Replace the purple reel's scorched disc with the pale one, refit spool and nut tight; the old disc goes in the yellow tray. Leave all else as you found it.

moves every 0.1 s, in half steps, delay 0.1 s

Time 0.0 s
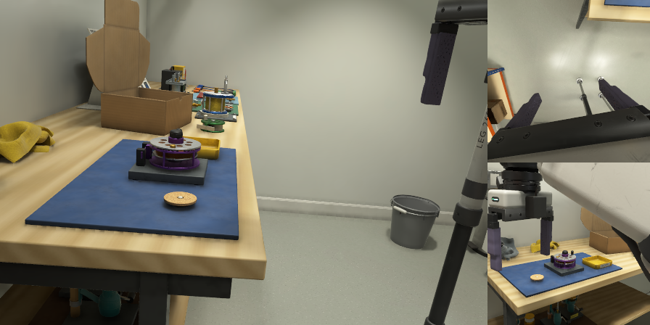C516 R558504343499600499470500595110e645472335

hold
B505499500
B518496499
B533492499
B545490498
B548489498
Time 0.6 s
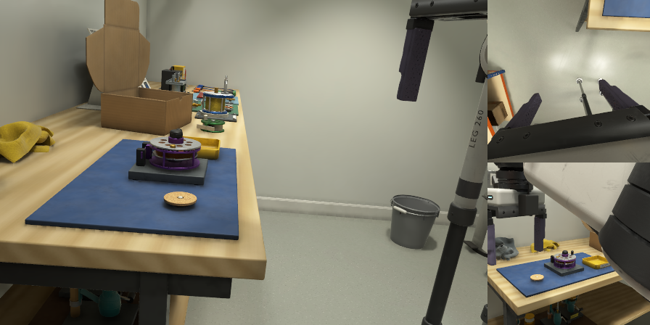C516 R549504342499600499470500595110e637472334

B543490499
B530493499
B514497499
hold
hold
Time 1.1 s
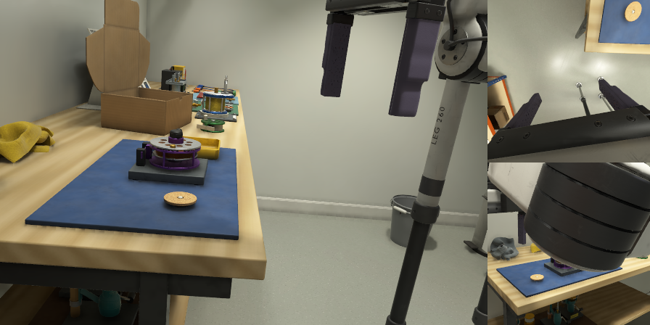C516 R530504341500600499471501596110e617472333

hold
hold
hold
hold
R490500519500504500460e492480502
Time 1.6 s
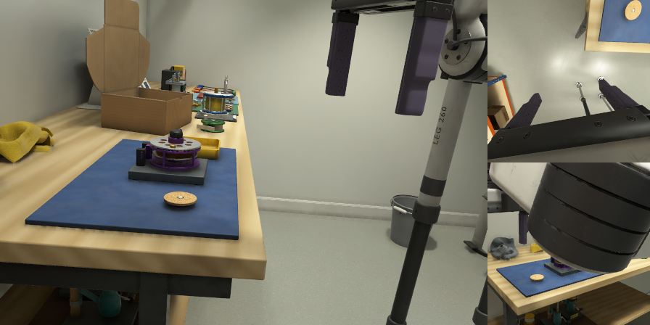C516 R532504341499600499471500596110e618472333

R475502539501508498460e483454504
R460504563501514498460e467432508
R452504580502516500500e450448504
R445504588500518502460e434472500
R444506590500520502460e421488499
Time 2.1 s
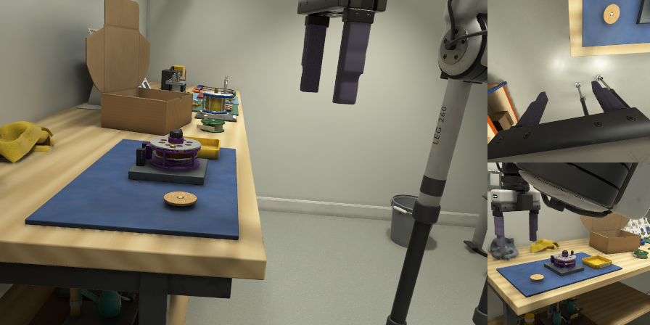C516 R522504356500600500481500598077e610461334

R444506590500520500464
R444504590500518500500
R442504591500518500500
R442506591500520500500
R442506591502520501500e401512518
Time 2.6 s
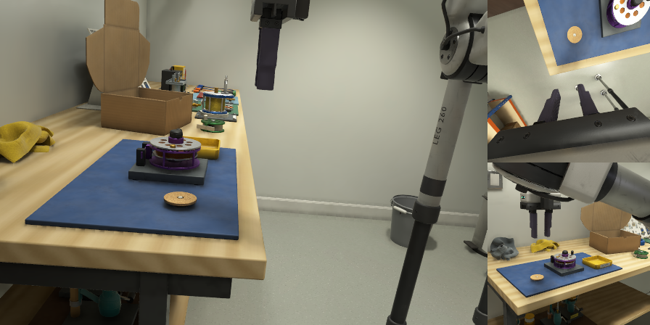C516 R507506381501600499499501600034e587458335

R444506590502520501500
R444506590500518500500
R444504590500518500500
R444504590500520502500
R444506590500520502500
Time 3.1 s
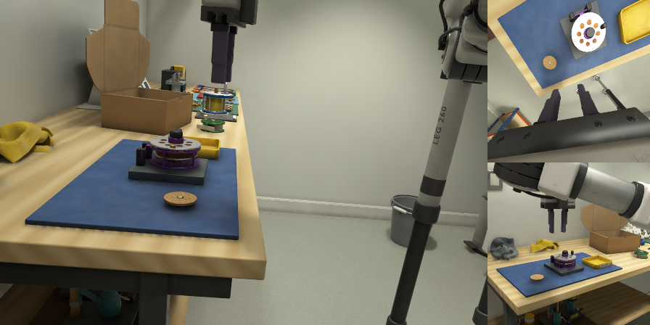C516 R490507408500600500519500598034e555459346

R444512590500520500500
R445522586500518500500
R456540571500514502500
R469556549500510502500
R484554527500506502500
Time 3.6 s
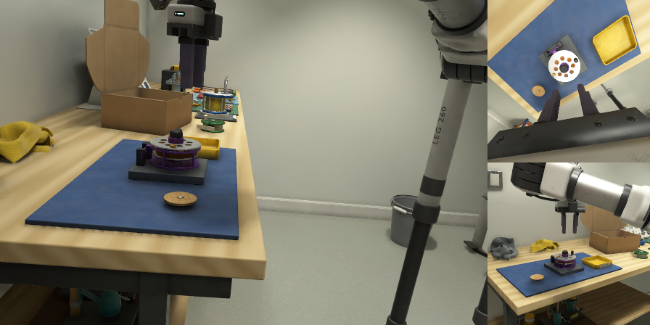C516 R477516428500600500534500594034e536463360

R493542512
R499522502
hold
hold
hold
hold
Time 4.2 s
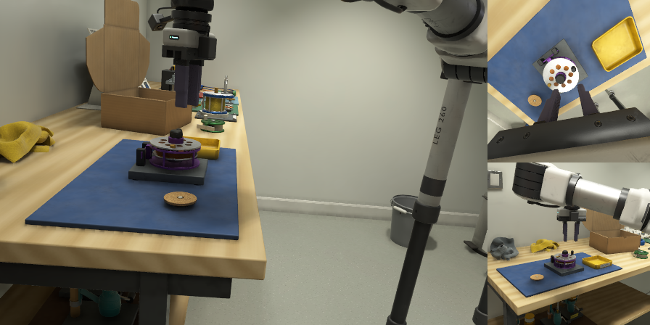C516 R476521430500600500534500594034e535466361

R489506490500506500497
R479514481500512500500
R481526480500514500500
R487536489500514500500
R495544495
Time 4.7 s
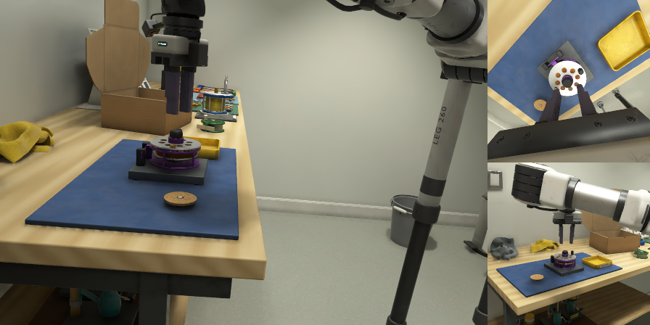C516 R473525427500600500542500591031e534468360

R500546498
R500536500
R500524500
R500512502
hold
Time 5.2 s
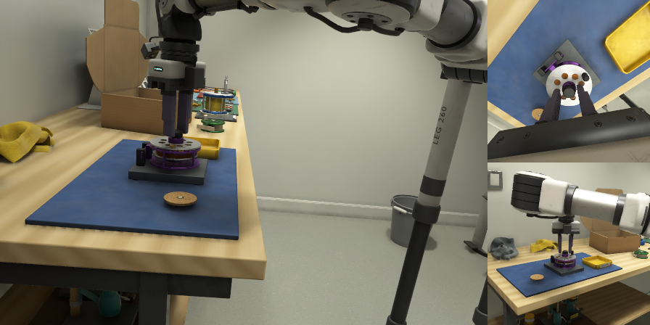C516 R472535426500600500544500590031e534473360

R500500500
hold
R500500500500502500469
hold
hold
hold
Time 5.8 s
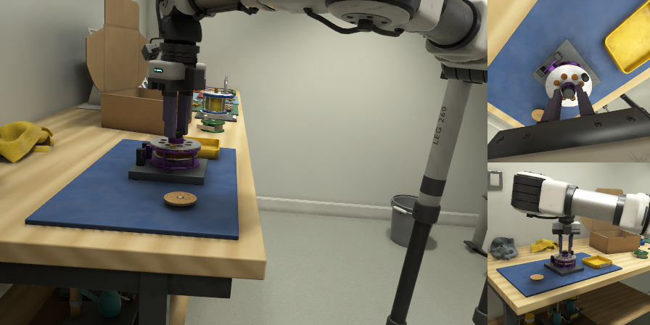C516 R472535426500600500545500589023e534473360

hold
hold
R500500500500496500500
R500500500500484500500
R500500500500464500500
R500500500500430500500
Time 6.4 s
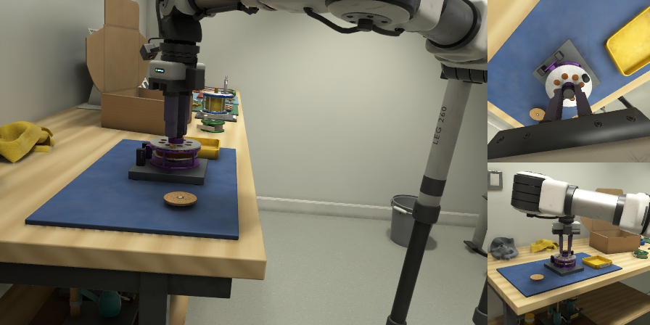C516 R472535426500600500538500593023e534473360

R500500500500402500500
R500500500500388500500
R500500500498386500500
R500500500498386500500
R500500500500386500500
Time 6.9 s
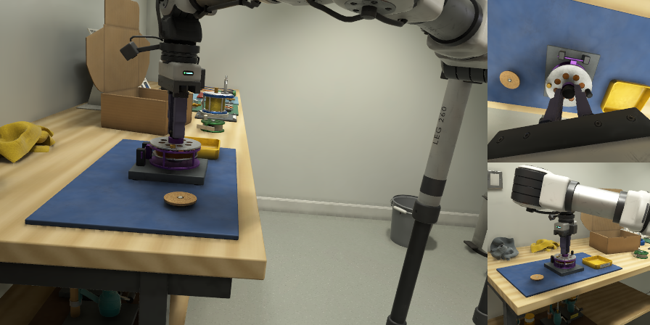C516 R472535426500600500448500585023e534470360

R500500500500386498500e501476506
R500500500498386499500
R500500500498386499500
R500500500498386500500
R500500500498386500500
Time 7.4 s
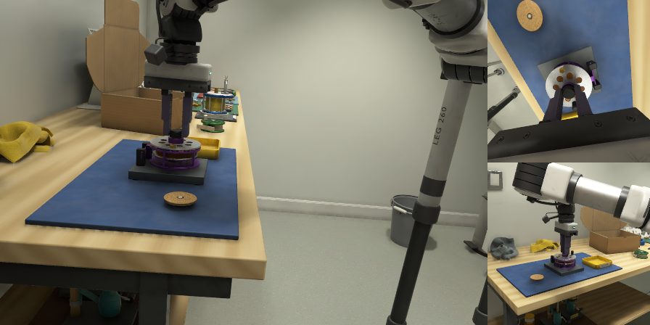C516 R473535426500600500400500496023e534464361

R500500500500386498500
R500500498500386500500
R498500499498386500500
R498500499498386499500
R498500499498386500500e499492504
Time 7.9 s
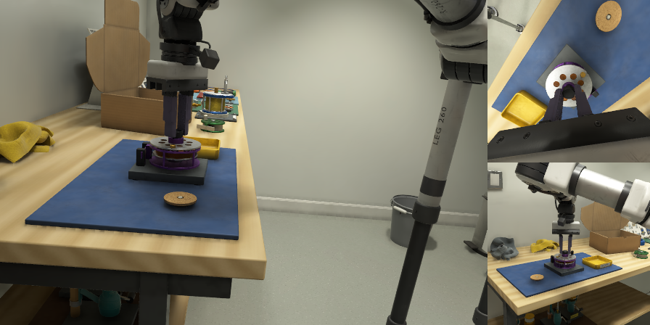C516 R473535426500600500455500411023e535458363

R498500499498386500500e500504498
R498500499498386500500
R498500499498386500500e500500500
R498500499496386501500e500506498
R498500499496386501500
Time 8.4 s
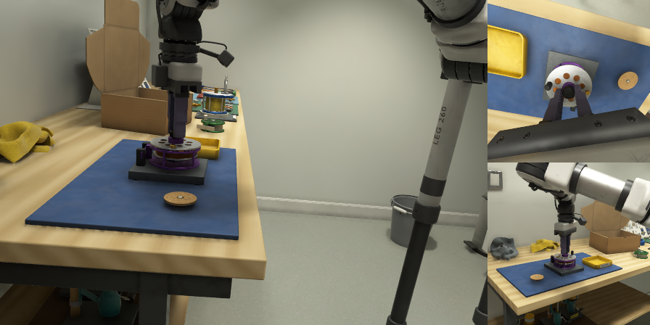C516 R473535427500600501564500423023e535458364

R500500498498386500500e498502500
R500500498498386499500e500504498
R500500498498394499500
R500500498498434499500
R500500498498476499500
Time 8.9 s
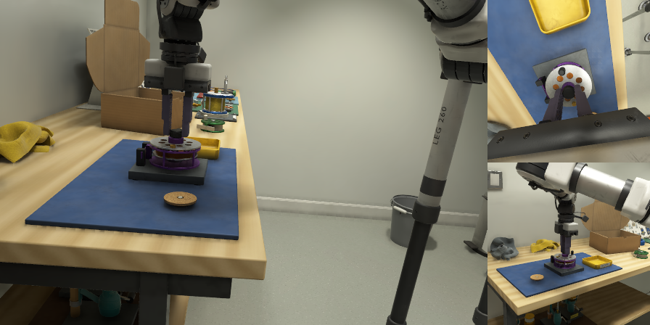C516 R473535427500600500600500502023e535457364

hold
R500500498500500500500
hold
hold
R500500498500500500510
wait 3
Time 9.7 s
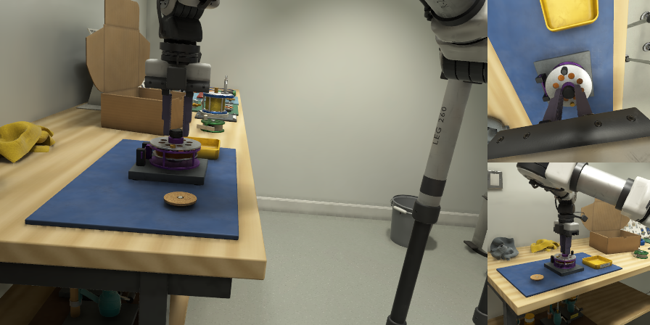C516 R473535427500600500600500507023e535456364

hold
hold
R500500500500508500500
R500500500500550500500
R500500500500592500500
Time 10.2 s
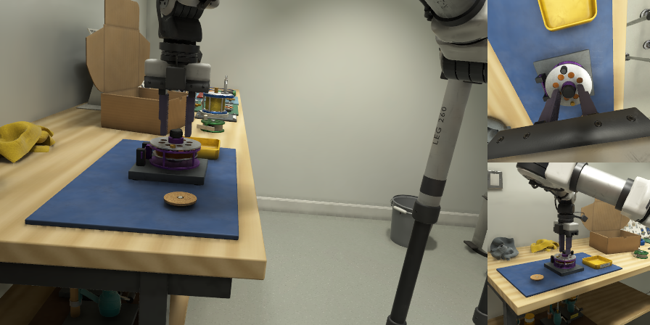C516 R472535426500600500600500500033e535456364

R500500500500612500500
R500500500502616500500
R500500500502618500500
R500500500500618500500
R500500500500618500500
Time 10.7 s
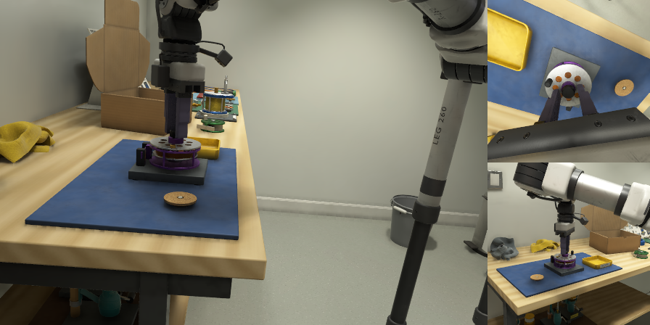C516 R472535426500600500550500413033e535462362

R500500500502616500500
R500500500502616500500
R500500500502618500500
R500500502502618500500
R500500502502616501500
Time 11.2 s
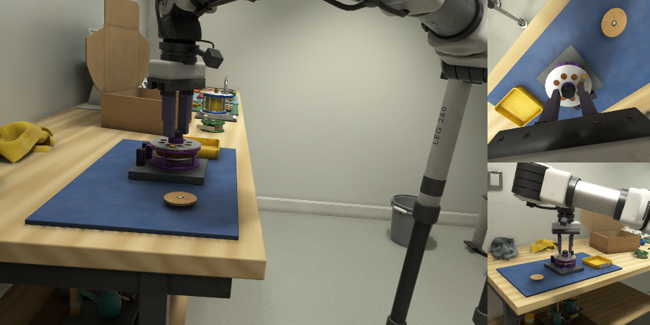C516 R473535426501600500446500416033e534467361

R500500500500616502500
R500500500500618500500
R500500500500618500500
R500500500502616500500
R500500500502616500500
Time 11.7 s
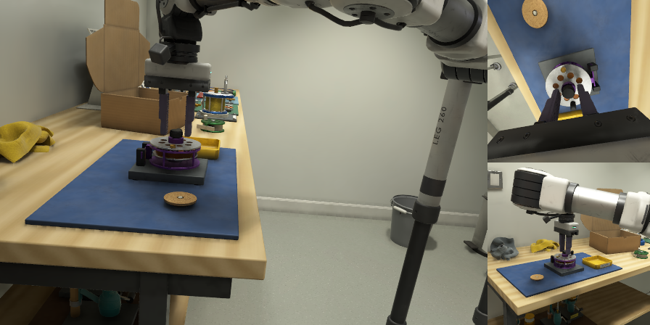C516 R473535426500600500402500520033e534472360

R500500500500616500500
R500500500500618500500
R500500500502618500500
R500502500502616500500
R500502500500616500500
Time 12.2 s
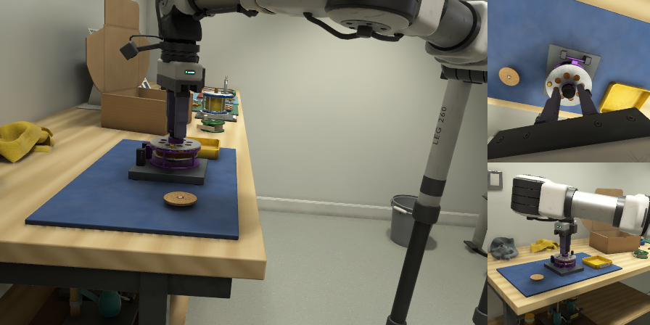C516 R473535426500600500472500596033e534476359

R500500502500618500500
R500498502500610500500
R500500500500568500500
R500500500500524500500
hold
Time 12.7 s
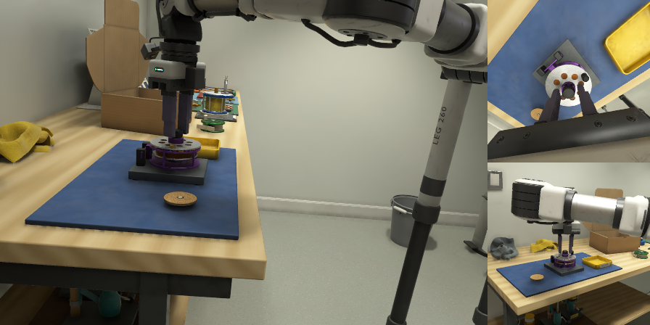C516 R473535426500600500544500590033e533477360

hold
R500500500500500500467
hold
hold
hold
R500500500500492500500
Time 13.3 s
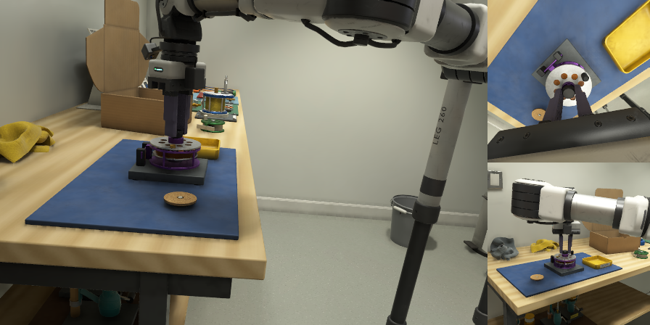C516 R473535426500600500545500589023e533477360

R500500500500452500500
R500500500500408500500e500500500
R500500500500386500500
R500500500498384500500
R500500500498384500500
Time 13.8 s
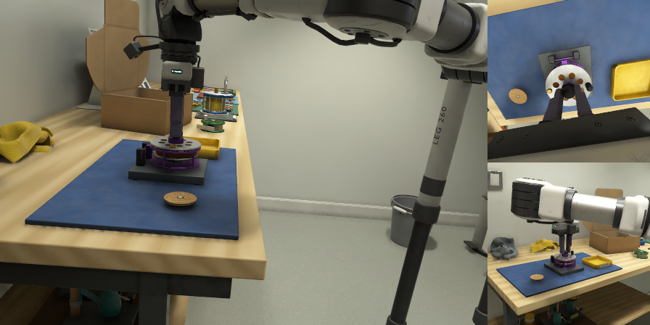C516 R473535426500600500479500598023e534477359

R500500500498382500500
R500500500498382499500
R500500500498384499500
R500500500498384500500
R500500500500382500500
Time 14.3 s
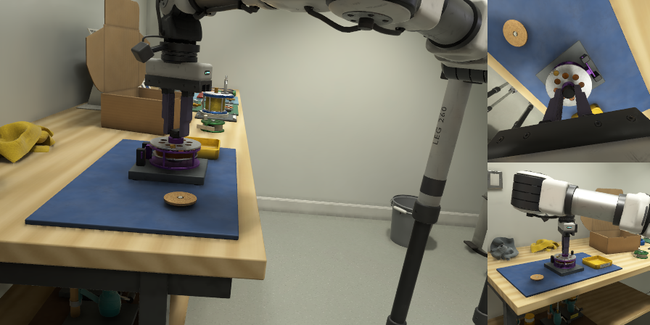C516 R473535426500600500404500527023e534473360

R500500500500382500500
R500500500498382499500e497492505
R500500500498384499500
R500500500500384500500
R500500500500382500500
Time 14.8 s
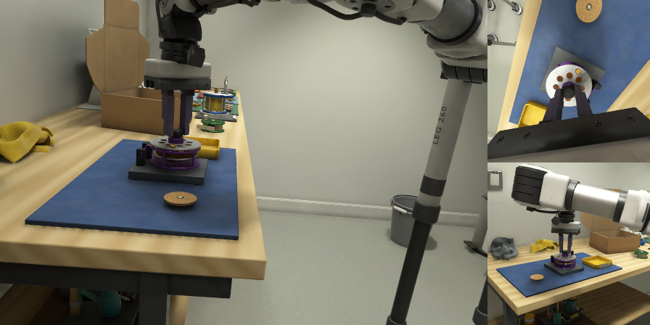C516 R473535426500600500432500427023e534470360

R500500498498382500500
R500500498498382500500
R500500498498382500500
R500500498498384499500
R500500498498384499500
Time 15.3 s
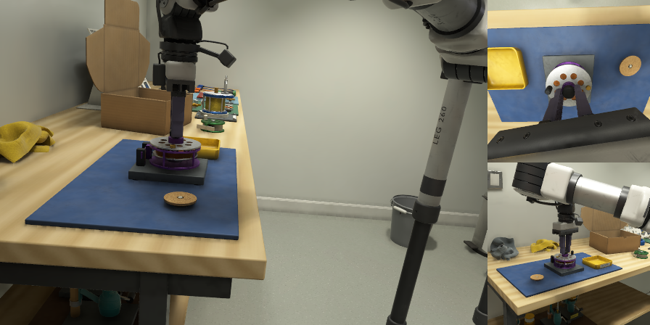C516 R473535426500600501534501406023e535465361

R500500498498382499500
R500500498496382499500
R500500498496384499500
R500500498498392499500e500478510
R500500498498430499500
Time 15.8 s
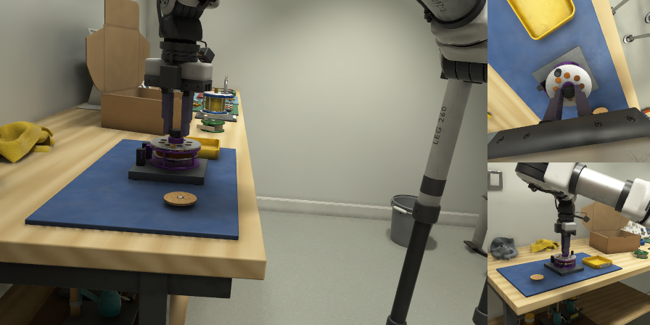C516 R473535426500600501600500495023e535457364

hold
R500500498500496500500
hold
hold
R500500498500502498510
R500500498500502498509
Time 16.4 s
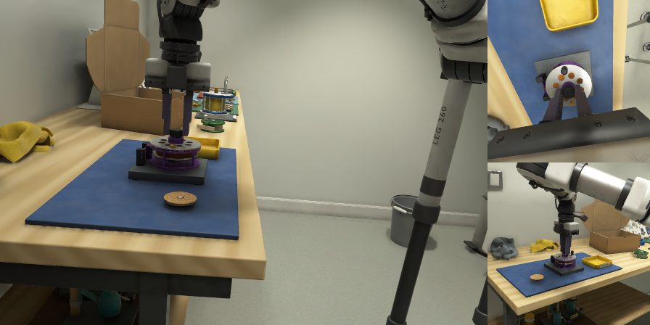C516 R473535426500600500600500507023e535456364

hold
hold
R500500498500500500500
hold
R500500502500508500500
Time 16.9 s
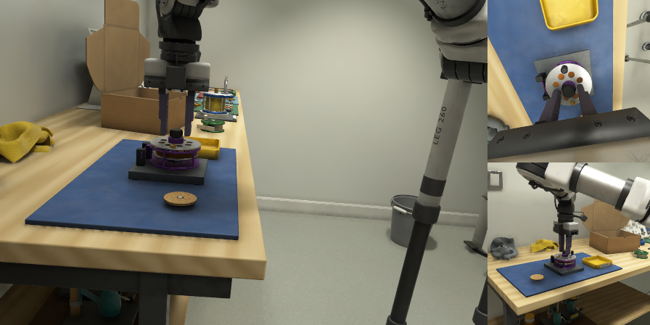C516 R472535426500600500600500507032e535456364

R500500502500550500500
R500500500500594500500
R500500500500612500500
R500500500502616500500
R500502500502618500500
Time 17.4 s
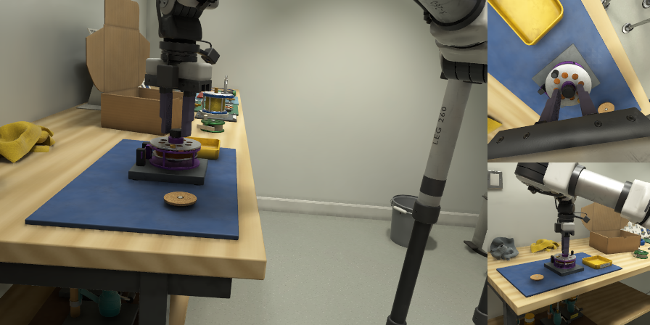C516 R472534426500600500588500452032e535459363

R500500500502618500500
R500500500500616500500
R500500500500616500500
R500500502502618500500
R500500500502618500500
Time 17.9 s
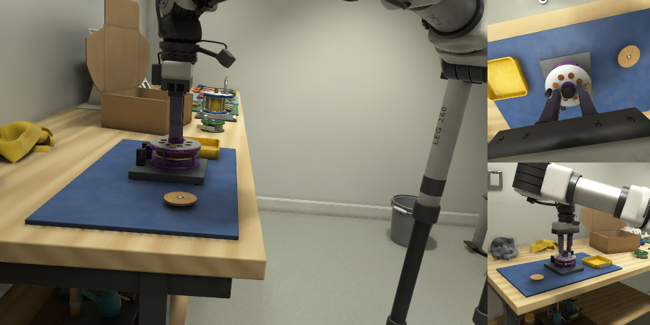C516 R473535426500600500498500400032e534465361

R500500500502616500500
R500500500502616500500
R500500500502616500500
R500500500502618500500
R498500500502618501500
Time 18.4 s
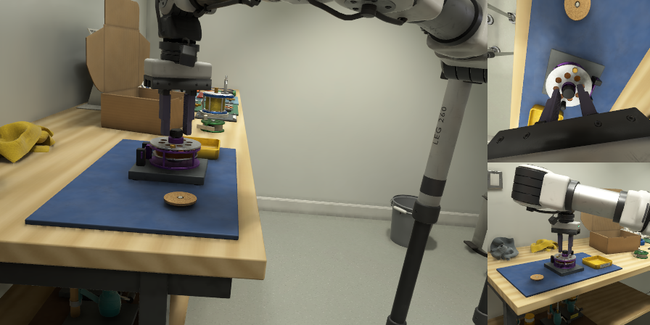C516 R473535426501600500410500456032e534470360

R500500500500616502500
R500500500500616500500
R500500500500618500500
R500500500502618500500
R500500500502616500500
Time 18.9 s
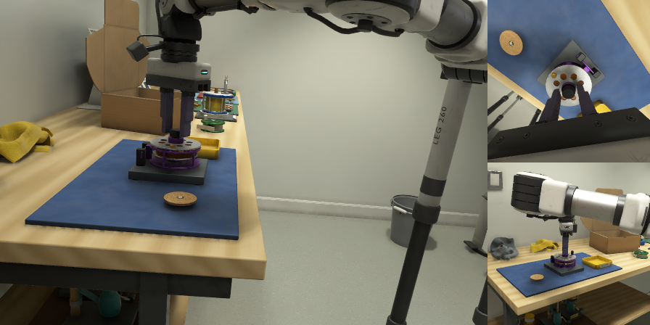C516 R472535426500600500420500559032e534474360

R500500500500616500500
R500500500500618500500
R500500502502618500500
R500500500502608500500
R500500500500568500500
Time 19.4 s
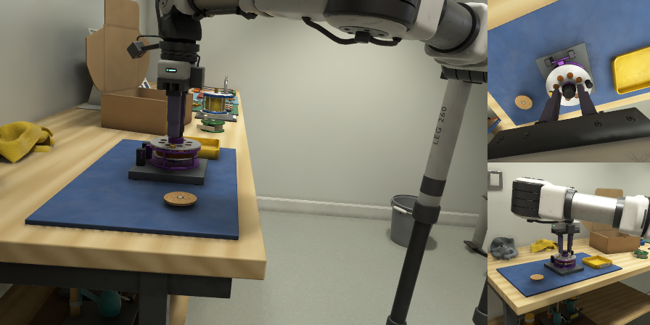C516 R472534426500600500516500599032e534477359

hold
R500500500500504500500
hold
hold
R500500500500500500468
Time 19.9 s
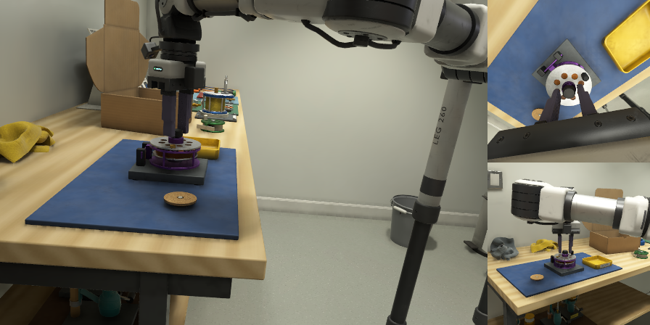C516 R472534426500600500545500589032e533477359

hold
hold
hold
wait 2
R500500500500492500500
R500500500498450500500
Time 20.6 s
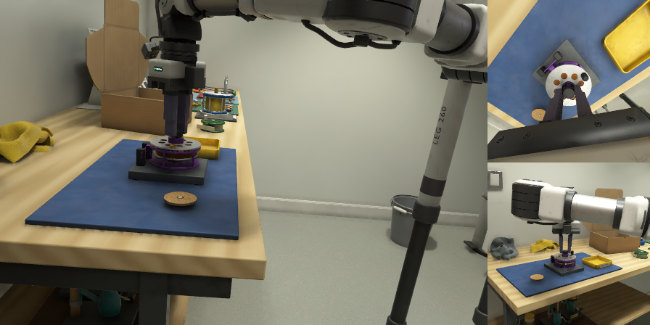C516 R473534426500600500545500589022e533477359

R500500500498408500500e500498500
R500500500498388500500
R500500500498384500500
R500500500498382500500
R500500500498382500500
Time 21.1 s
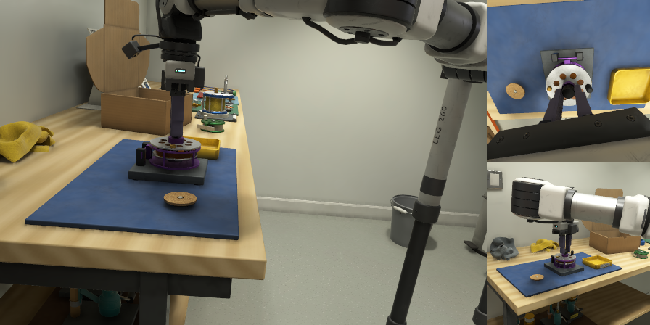C516 R473534426500600500468500595022e534476359

R500500500498384500500
R500500500500384498500
R500500500500382498500
R500500500498382499500
R500500500498384499500
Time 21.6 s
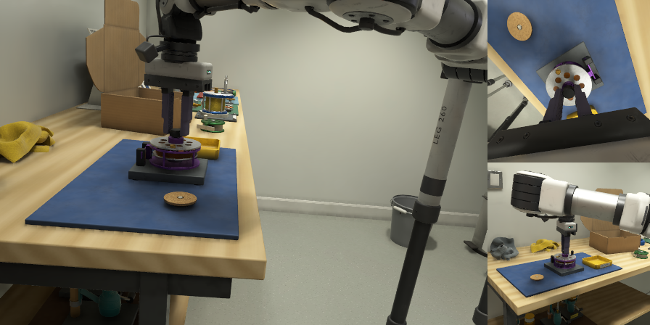C516 R473534426500600500401500516022e534473360

R500500500498384500500
R500500500500382500500e500492502
R500500500500382500500
R498500500498382500500
R500500500498382499500
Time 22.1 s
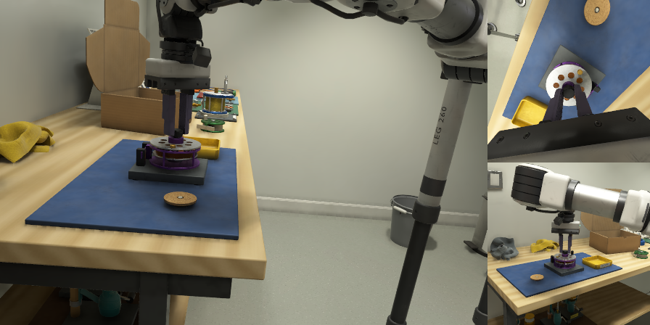C516 R473534426500600500441500420022e534469360

R500500498500384500500
R500500498498384500500
R500500498498382500500
R500500498498382500500
R500500498498384499500
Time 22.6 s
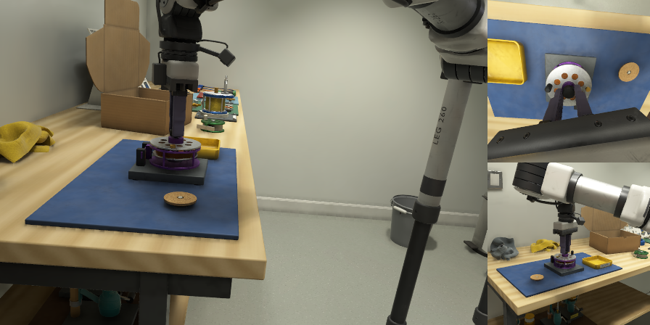C516 R473534426500600501544501410022e535463361

R500500498498384499500
R500500498498382499500e500480508
R500500498498390499500
R500500498498430499500
hold
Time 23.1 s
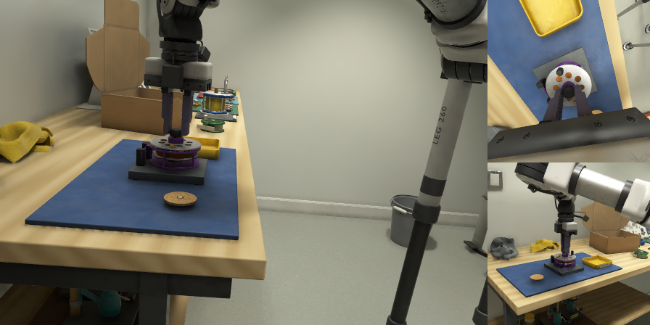C516 R473534426500600501600500495022e535458363

hold
hold
R500500498500500498510
hold
hold
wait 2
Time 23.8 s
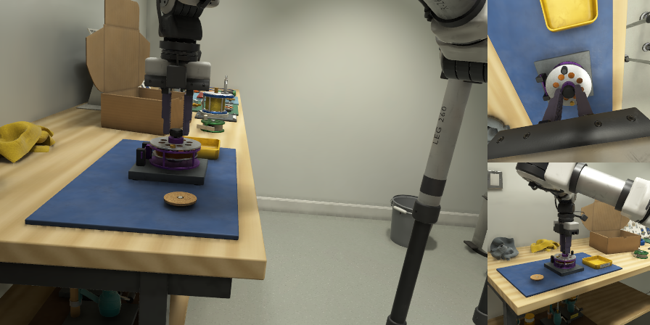C516 R472534426500600500600500507032e535457364

hold
R500502500500526500500
R500502500500572502500
R500500500500606502500
R500498502500616500500
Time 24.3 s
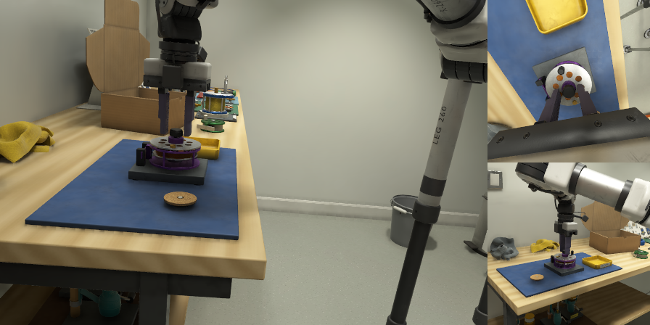C516 R472535426500600500598500482032e535458363

R500500500502618500500
R500500500502618500500
R500500500500616500500
R500500502500616500500
R500500500502618500500
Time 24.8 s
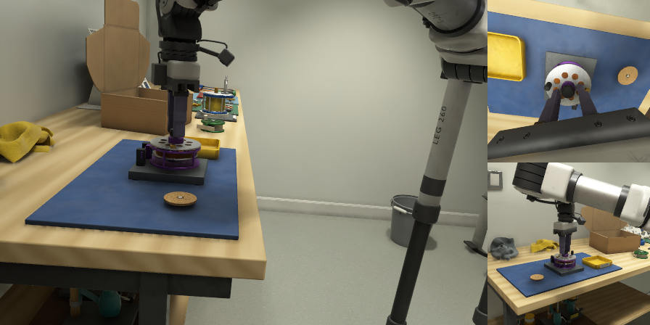C516 R472534426500600500530500405032e534464361

R500500498502618500500
R500500500502616500500
R500500502502616500500
R500500500500616500500
R500502500500618502500
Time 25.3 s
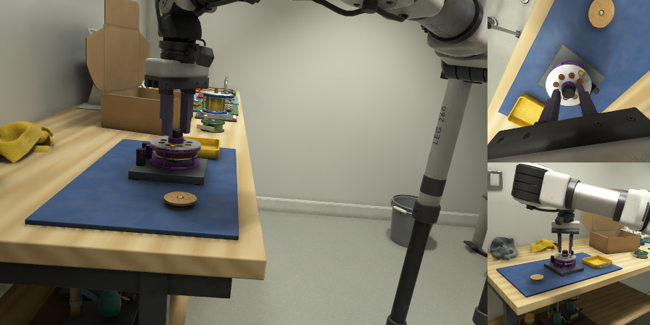C516 R473534426500600500429500429032e534469360

R500500502502618500500
R500500500502616500500
R500500500502616500500
R500500500500618500500
R498500500500618500500
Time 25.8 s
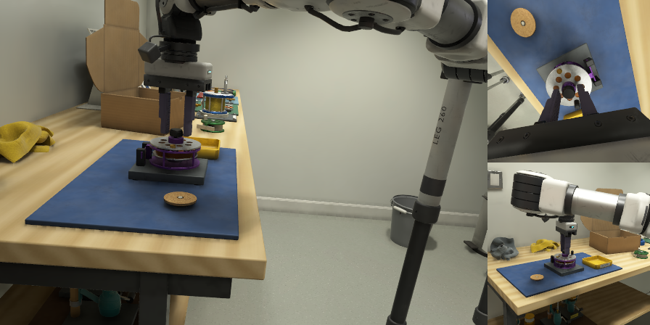C516 R473534426500600500408500540032e534474360

R500500500502616500500
R500500500502616500500
R500500500500618500500
R500500500500618500500
R500500500502616500500
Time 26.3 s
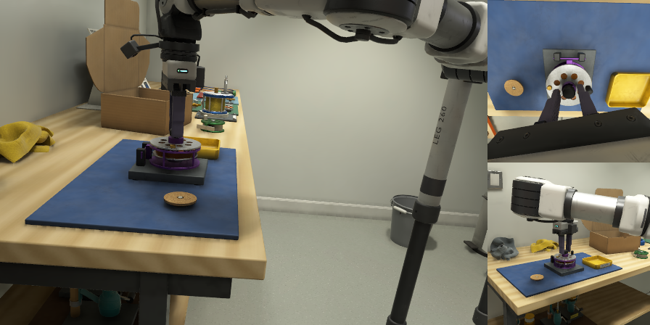C516 R472534426500600500494500600032e533476360

R500500500502590500500
R500500500500544500500
R500500500500512500500
hold
hold
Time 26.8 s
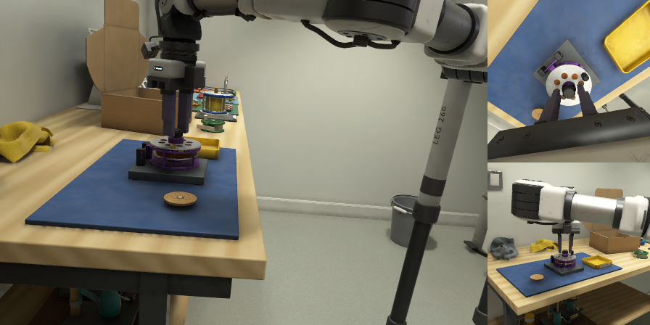C516 R472534426500600500545500589032e533477360

R500500500500500500468
hold
hold
hold
hold
hold
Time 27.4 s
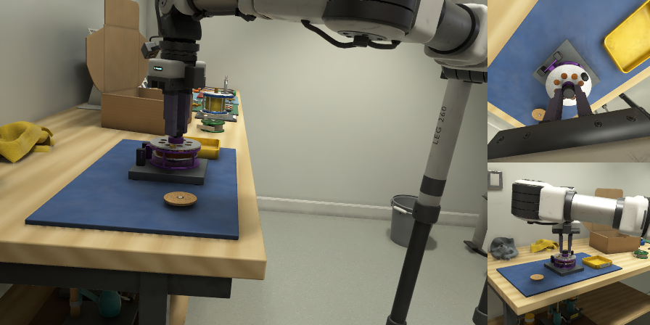C516 R472534426500600500545500589023e533477360

R500500500500474500500
R500500500498426500500e500502500
R500500500498394500500
R500500500498386500500
R500500500498384500500
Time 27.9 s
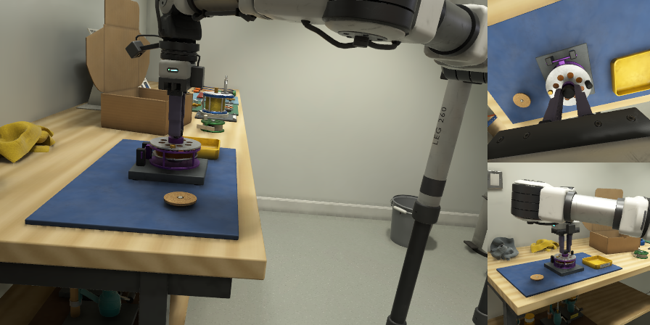C516 R472534426500600500489500599023e533477359

R500500500498382500500
R500500500498382499500
R500500500498384499500
R500500500498384499500
R500500500498382500500
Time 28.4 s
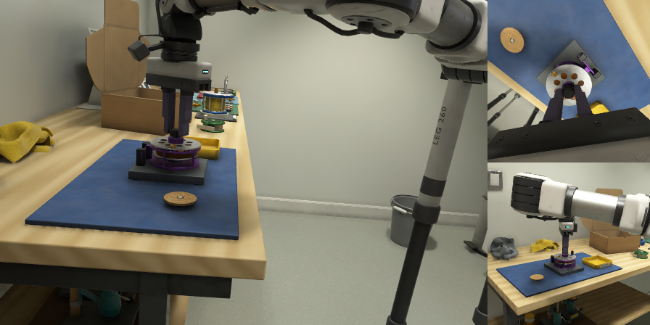C516 R473534426500600500407500537023e534474360

R500500500498382500500
R500500500500382498500
R500500500500384500500
R498500500498384500500e500490502
R498500500498382499500
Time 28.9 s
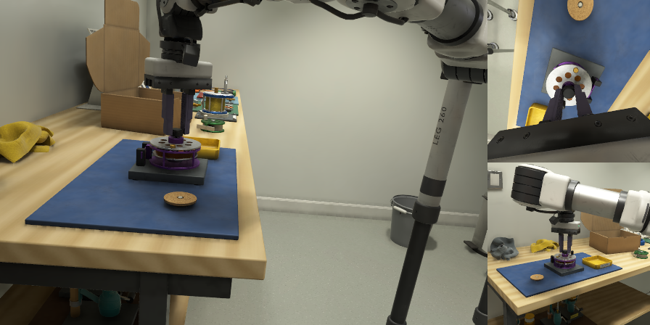C516 R473534426500600500424500435023e534470360

R498500500498382500500
R498500500498382500500
R498500499498384500500
R498500499498384500500
R498500499498382500500
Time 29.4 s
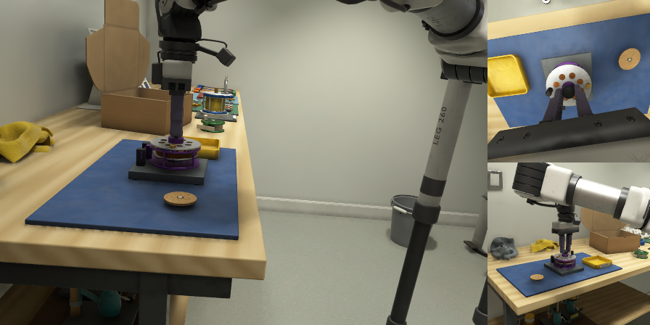C516 R473534426501600501523500403023e534466361

R498500499496382501500
R500500498496384501500
R500500498498384500500e501480506
R500500498498382499500
R500500498498408499500
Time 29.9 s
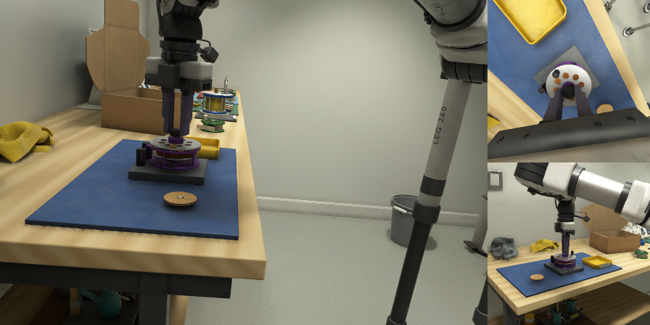C516 R473534426500600501597500475023e535460363

R500500498498454499500
hold
hold
R500500498500500500510
hold
hold
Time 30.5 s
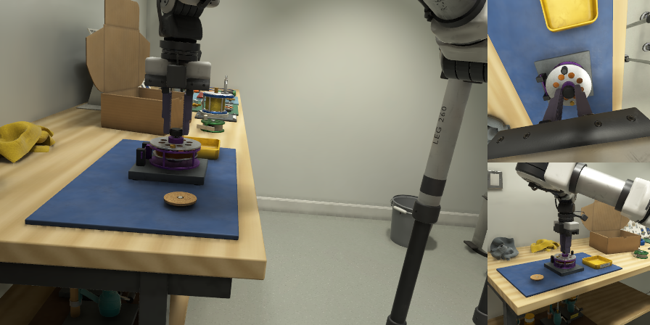C516 R473534427500600501600500507023e535457364

hold
R500500500500510500500
R500500500500550500500
R500500500500592500500
R500500500500612500500
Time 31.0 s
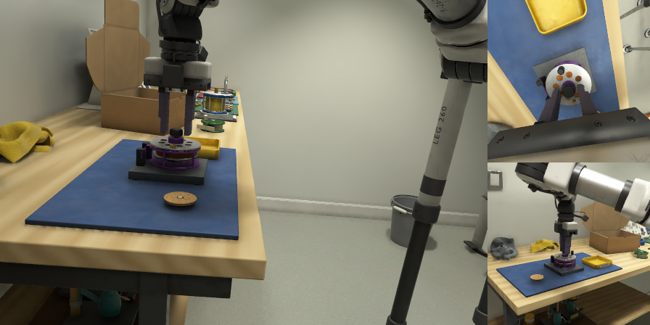C516 R472534426500600500598500482033e535458363

R500502500502616500500
R500500502502618500500
R500500500500618500500
R500500500500618500500
R500500502502616500500
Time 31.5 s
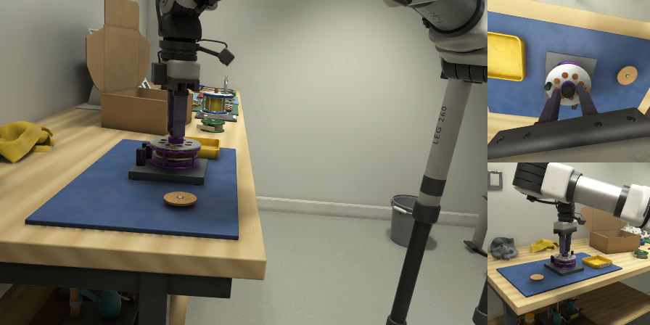C516 R472534426500600500530500405033e534464362

R500500500502616500500
R500500500502618500500
R500500500502618500500
R500500500500616502500
R500500500502616501500
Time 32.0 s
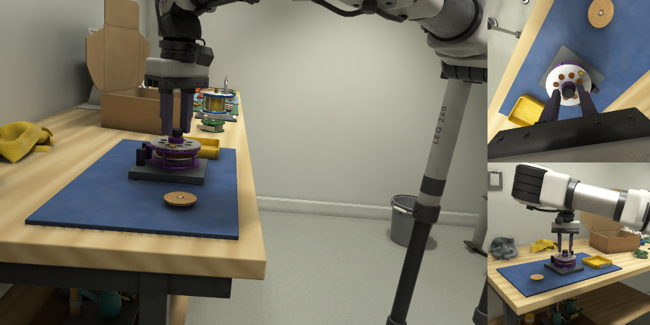C516 R472534426500600500429500430033e534469360

R500500500502618500500
R500500500500618500500
R500502502500616500500
R500500502502616500500
R500500500502616500500
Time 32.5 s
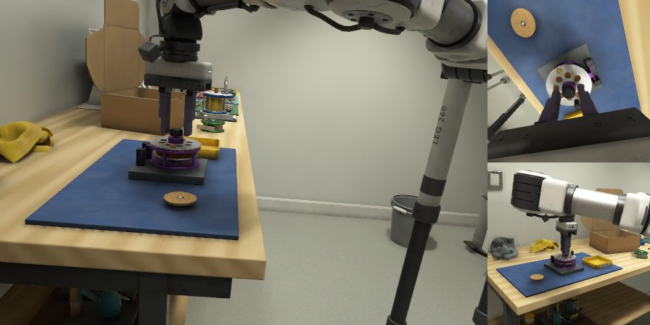C516 R473534426500600500405500530033e534473360

R500500498500618500500
R500500500500618500500
R500500500500616500500
R500500500502616500500
R500500500502618500500
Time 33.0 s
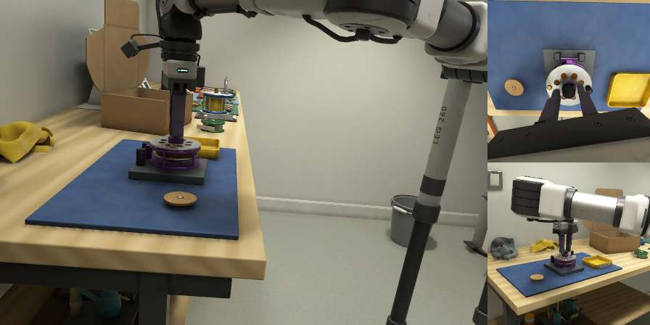C516 R473534426500600500483500598033e534476360

R500500500500610500500
R500500500500568500500
R500500500500524500500
R500500500
hold
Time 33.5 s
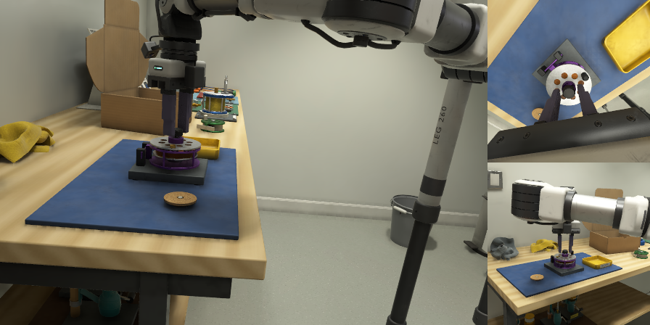C516 R473534426500600500545500589033e533477359

R500500500500500500467
hold
hold
hold
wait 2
R498500500500492500500
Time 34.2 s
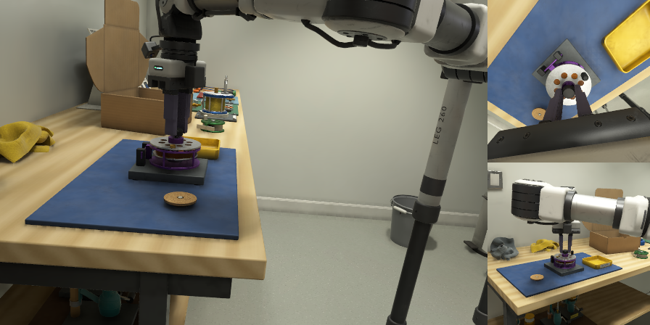C516 R473534426500600500545500589023e533477360

R498500500500452500500e500502500
R498500500500408500500
R500500500498386500500
R500500500498382500500
R500500500498382500500
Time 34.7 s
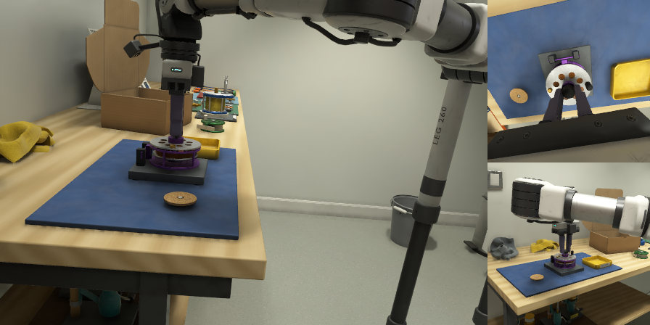C516 R473534426500600500479500598023e533476360

R500500500498384500500
R500500500498384500500e499494502
R500500500498382499500
R500500500498382499500
R500500500498382500500
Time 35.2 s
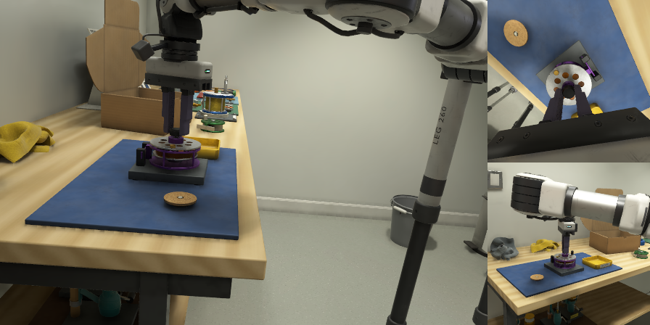C516 R473534426500600500404500526023e534474360

R500500500500382500500
R500500500500384500500
R500500500500384498500
R500500500500382498500
R500500500498382500500
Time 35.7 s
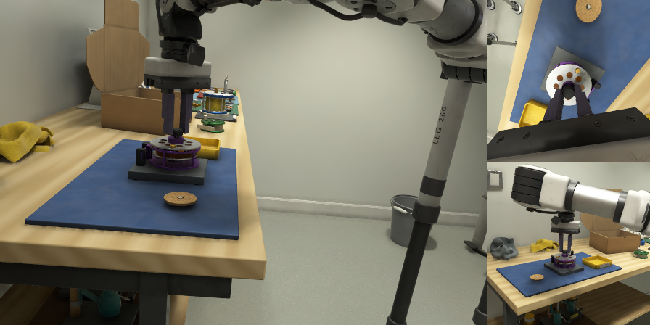C516 R473534426500600500432500427023e534470360

R500500500498384500500
R500500498498384500500e499490504
R500500498498382499500
R500500498498382499500
R500500498498384500500
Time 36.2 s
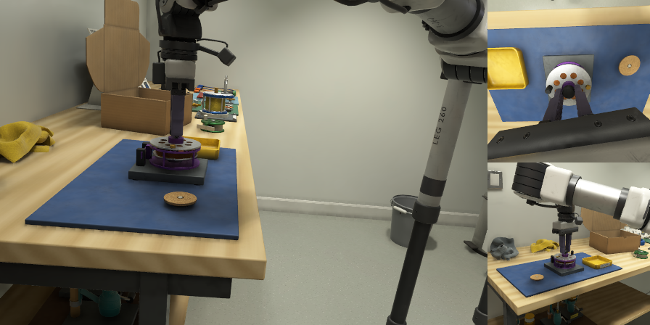C516 R473534426500600501534501406023e534466361

R500500498498384500500
R500500500498382499500
R500498500498382499500
R500498500498390500500
R500496500498432500500
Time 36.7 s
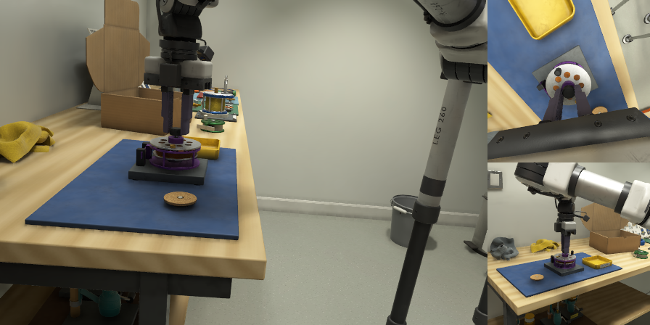C516 R472534426500600500599500486023e535459363

R500494498500476500500
hold
hold
hold
R497484503
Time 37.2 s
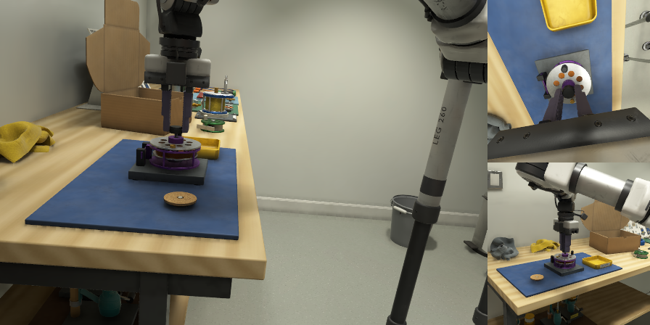C516 R472533426500600500600500506023e535457364

R492468508500502500500
R477470522500506500500
R460482539500508500500
R443492553500508500500
R431498560500508500500
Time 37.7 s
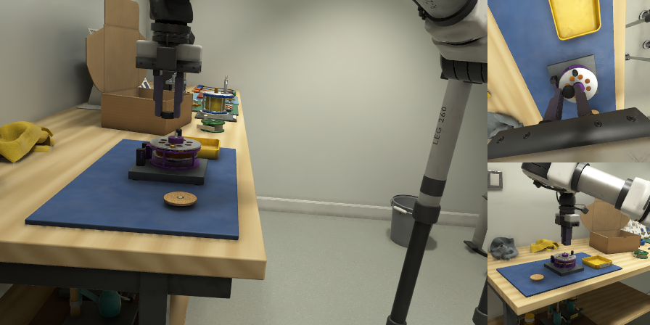C516 R466527432500600500600500502023e532456368

R428504565498510500500
R431512562499510502500
R445532551500508502500
R461554534500508502500
R478576520500508502500
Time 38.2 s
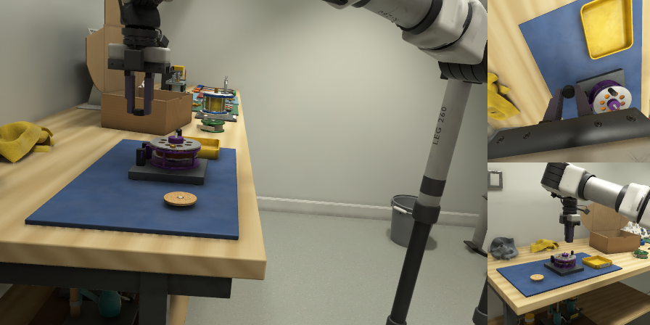C516 R448533448500600500600500493023e517465390

R491586506500508500500
R498576500500506500500
R500560500
R502540500
R500526500
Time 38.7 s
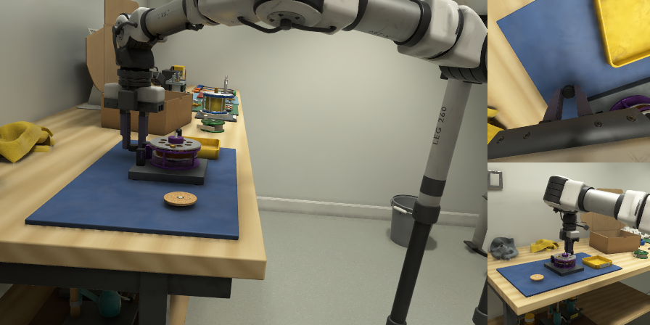C516 R447551449500600500599500489023e515474392

R500512500
hold
hold
R500502500500500500515
hold
hold
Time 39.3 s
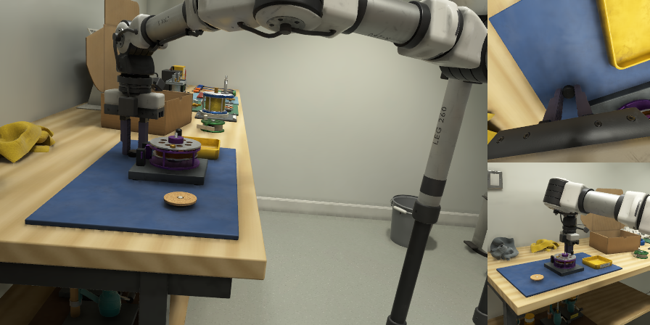C516 R447553449500600500599500489023e514475392

hold
hold
hold
R500488500
R500468500
R500440500
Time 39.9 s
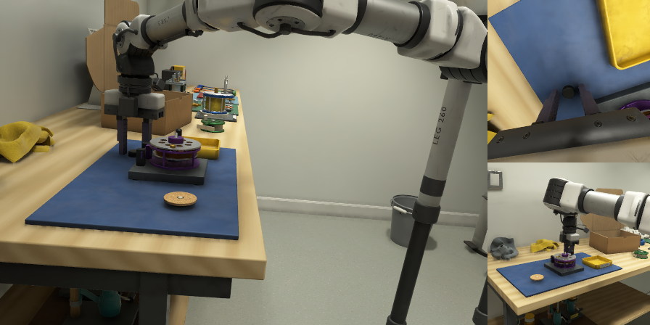C516 R447552449500600500599500489038e514475392

R500416500500502500500
R506406492500506500500
R518414481500508500500
R537436466501510498500
R557464447501510498500
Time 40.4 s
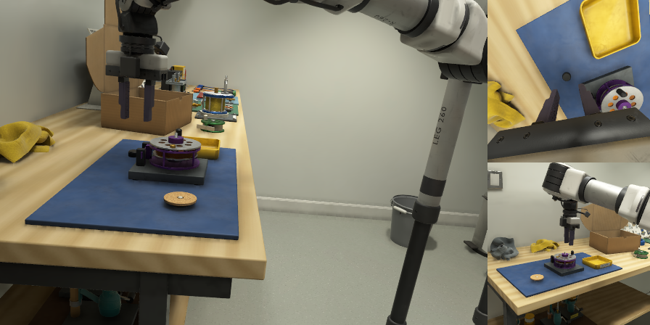C516 R449531448499600500599501485038e518464389

R572486435500512500500
R579496429500512500500e558482411
R573502437500510498500e557492422
R559506446500510498500
R540514463
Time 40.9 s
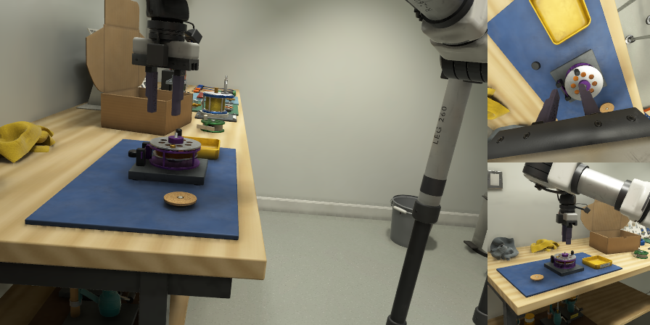C516 R467526431499600500597501475038e531457368

R520520483
R507520496502502500500
R500512500
hold
hold
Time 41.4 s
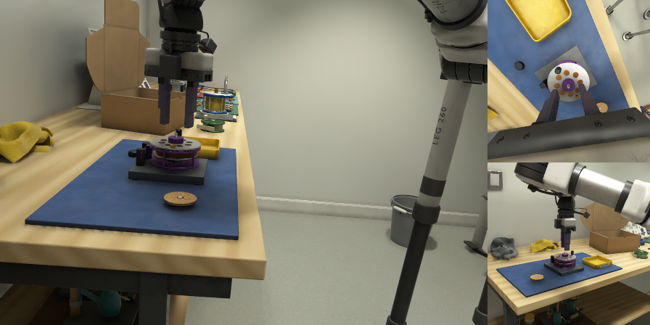C516 R472530426500600500596500471038e536458363

hold
hold
R500518502
R500534502
R500534502
R500524500
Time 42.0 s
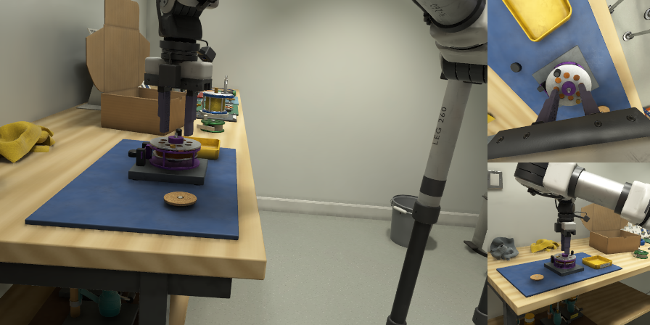C516 R472535427500600500596500472038e535460363

R500514500
hold
R500500500
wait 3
R500500500500500500462
hold
hold
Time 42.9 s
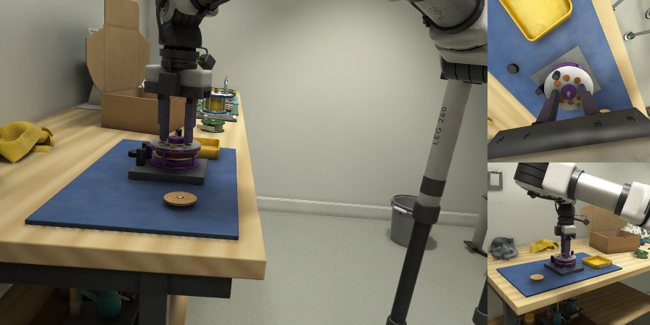C516 R473538427500600500596500472038e534461363

hold
hold
hold
R500492500
R500478500
R500466500
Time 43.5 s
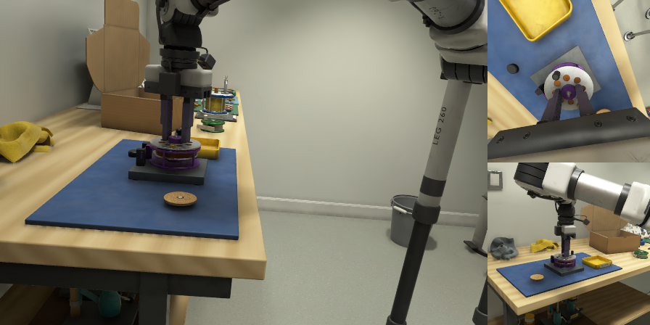C516 R473537427500600500596500472027e535461363

R500460500
R497452497
R494442493
R486446479
R475466457
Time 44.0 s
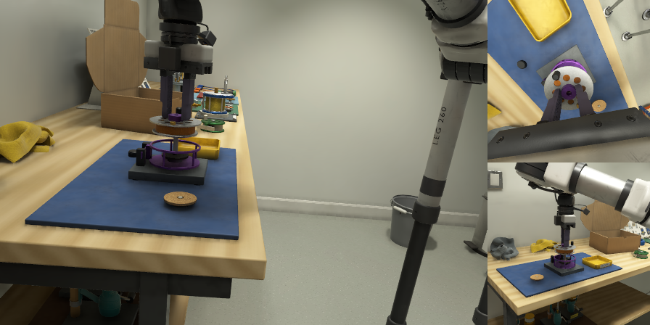C516 R472525426500600500596500472027e537456363

R461486435
R454496421
R450502415
R450506414
R454518423498500500500
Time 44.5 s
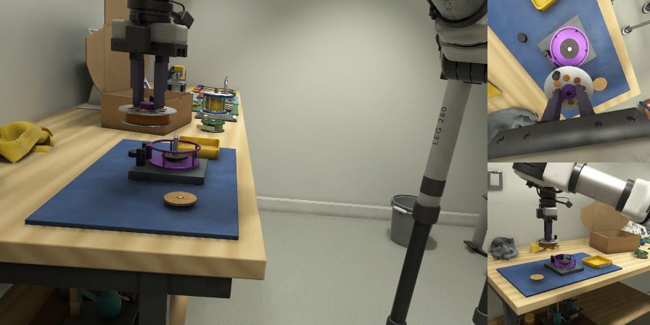C516 R462521409500600501596500472027e538457360

R465540441
R477564465
R489584482
R497586495
R500572500
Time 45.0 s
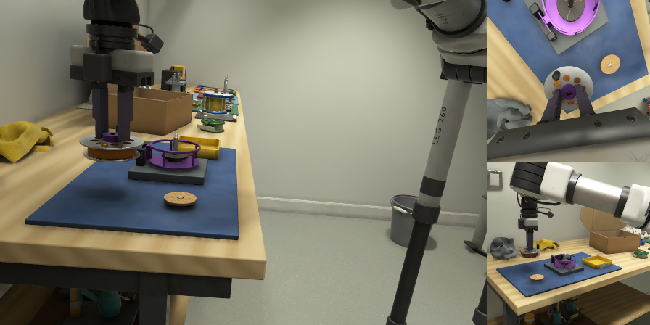C516 R454534395500600500596500472027e536466359

R500552502
R502532501
R502518500
R500506500
hold
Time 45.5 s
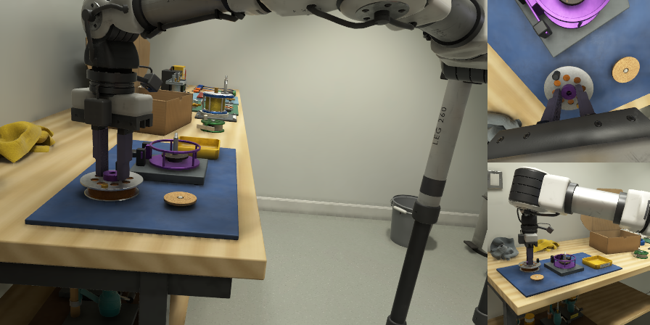C516 R454547395500600500596500472027e535472359

hold
R500500500
hold
hold
hold
R500500500500500500530
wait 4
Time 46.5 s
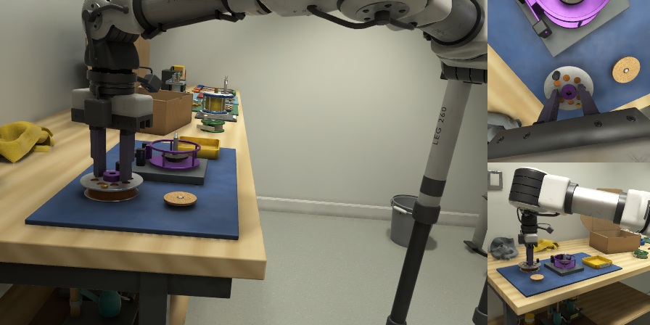C516 R454547395500600500596500472043e535472359

hold
R500494500
R500476500
R500452502
R503428505
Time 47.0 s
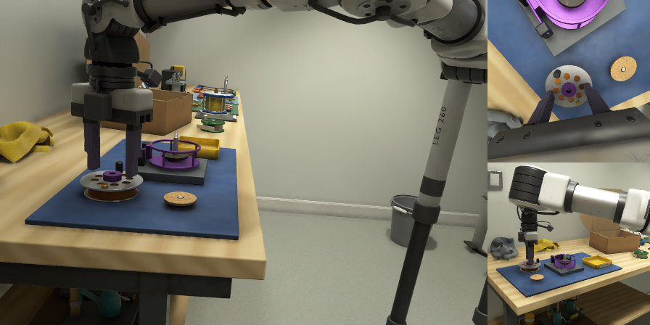C516 R454543395500600500596500472057e535471359

R510420516
R521434536
R533458558
R544480576
R550494585
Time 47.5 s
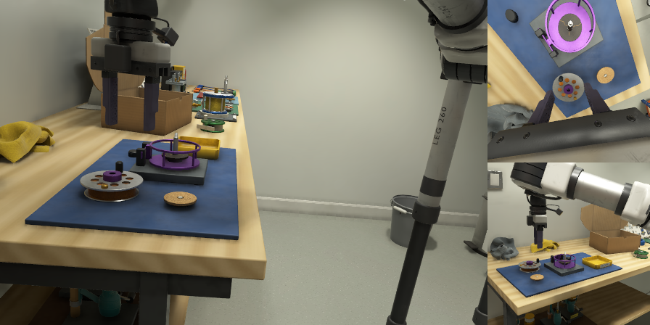C516 R459527404500600500596500472057e538461360

R553498588
R549502581
R539508565
R526514545
R512522524
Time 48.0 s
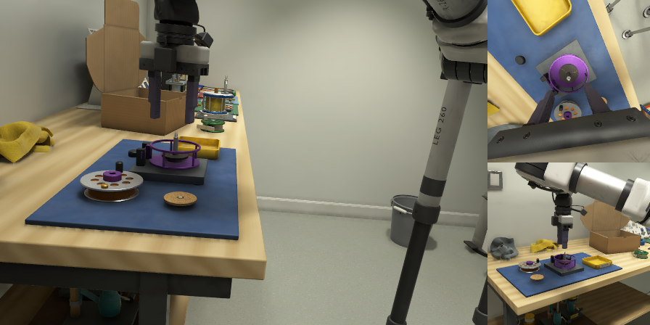C516 R472528425500600500596500472057e537456363

R504522507
R502512500
hold
R500500500
hold
hold
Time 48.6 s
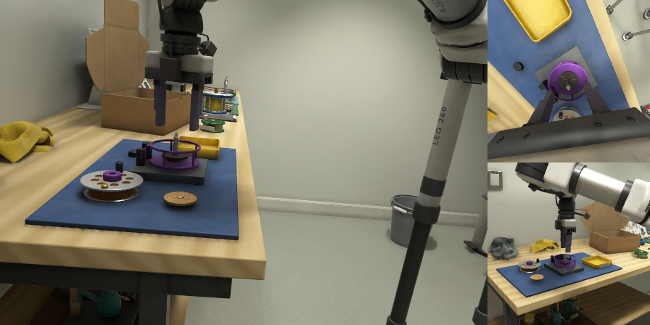C516 R473532427500600500596500472057e535458363

hold
R500518500
R498538500
R498550500
R500552498
R500542500
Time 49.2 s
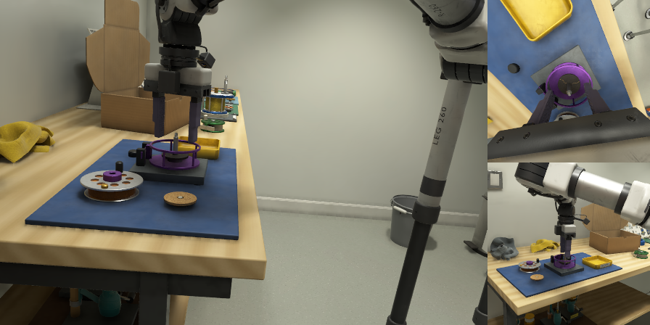C516 R472540427500600500596500472057e534462363

R500528500
R500514500
hold
hold
hold
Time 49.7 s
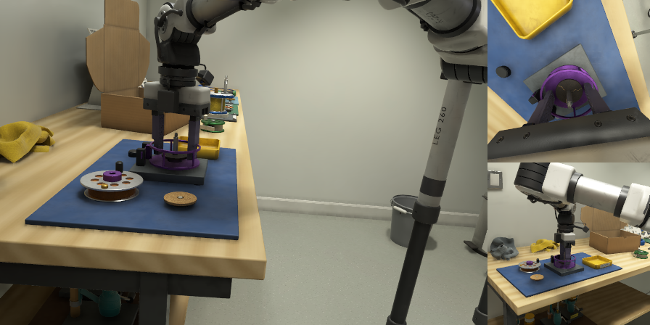C516 R472545427500600500596500472057e533464363

R500500500500500500496
hold
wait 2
R500500500500500500496
hold
R500500500500500500496
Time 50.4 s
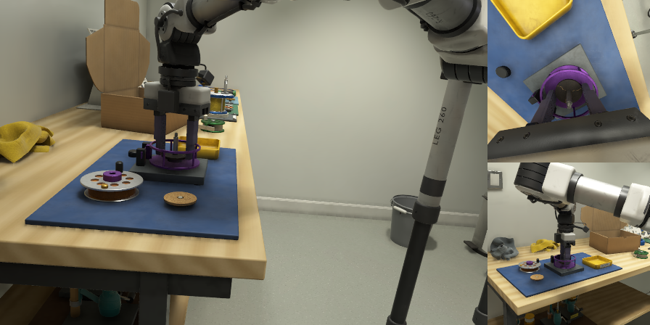C516 R472545427500600500596500472050e533464363

hold
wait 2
R500492500
R500478500500500500506
R500466500
R498460500
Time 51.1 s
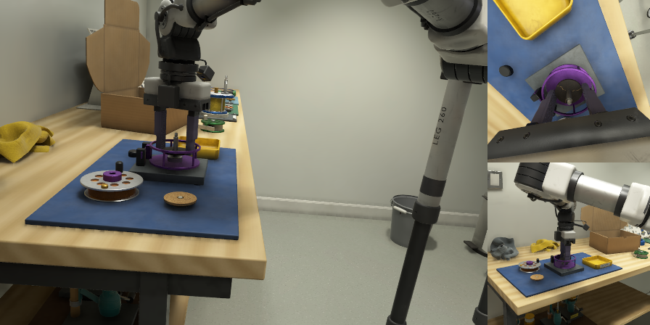C516 R472542427500600500596500472049e533463363

R499452502
R500440506
R501444522
R507464546
R509484570
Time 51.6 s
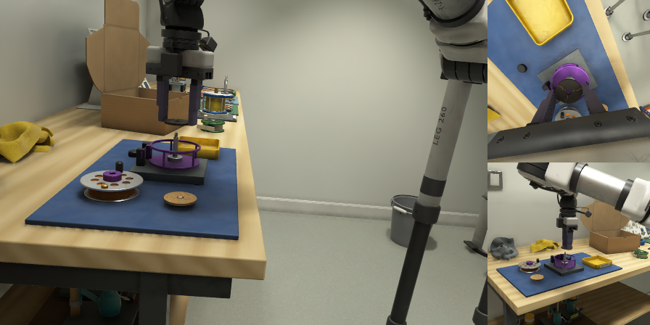C516 R473529430500600500596500472049e535456365

R512496590e463502548
R514500599
R515500601
R514508598
R512520590
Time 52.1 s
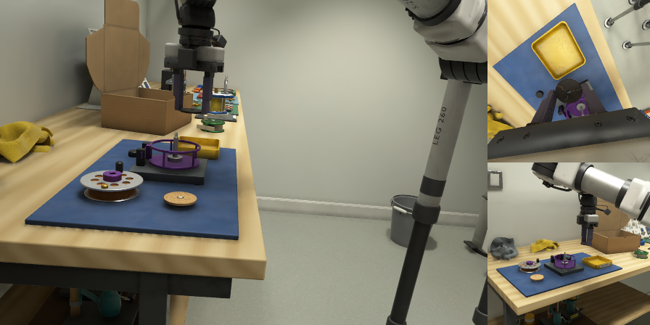C516 R476527455500600500596500471049e526455378

R509540570
R507562544
R503568520
R501556506
R500534502
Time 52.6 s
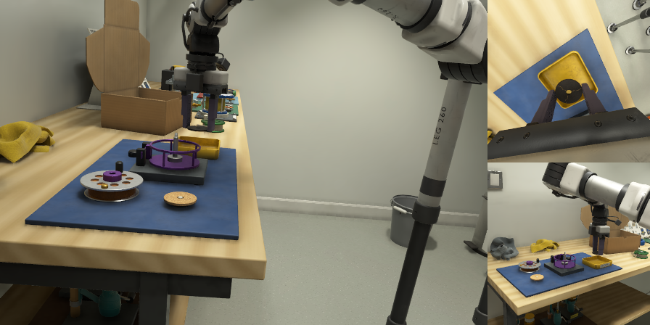C516 R478541468500600500596500472049e518461389

R500516500
hold
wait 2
R500500500
R502506500
R502510500
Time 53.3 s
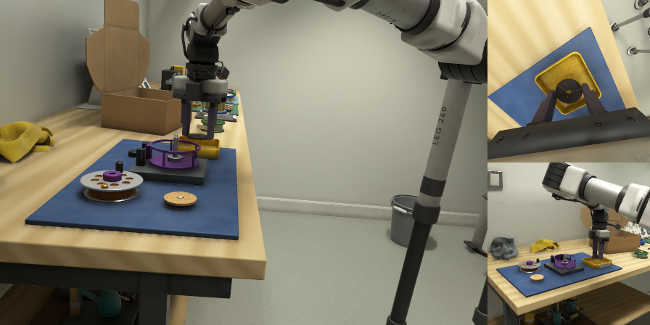C516 R478545468500600500596500472049e517464390

R501510498
R500510498
R500510500
R500510500
R500510500
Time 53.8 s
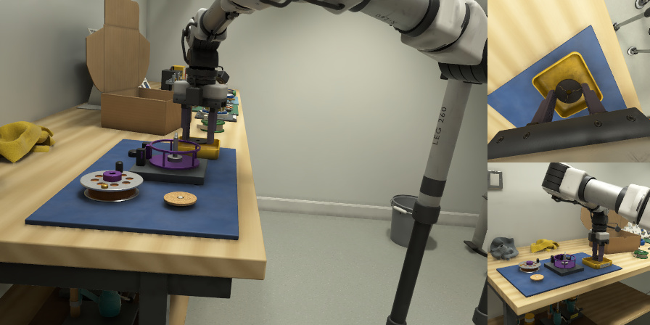C516 R478547468500600500596500472049e517465390

R500510500
R500510500
R500510500
R500510500
R500510500
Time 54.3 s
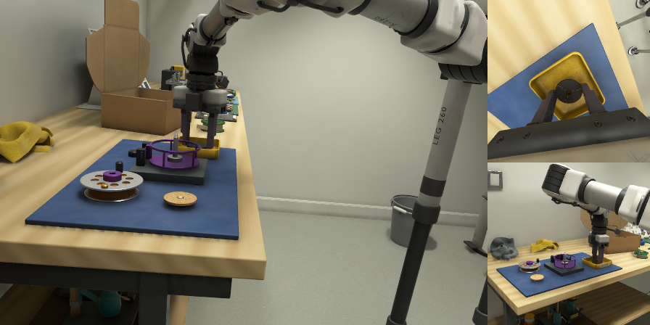C516 R478550468500600500596500472049e517466390

R500510500
R500508500
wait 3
R500500500500500500510
R500500500500500500508
hold
hold
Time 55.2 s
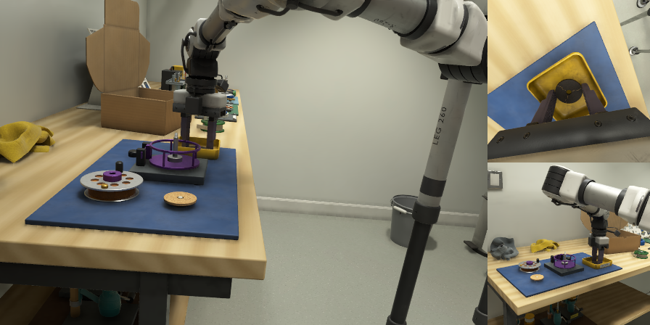C516 R478552468500600500596500472049e516467390

hold
hold
R500490500
R500470500
R500444500
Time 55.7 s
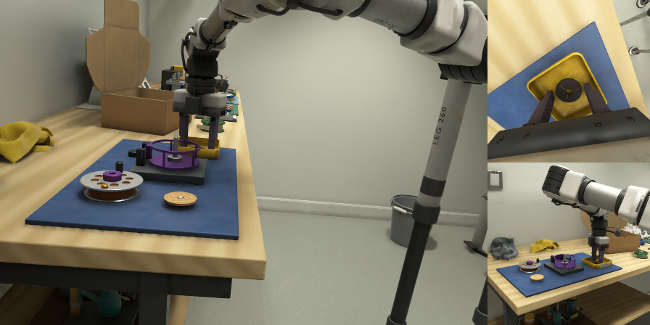C516 R478551468500600500596500472057e516467390

R500418500
R501412487
R501422471
R501444446
R503468419e536486437
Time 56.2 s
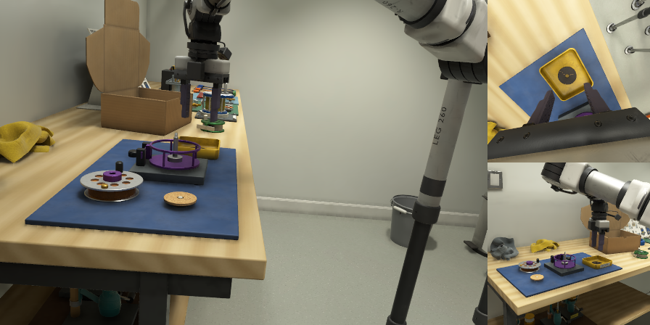C516 R479532465500600500596500472057e521457387

R505488402e541502424
R503498396e541526418
R505500396e545528423
R505502396e551516430
R503500396
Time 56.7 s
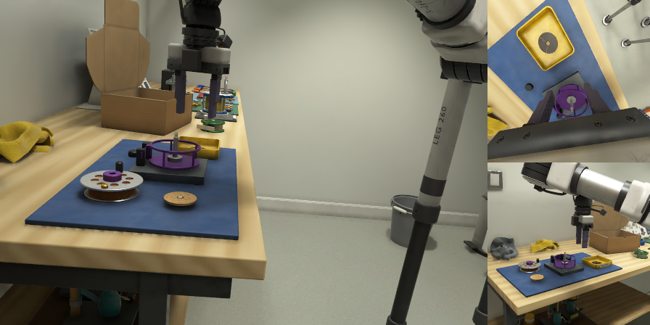C516 R479527440500600500596500472057e532458367

R504500398
R503500396
R505500396
R505502396
R504504398
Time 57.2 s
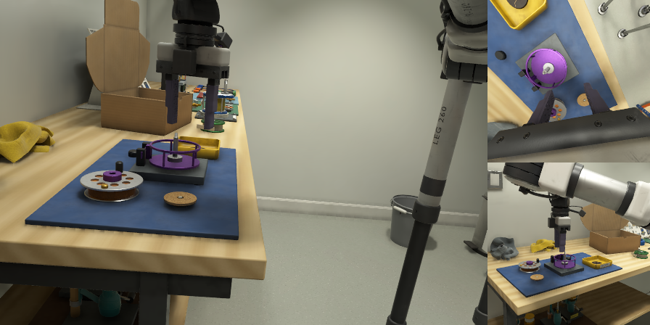C516 R481527411500600500596500472057e548459351

R503518411
R503542429
R503562454
R501576479
R500570494e494542493
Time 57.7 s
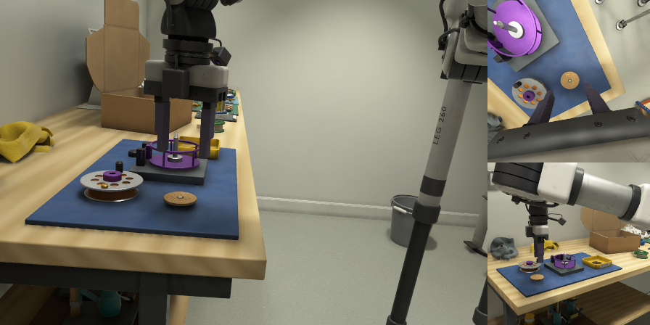C516 R481536390500600500596500472057e558464343

R500550500
R500528502
R500510502
hold
hold
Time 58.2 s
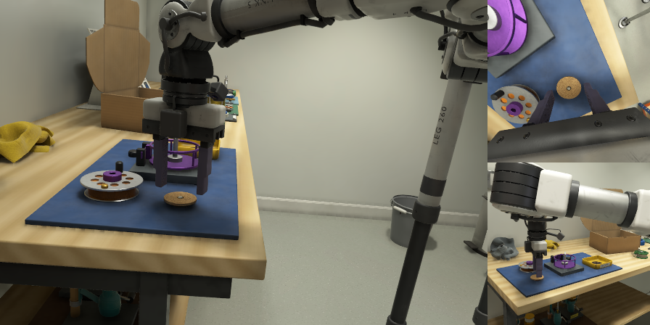C516 R481547389500600500596500472057e557471342

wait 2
R500502500500500500503
R500506498
R500510498
R500512498
R500510500
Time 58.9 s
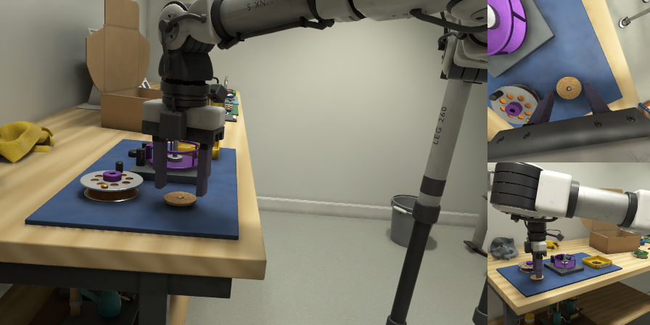C516 R481548389500600500596500472059e556471342

R500510500
R500510500
R500510500
R500508500
hold
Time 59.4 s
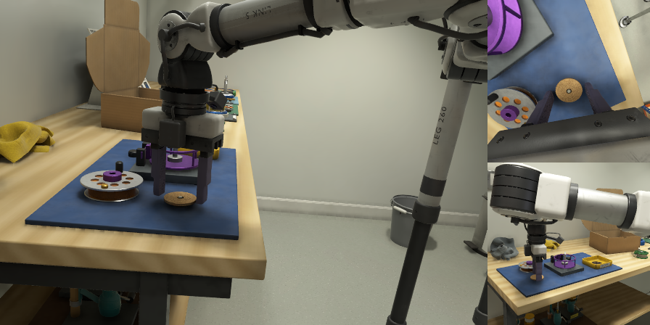C516 R481551389500600500596500472060e556473342

hold
hold
R500500500500500500496
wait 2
R500500500500500500496
R500500500500500500496
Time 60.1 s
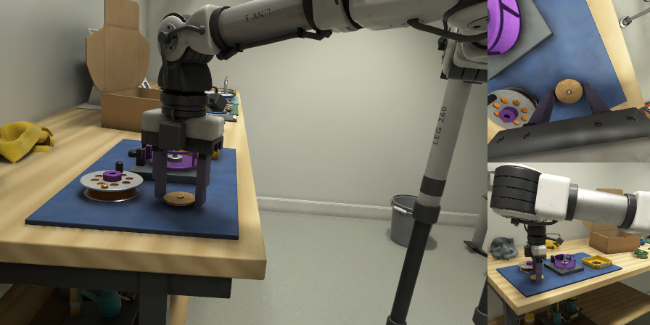C516 R481552389500600500596500472056e556473342

R500500500500500500496
R500500500500500500496
R500500500500500500496
hold
R500500500500500500496
R500492500
R500476500
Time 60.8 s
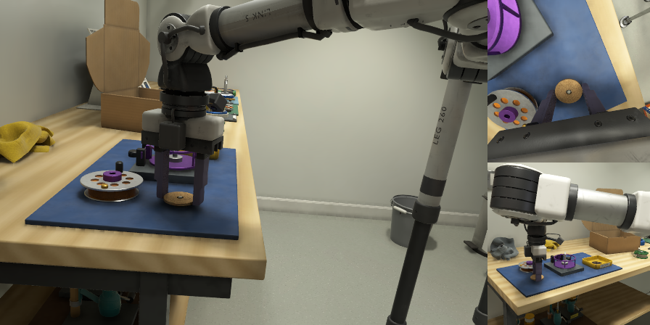C516 R481552389500600500596500472049e556473342

R500452500
R500428500
R499418504
R497420513
R492438533
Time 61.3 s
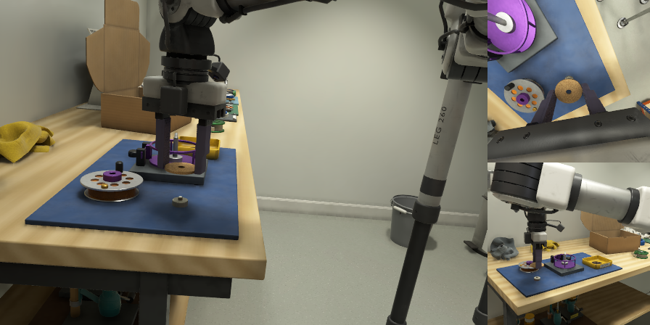C516 R481535390500600500596500472049e558463344

R484462560
R479484581
R477496592
R477500596
R477500596
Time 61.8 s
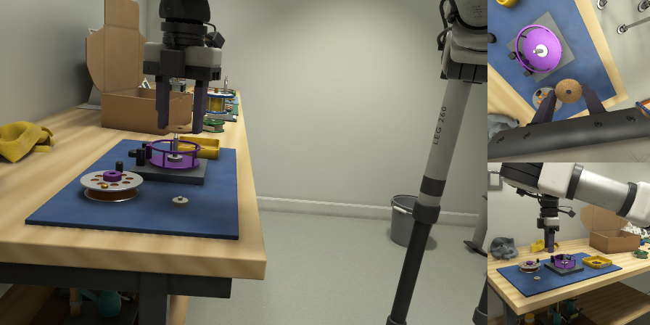C516 R477528406500600500596500472049e548460351

R480504585
R485512564
R491518539
R496522517
R499520504
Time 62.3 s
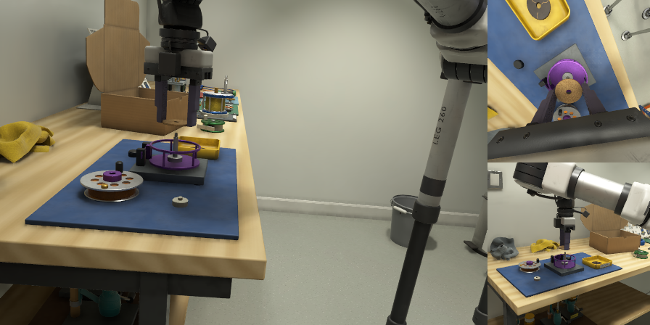C516 R472530426500600500596500472049e535461362

R500510500
hold
hold
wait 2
R500502500
R500506498
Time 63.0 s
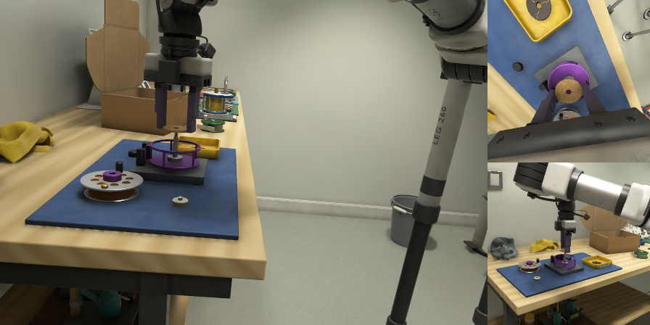C516 R472532427500600500596500472049e535462362

R500510498
R500512498
R500512500
R500510502
R502510501
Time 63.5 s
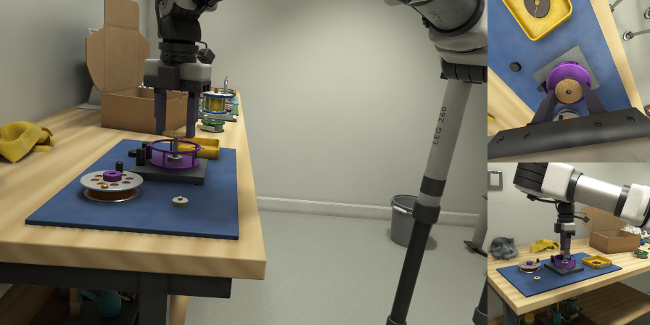C516 R472535426500600500596500472049e534463362

R502512500
R500512498
R498512500
R498510500
R500510500
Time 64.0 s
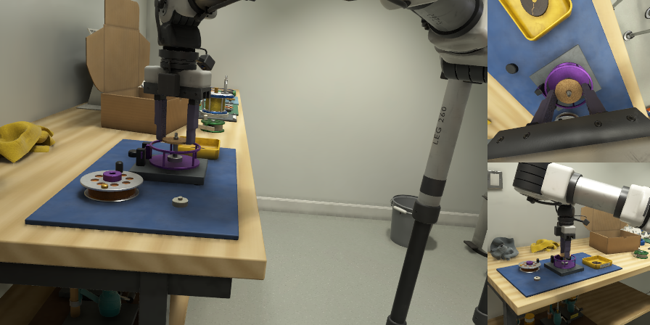C516 R472538426500600500596500472049e534465362

R500512500
R500512500
R500510500e498514499
R500510500e496512501
R500510500
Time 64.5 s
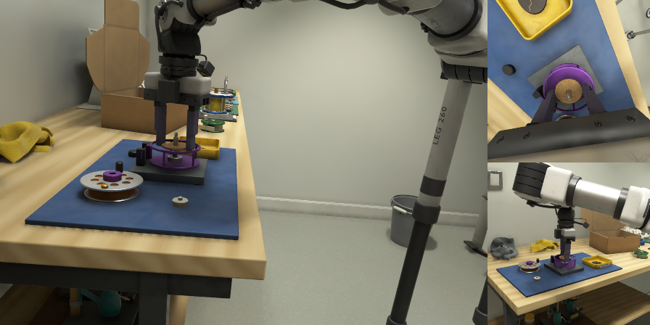C516 R472541426500600500596500472049e534467362

R500510500
R500512500
R500512500
R500510500
R500510500
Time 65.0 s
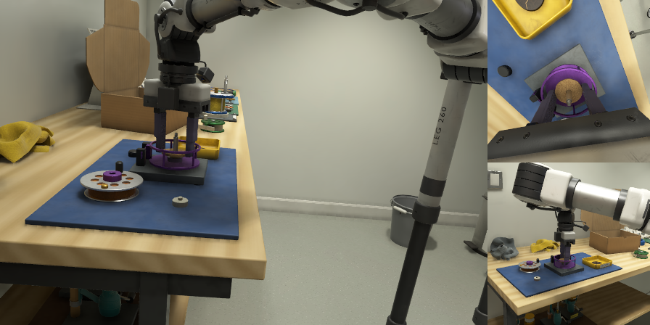C516 R472544426500600500596500472049e533468362

R500508500
hold
hold
R500502500500500500510
R500502500500500500508
hold
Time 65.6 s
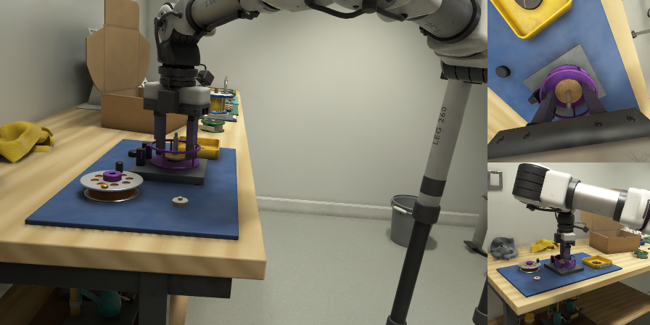C516 R472545426500600500596500472050e533469362

hold
R500490500
R500470500
R498448500
R498430499
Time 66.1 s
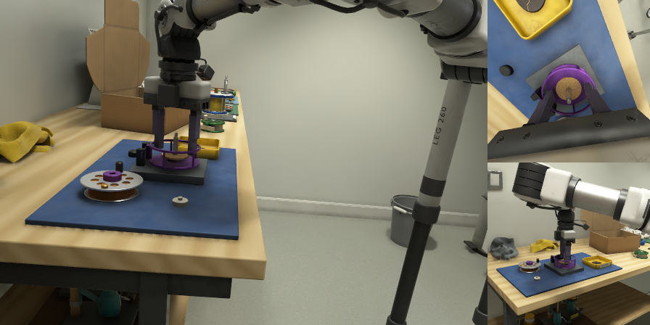C516 R472539426500600500596500471057e534466362

R493432487
R483450471
R471472451
R460490430
R451500417
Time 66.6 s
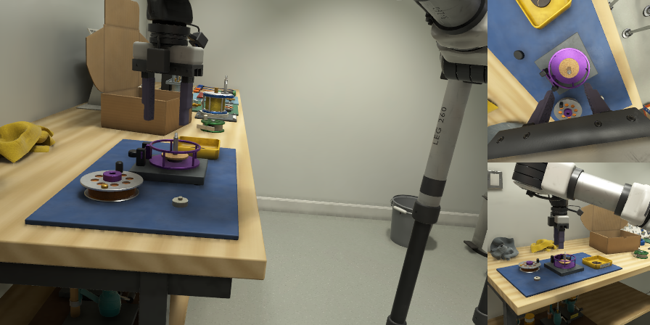C516 R468528419500600500596500472057e536461361

R448502414
R451508419
R460522430
R471538448
R480554470
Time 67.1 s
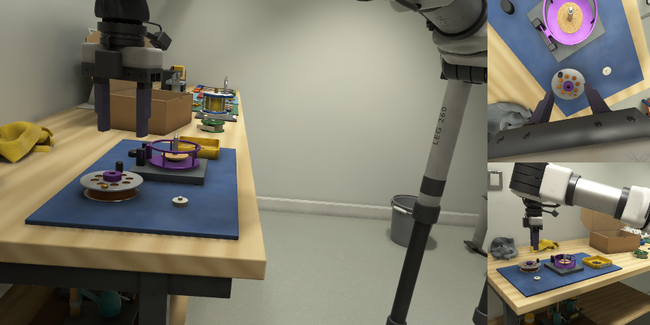C516 R455531397501600500596500472057e537466359

R490554486
R497540497
R500522500
R500508500
R500502500
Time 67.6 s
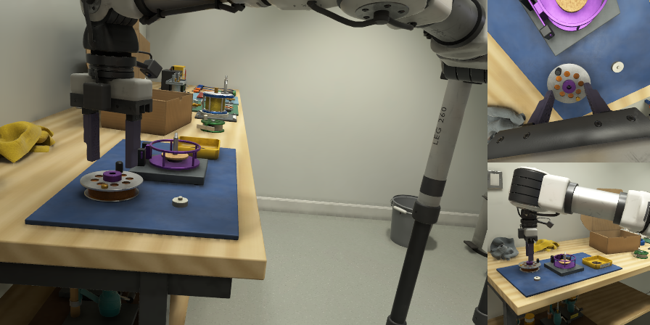C516 R453541395500600500596500472057e535472358

hold
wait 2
R500502500500500500496
R500506500
R500510500
R500510500500500500496
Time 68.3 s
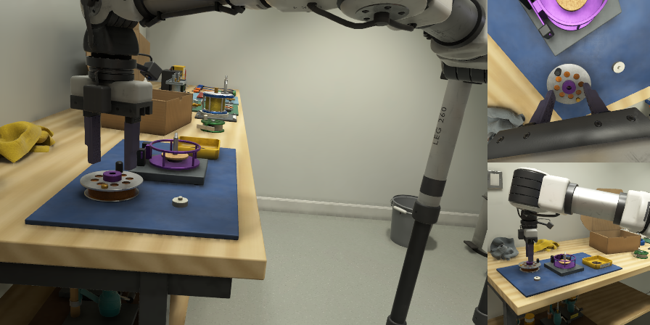C516 R454542395500600500596500472053e535472358

R500510500
R502510500500500500496
R502512500
R500512500500500500496
R500510500
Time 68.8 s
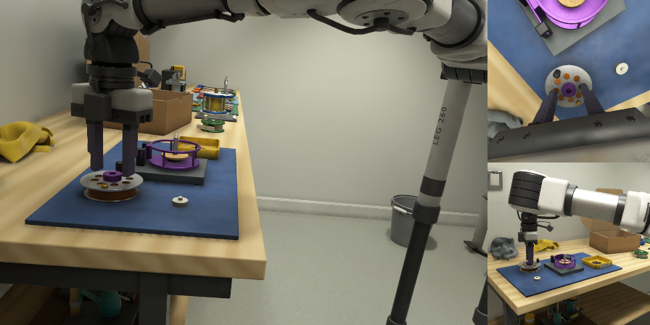C516 R454545394500600500596500472042e535473358

R500510500
R500508500
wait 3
R500500500500500500460
R500500500500500500460
R500500500500500500460
hold
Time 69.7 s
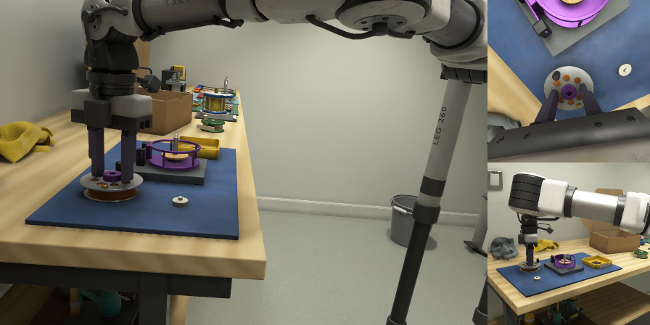C516 R454547395500600500596500472042e535474358

hold
R500500500500500500468
hold
hold
R500488500
R500470500
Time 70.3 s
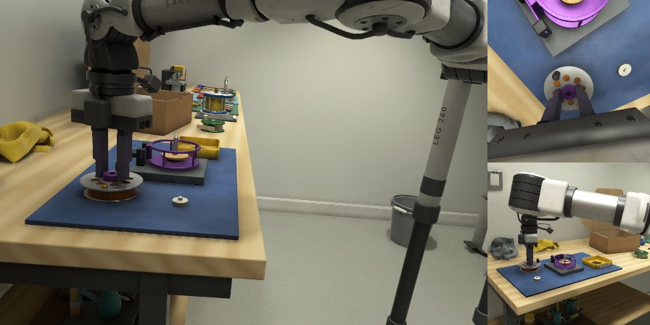C516 R454547395500600500596500472027e535474358

R500446500
R500424500
R501412504
R506414509
R515432527
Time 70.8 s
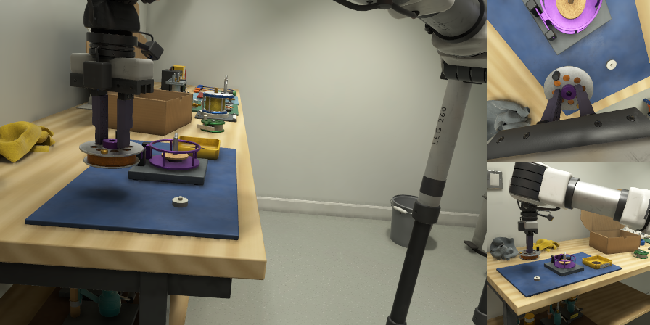C516 R454532395500600500596500472027e536467359

R529458549e506482500
R540480568e504486501
R546492579
R550498585
R550500585
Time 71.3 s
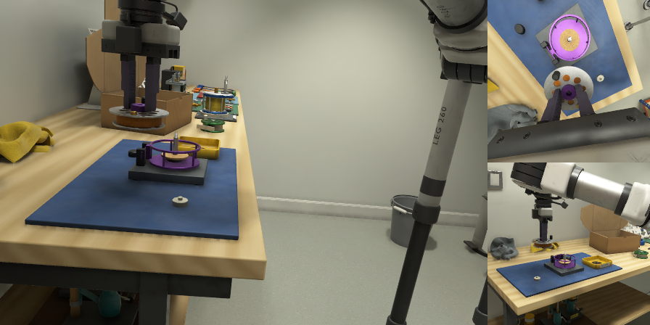C516 R462521409500600500596500472027e538460360

R543504574
R532510556
R519518534
R508522515
R503518503
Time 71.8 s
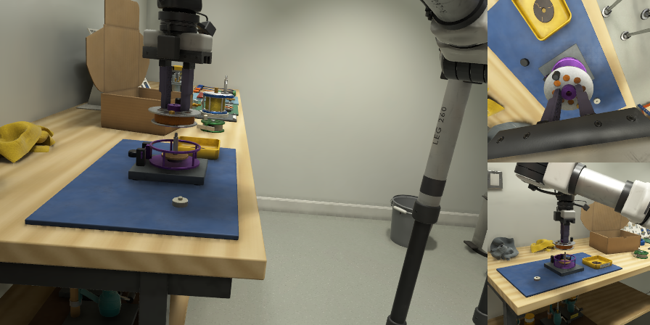C516 R472523426500600500596500472027e536458363

hold
R500502500
hold
hold
hold
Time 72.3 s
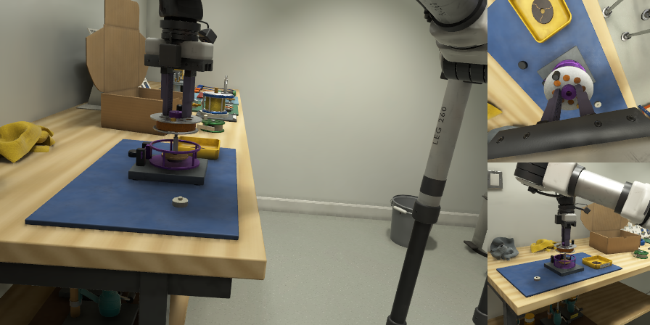C516 R472526427500600500596500472027e535459362

R500500498
R500506500
R500510500
R500510500
R502510500
R502510500
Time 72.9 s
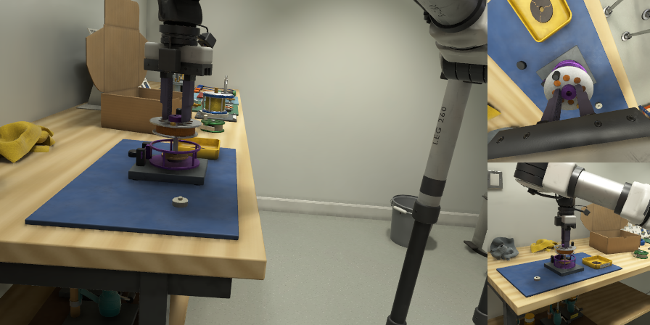C516 R472528427500600500596500472027e535460362

R500510500
R500510500
R500510500
R500512500
R500512500
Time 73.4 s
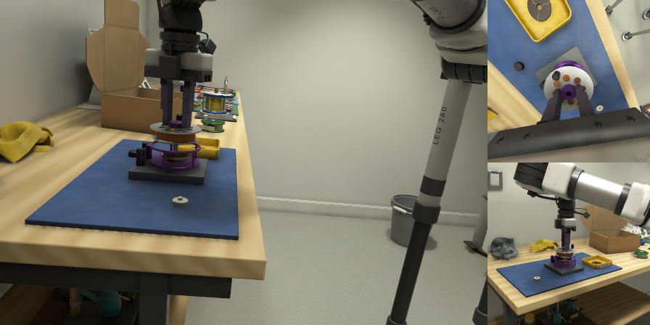C516 R473531426500600500596500472027e535461362

R500510500
R500510500
R500510500
R500510500
R500510500
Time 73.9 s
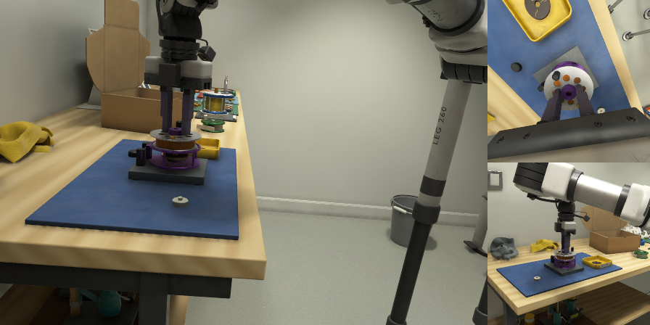C516 R472534427500600500596500472027e535463362

R500510500
R500510500
R500510500
R500510500
R500508500
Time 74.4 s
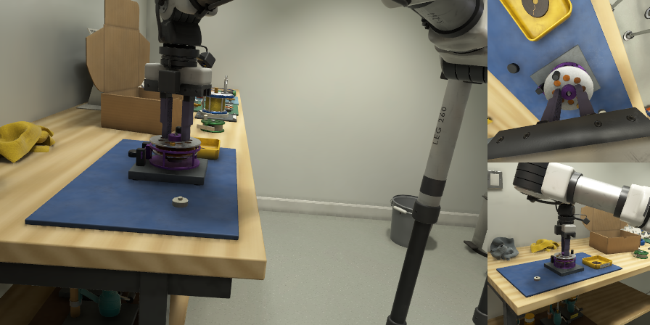C516 R472537426500600500596500472027e534464362

hold
hold
R500500500500500500511
hold
hold
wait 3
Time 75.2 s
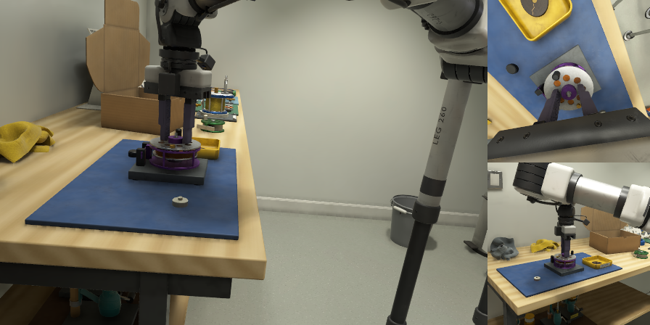C516 R472538427500600500596500472038e534464362

R500496500
R500480500
R497462503500498500500
R484456512500494500500
R469464526500492500500
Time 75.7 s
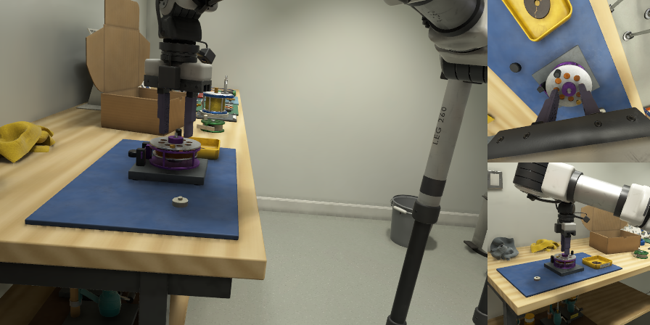C516 R472534427500600500596500472038e534462362

R449480545500492500500
R431494562500490500500
R423504571500488500500
R424510568498488500500
R437528555499490502500
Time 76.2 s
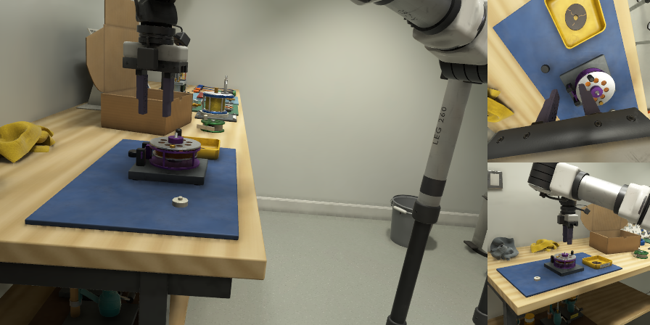C516 R458529440501600500598499481038e523463378

R455550542500490502500
R473570523500492502500
R488576509
R498562500500498500500
R500538500
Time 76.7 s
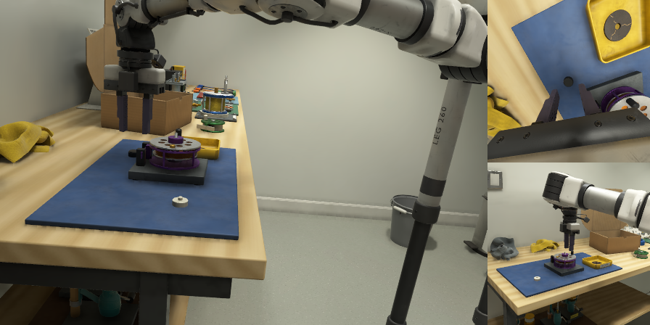C516 R447543449500600500599500488038e515472391

R500518500
hold
hold
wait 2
R500502500500500500497
R500506500
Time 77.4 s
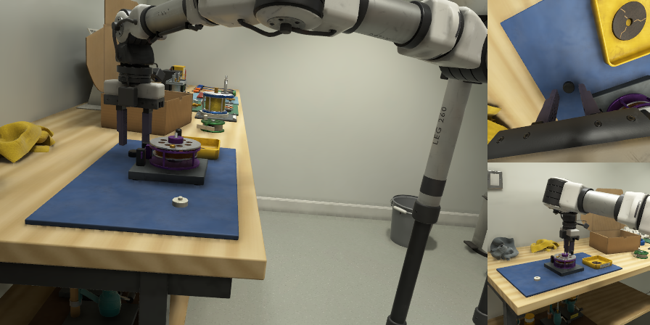C516 R447548449500600500599500489038e515475391

R500508502
R500510502
R500510500
R500510500
R500510500
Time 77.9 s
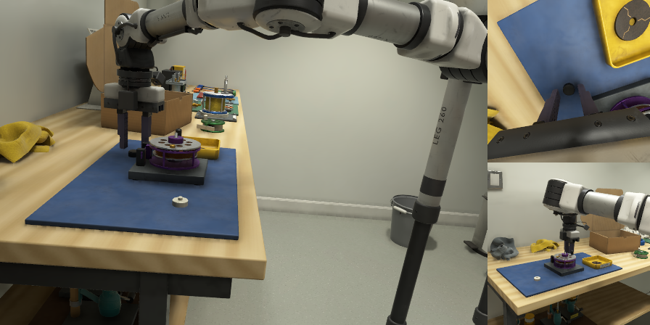C516 R447550450500600500599500489035e515476392

R502510500
R502510500
R500510500
R500508500
hold
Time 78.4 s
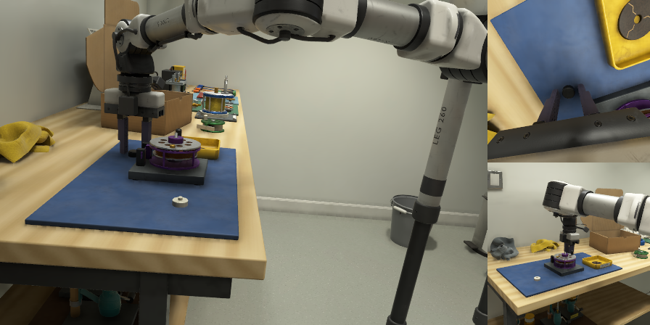C516 R447553449501600500599499489035e514477392

hold
hold
R498498500500500500465
hold
R500500500
hold
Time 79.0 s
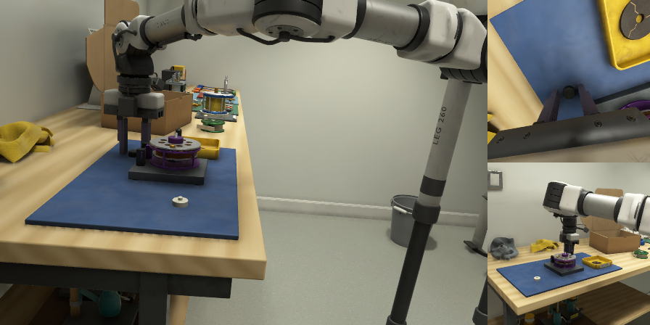C516 R447553450501600500599499489034e514477392

hold
hold
R500488500
R500468500
R500440500
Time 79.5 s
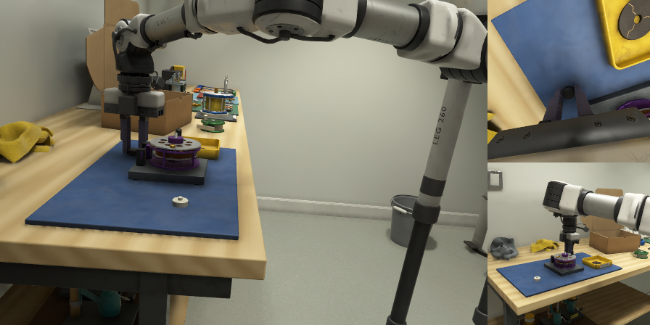C516 R447551450500600500599500489023e514477392

R500414500
R505406495500496500500
R515418486500492500500
R534442469500490500500e526464456
R555470447500488500500e538476429
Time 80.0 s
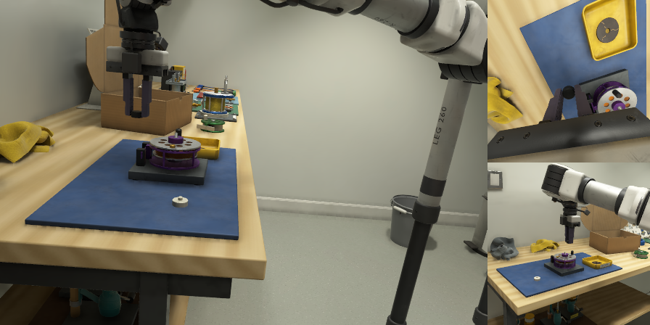C516 R450530447500600500600500493023e517466389

R572488433500488500500
R579496429500488498500
R574502434500488498500
R563508445500490498500
R542516463500492498500
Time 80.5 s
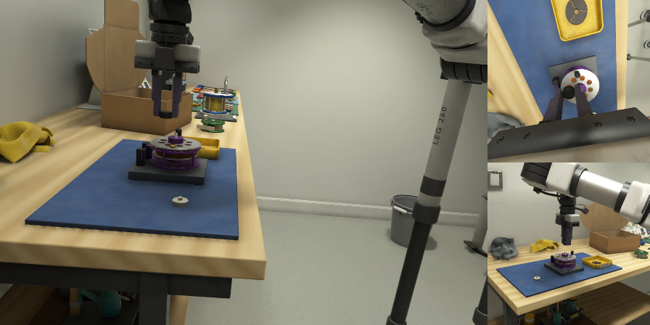C516 R468528430499600500600501504023e531459368

R520524483
R505522495
R500512498
hold
hold
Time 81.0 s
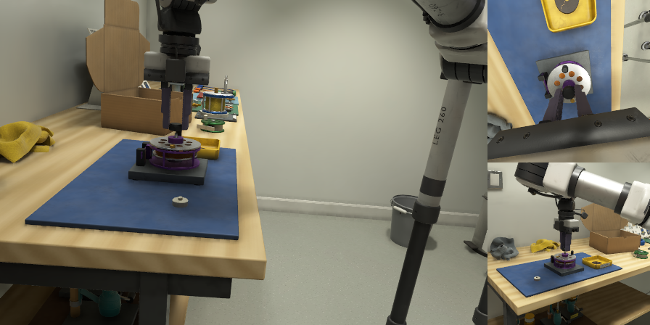C516 R472532426500600500600500506023e535460363

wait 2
R500502500
R502504501
R502508501
R500508500
R500508500
R500508500
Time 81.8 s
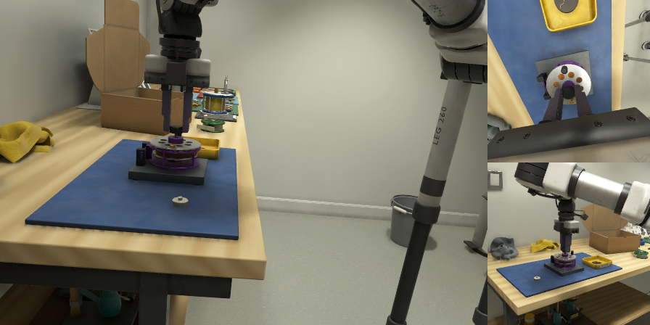C516 R472533427500600500600500506023e535460363

R500508500
hold
hold
R498502500500548500500
R498504500502596500500
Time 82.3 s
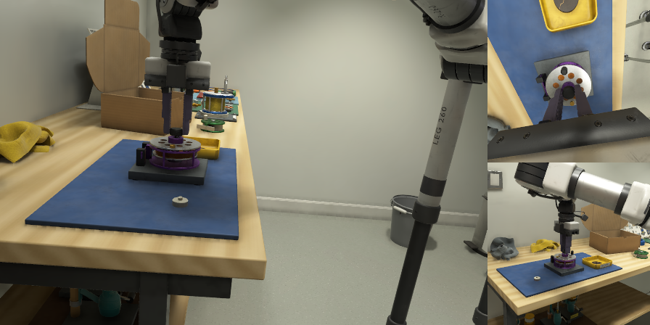C516 R473534427500600500600500502023e534461363

R498504500502616501500
R498502499502618501500
R498502499502618500500
R498504500502618501500
R498504500502618501500
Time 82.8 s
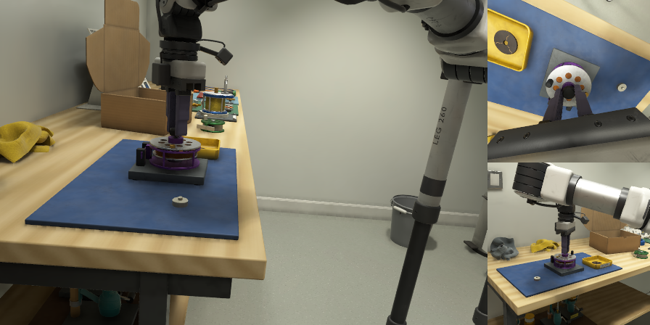C516 R473534426501600500551499414023e534466361

R498504500502618500500
R496502501502620500500
R496502501502620501500
R496502501504618501500
R496502501504618499500
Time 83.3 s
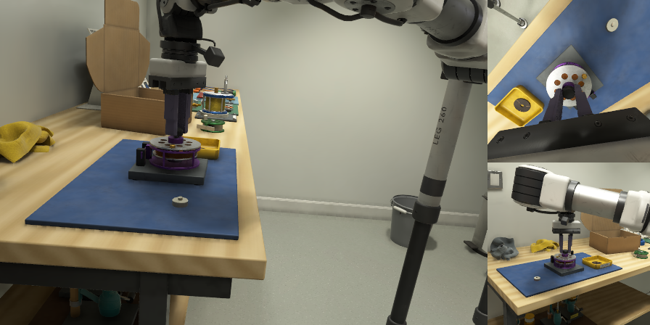C516 R473534426500600499446499416023e534470360

R497502503502618500500
R497502503502618501500
R497502503502618500500
R499502502502618500500
R499502502502620500500e498524499
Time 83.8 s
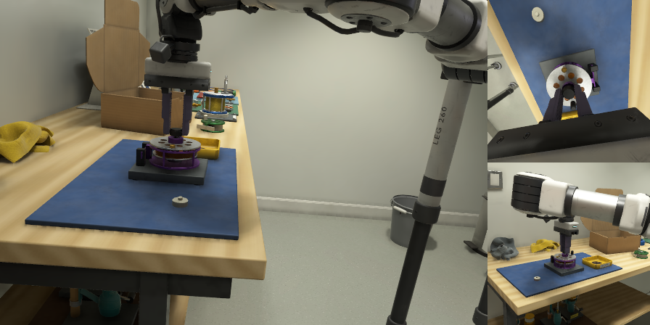C516 R473534426500600499400500508023e534474360

R499502502502620500500
R499502502502618500500
R499502502502618500500
R499502502502618500500
R499502502502618500500
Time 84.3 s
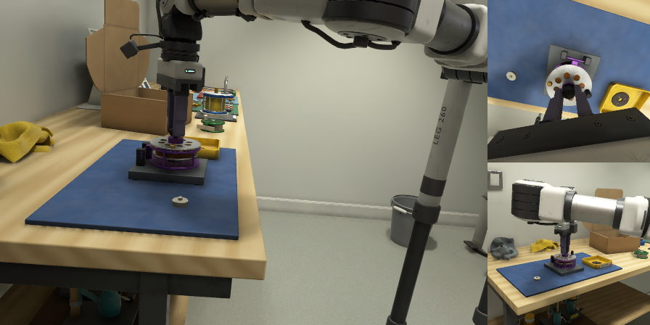C516 R472534426500600500462500592023e533477360

R499502502502618500500
R499502502502608500500
R499502502502568500500
R499502502502526500500
hold
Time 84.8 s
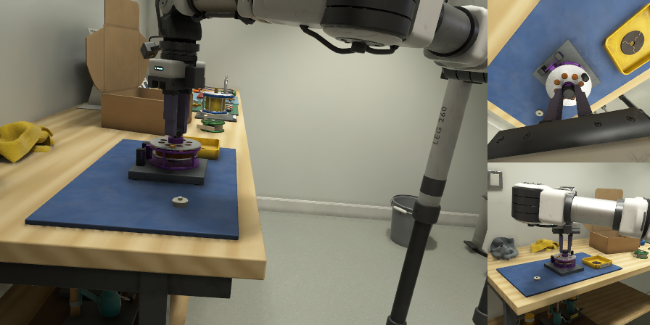C516 R472534426500600500544500590023e533479360

hold
R500500500500500500500
hold
hold
hold
R500500500500500500510
R500500500500500500509
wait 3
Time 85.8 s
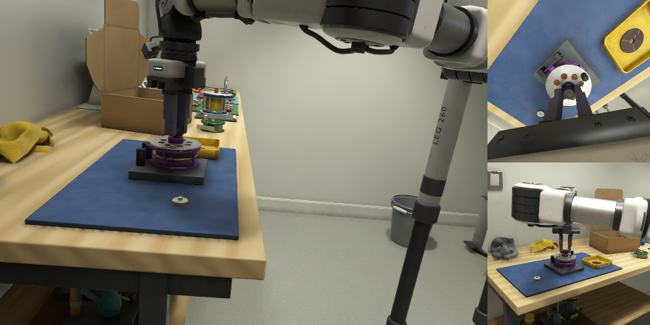C516 R472534426500600500545500589023e533479360

hold
R500500500500496500500
R500502500500458500500
R499502502500414500500
R499500502500390500500
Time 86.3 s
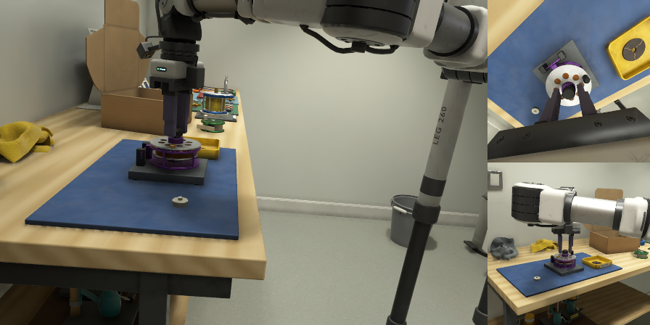C516 R472535426500600500515500599032e533478360

R500500500500384500500
R501500498498382500500
R500500500498382500500
R500500502500384500500
R500500500500384500500
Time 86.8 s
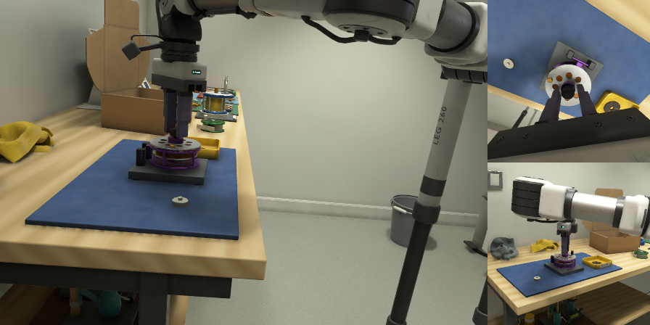C516 R472535427500600500426500568032e533476360

R500498498500382500500e499494502
R500498500498382500500
R500500500498384500500
R500500500500384500500
R500500500500382500500
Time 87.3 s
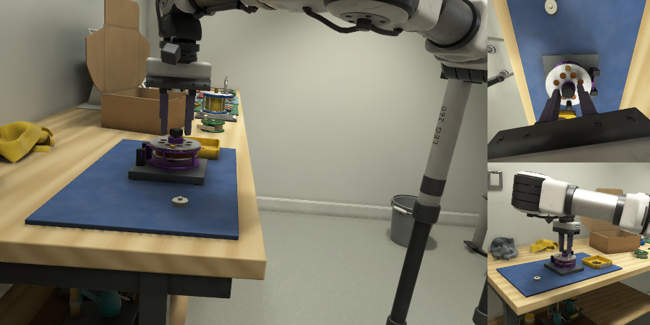C516 R472534427500600500406500466032e533473360

R500500500500382500500
R500500500500384500500
R500500498498384500500
R500498500498384500500
R500498502500382500500e500490502
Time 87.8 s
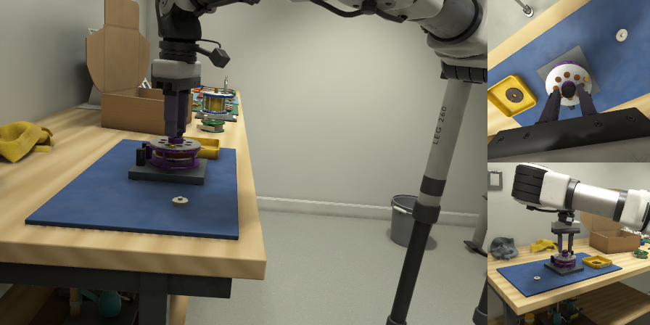C516 R472534426500600500486500401032e534469361

R500500500500382500500
R500500498498384500500
R500500500498384499500
R502500500500382500500
R500500498500382500500
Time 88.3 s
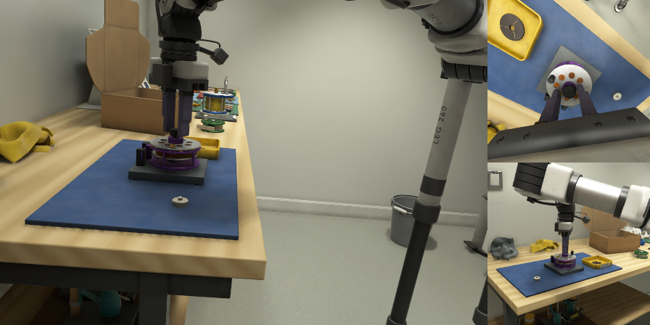C516 R472534427500600500582500442032e534465362

R500498500500386500500
R500500500498422500500
hold
R500500500500494500500
hold
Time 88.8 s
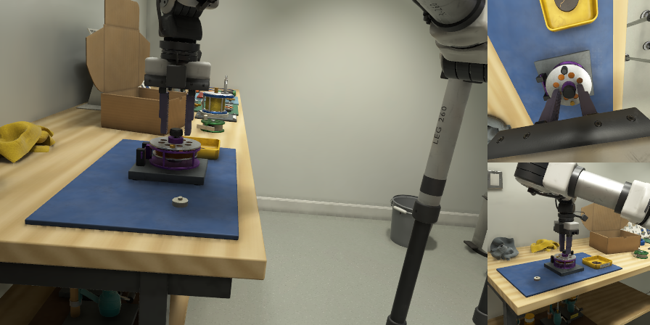C516 R472534426500600500600500506032e535460363

hold
R500500500500502500468
hold
hold
hold
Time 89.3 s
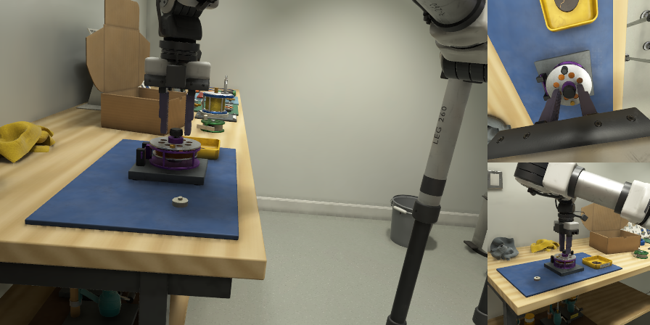C516 R472534426500600500600500506030e535460363

hold
hold
R498500500500502500500
R498500500500538500500
R498500500502586500500
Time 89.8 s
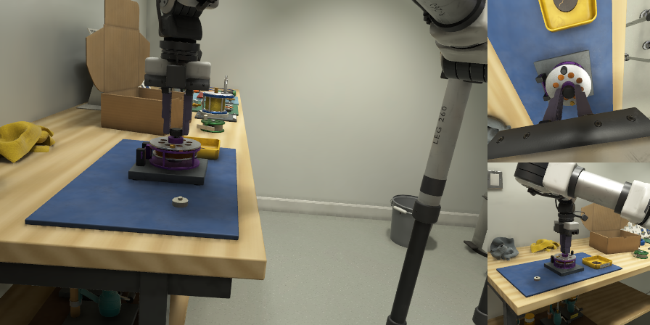C516 R473534426500600500600500502023e535460363

R498500500502612500500
R498500500502616500500
R498500500502618500500
R498500500502618501500
R498500500502618501500
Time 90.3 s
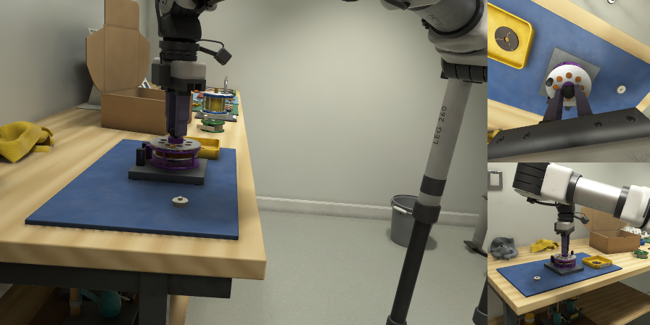C516 R473534426501600500554500416023e534465362

R498500500502618501500
R498500500502618501500e497526497
R498500500502618501500
R499500502502618500500
R499500502502618500500
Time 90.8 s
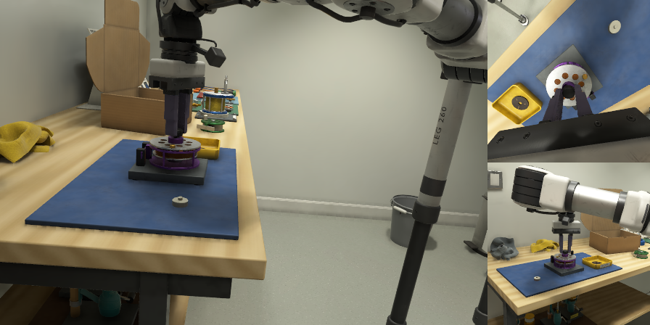C516 R473534426500600499451499413023e534470360

R499500502504620499500
R499500502504620499500
R499500502502618500500
R499500502502618500500
R499500502502618500500
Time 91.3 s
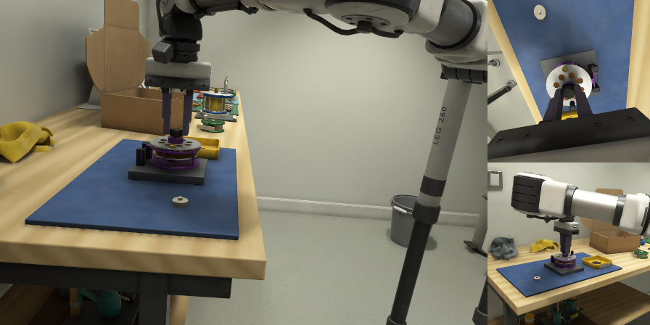C516 R473534426500600499400500504023e534474360

R499500502502618500500
R499500502502618500500
R499500502502618500500
R499500502502618500500
R499500502502618500500
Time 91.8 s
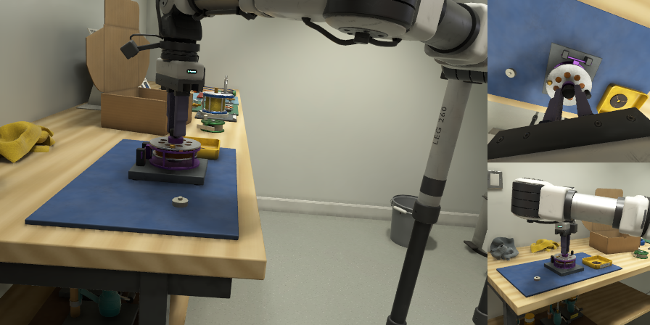C516 R473534426500600500457500590023e533477360

R499500502502618500500
R499500502502616500500
R499500502502580501500
R499500502502534501500
hold
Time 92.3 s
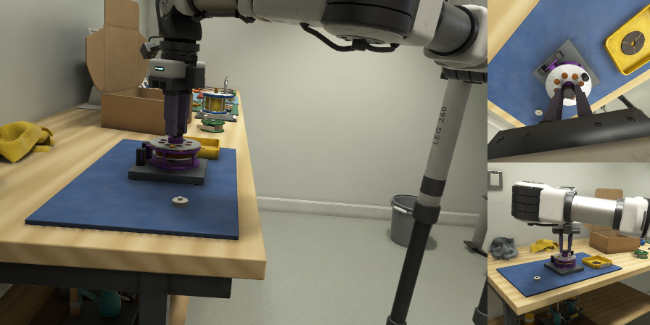C516 R473534426500600500544500590023e533478360

hold
R499500502500500500510
R499500502500500500509
hold
hold
hold
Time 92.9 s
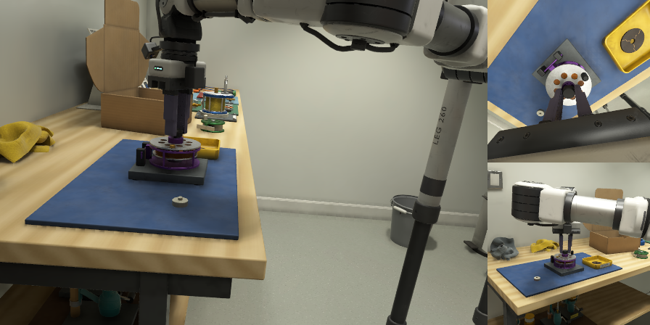C516 R472534426500600499545501589025e533478360

hold
R500500500502496500500
R500500500500460500500
R500500500500414500500e500500500
R500500500498390500500
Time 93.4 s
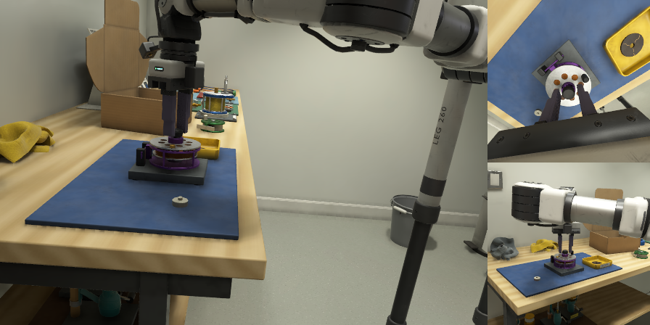C516 R472534427500600500525500597032e533478360

R500500498498384500500
R500500500500384500500
R500500500500384500500
R500500500498382500500
R500500500498382500500
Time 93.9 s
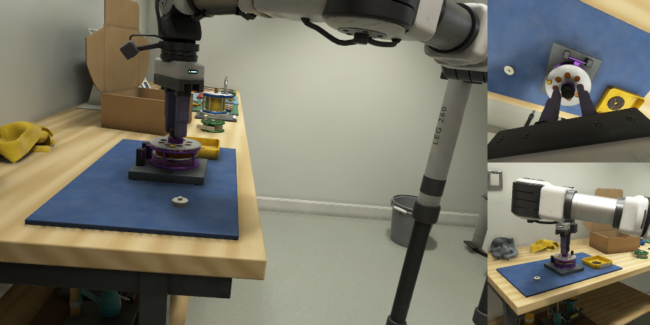C516 R472534426500600500435500576032e533476360

R502500500500384500500e503496497
R500500500500384500500
R500500500500382500500
R500500500498382500500
R500500500498384500500
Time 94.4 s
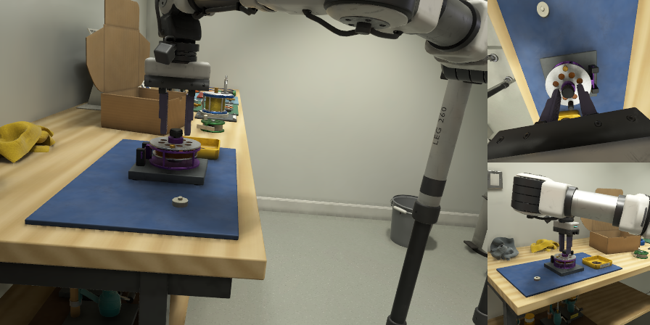C516 R472534426500600500403500476032e534474360

R500498500500384500500
R500500500500382500500
R500500500498382500500
R500500500498384500500e500490502
R500500500500384500500
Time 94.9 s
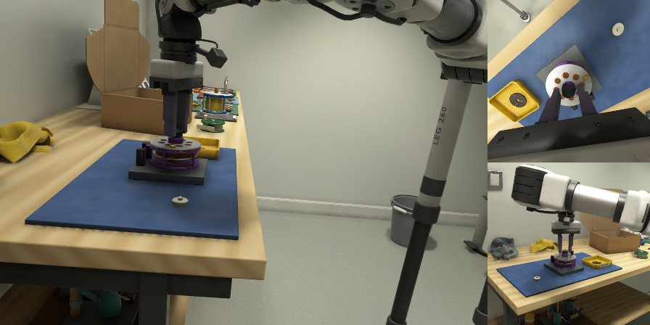C516 R472534426500600500476500403032e534469361

R500500500500382500500
R500500500498382500500
R500500500498384500500
R500500500500384500500
R500500500500384500500
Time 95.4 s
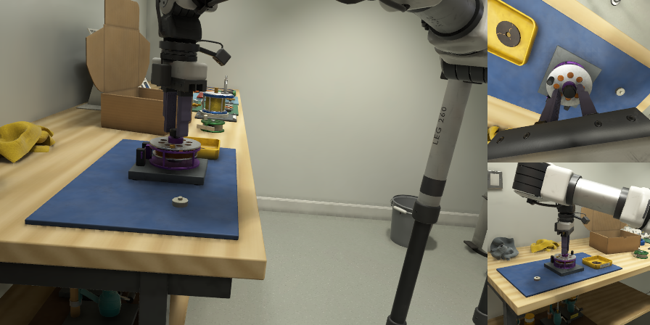C516 R472534427500600500582500442032e534464362

R500500500500386500500
R500500500498422500500
R500500500500468498500
R500500500
R500500498500500500500
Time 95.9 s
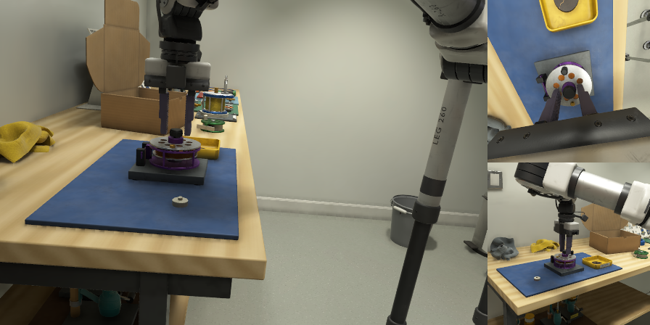C516 R472534427500600500600500507032e534461363

hold
R500500500500500500468
hold
hold
hold
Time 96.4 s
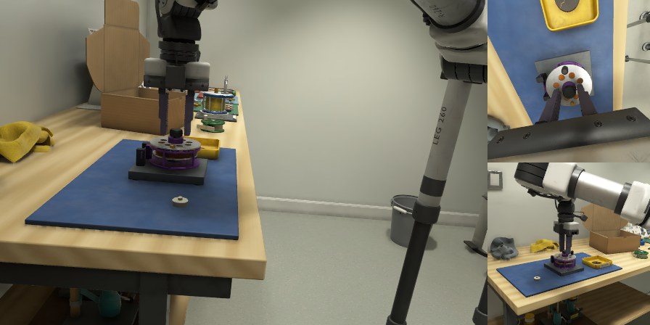C516 R472534426500600500600500507026e535461363

R498500500500504500500
R498500500500540502500
R498500500500586502500
R498500500500610500500
R498500500502616500500e498528492
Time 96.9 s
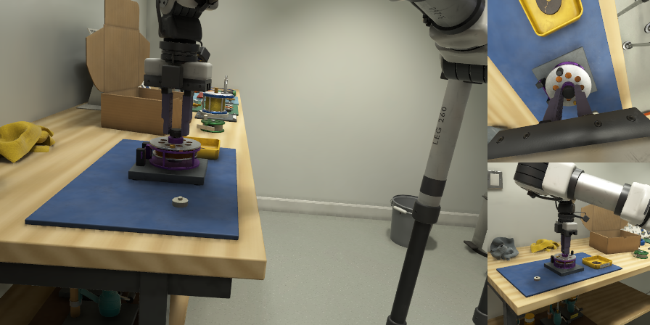C516 R473534426500600500597500476022e534462362

R498500500502618501500
R498500500502618501500
R498500500502618500500
R498500500502616500500
R498500500502616501500
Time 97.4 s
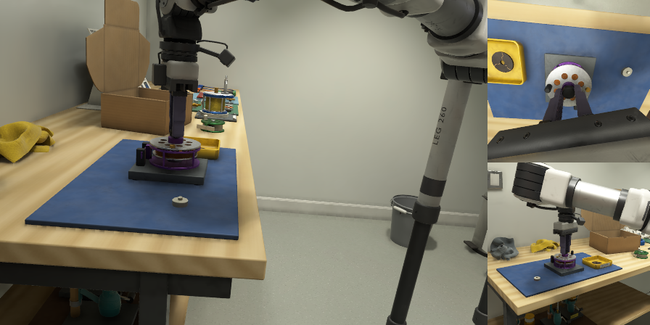C516 R473535426500600500523499403022e534468361

R499500502502618501500
R499500502502618500500
R499500502504618499500
R499500502504616499500
R499500502502616500500
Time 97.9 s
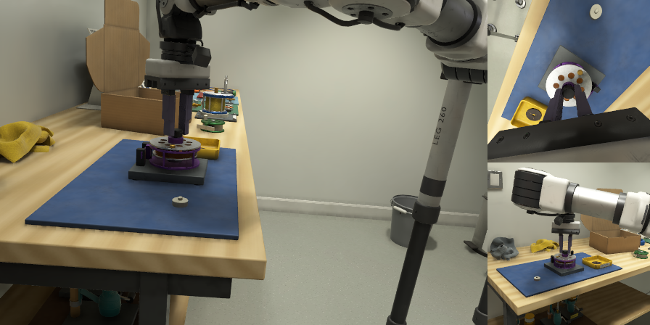C516 R473535426500600499425500434022e534472360

R499500502502618500500
R499500502504618499500
R499500502504618499500
R499500502502618500500
R499500502502616500500
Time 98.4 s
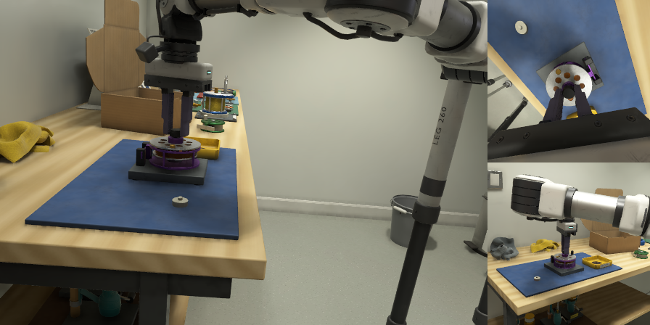C516 R473535426500600500407500536022e534475360

R499500502502616500500
R499500502502618500500
R499500502500618500500
R499500502502618500500
R499500502502614500500
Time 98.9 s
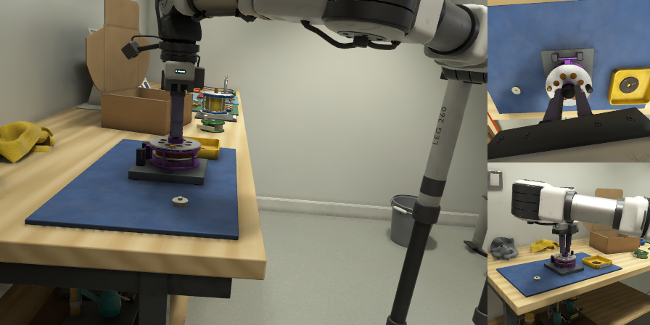C516 R472535426500600500489500599022e533478360

R499500502502578501500
R499500502502532501500
hold
R499498502500500500500
hold
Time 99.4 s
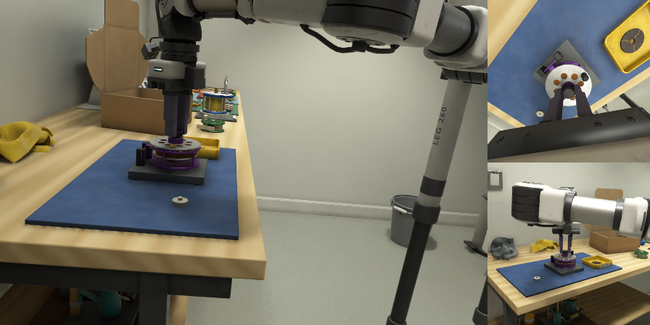C516 R472535426500600500545500589022e533479360

R500500500500500500500
hold
hold
hold
R500500500500500500510
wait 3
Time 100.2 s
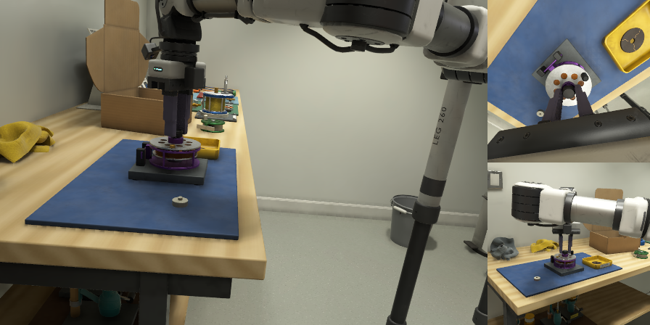C516 R472535426500600499545500589032e533479360

hold
R500500500500468500500
R499500502500422500500
R499500502500392500500
R500500500498384500500
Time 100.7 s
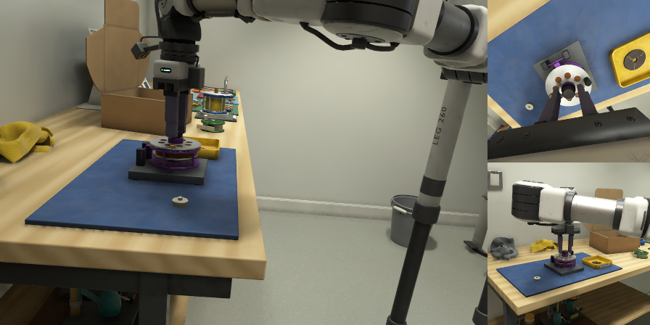C516 R472535427500600500509500600032e533478360

R500500500498384500500
R500498500500384500500
R500498500500382500500
R500500500498382500500e503494497
R500500500498384500500
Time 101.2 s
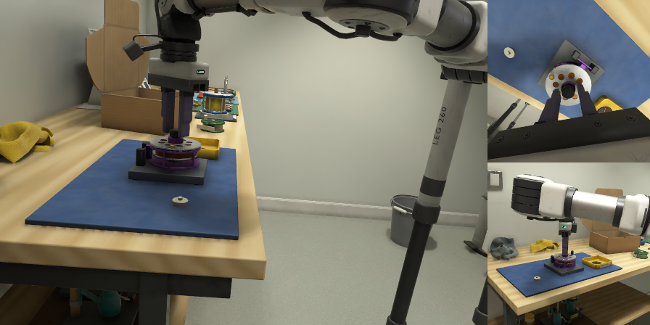C516 R472534426500600500416500554032e533475360

R500502500498384500500
R500500500498382500500
R500500500500382500500
R500500500500384500500
R500500498500384500500
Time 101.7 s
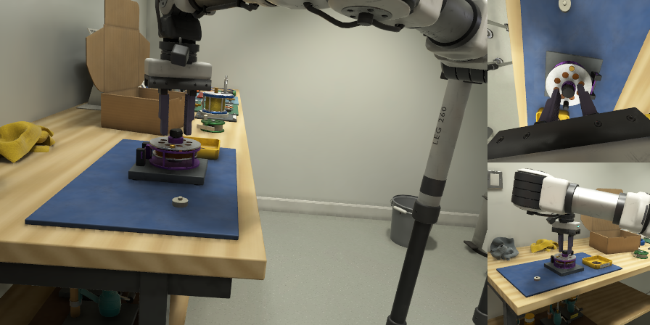C516 R472535427500600500413500450032e534472360

R500500500498382500500
R500500500498382500500
R500500502498384500500
R500500500500384500500
R500498500500382500500e502488501
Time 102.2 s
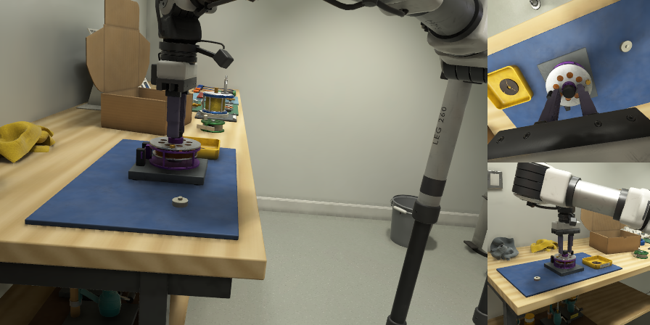C516 R472535427500600500504500400032e534467361

R501500498498382500500
R500500498498384500500
R500500500500384500500
R500500500500382500500
R500500500498384499500
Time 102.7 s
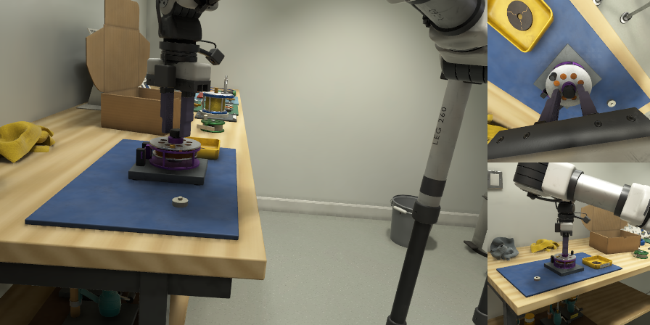C516 R472535426500600500590500457032e535462362

R500500500500414498500
R500500500500460500500
hold
hold
R500500500500500500468
hold
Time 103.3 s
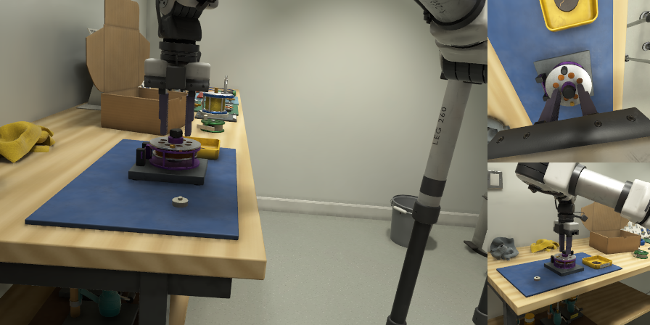C516 R472535426500600500600500506032e535458364

hold
hold
hold
hold
hold
R498500500500530500500
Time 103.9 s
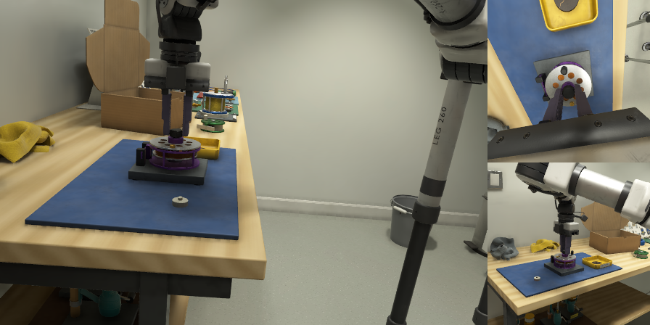C516 R473535426500600500600500506023e535458363

R498500500500578500500
R498500500502608500500
R498500500502616500500
R498500500502618501500
R498500500502618501500
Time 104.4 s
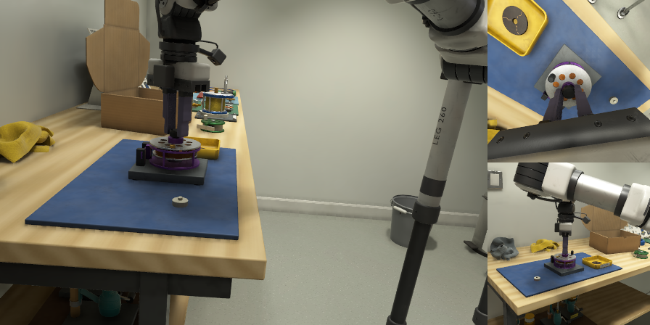C516 R472535426500600500574500433023e534462362

R498500500502618500500
R498500500502618500500
R498500500502618501500
R498500500502616501500
R498500500502616501500
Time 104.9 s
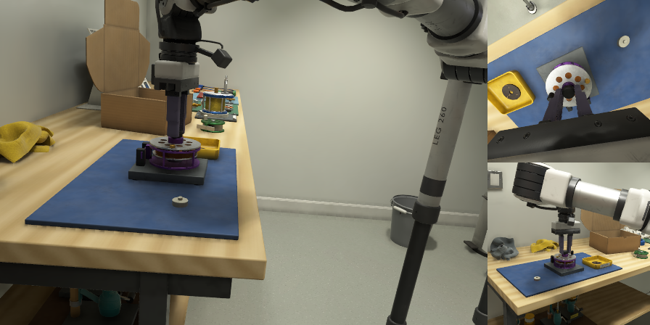C516 R472535426500600499464499407023e534468361

R498500500502618500500
R498500500504618499500
R499500502504616499500
R498500500502616500500
R498500500502618500500
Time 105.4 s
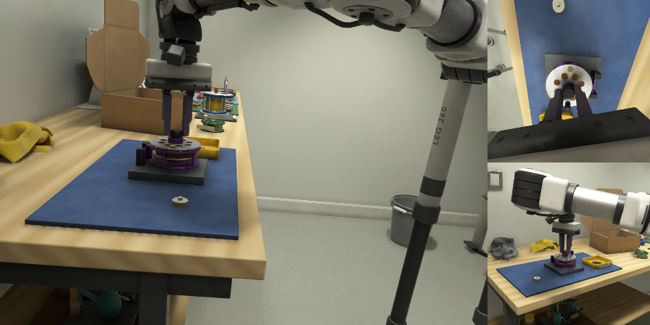C516 R472535426500600500402500478023e534472360

R498500500502618500500
R498500500502618500500
R498500500502616500500
R498500500502616500500
R498500500502618500500
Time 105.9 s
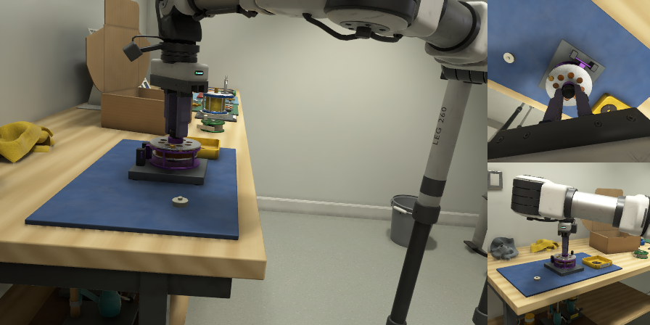C516 R473535426500600500436500576023e534475360

R499500502502618500500
R499500502502616501500
R499500502502616501500
R499498502502588501500
R499498502502540501500
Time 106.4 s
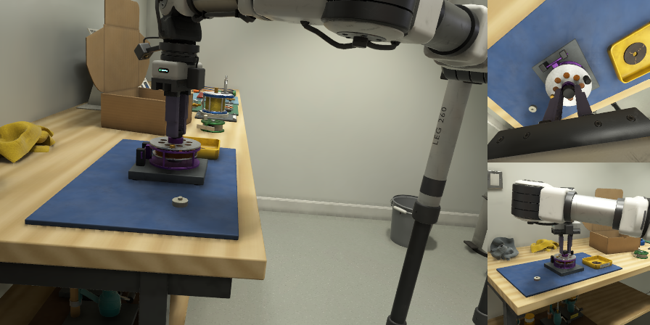C516 R473535426500600499541500591023e533478360

R499498502502510500500
hold
R499498502500500502510
R499498502500498502509
hold
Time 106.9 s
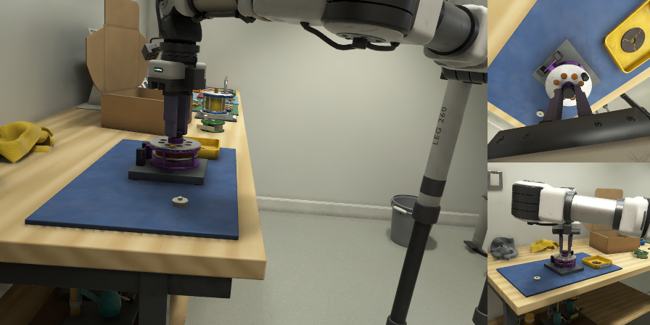C516 R473535426500600499545501589023e533478360

hold
hold
hold
hold
R500502500500470500500e501506498
R500502500500424500500
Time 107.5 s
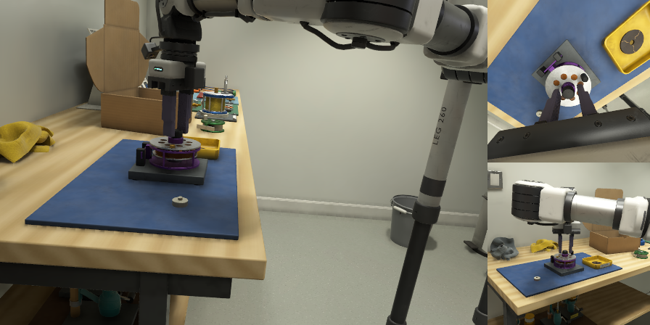C516 R472535427500600500544500590032e533478360

R500500500500392500500
R500500500500384500500
R500500500498384500500
R500500498498384499500
R500500500500382500500
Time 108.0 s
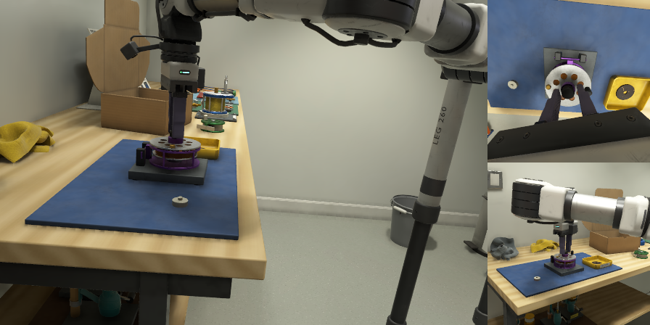C516 R472535426500600500456500590032e533476360

R500500500500382500500
R502500500500384500500
R500500500498384500500e502492500
R500500500498382500500
R500498500500382500500
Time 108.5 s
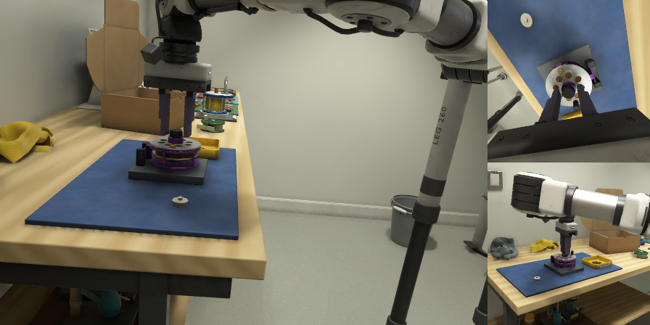C516 R472535426500600500400500503032e534473360

R500498500500384500500
R500500500498384500500
R500502500498382500500
R500500500500382500500
R500500500500384500500
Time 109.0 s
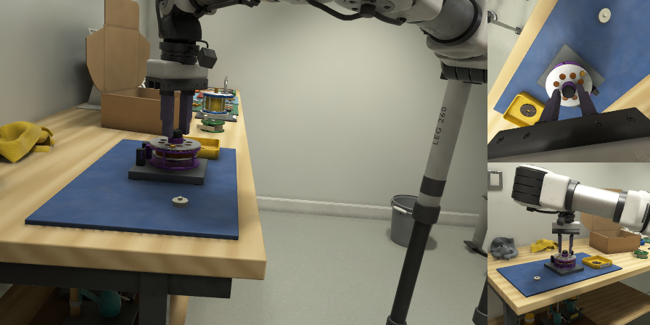C516 R472535427500600500452500412032e534469361

R500500500498384500500e502486501
R500500500498382500500
R500500500500382500500
R500500500500384500500
R500500498498384500500
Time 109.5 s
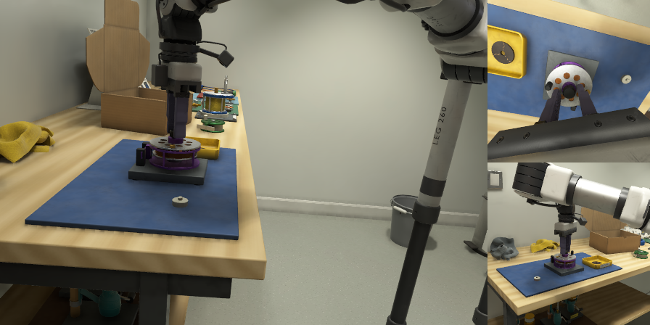C516 R472535427500600500555500417032e534465361

R500500500498382499500
R500498500500384500500
R500498500500414500500
R500500500500460500500
hold
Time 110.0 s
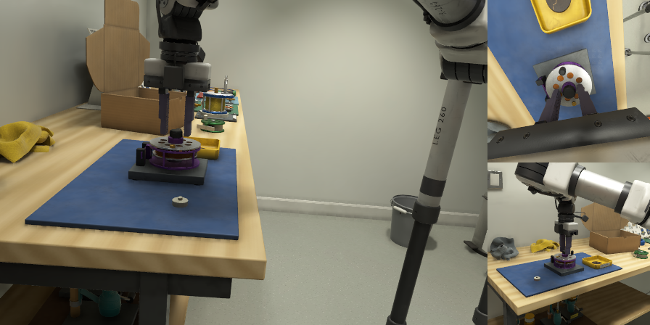C516 R472535426500600500600500502032e535459363

hold
R500500500500500500468
hold
hold
hold
hold
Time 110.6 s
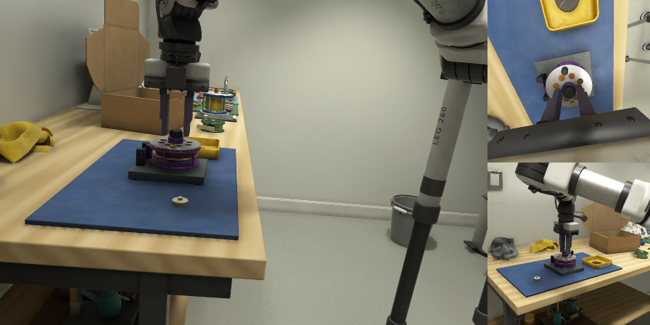C516 R472535427500600500600500507023e535459363

hold
hold
R500500498500528500500
R500500500500572500500e498522492
R498500500500600500500
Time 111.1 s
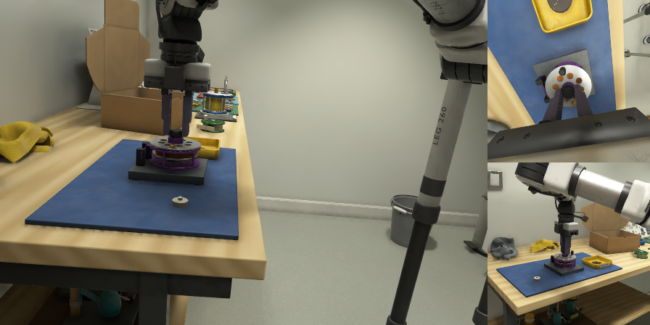C516 R473535427500600500600500491023e535459363

R498500500502608500500
R498500500502610501500
R498500500502610501500
R498500500502610500500
R498500500502608500500
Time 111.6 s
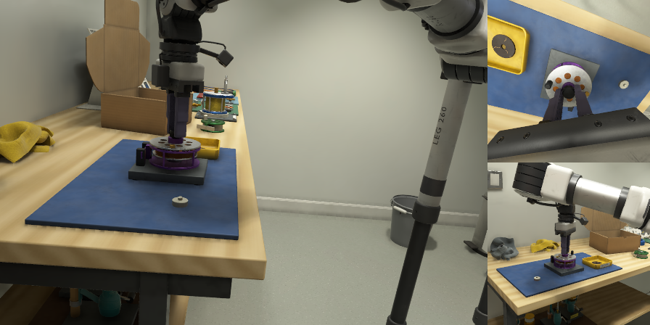C516 R473535426500600500546499411023e534465362

R498500500502608501500
R498500500502610501500
R498500500502610500500
R498500500504610499500
R499500502504610499500
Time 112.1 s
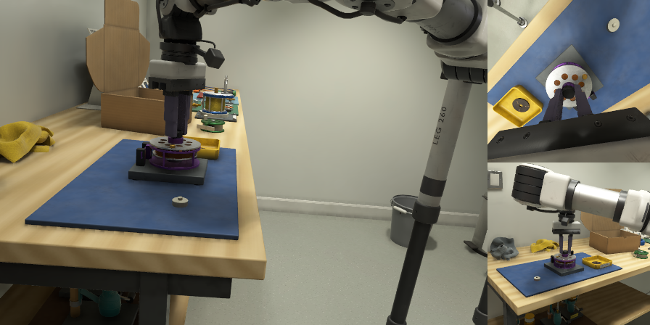C516 R473535426500600499448499414023e534469361

R499500502504608499500
R499500502502608500500
R499500502502610500500
R499500502504610499500
R499500502504610499500
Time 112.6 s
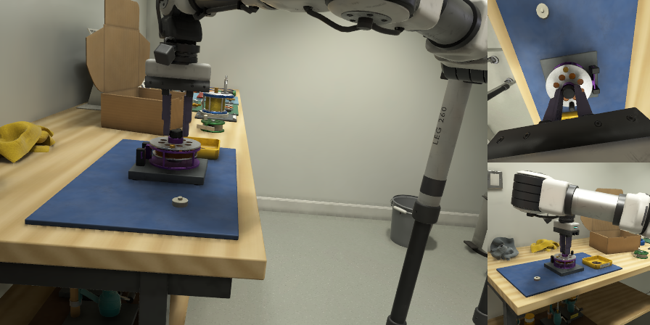C516 R472535426500600499400500499023e534473360

R499500502502602500500
R499500502500592500500
R499500502502582500500
R499500502502572500500
R499500502502564500500
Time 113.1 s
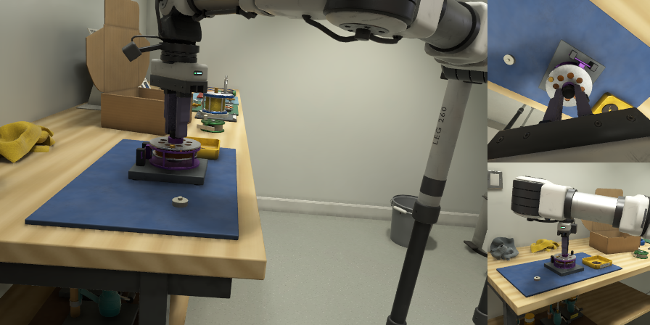C516 R472535426500600500434500575023e533476360

R500500502500558500500
R500500502500550500500
R500500502500544500500
R499500502502536500500
R499500502502526500500
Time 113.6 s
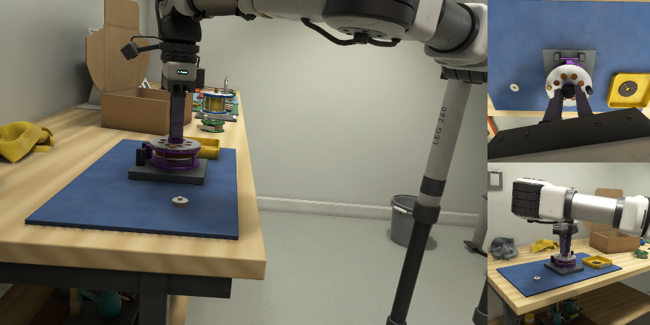C516 R472535426500600500475501597023e533477360

R500500502500516502500
R500500502
hold
hold
R500500502500500500512
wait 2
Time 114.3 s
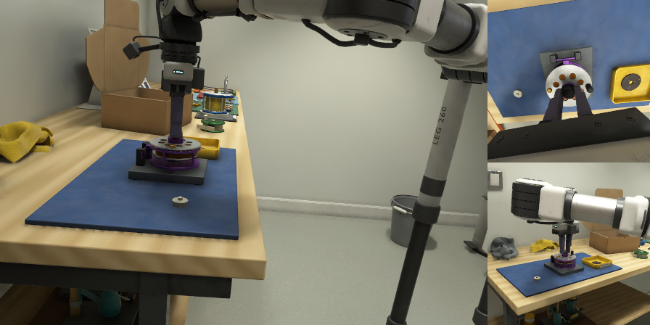C516 R472535426499600500485500599022e533477360

hold
hold
hold
R500498500
R500490500
R500484500
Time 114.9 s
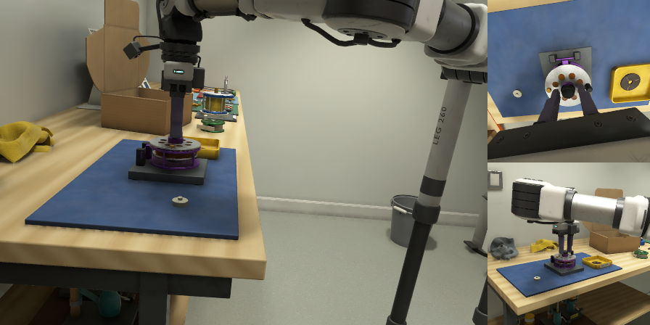C516 R472535427500600500485500599034e533477360

R500482498
R500484498
R500490500
hold
hold
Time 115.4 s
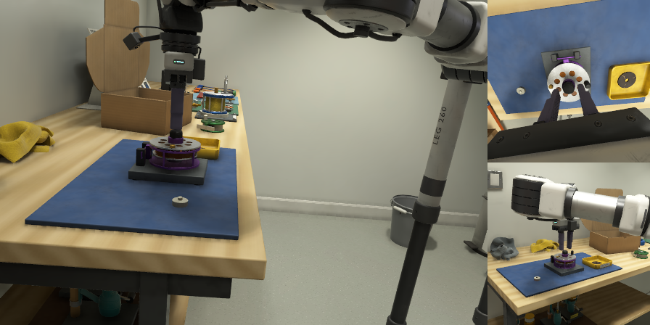C516 R472531426500600500485500599034e534475360

R500498500500502500540
R500484500500502500540
R500464500500500500540
R506438500500500500540
R515422501500500498540
R525418500500500500540
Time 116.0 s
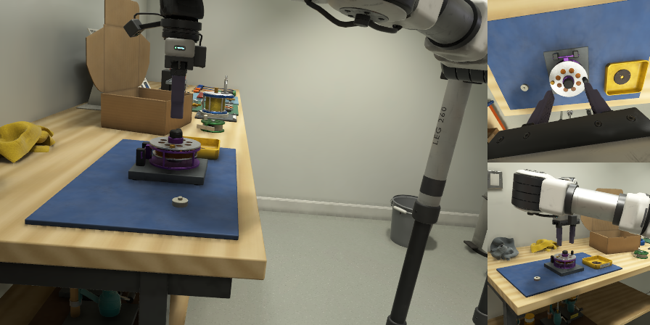C516 R473523427500600500485500599066e534471360

R529424501500500500530e515468494
R527442500e511480495
R518460500e508484498
R511482501
R504494501
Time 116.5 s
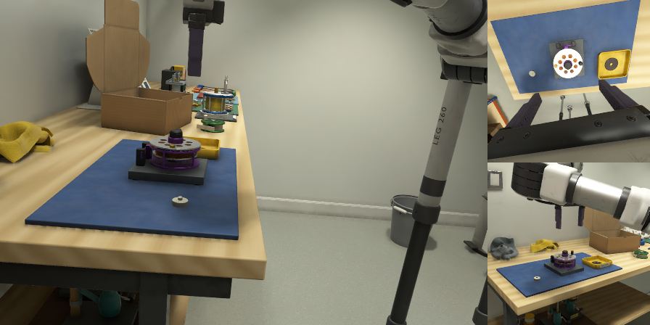C516 R479506427500600500485500599109e537463359

hold
hold
hold
hold
hold
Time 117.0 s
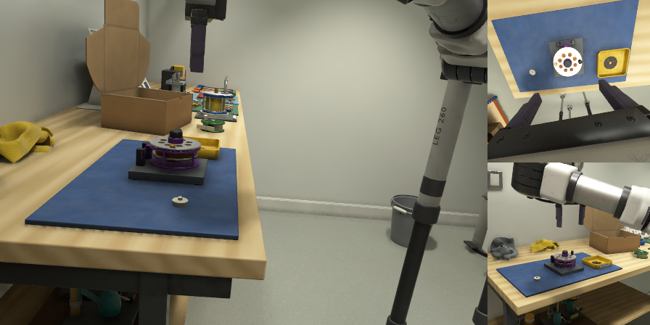C516 R480505427500600500485500599109e537463359

hold
hold
hold
hold
hold
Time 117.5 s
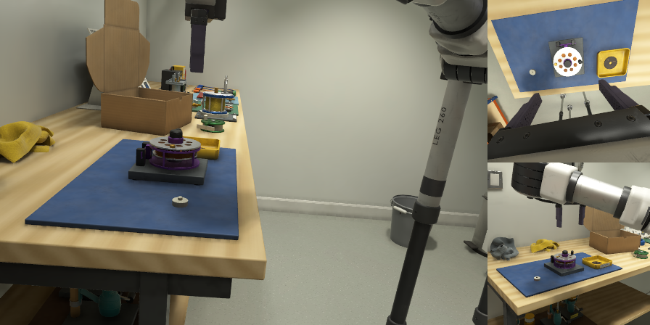C516 R480505427500600500485500599109e537463359

done
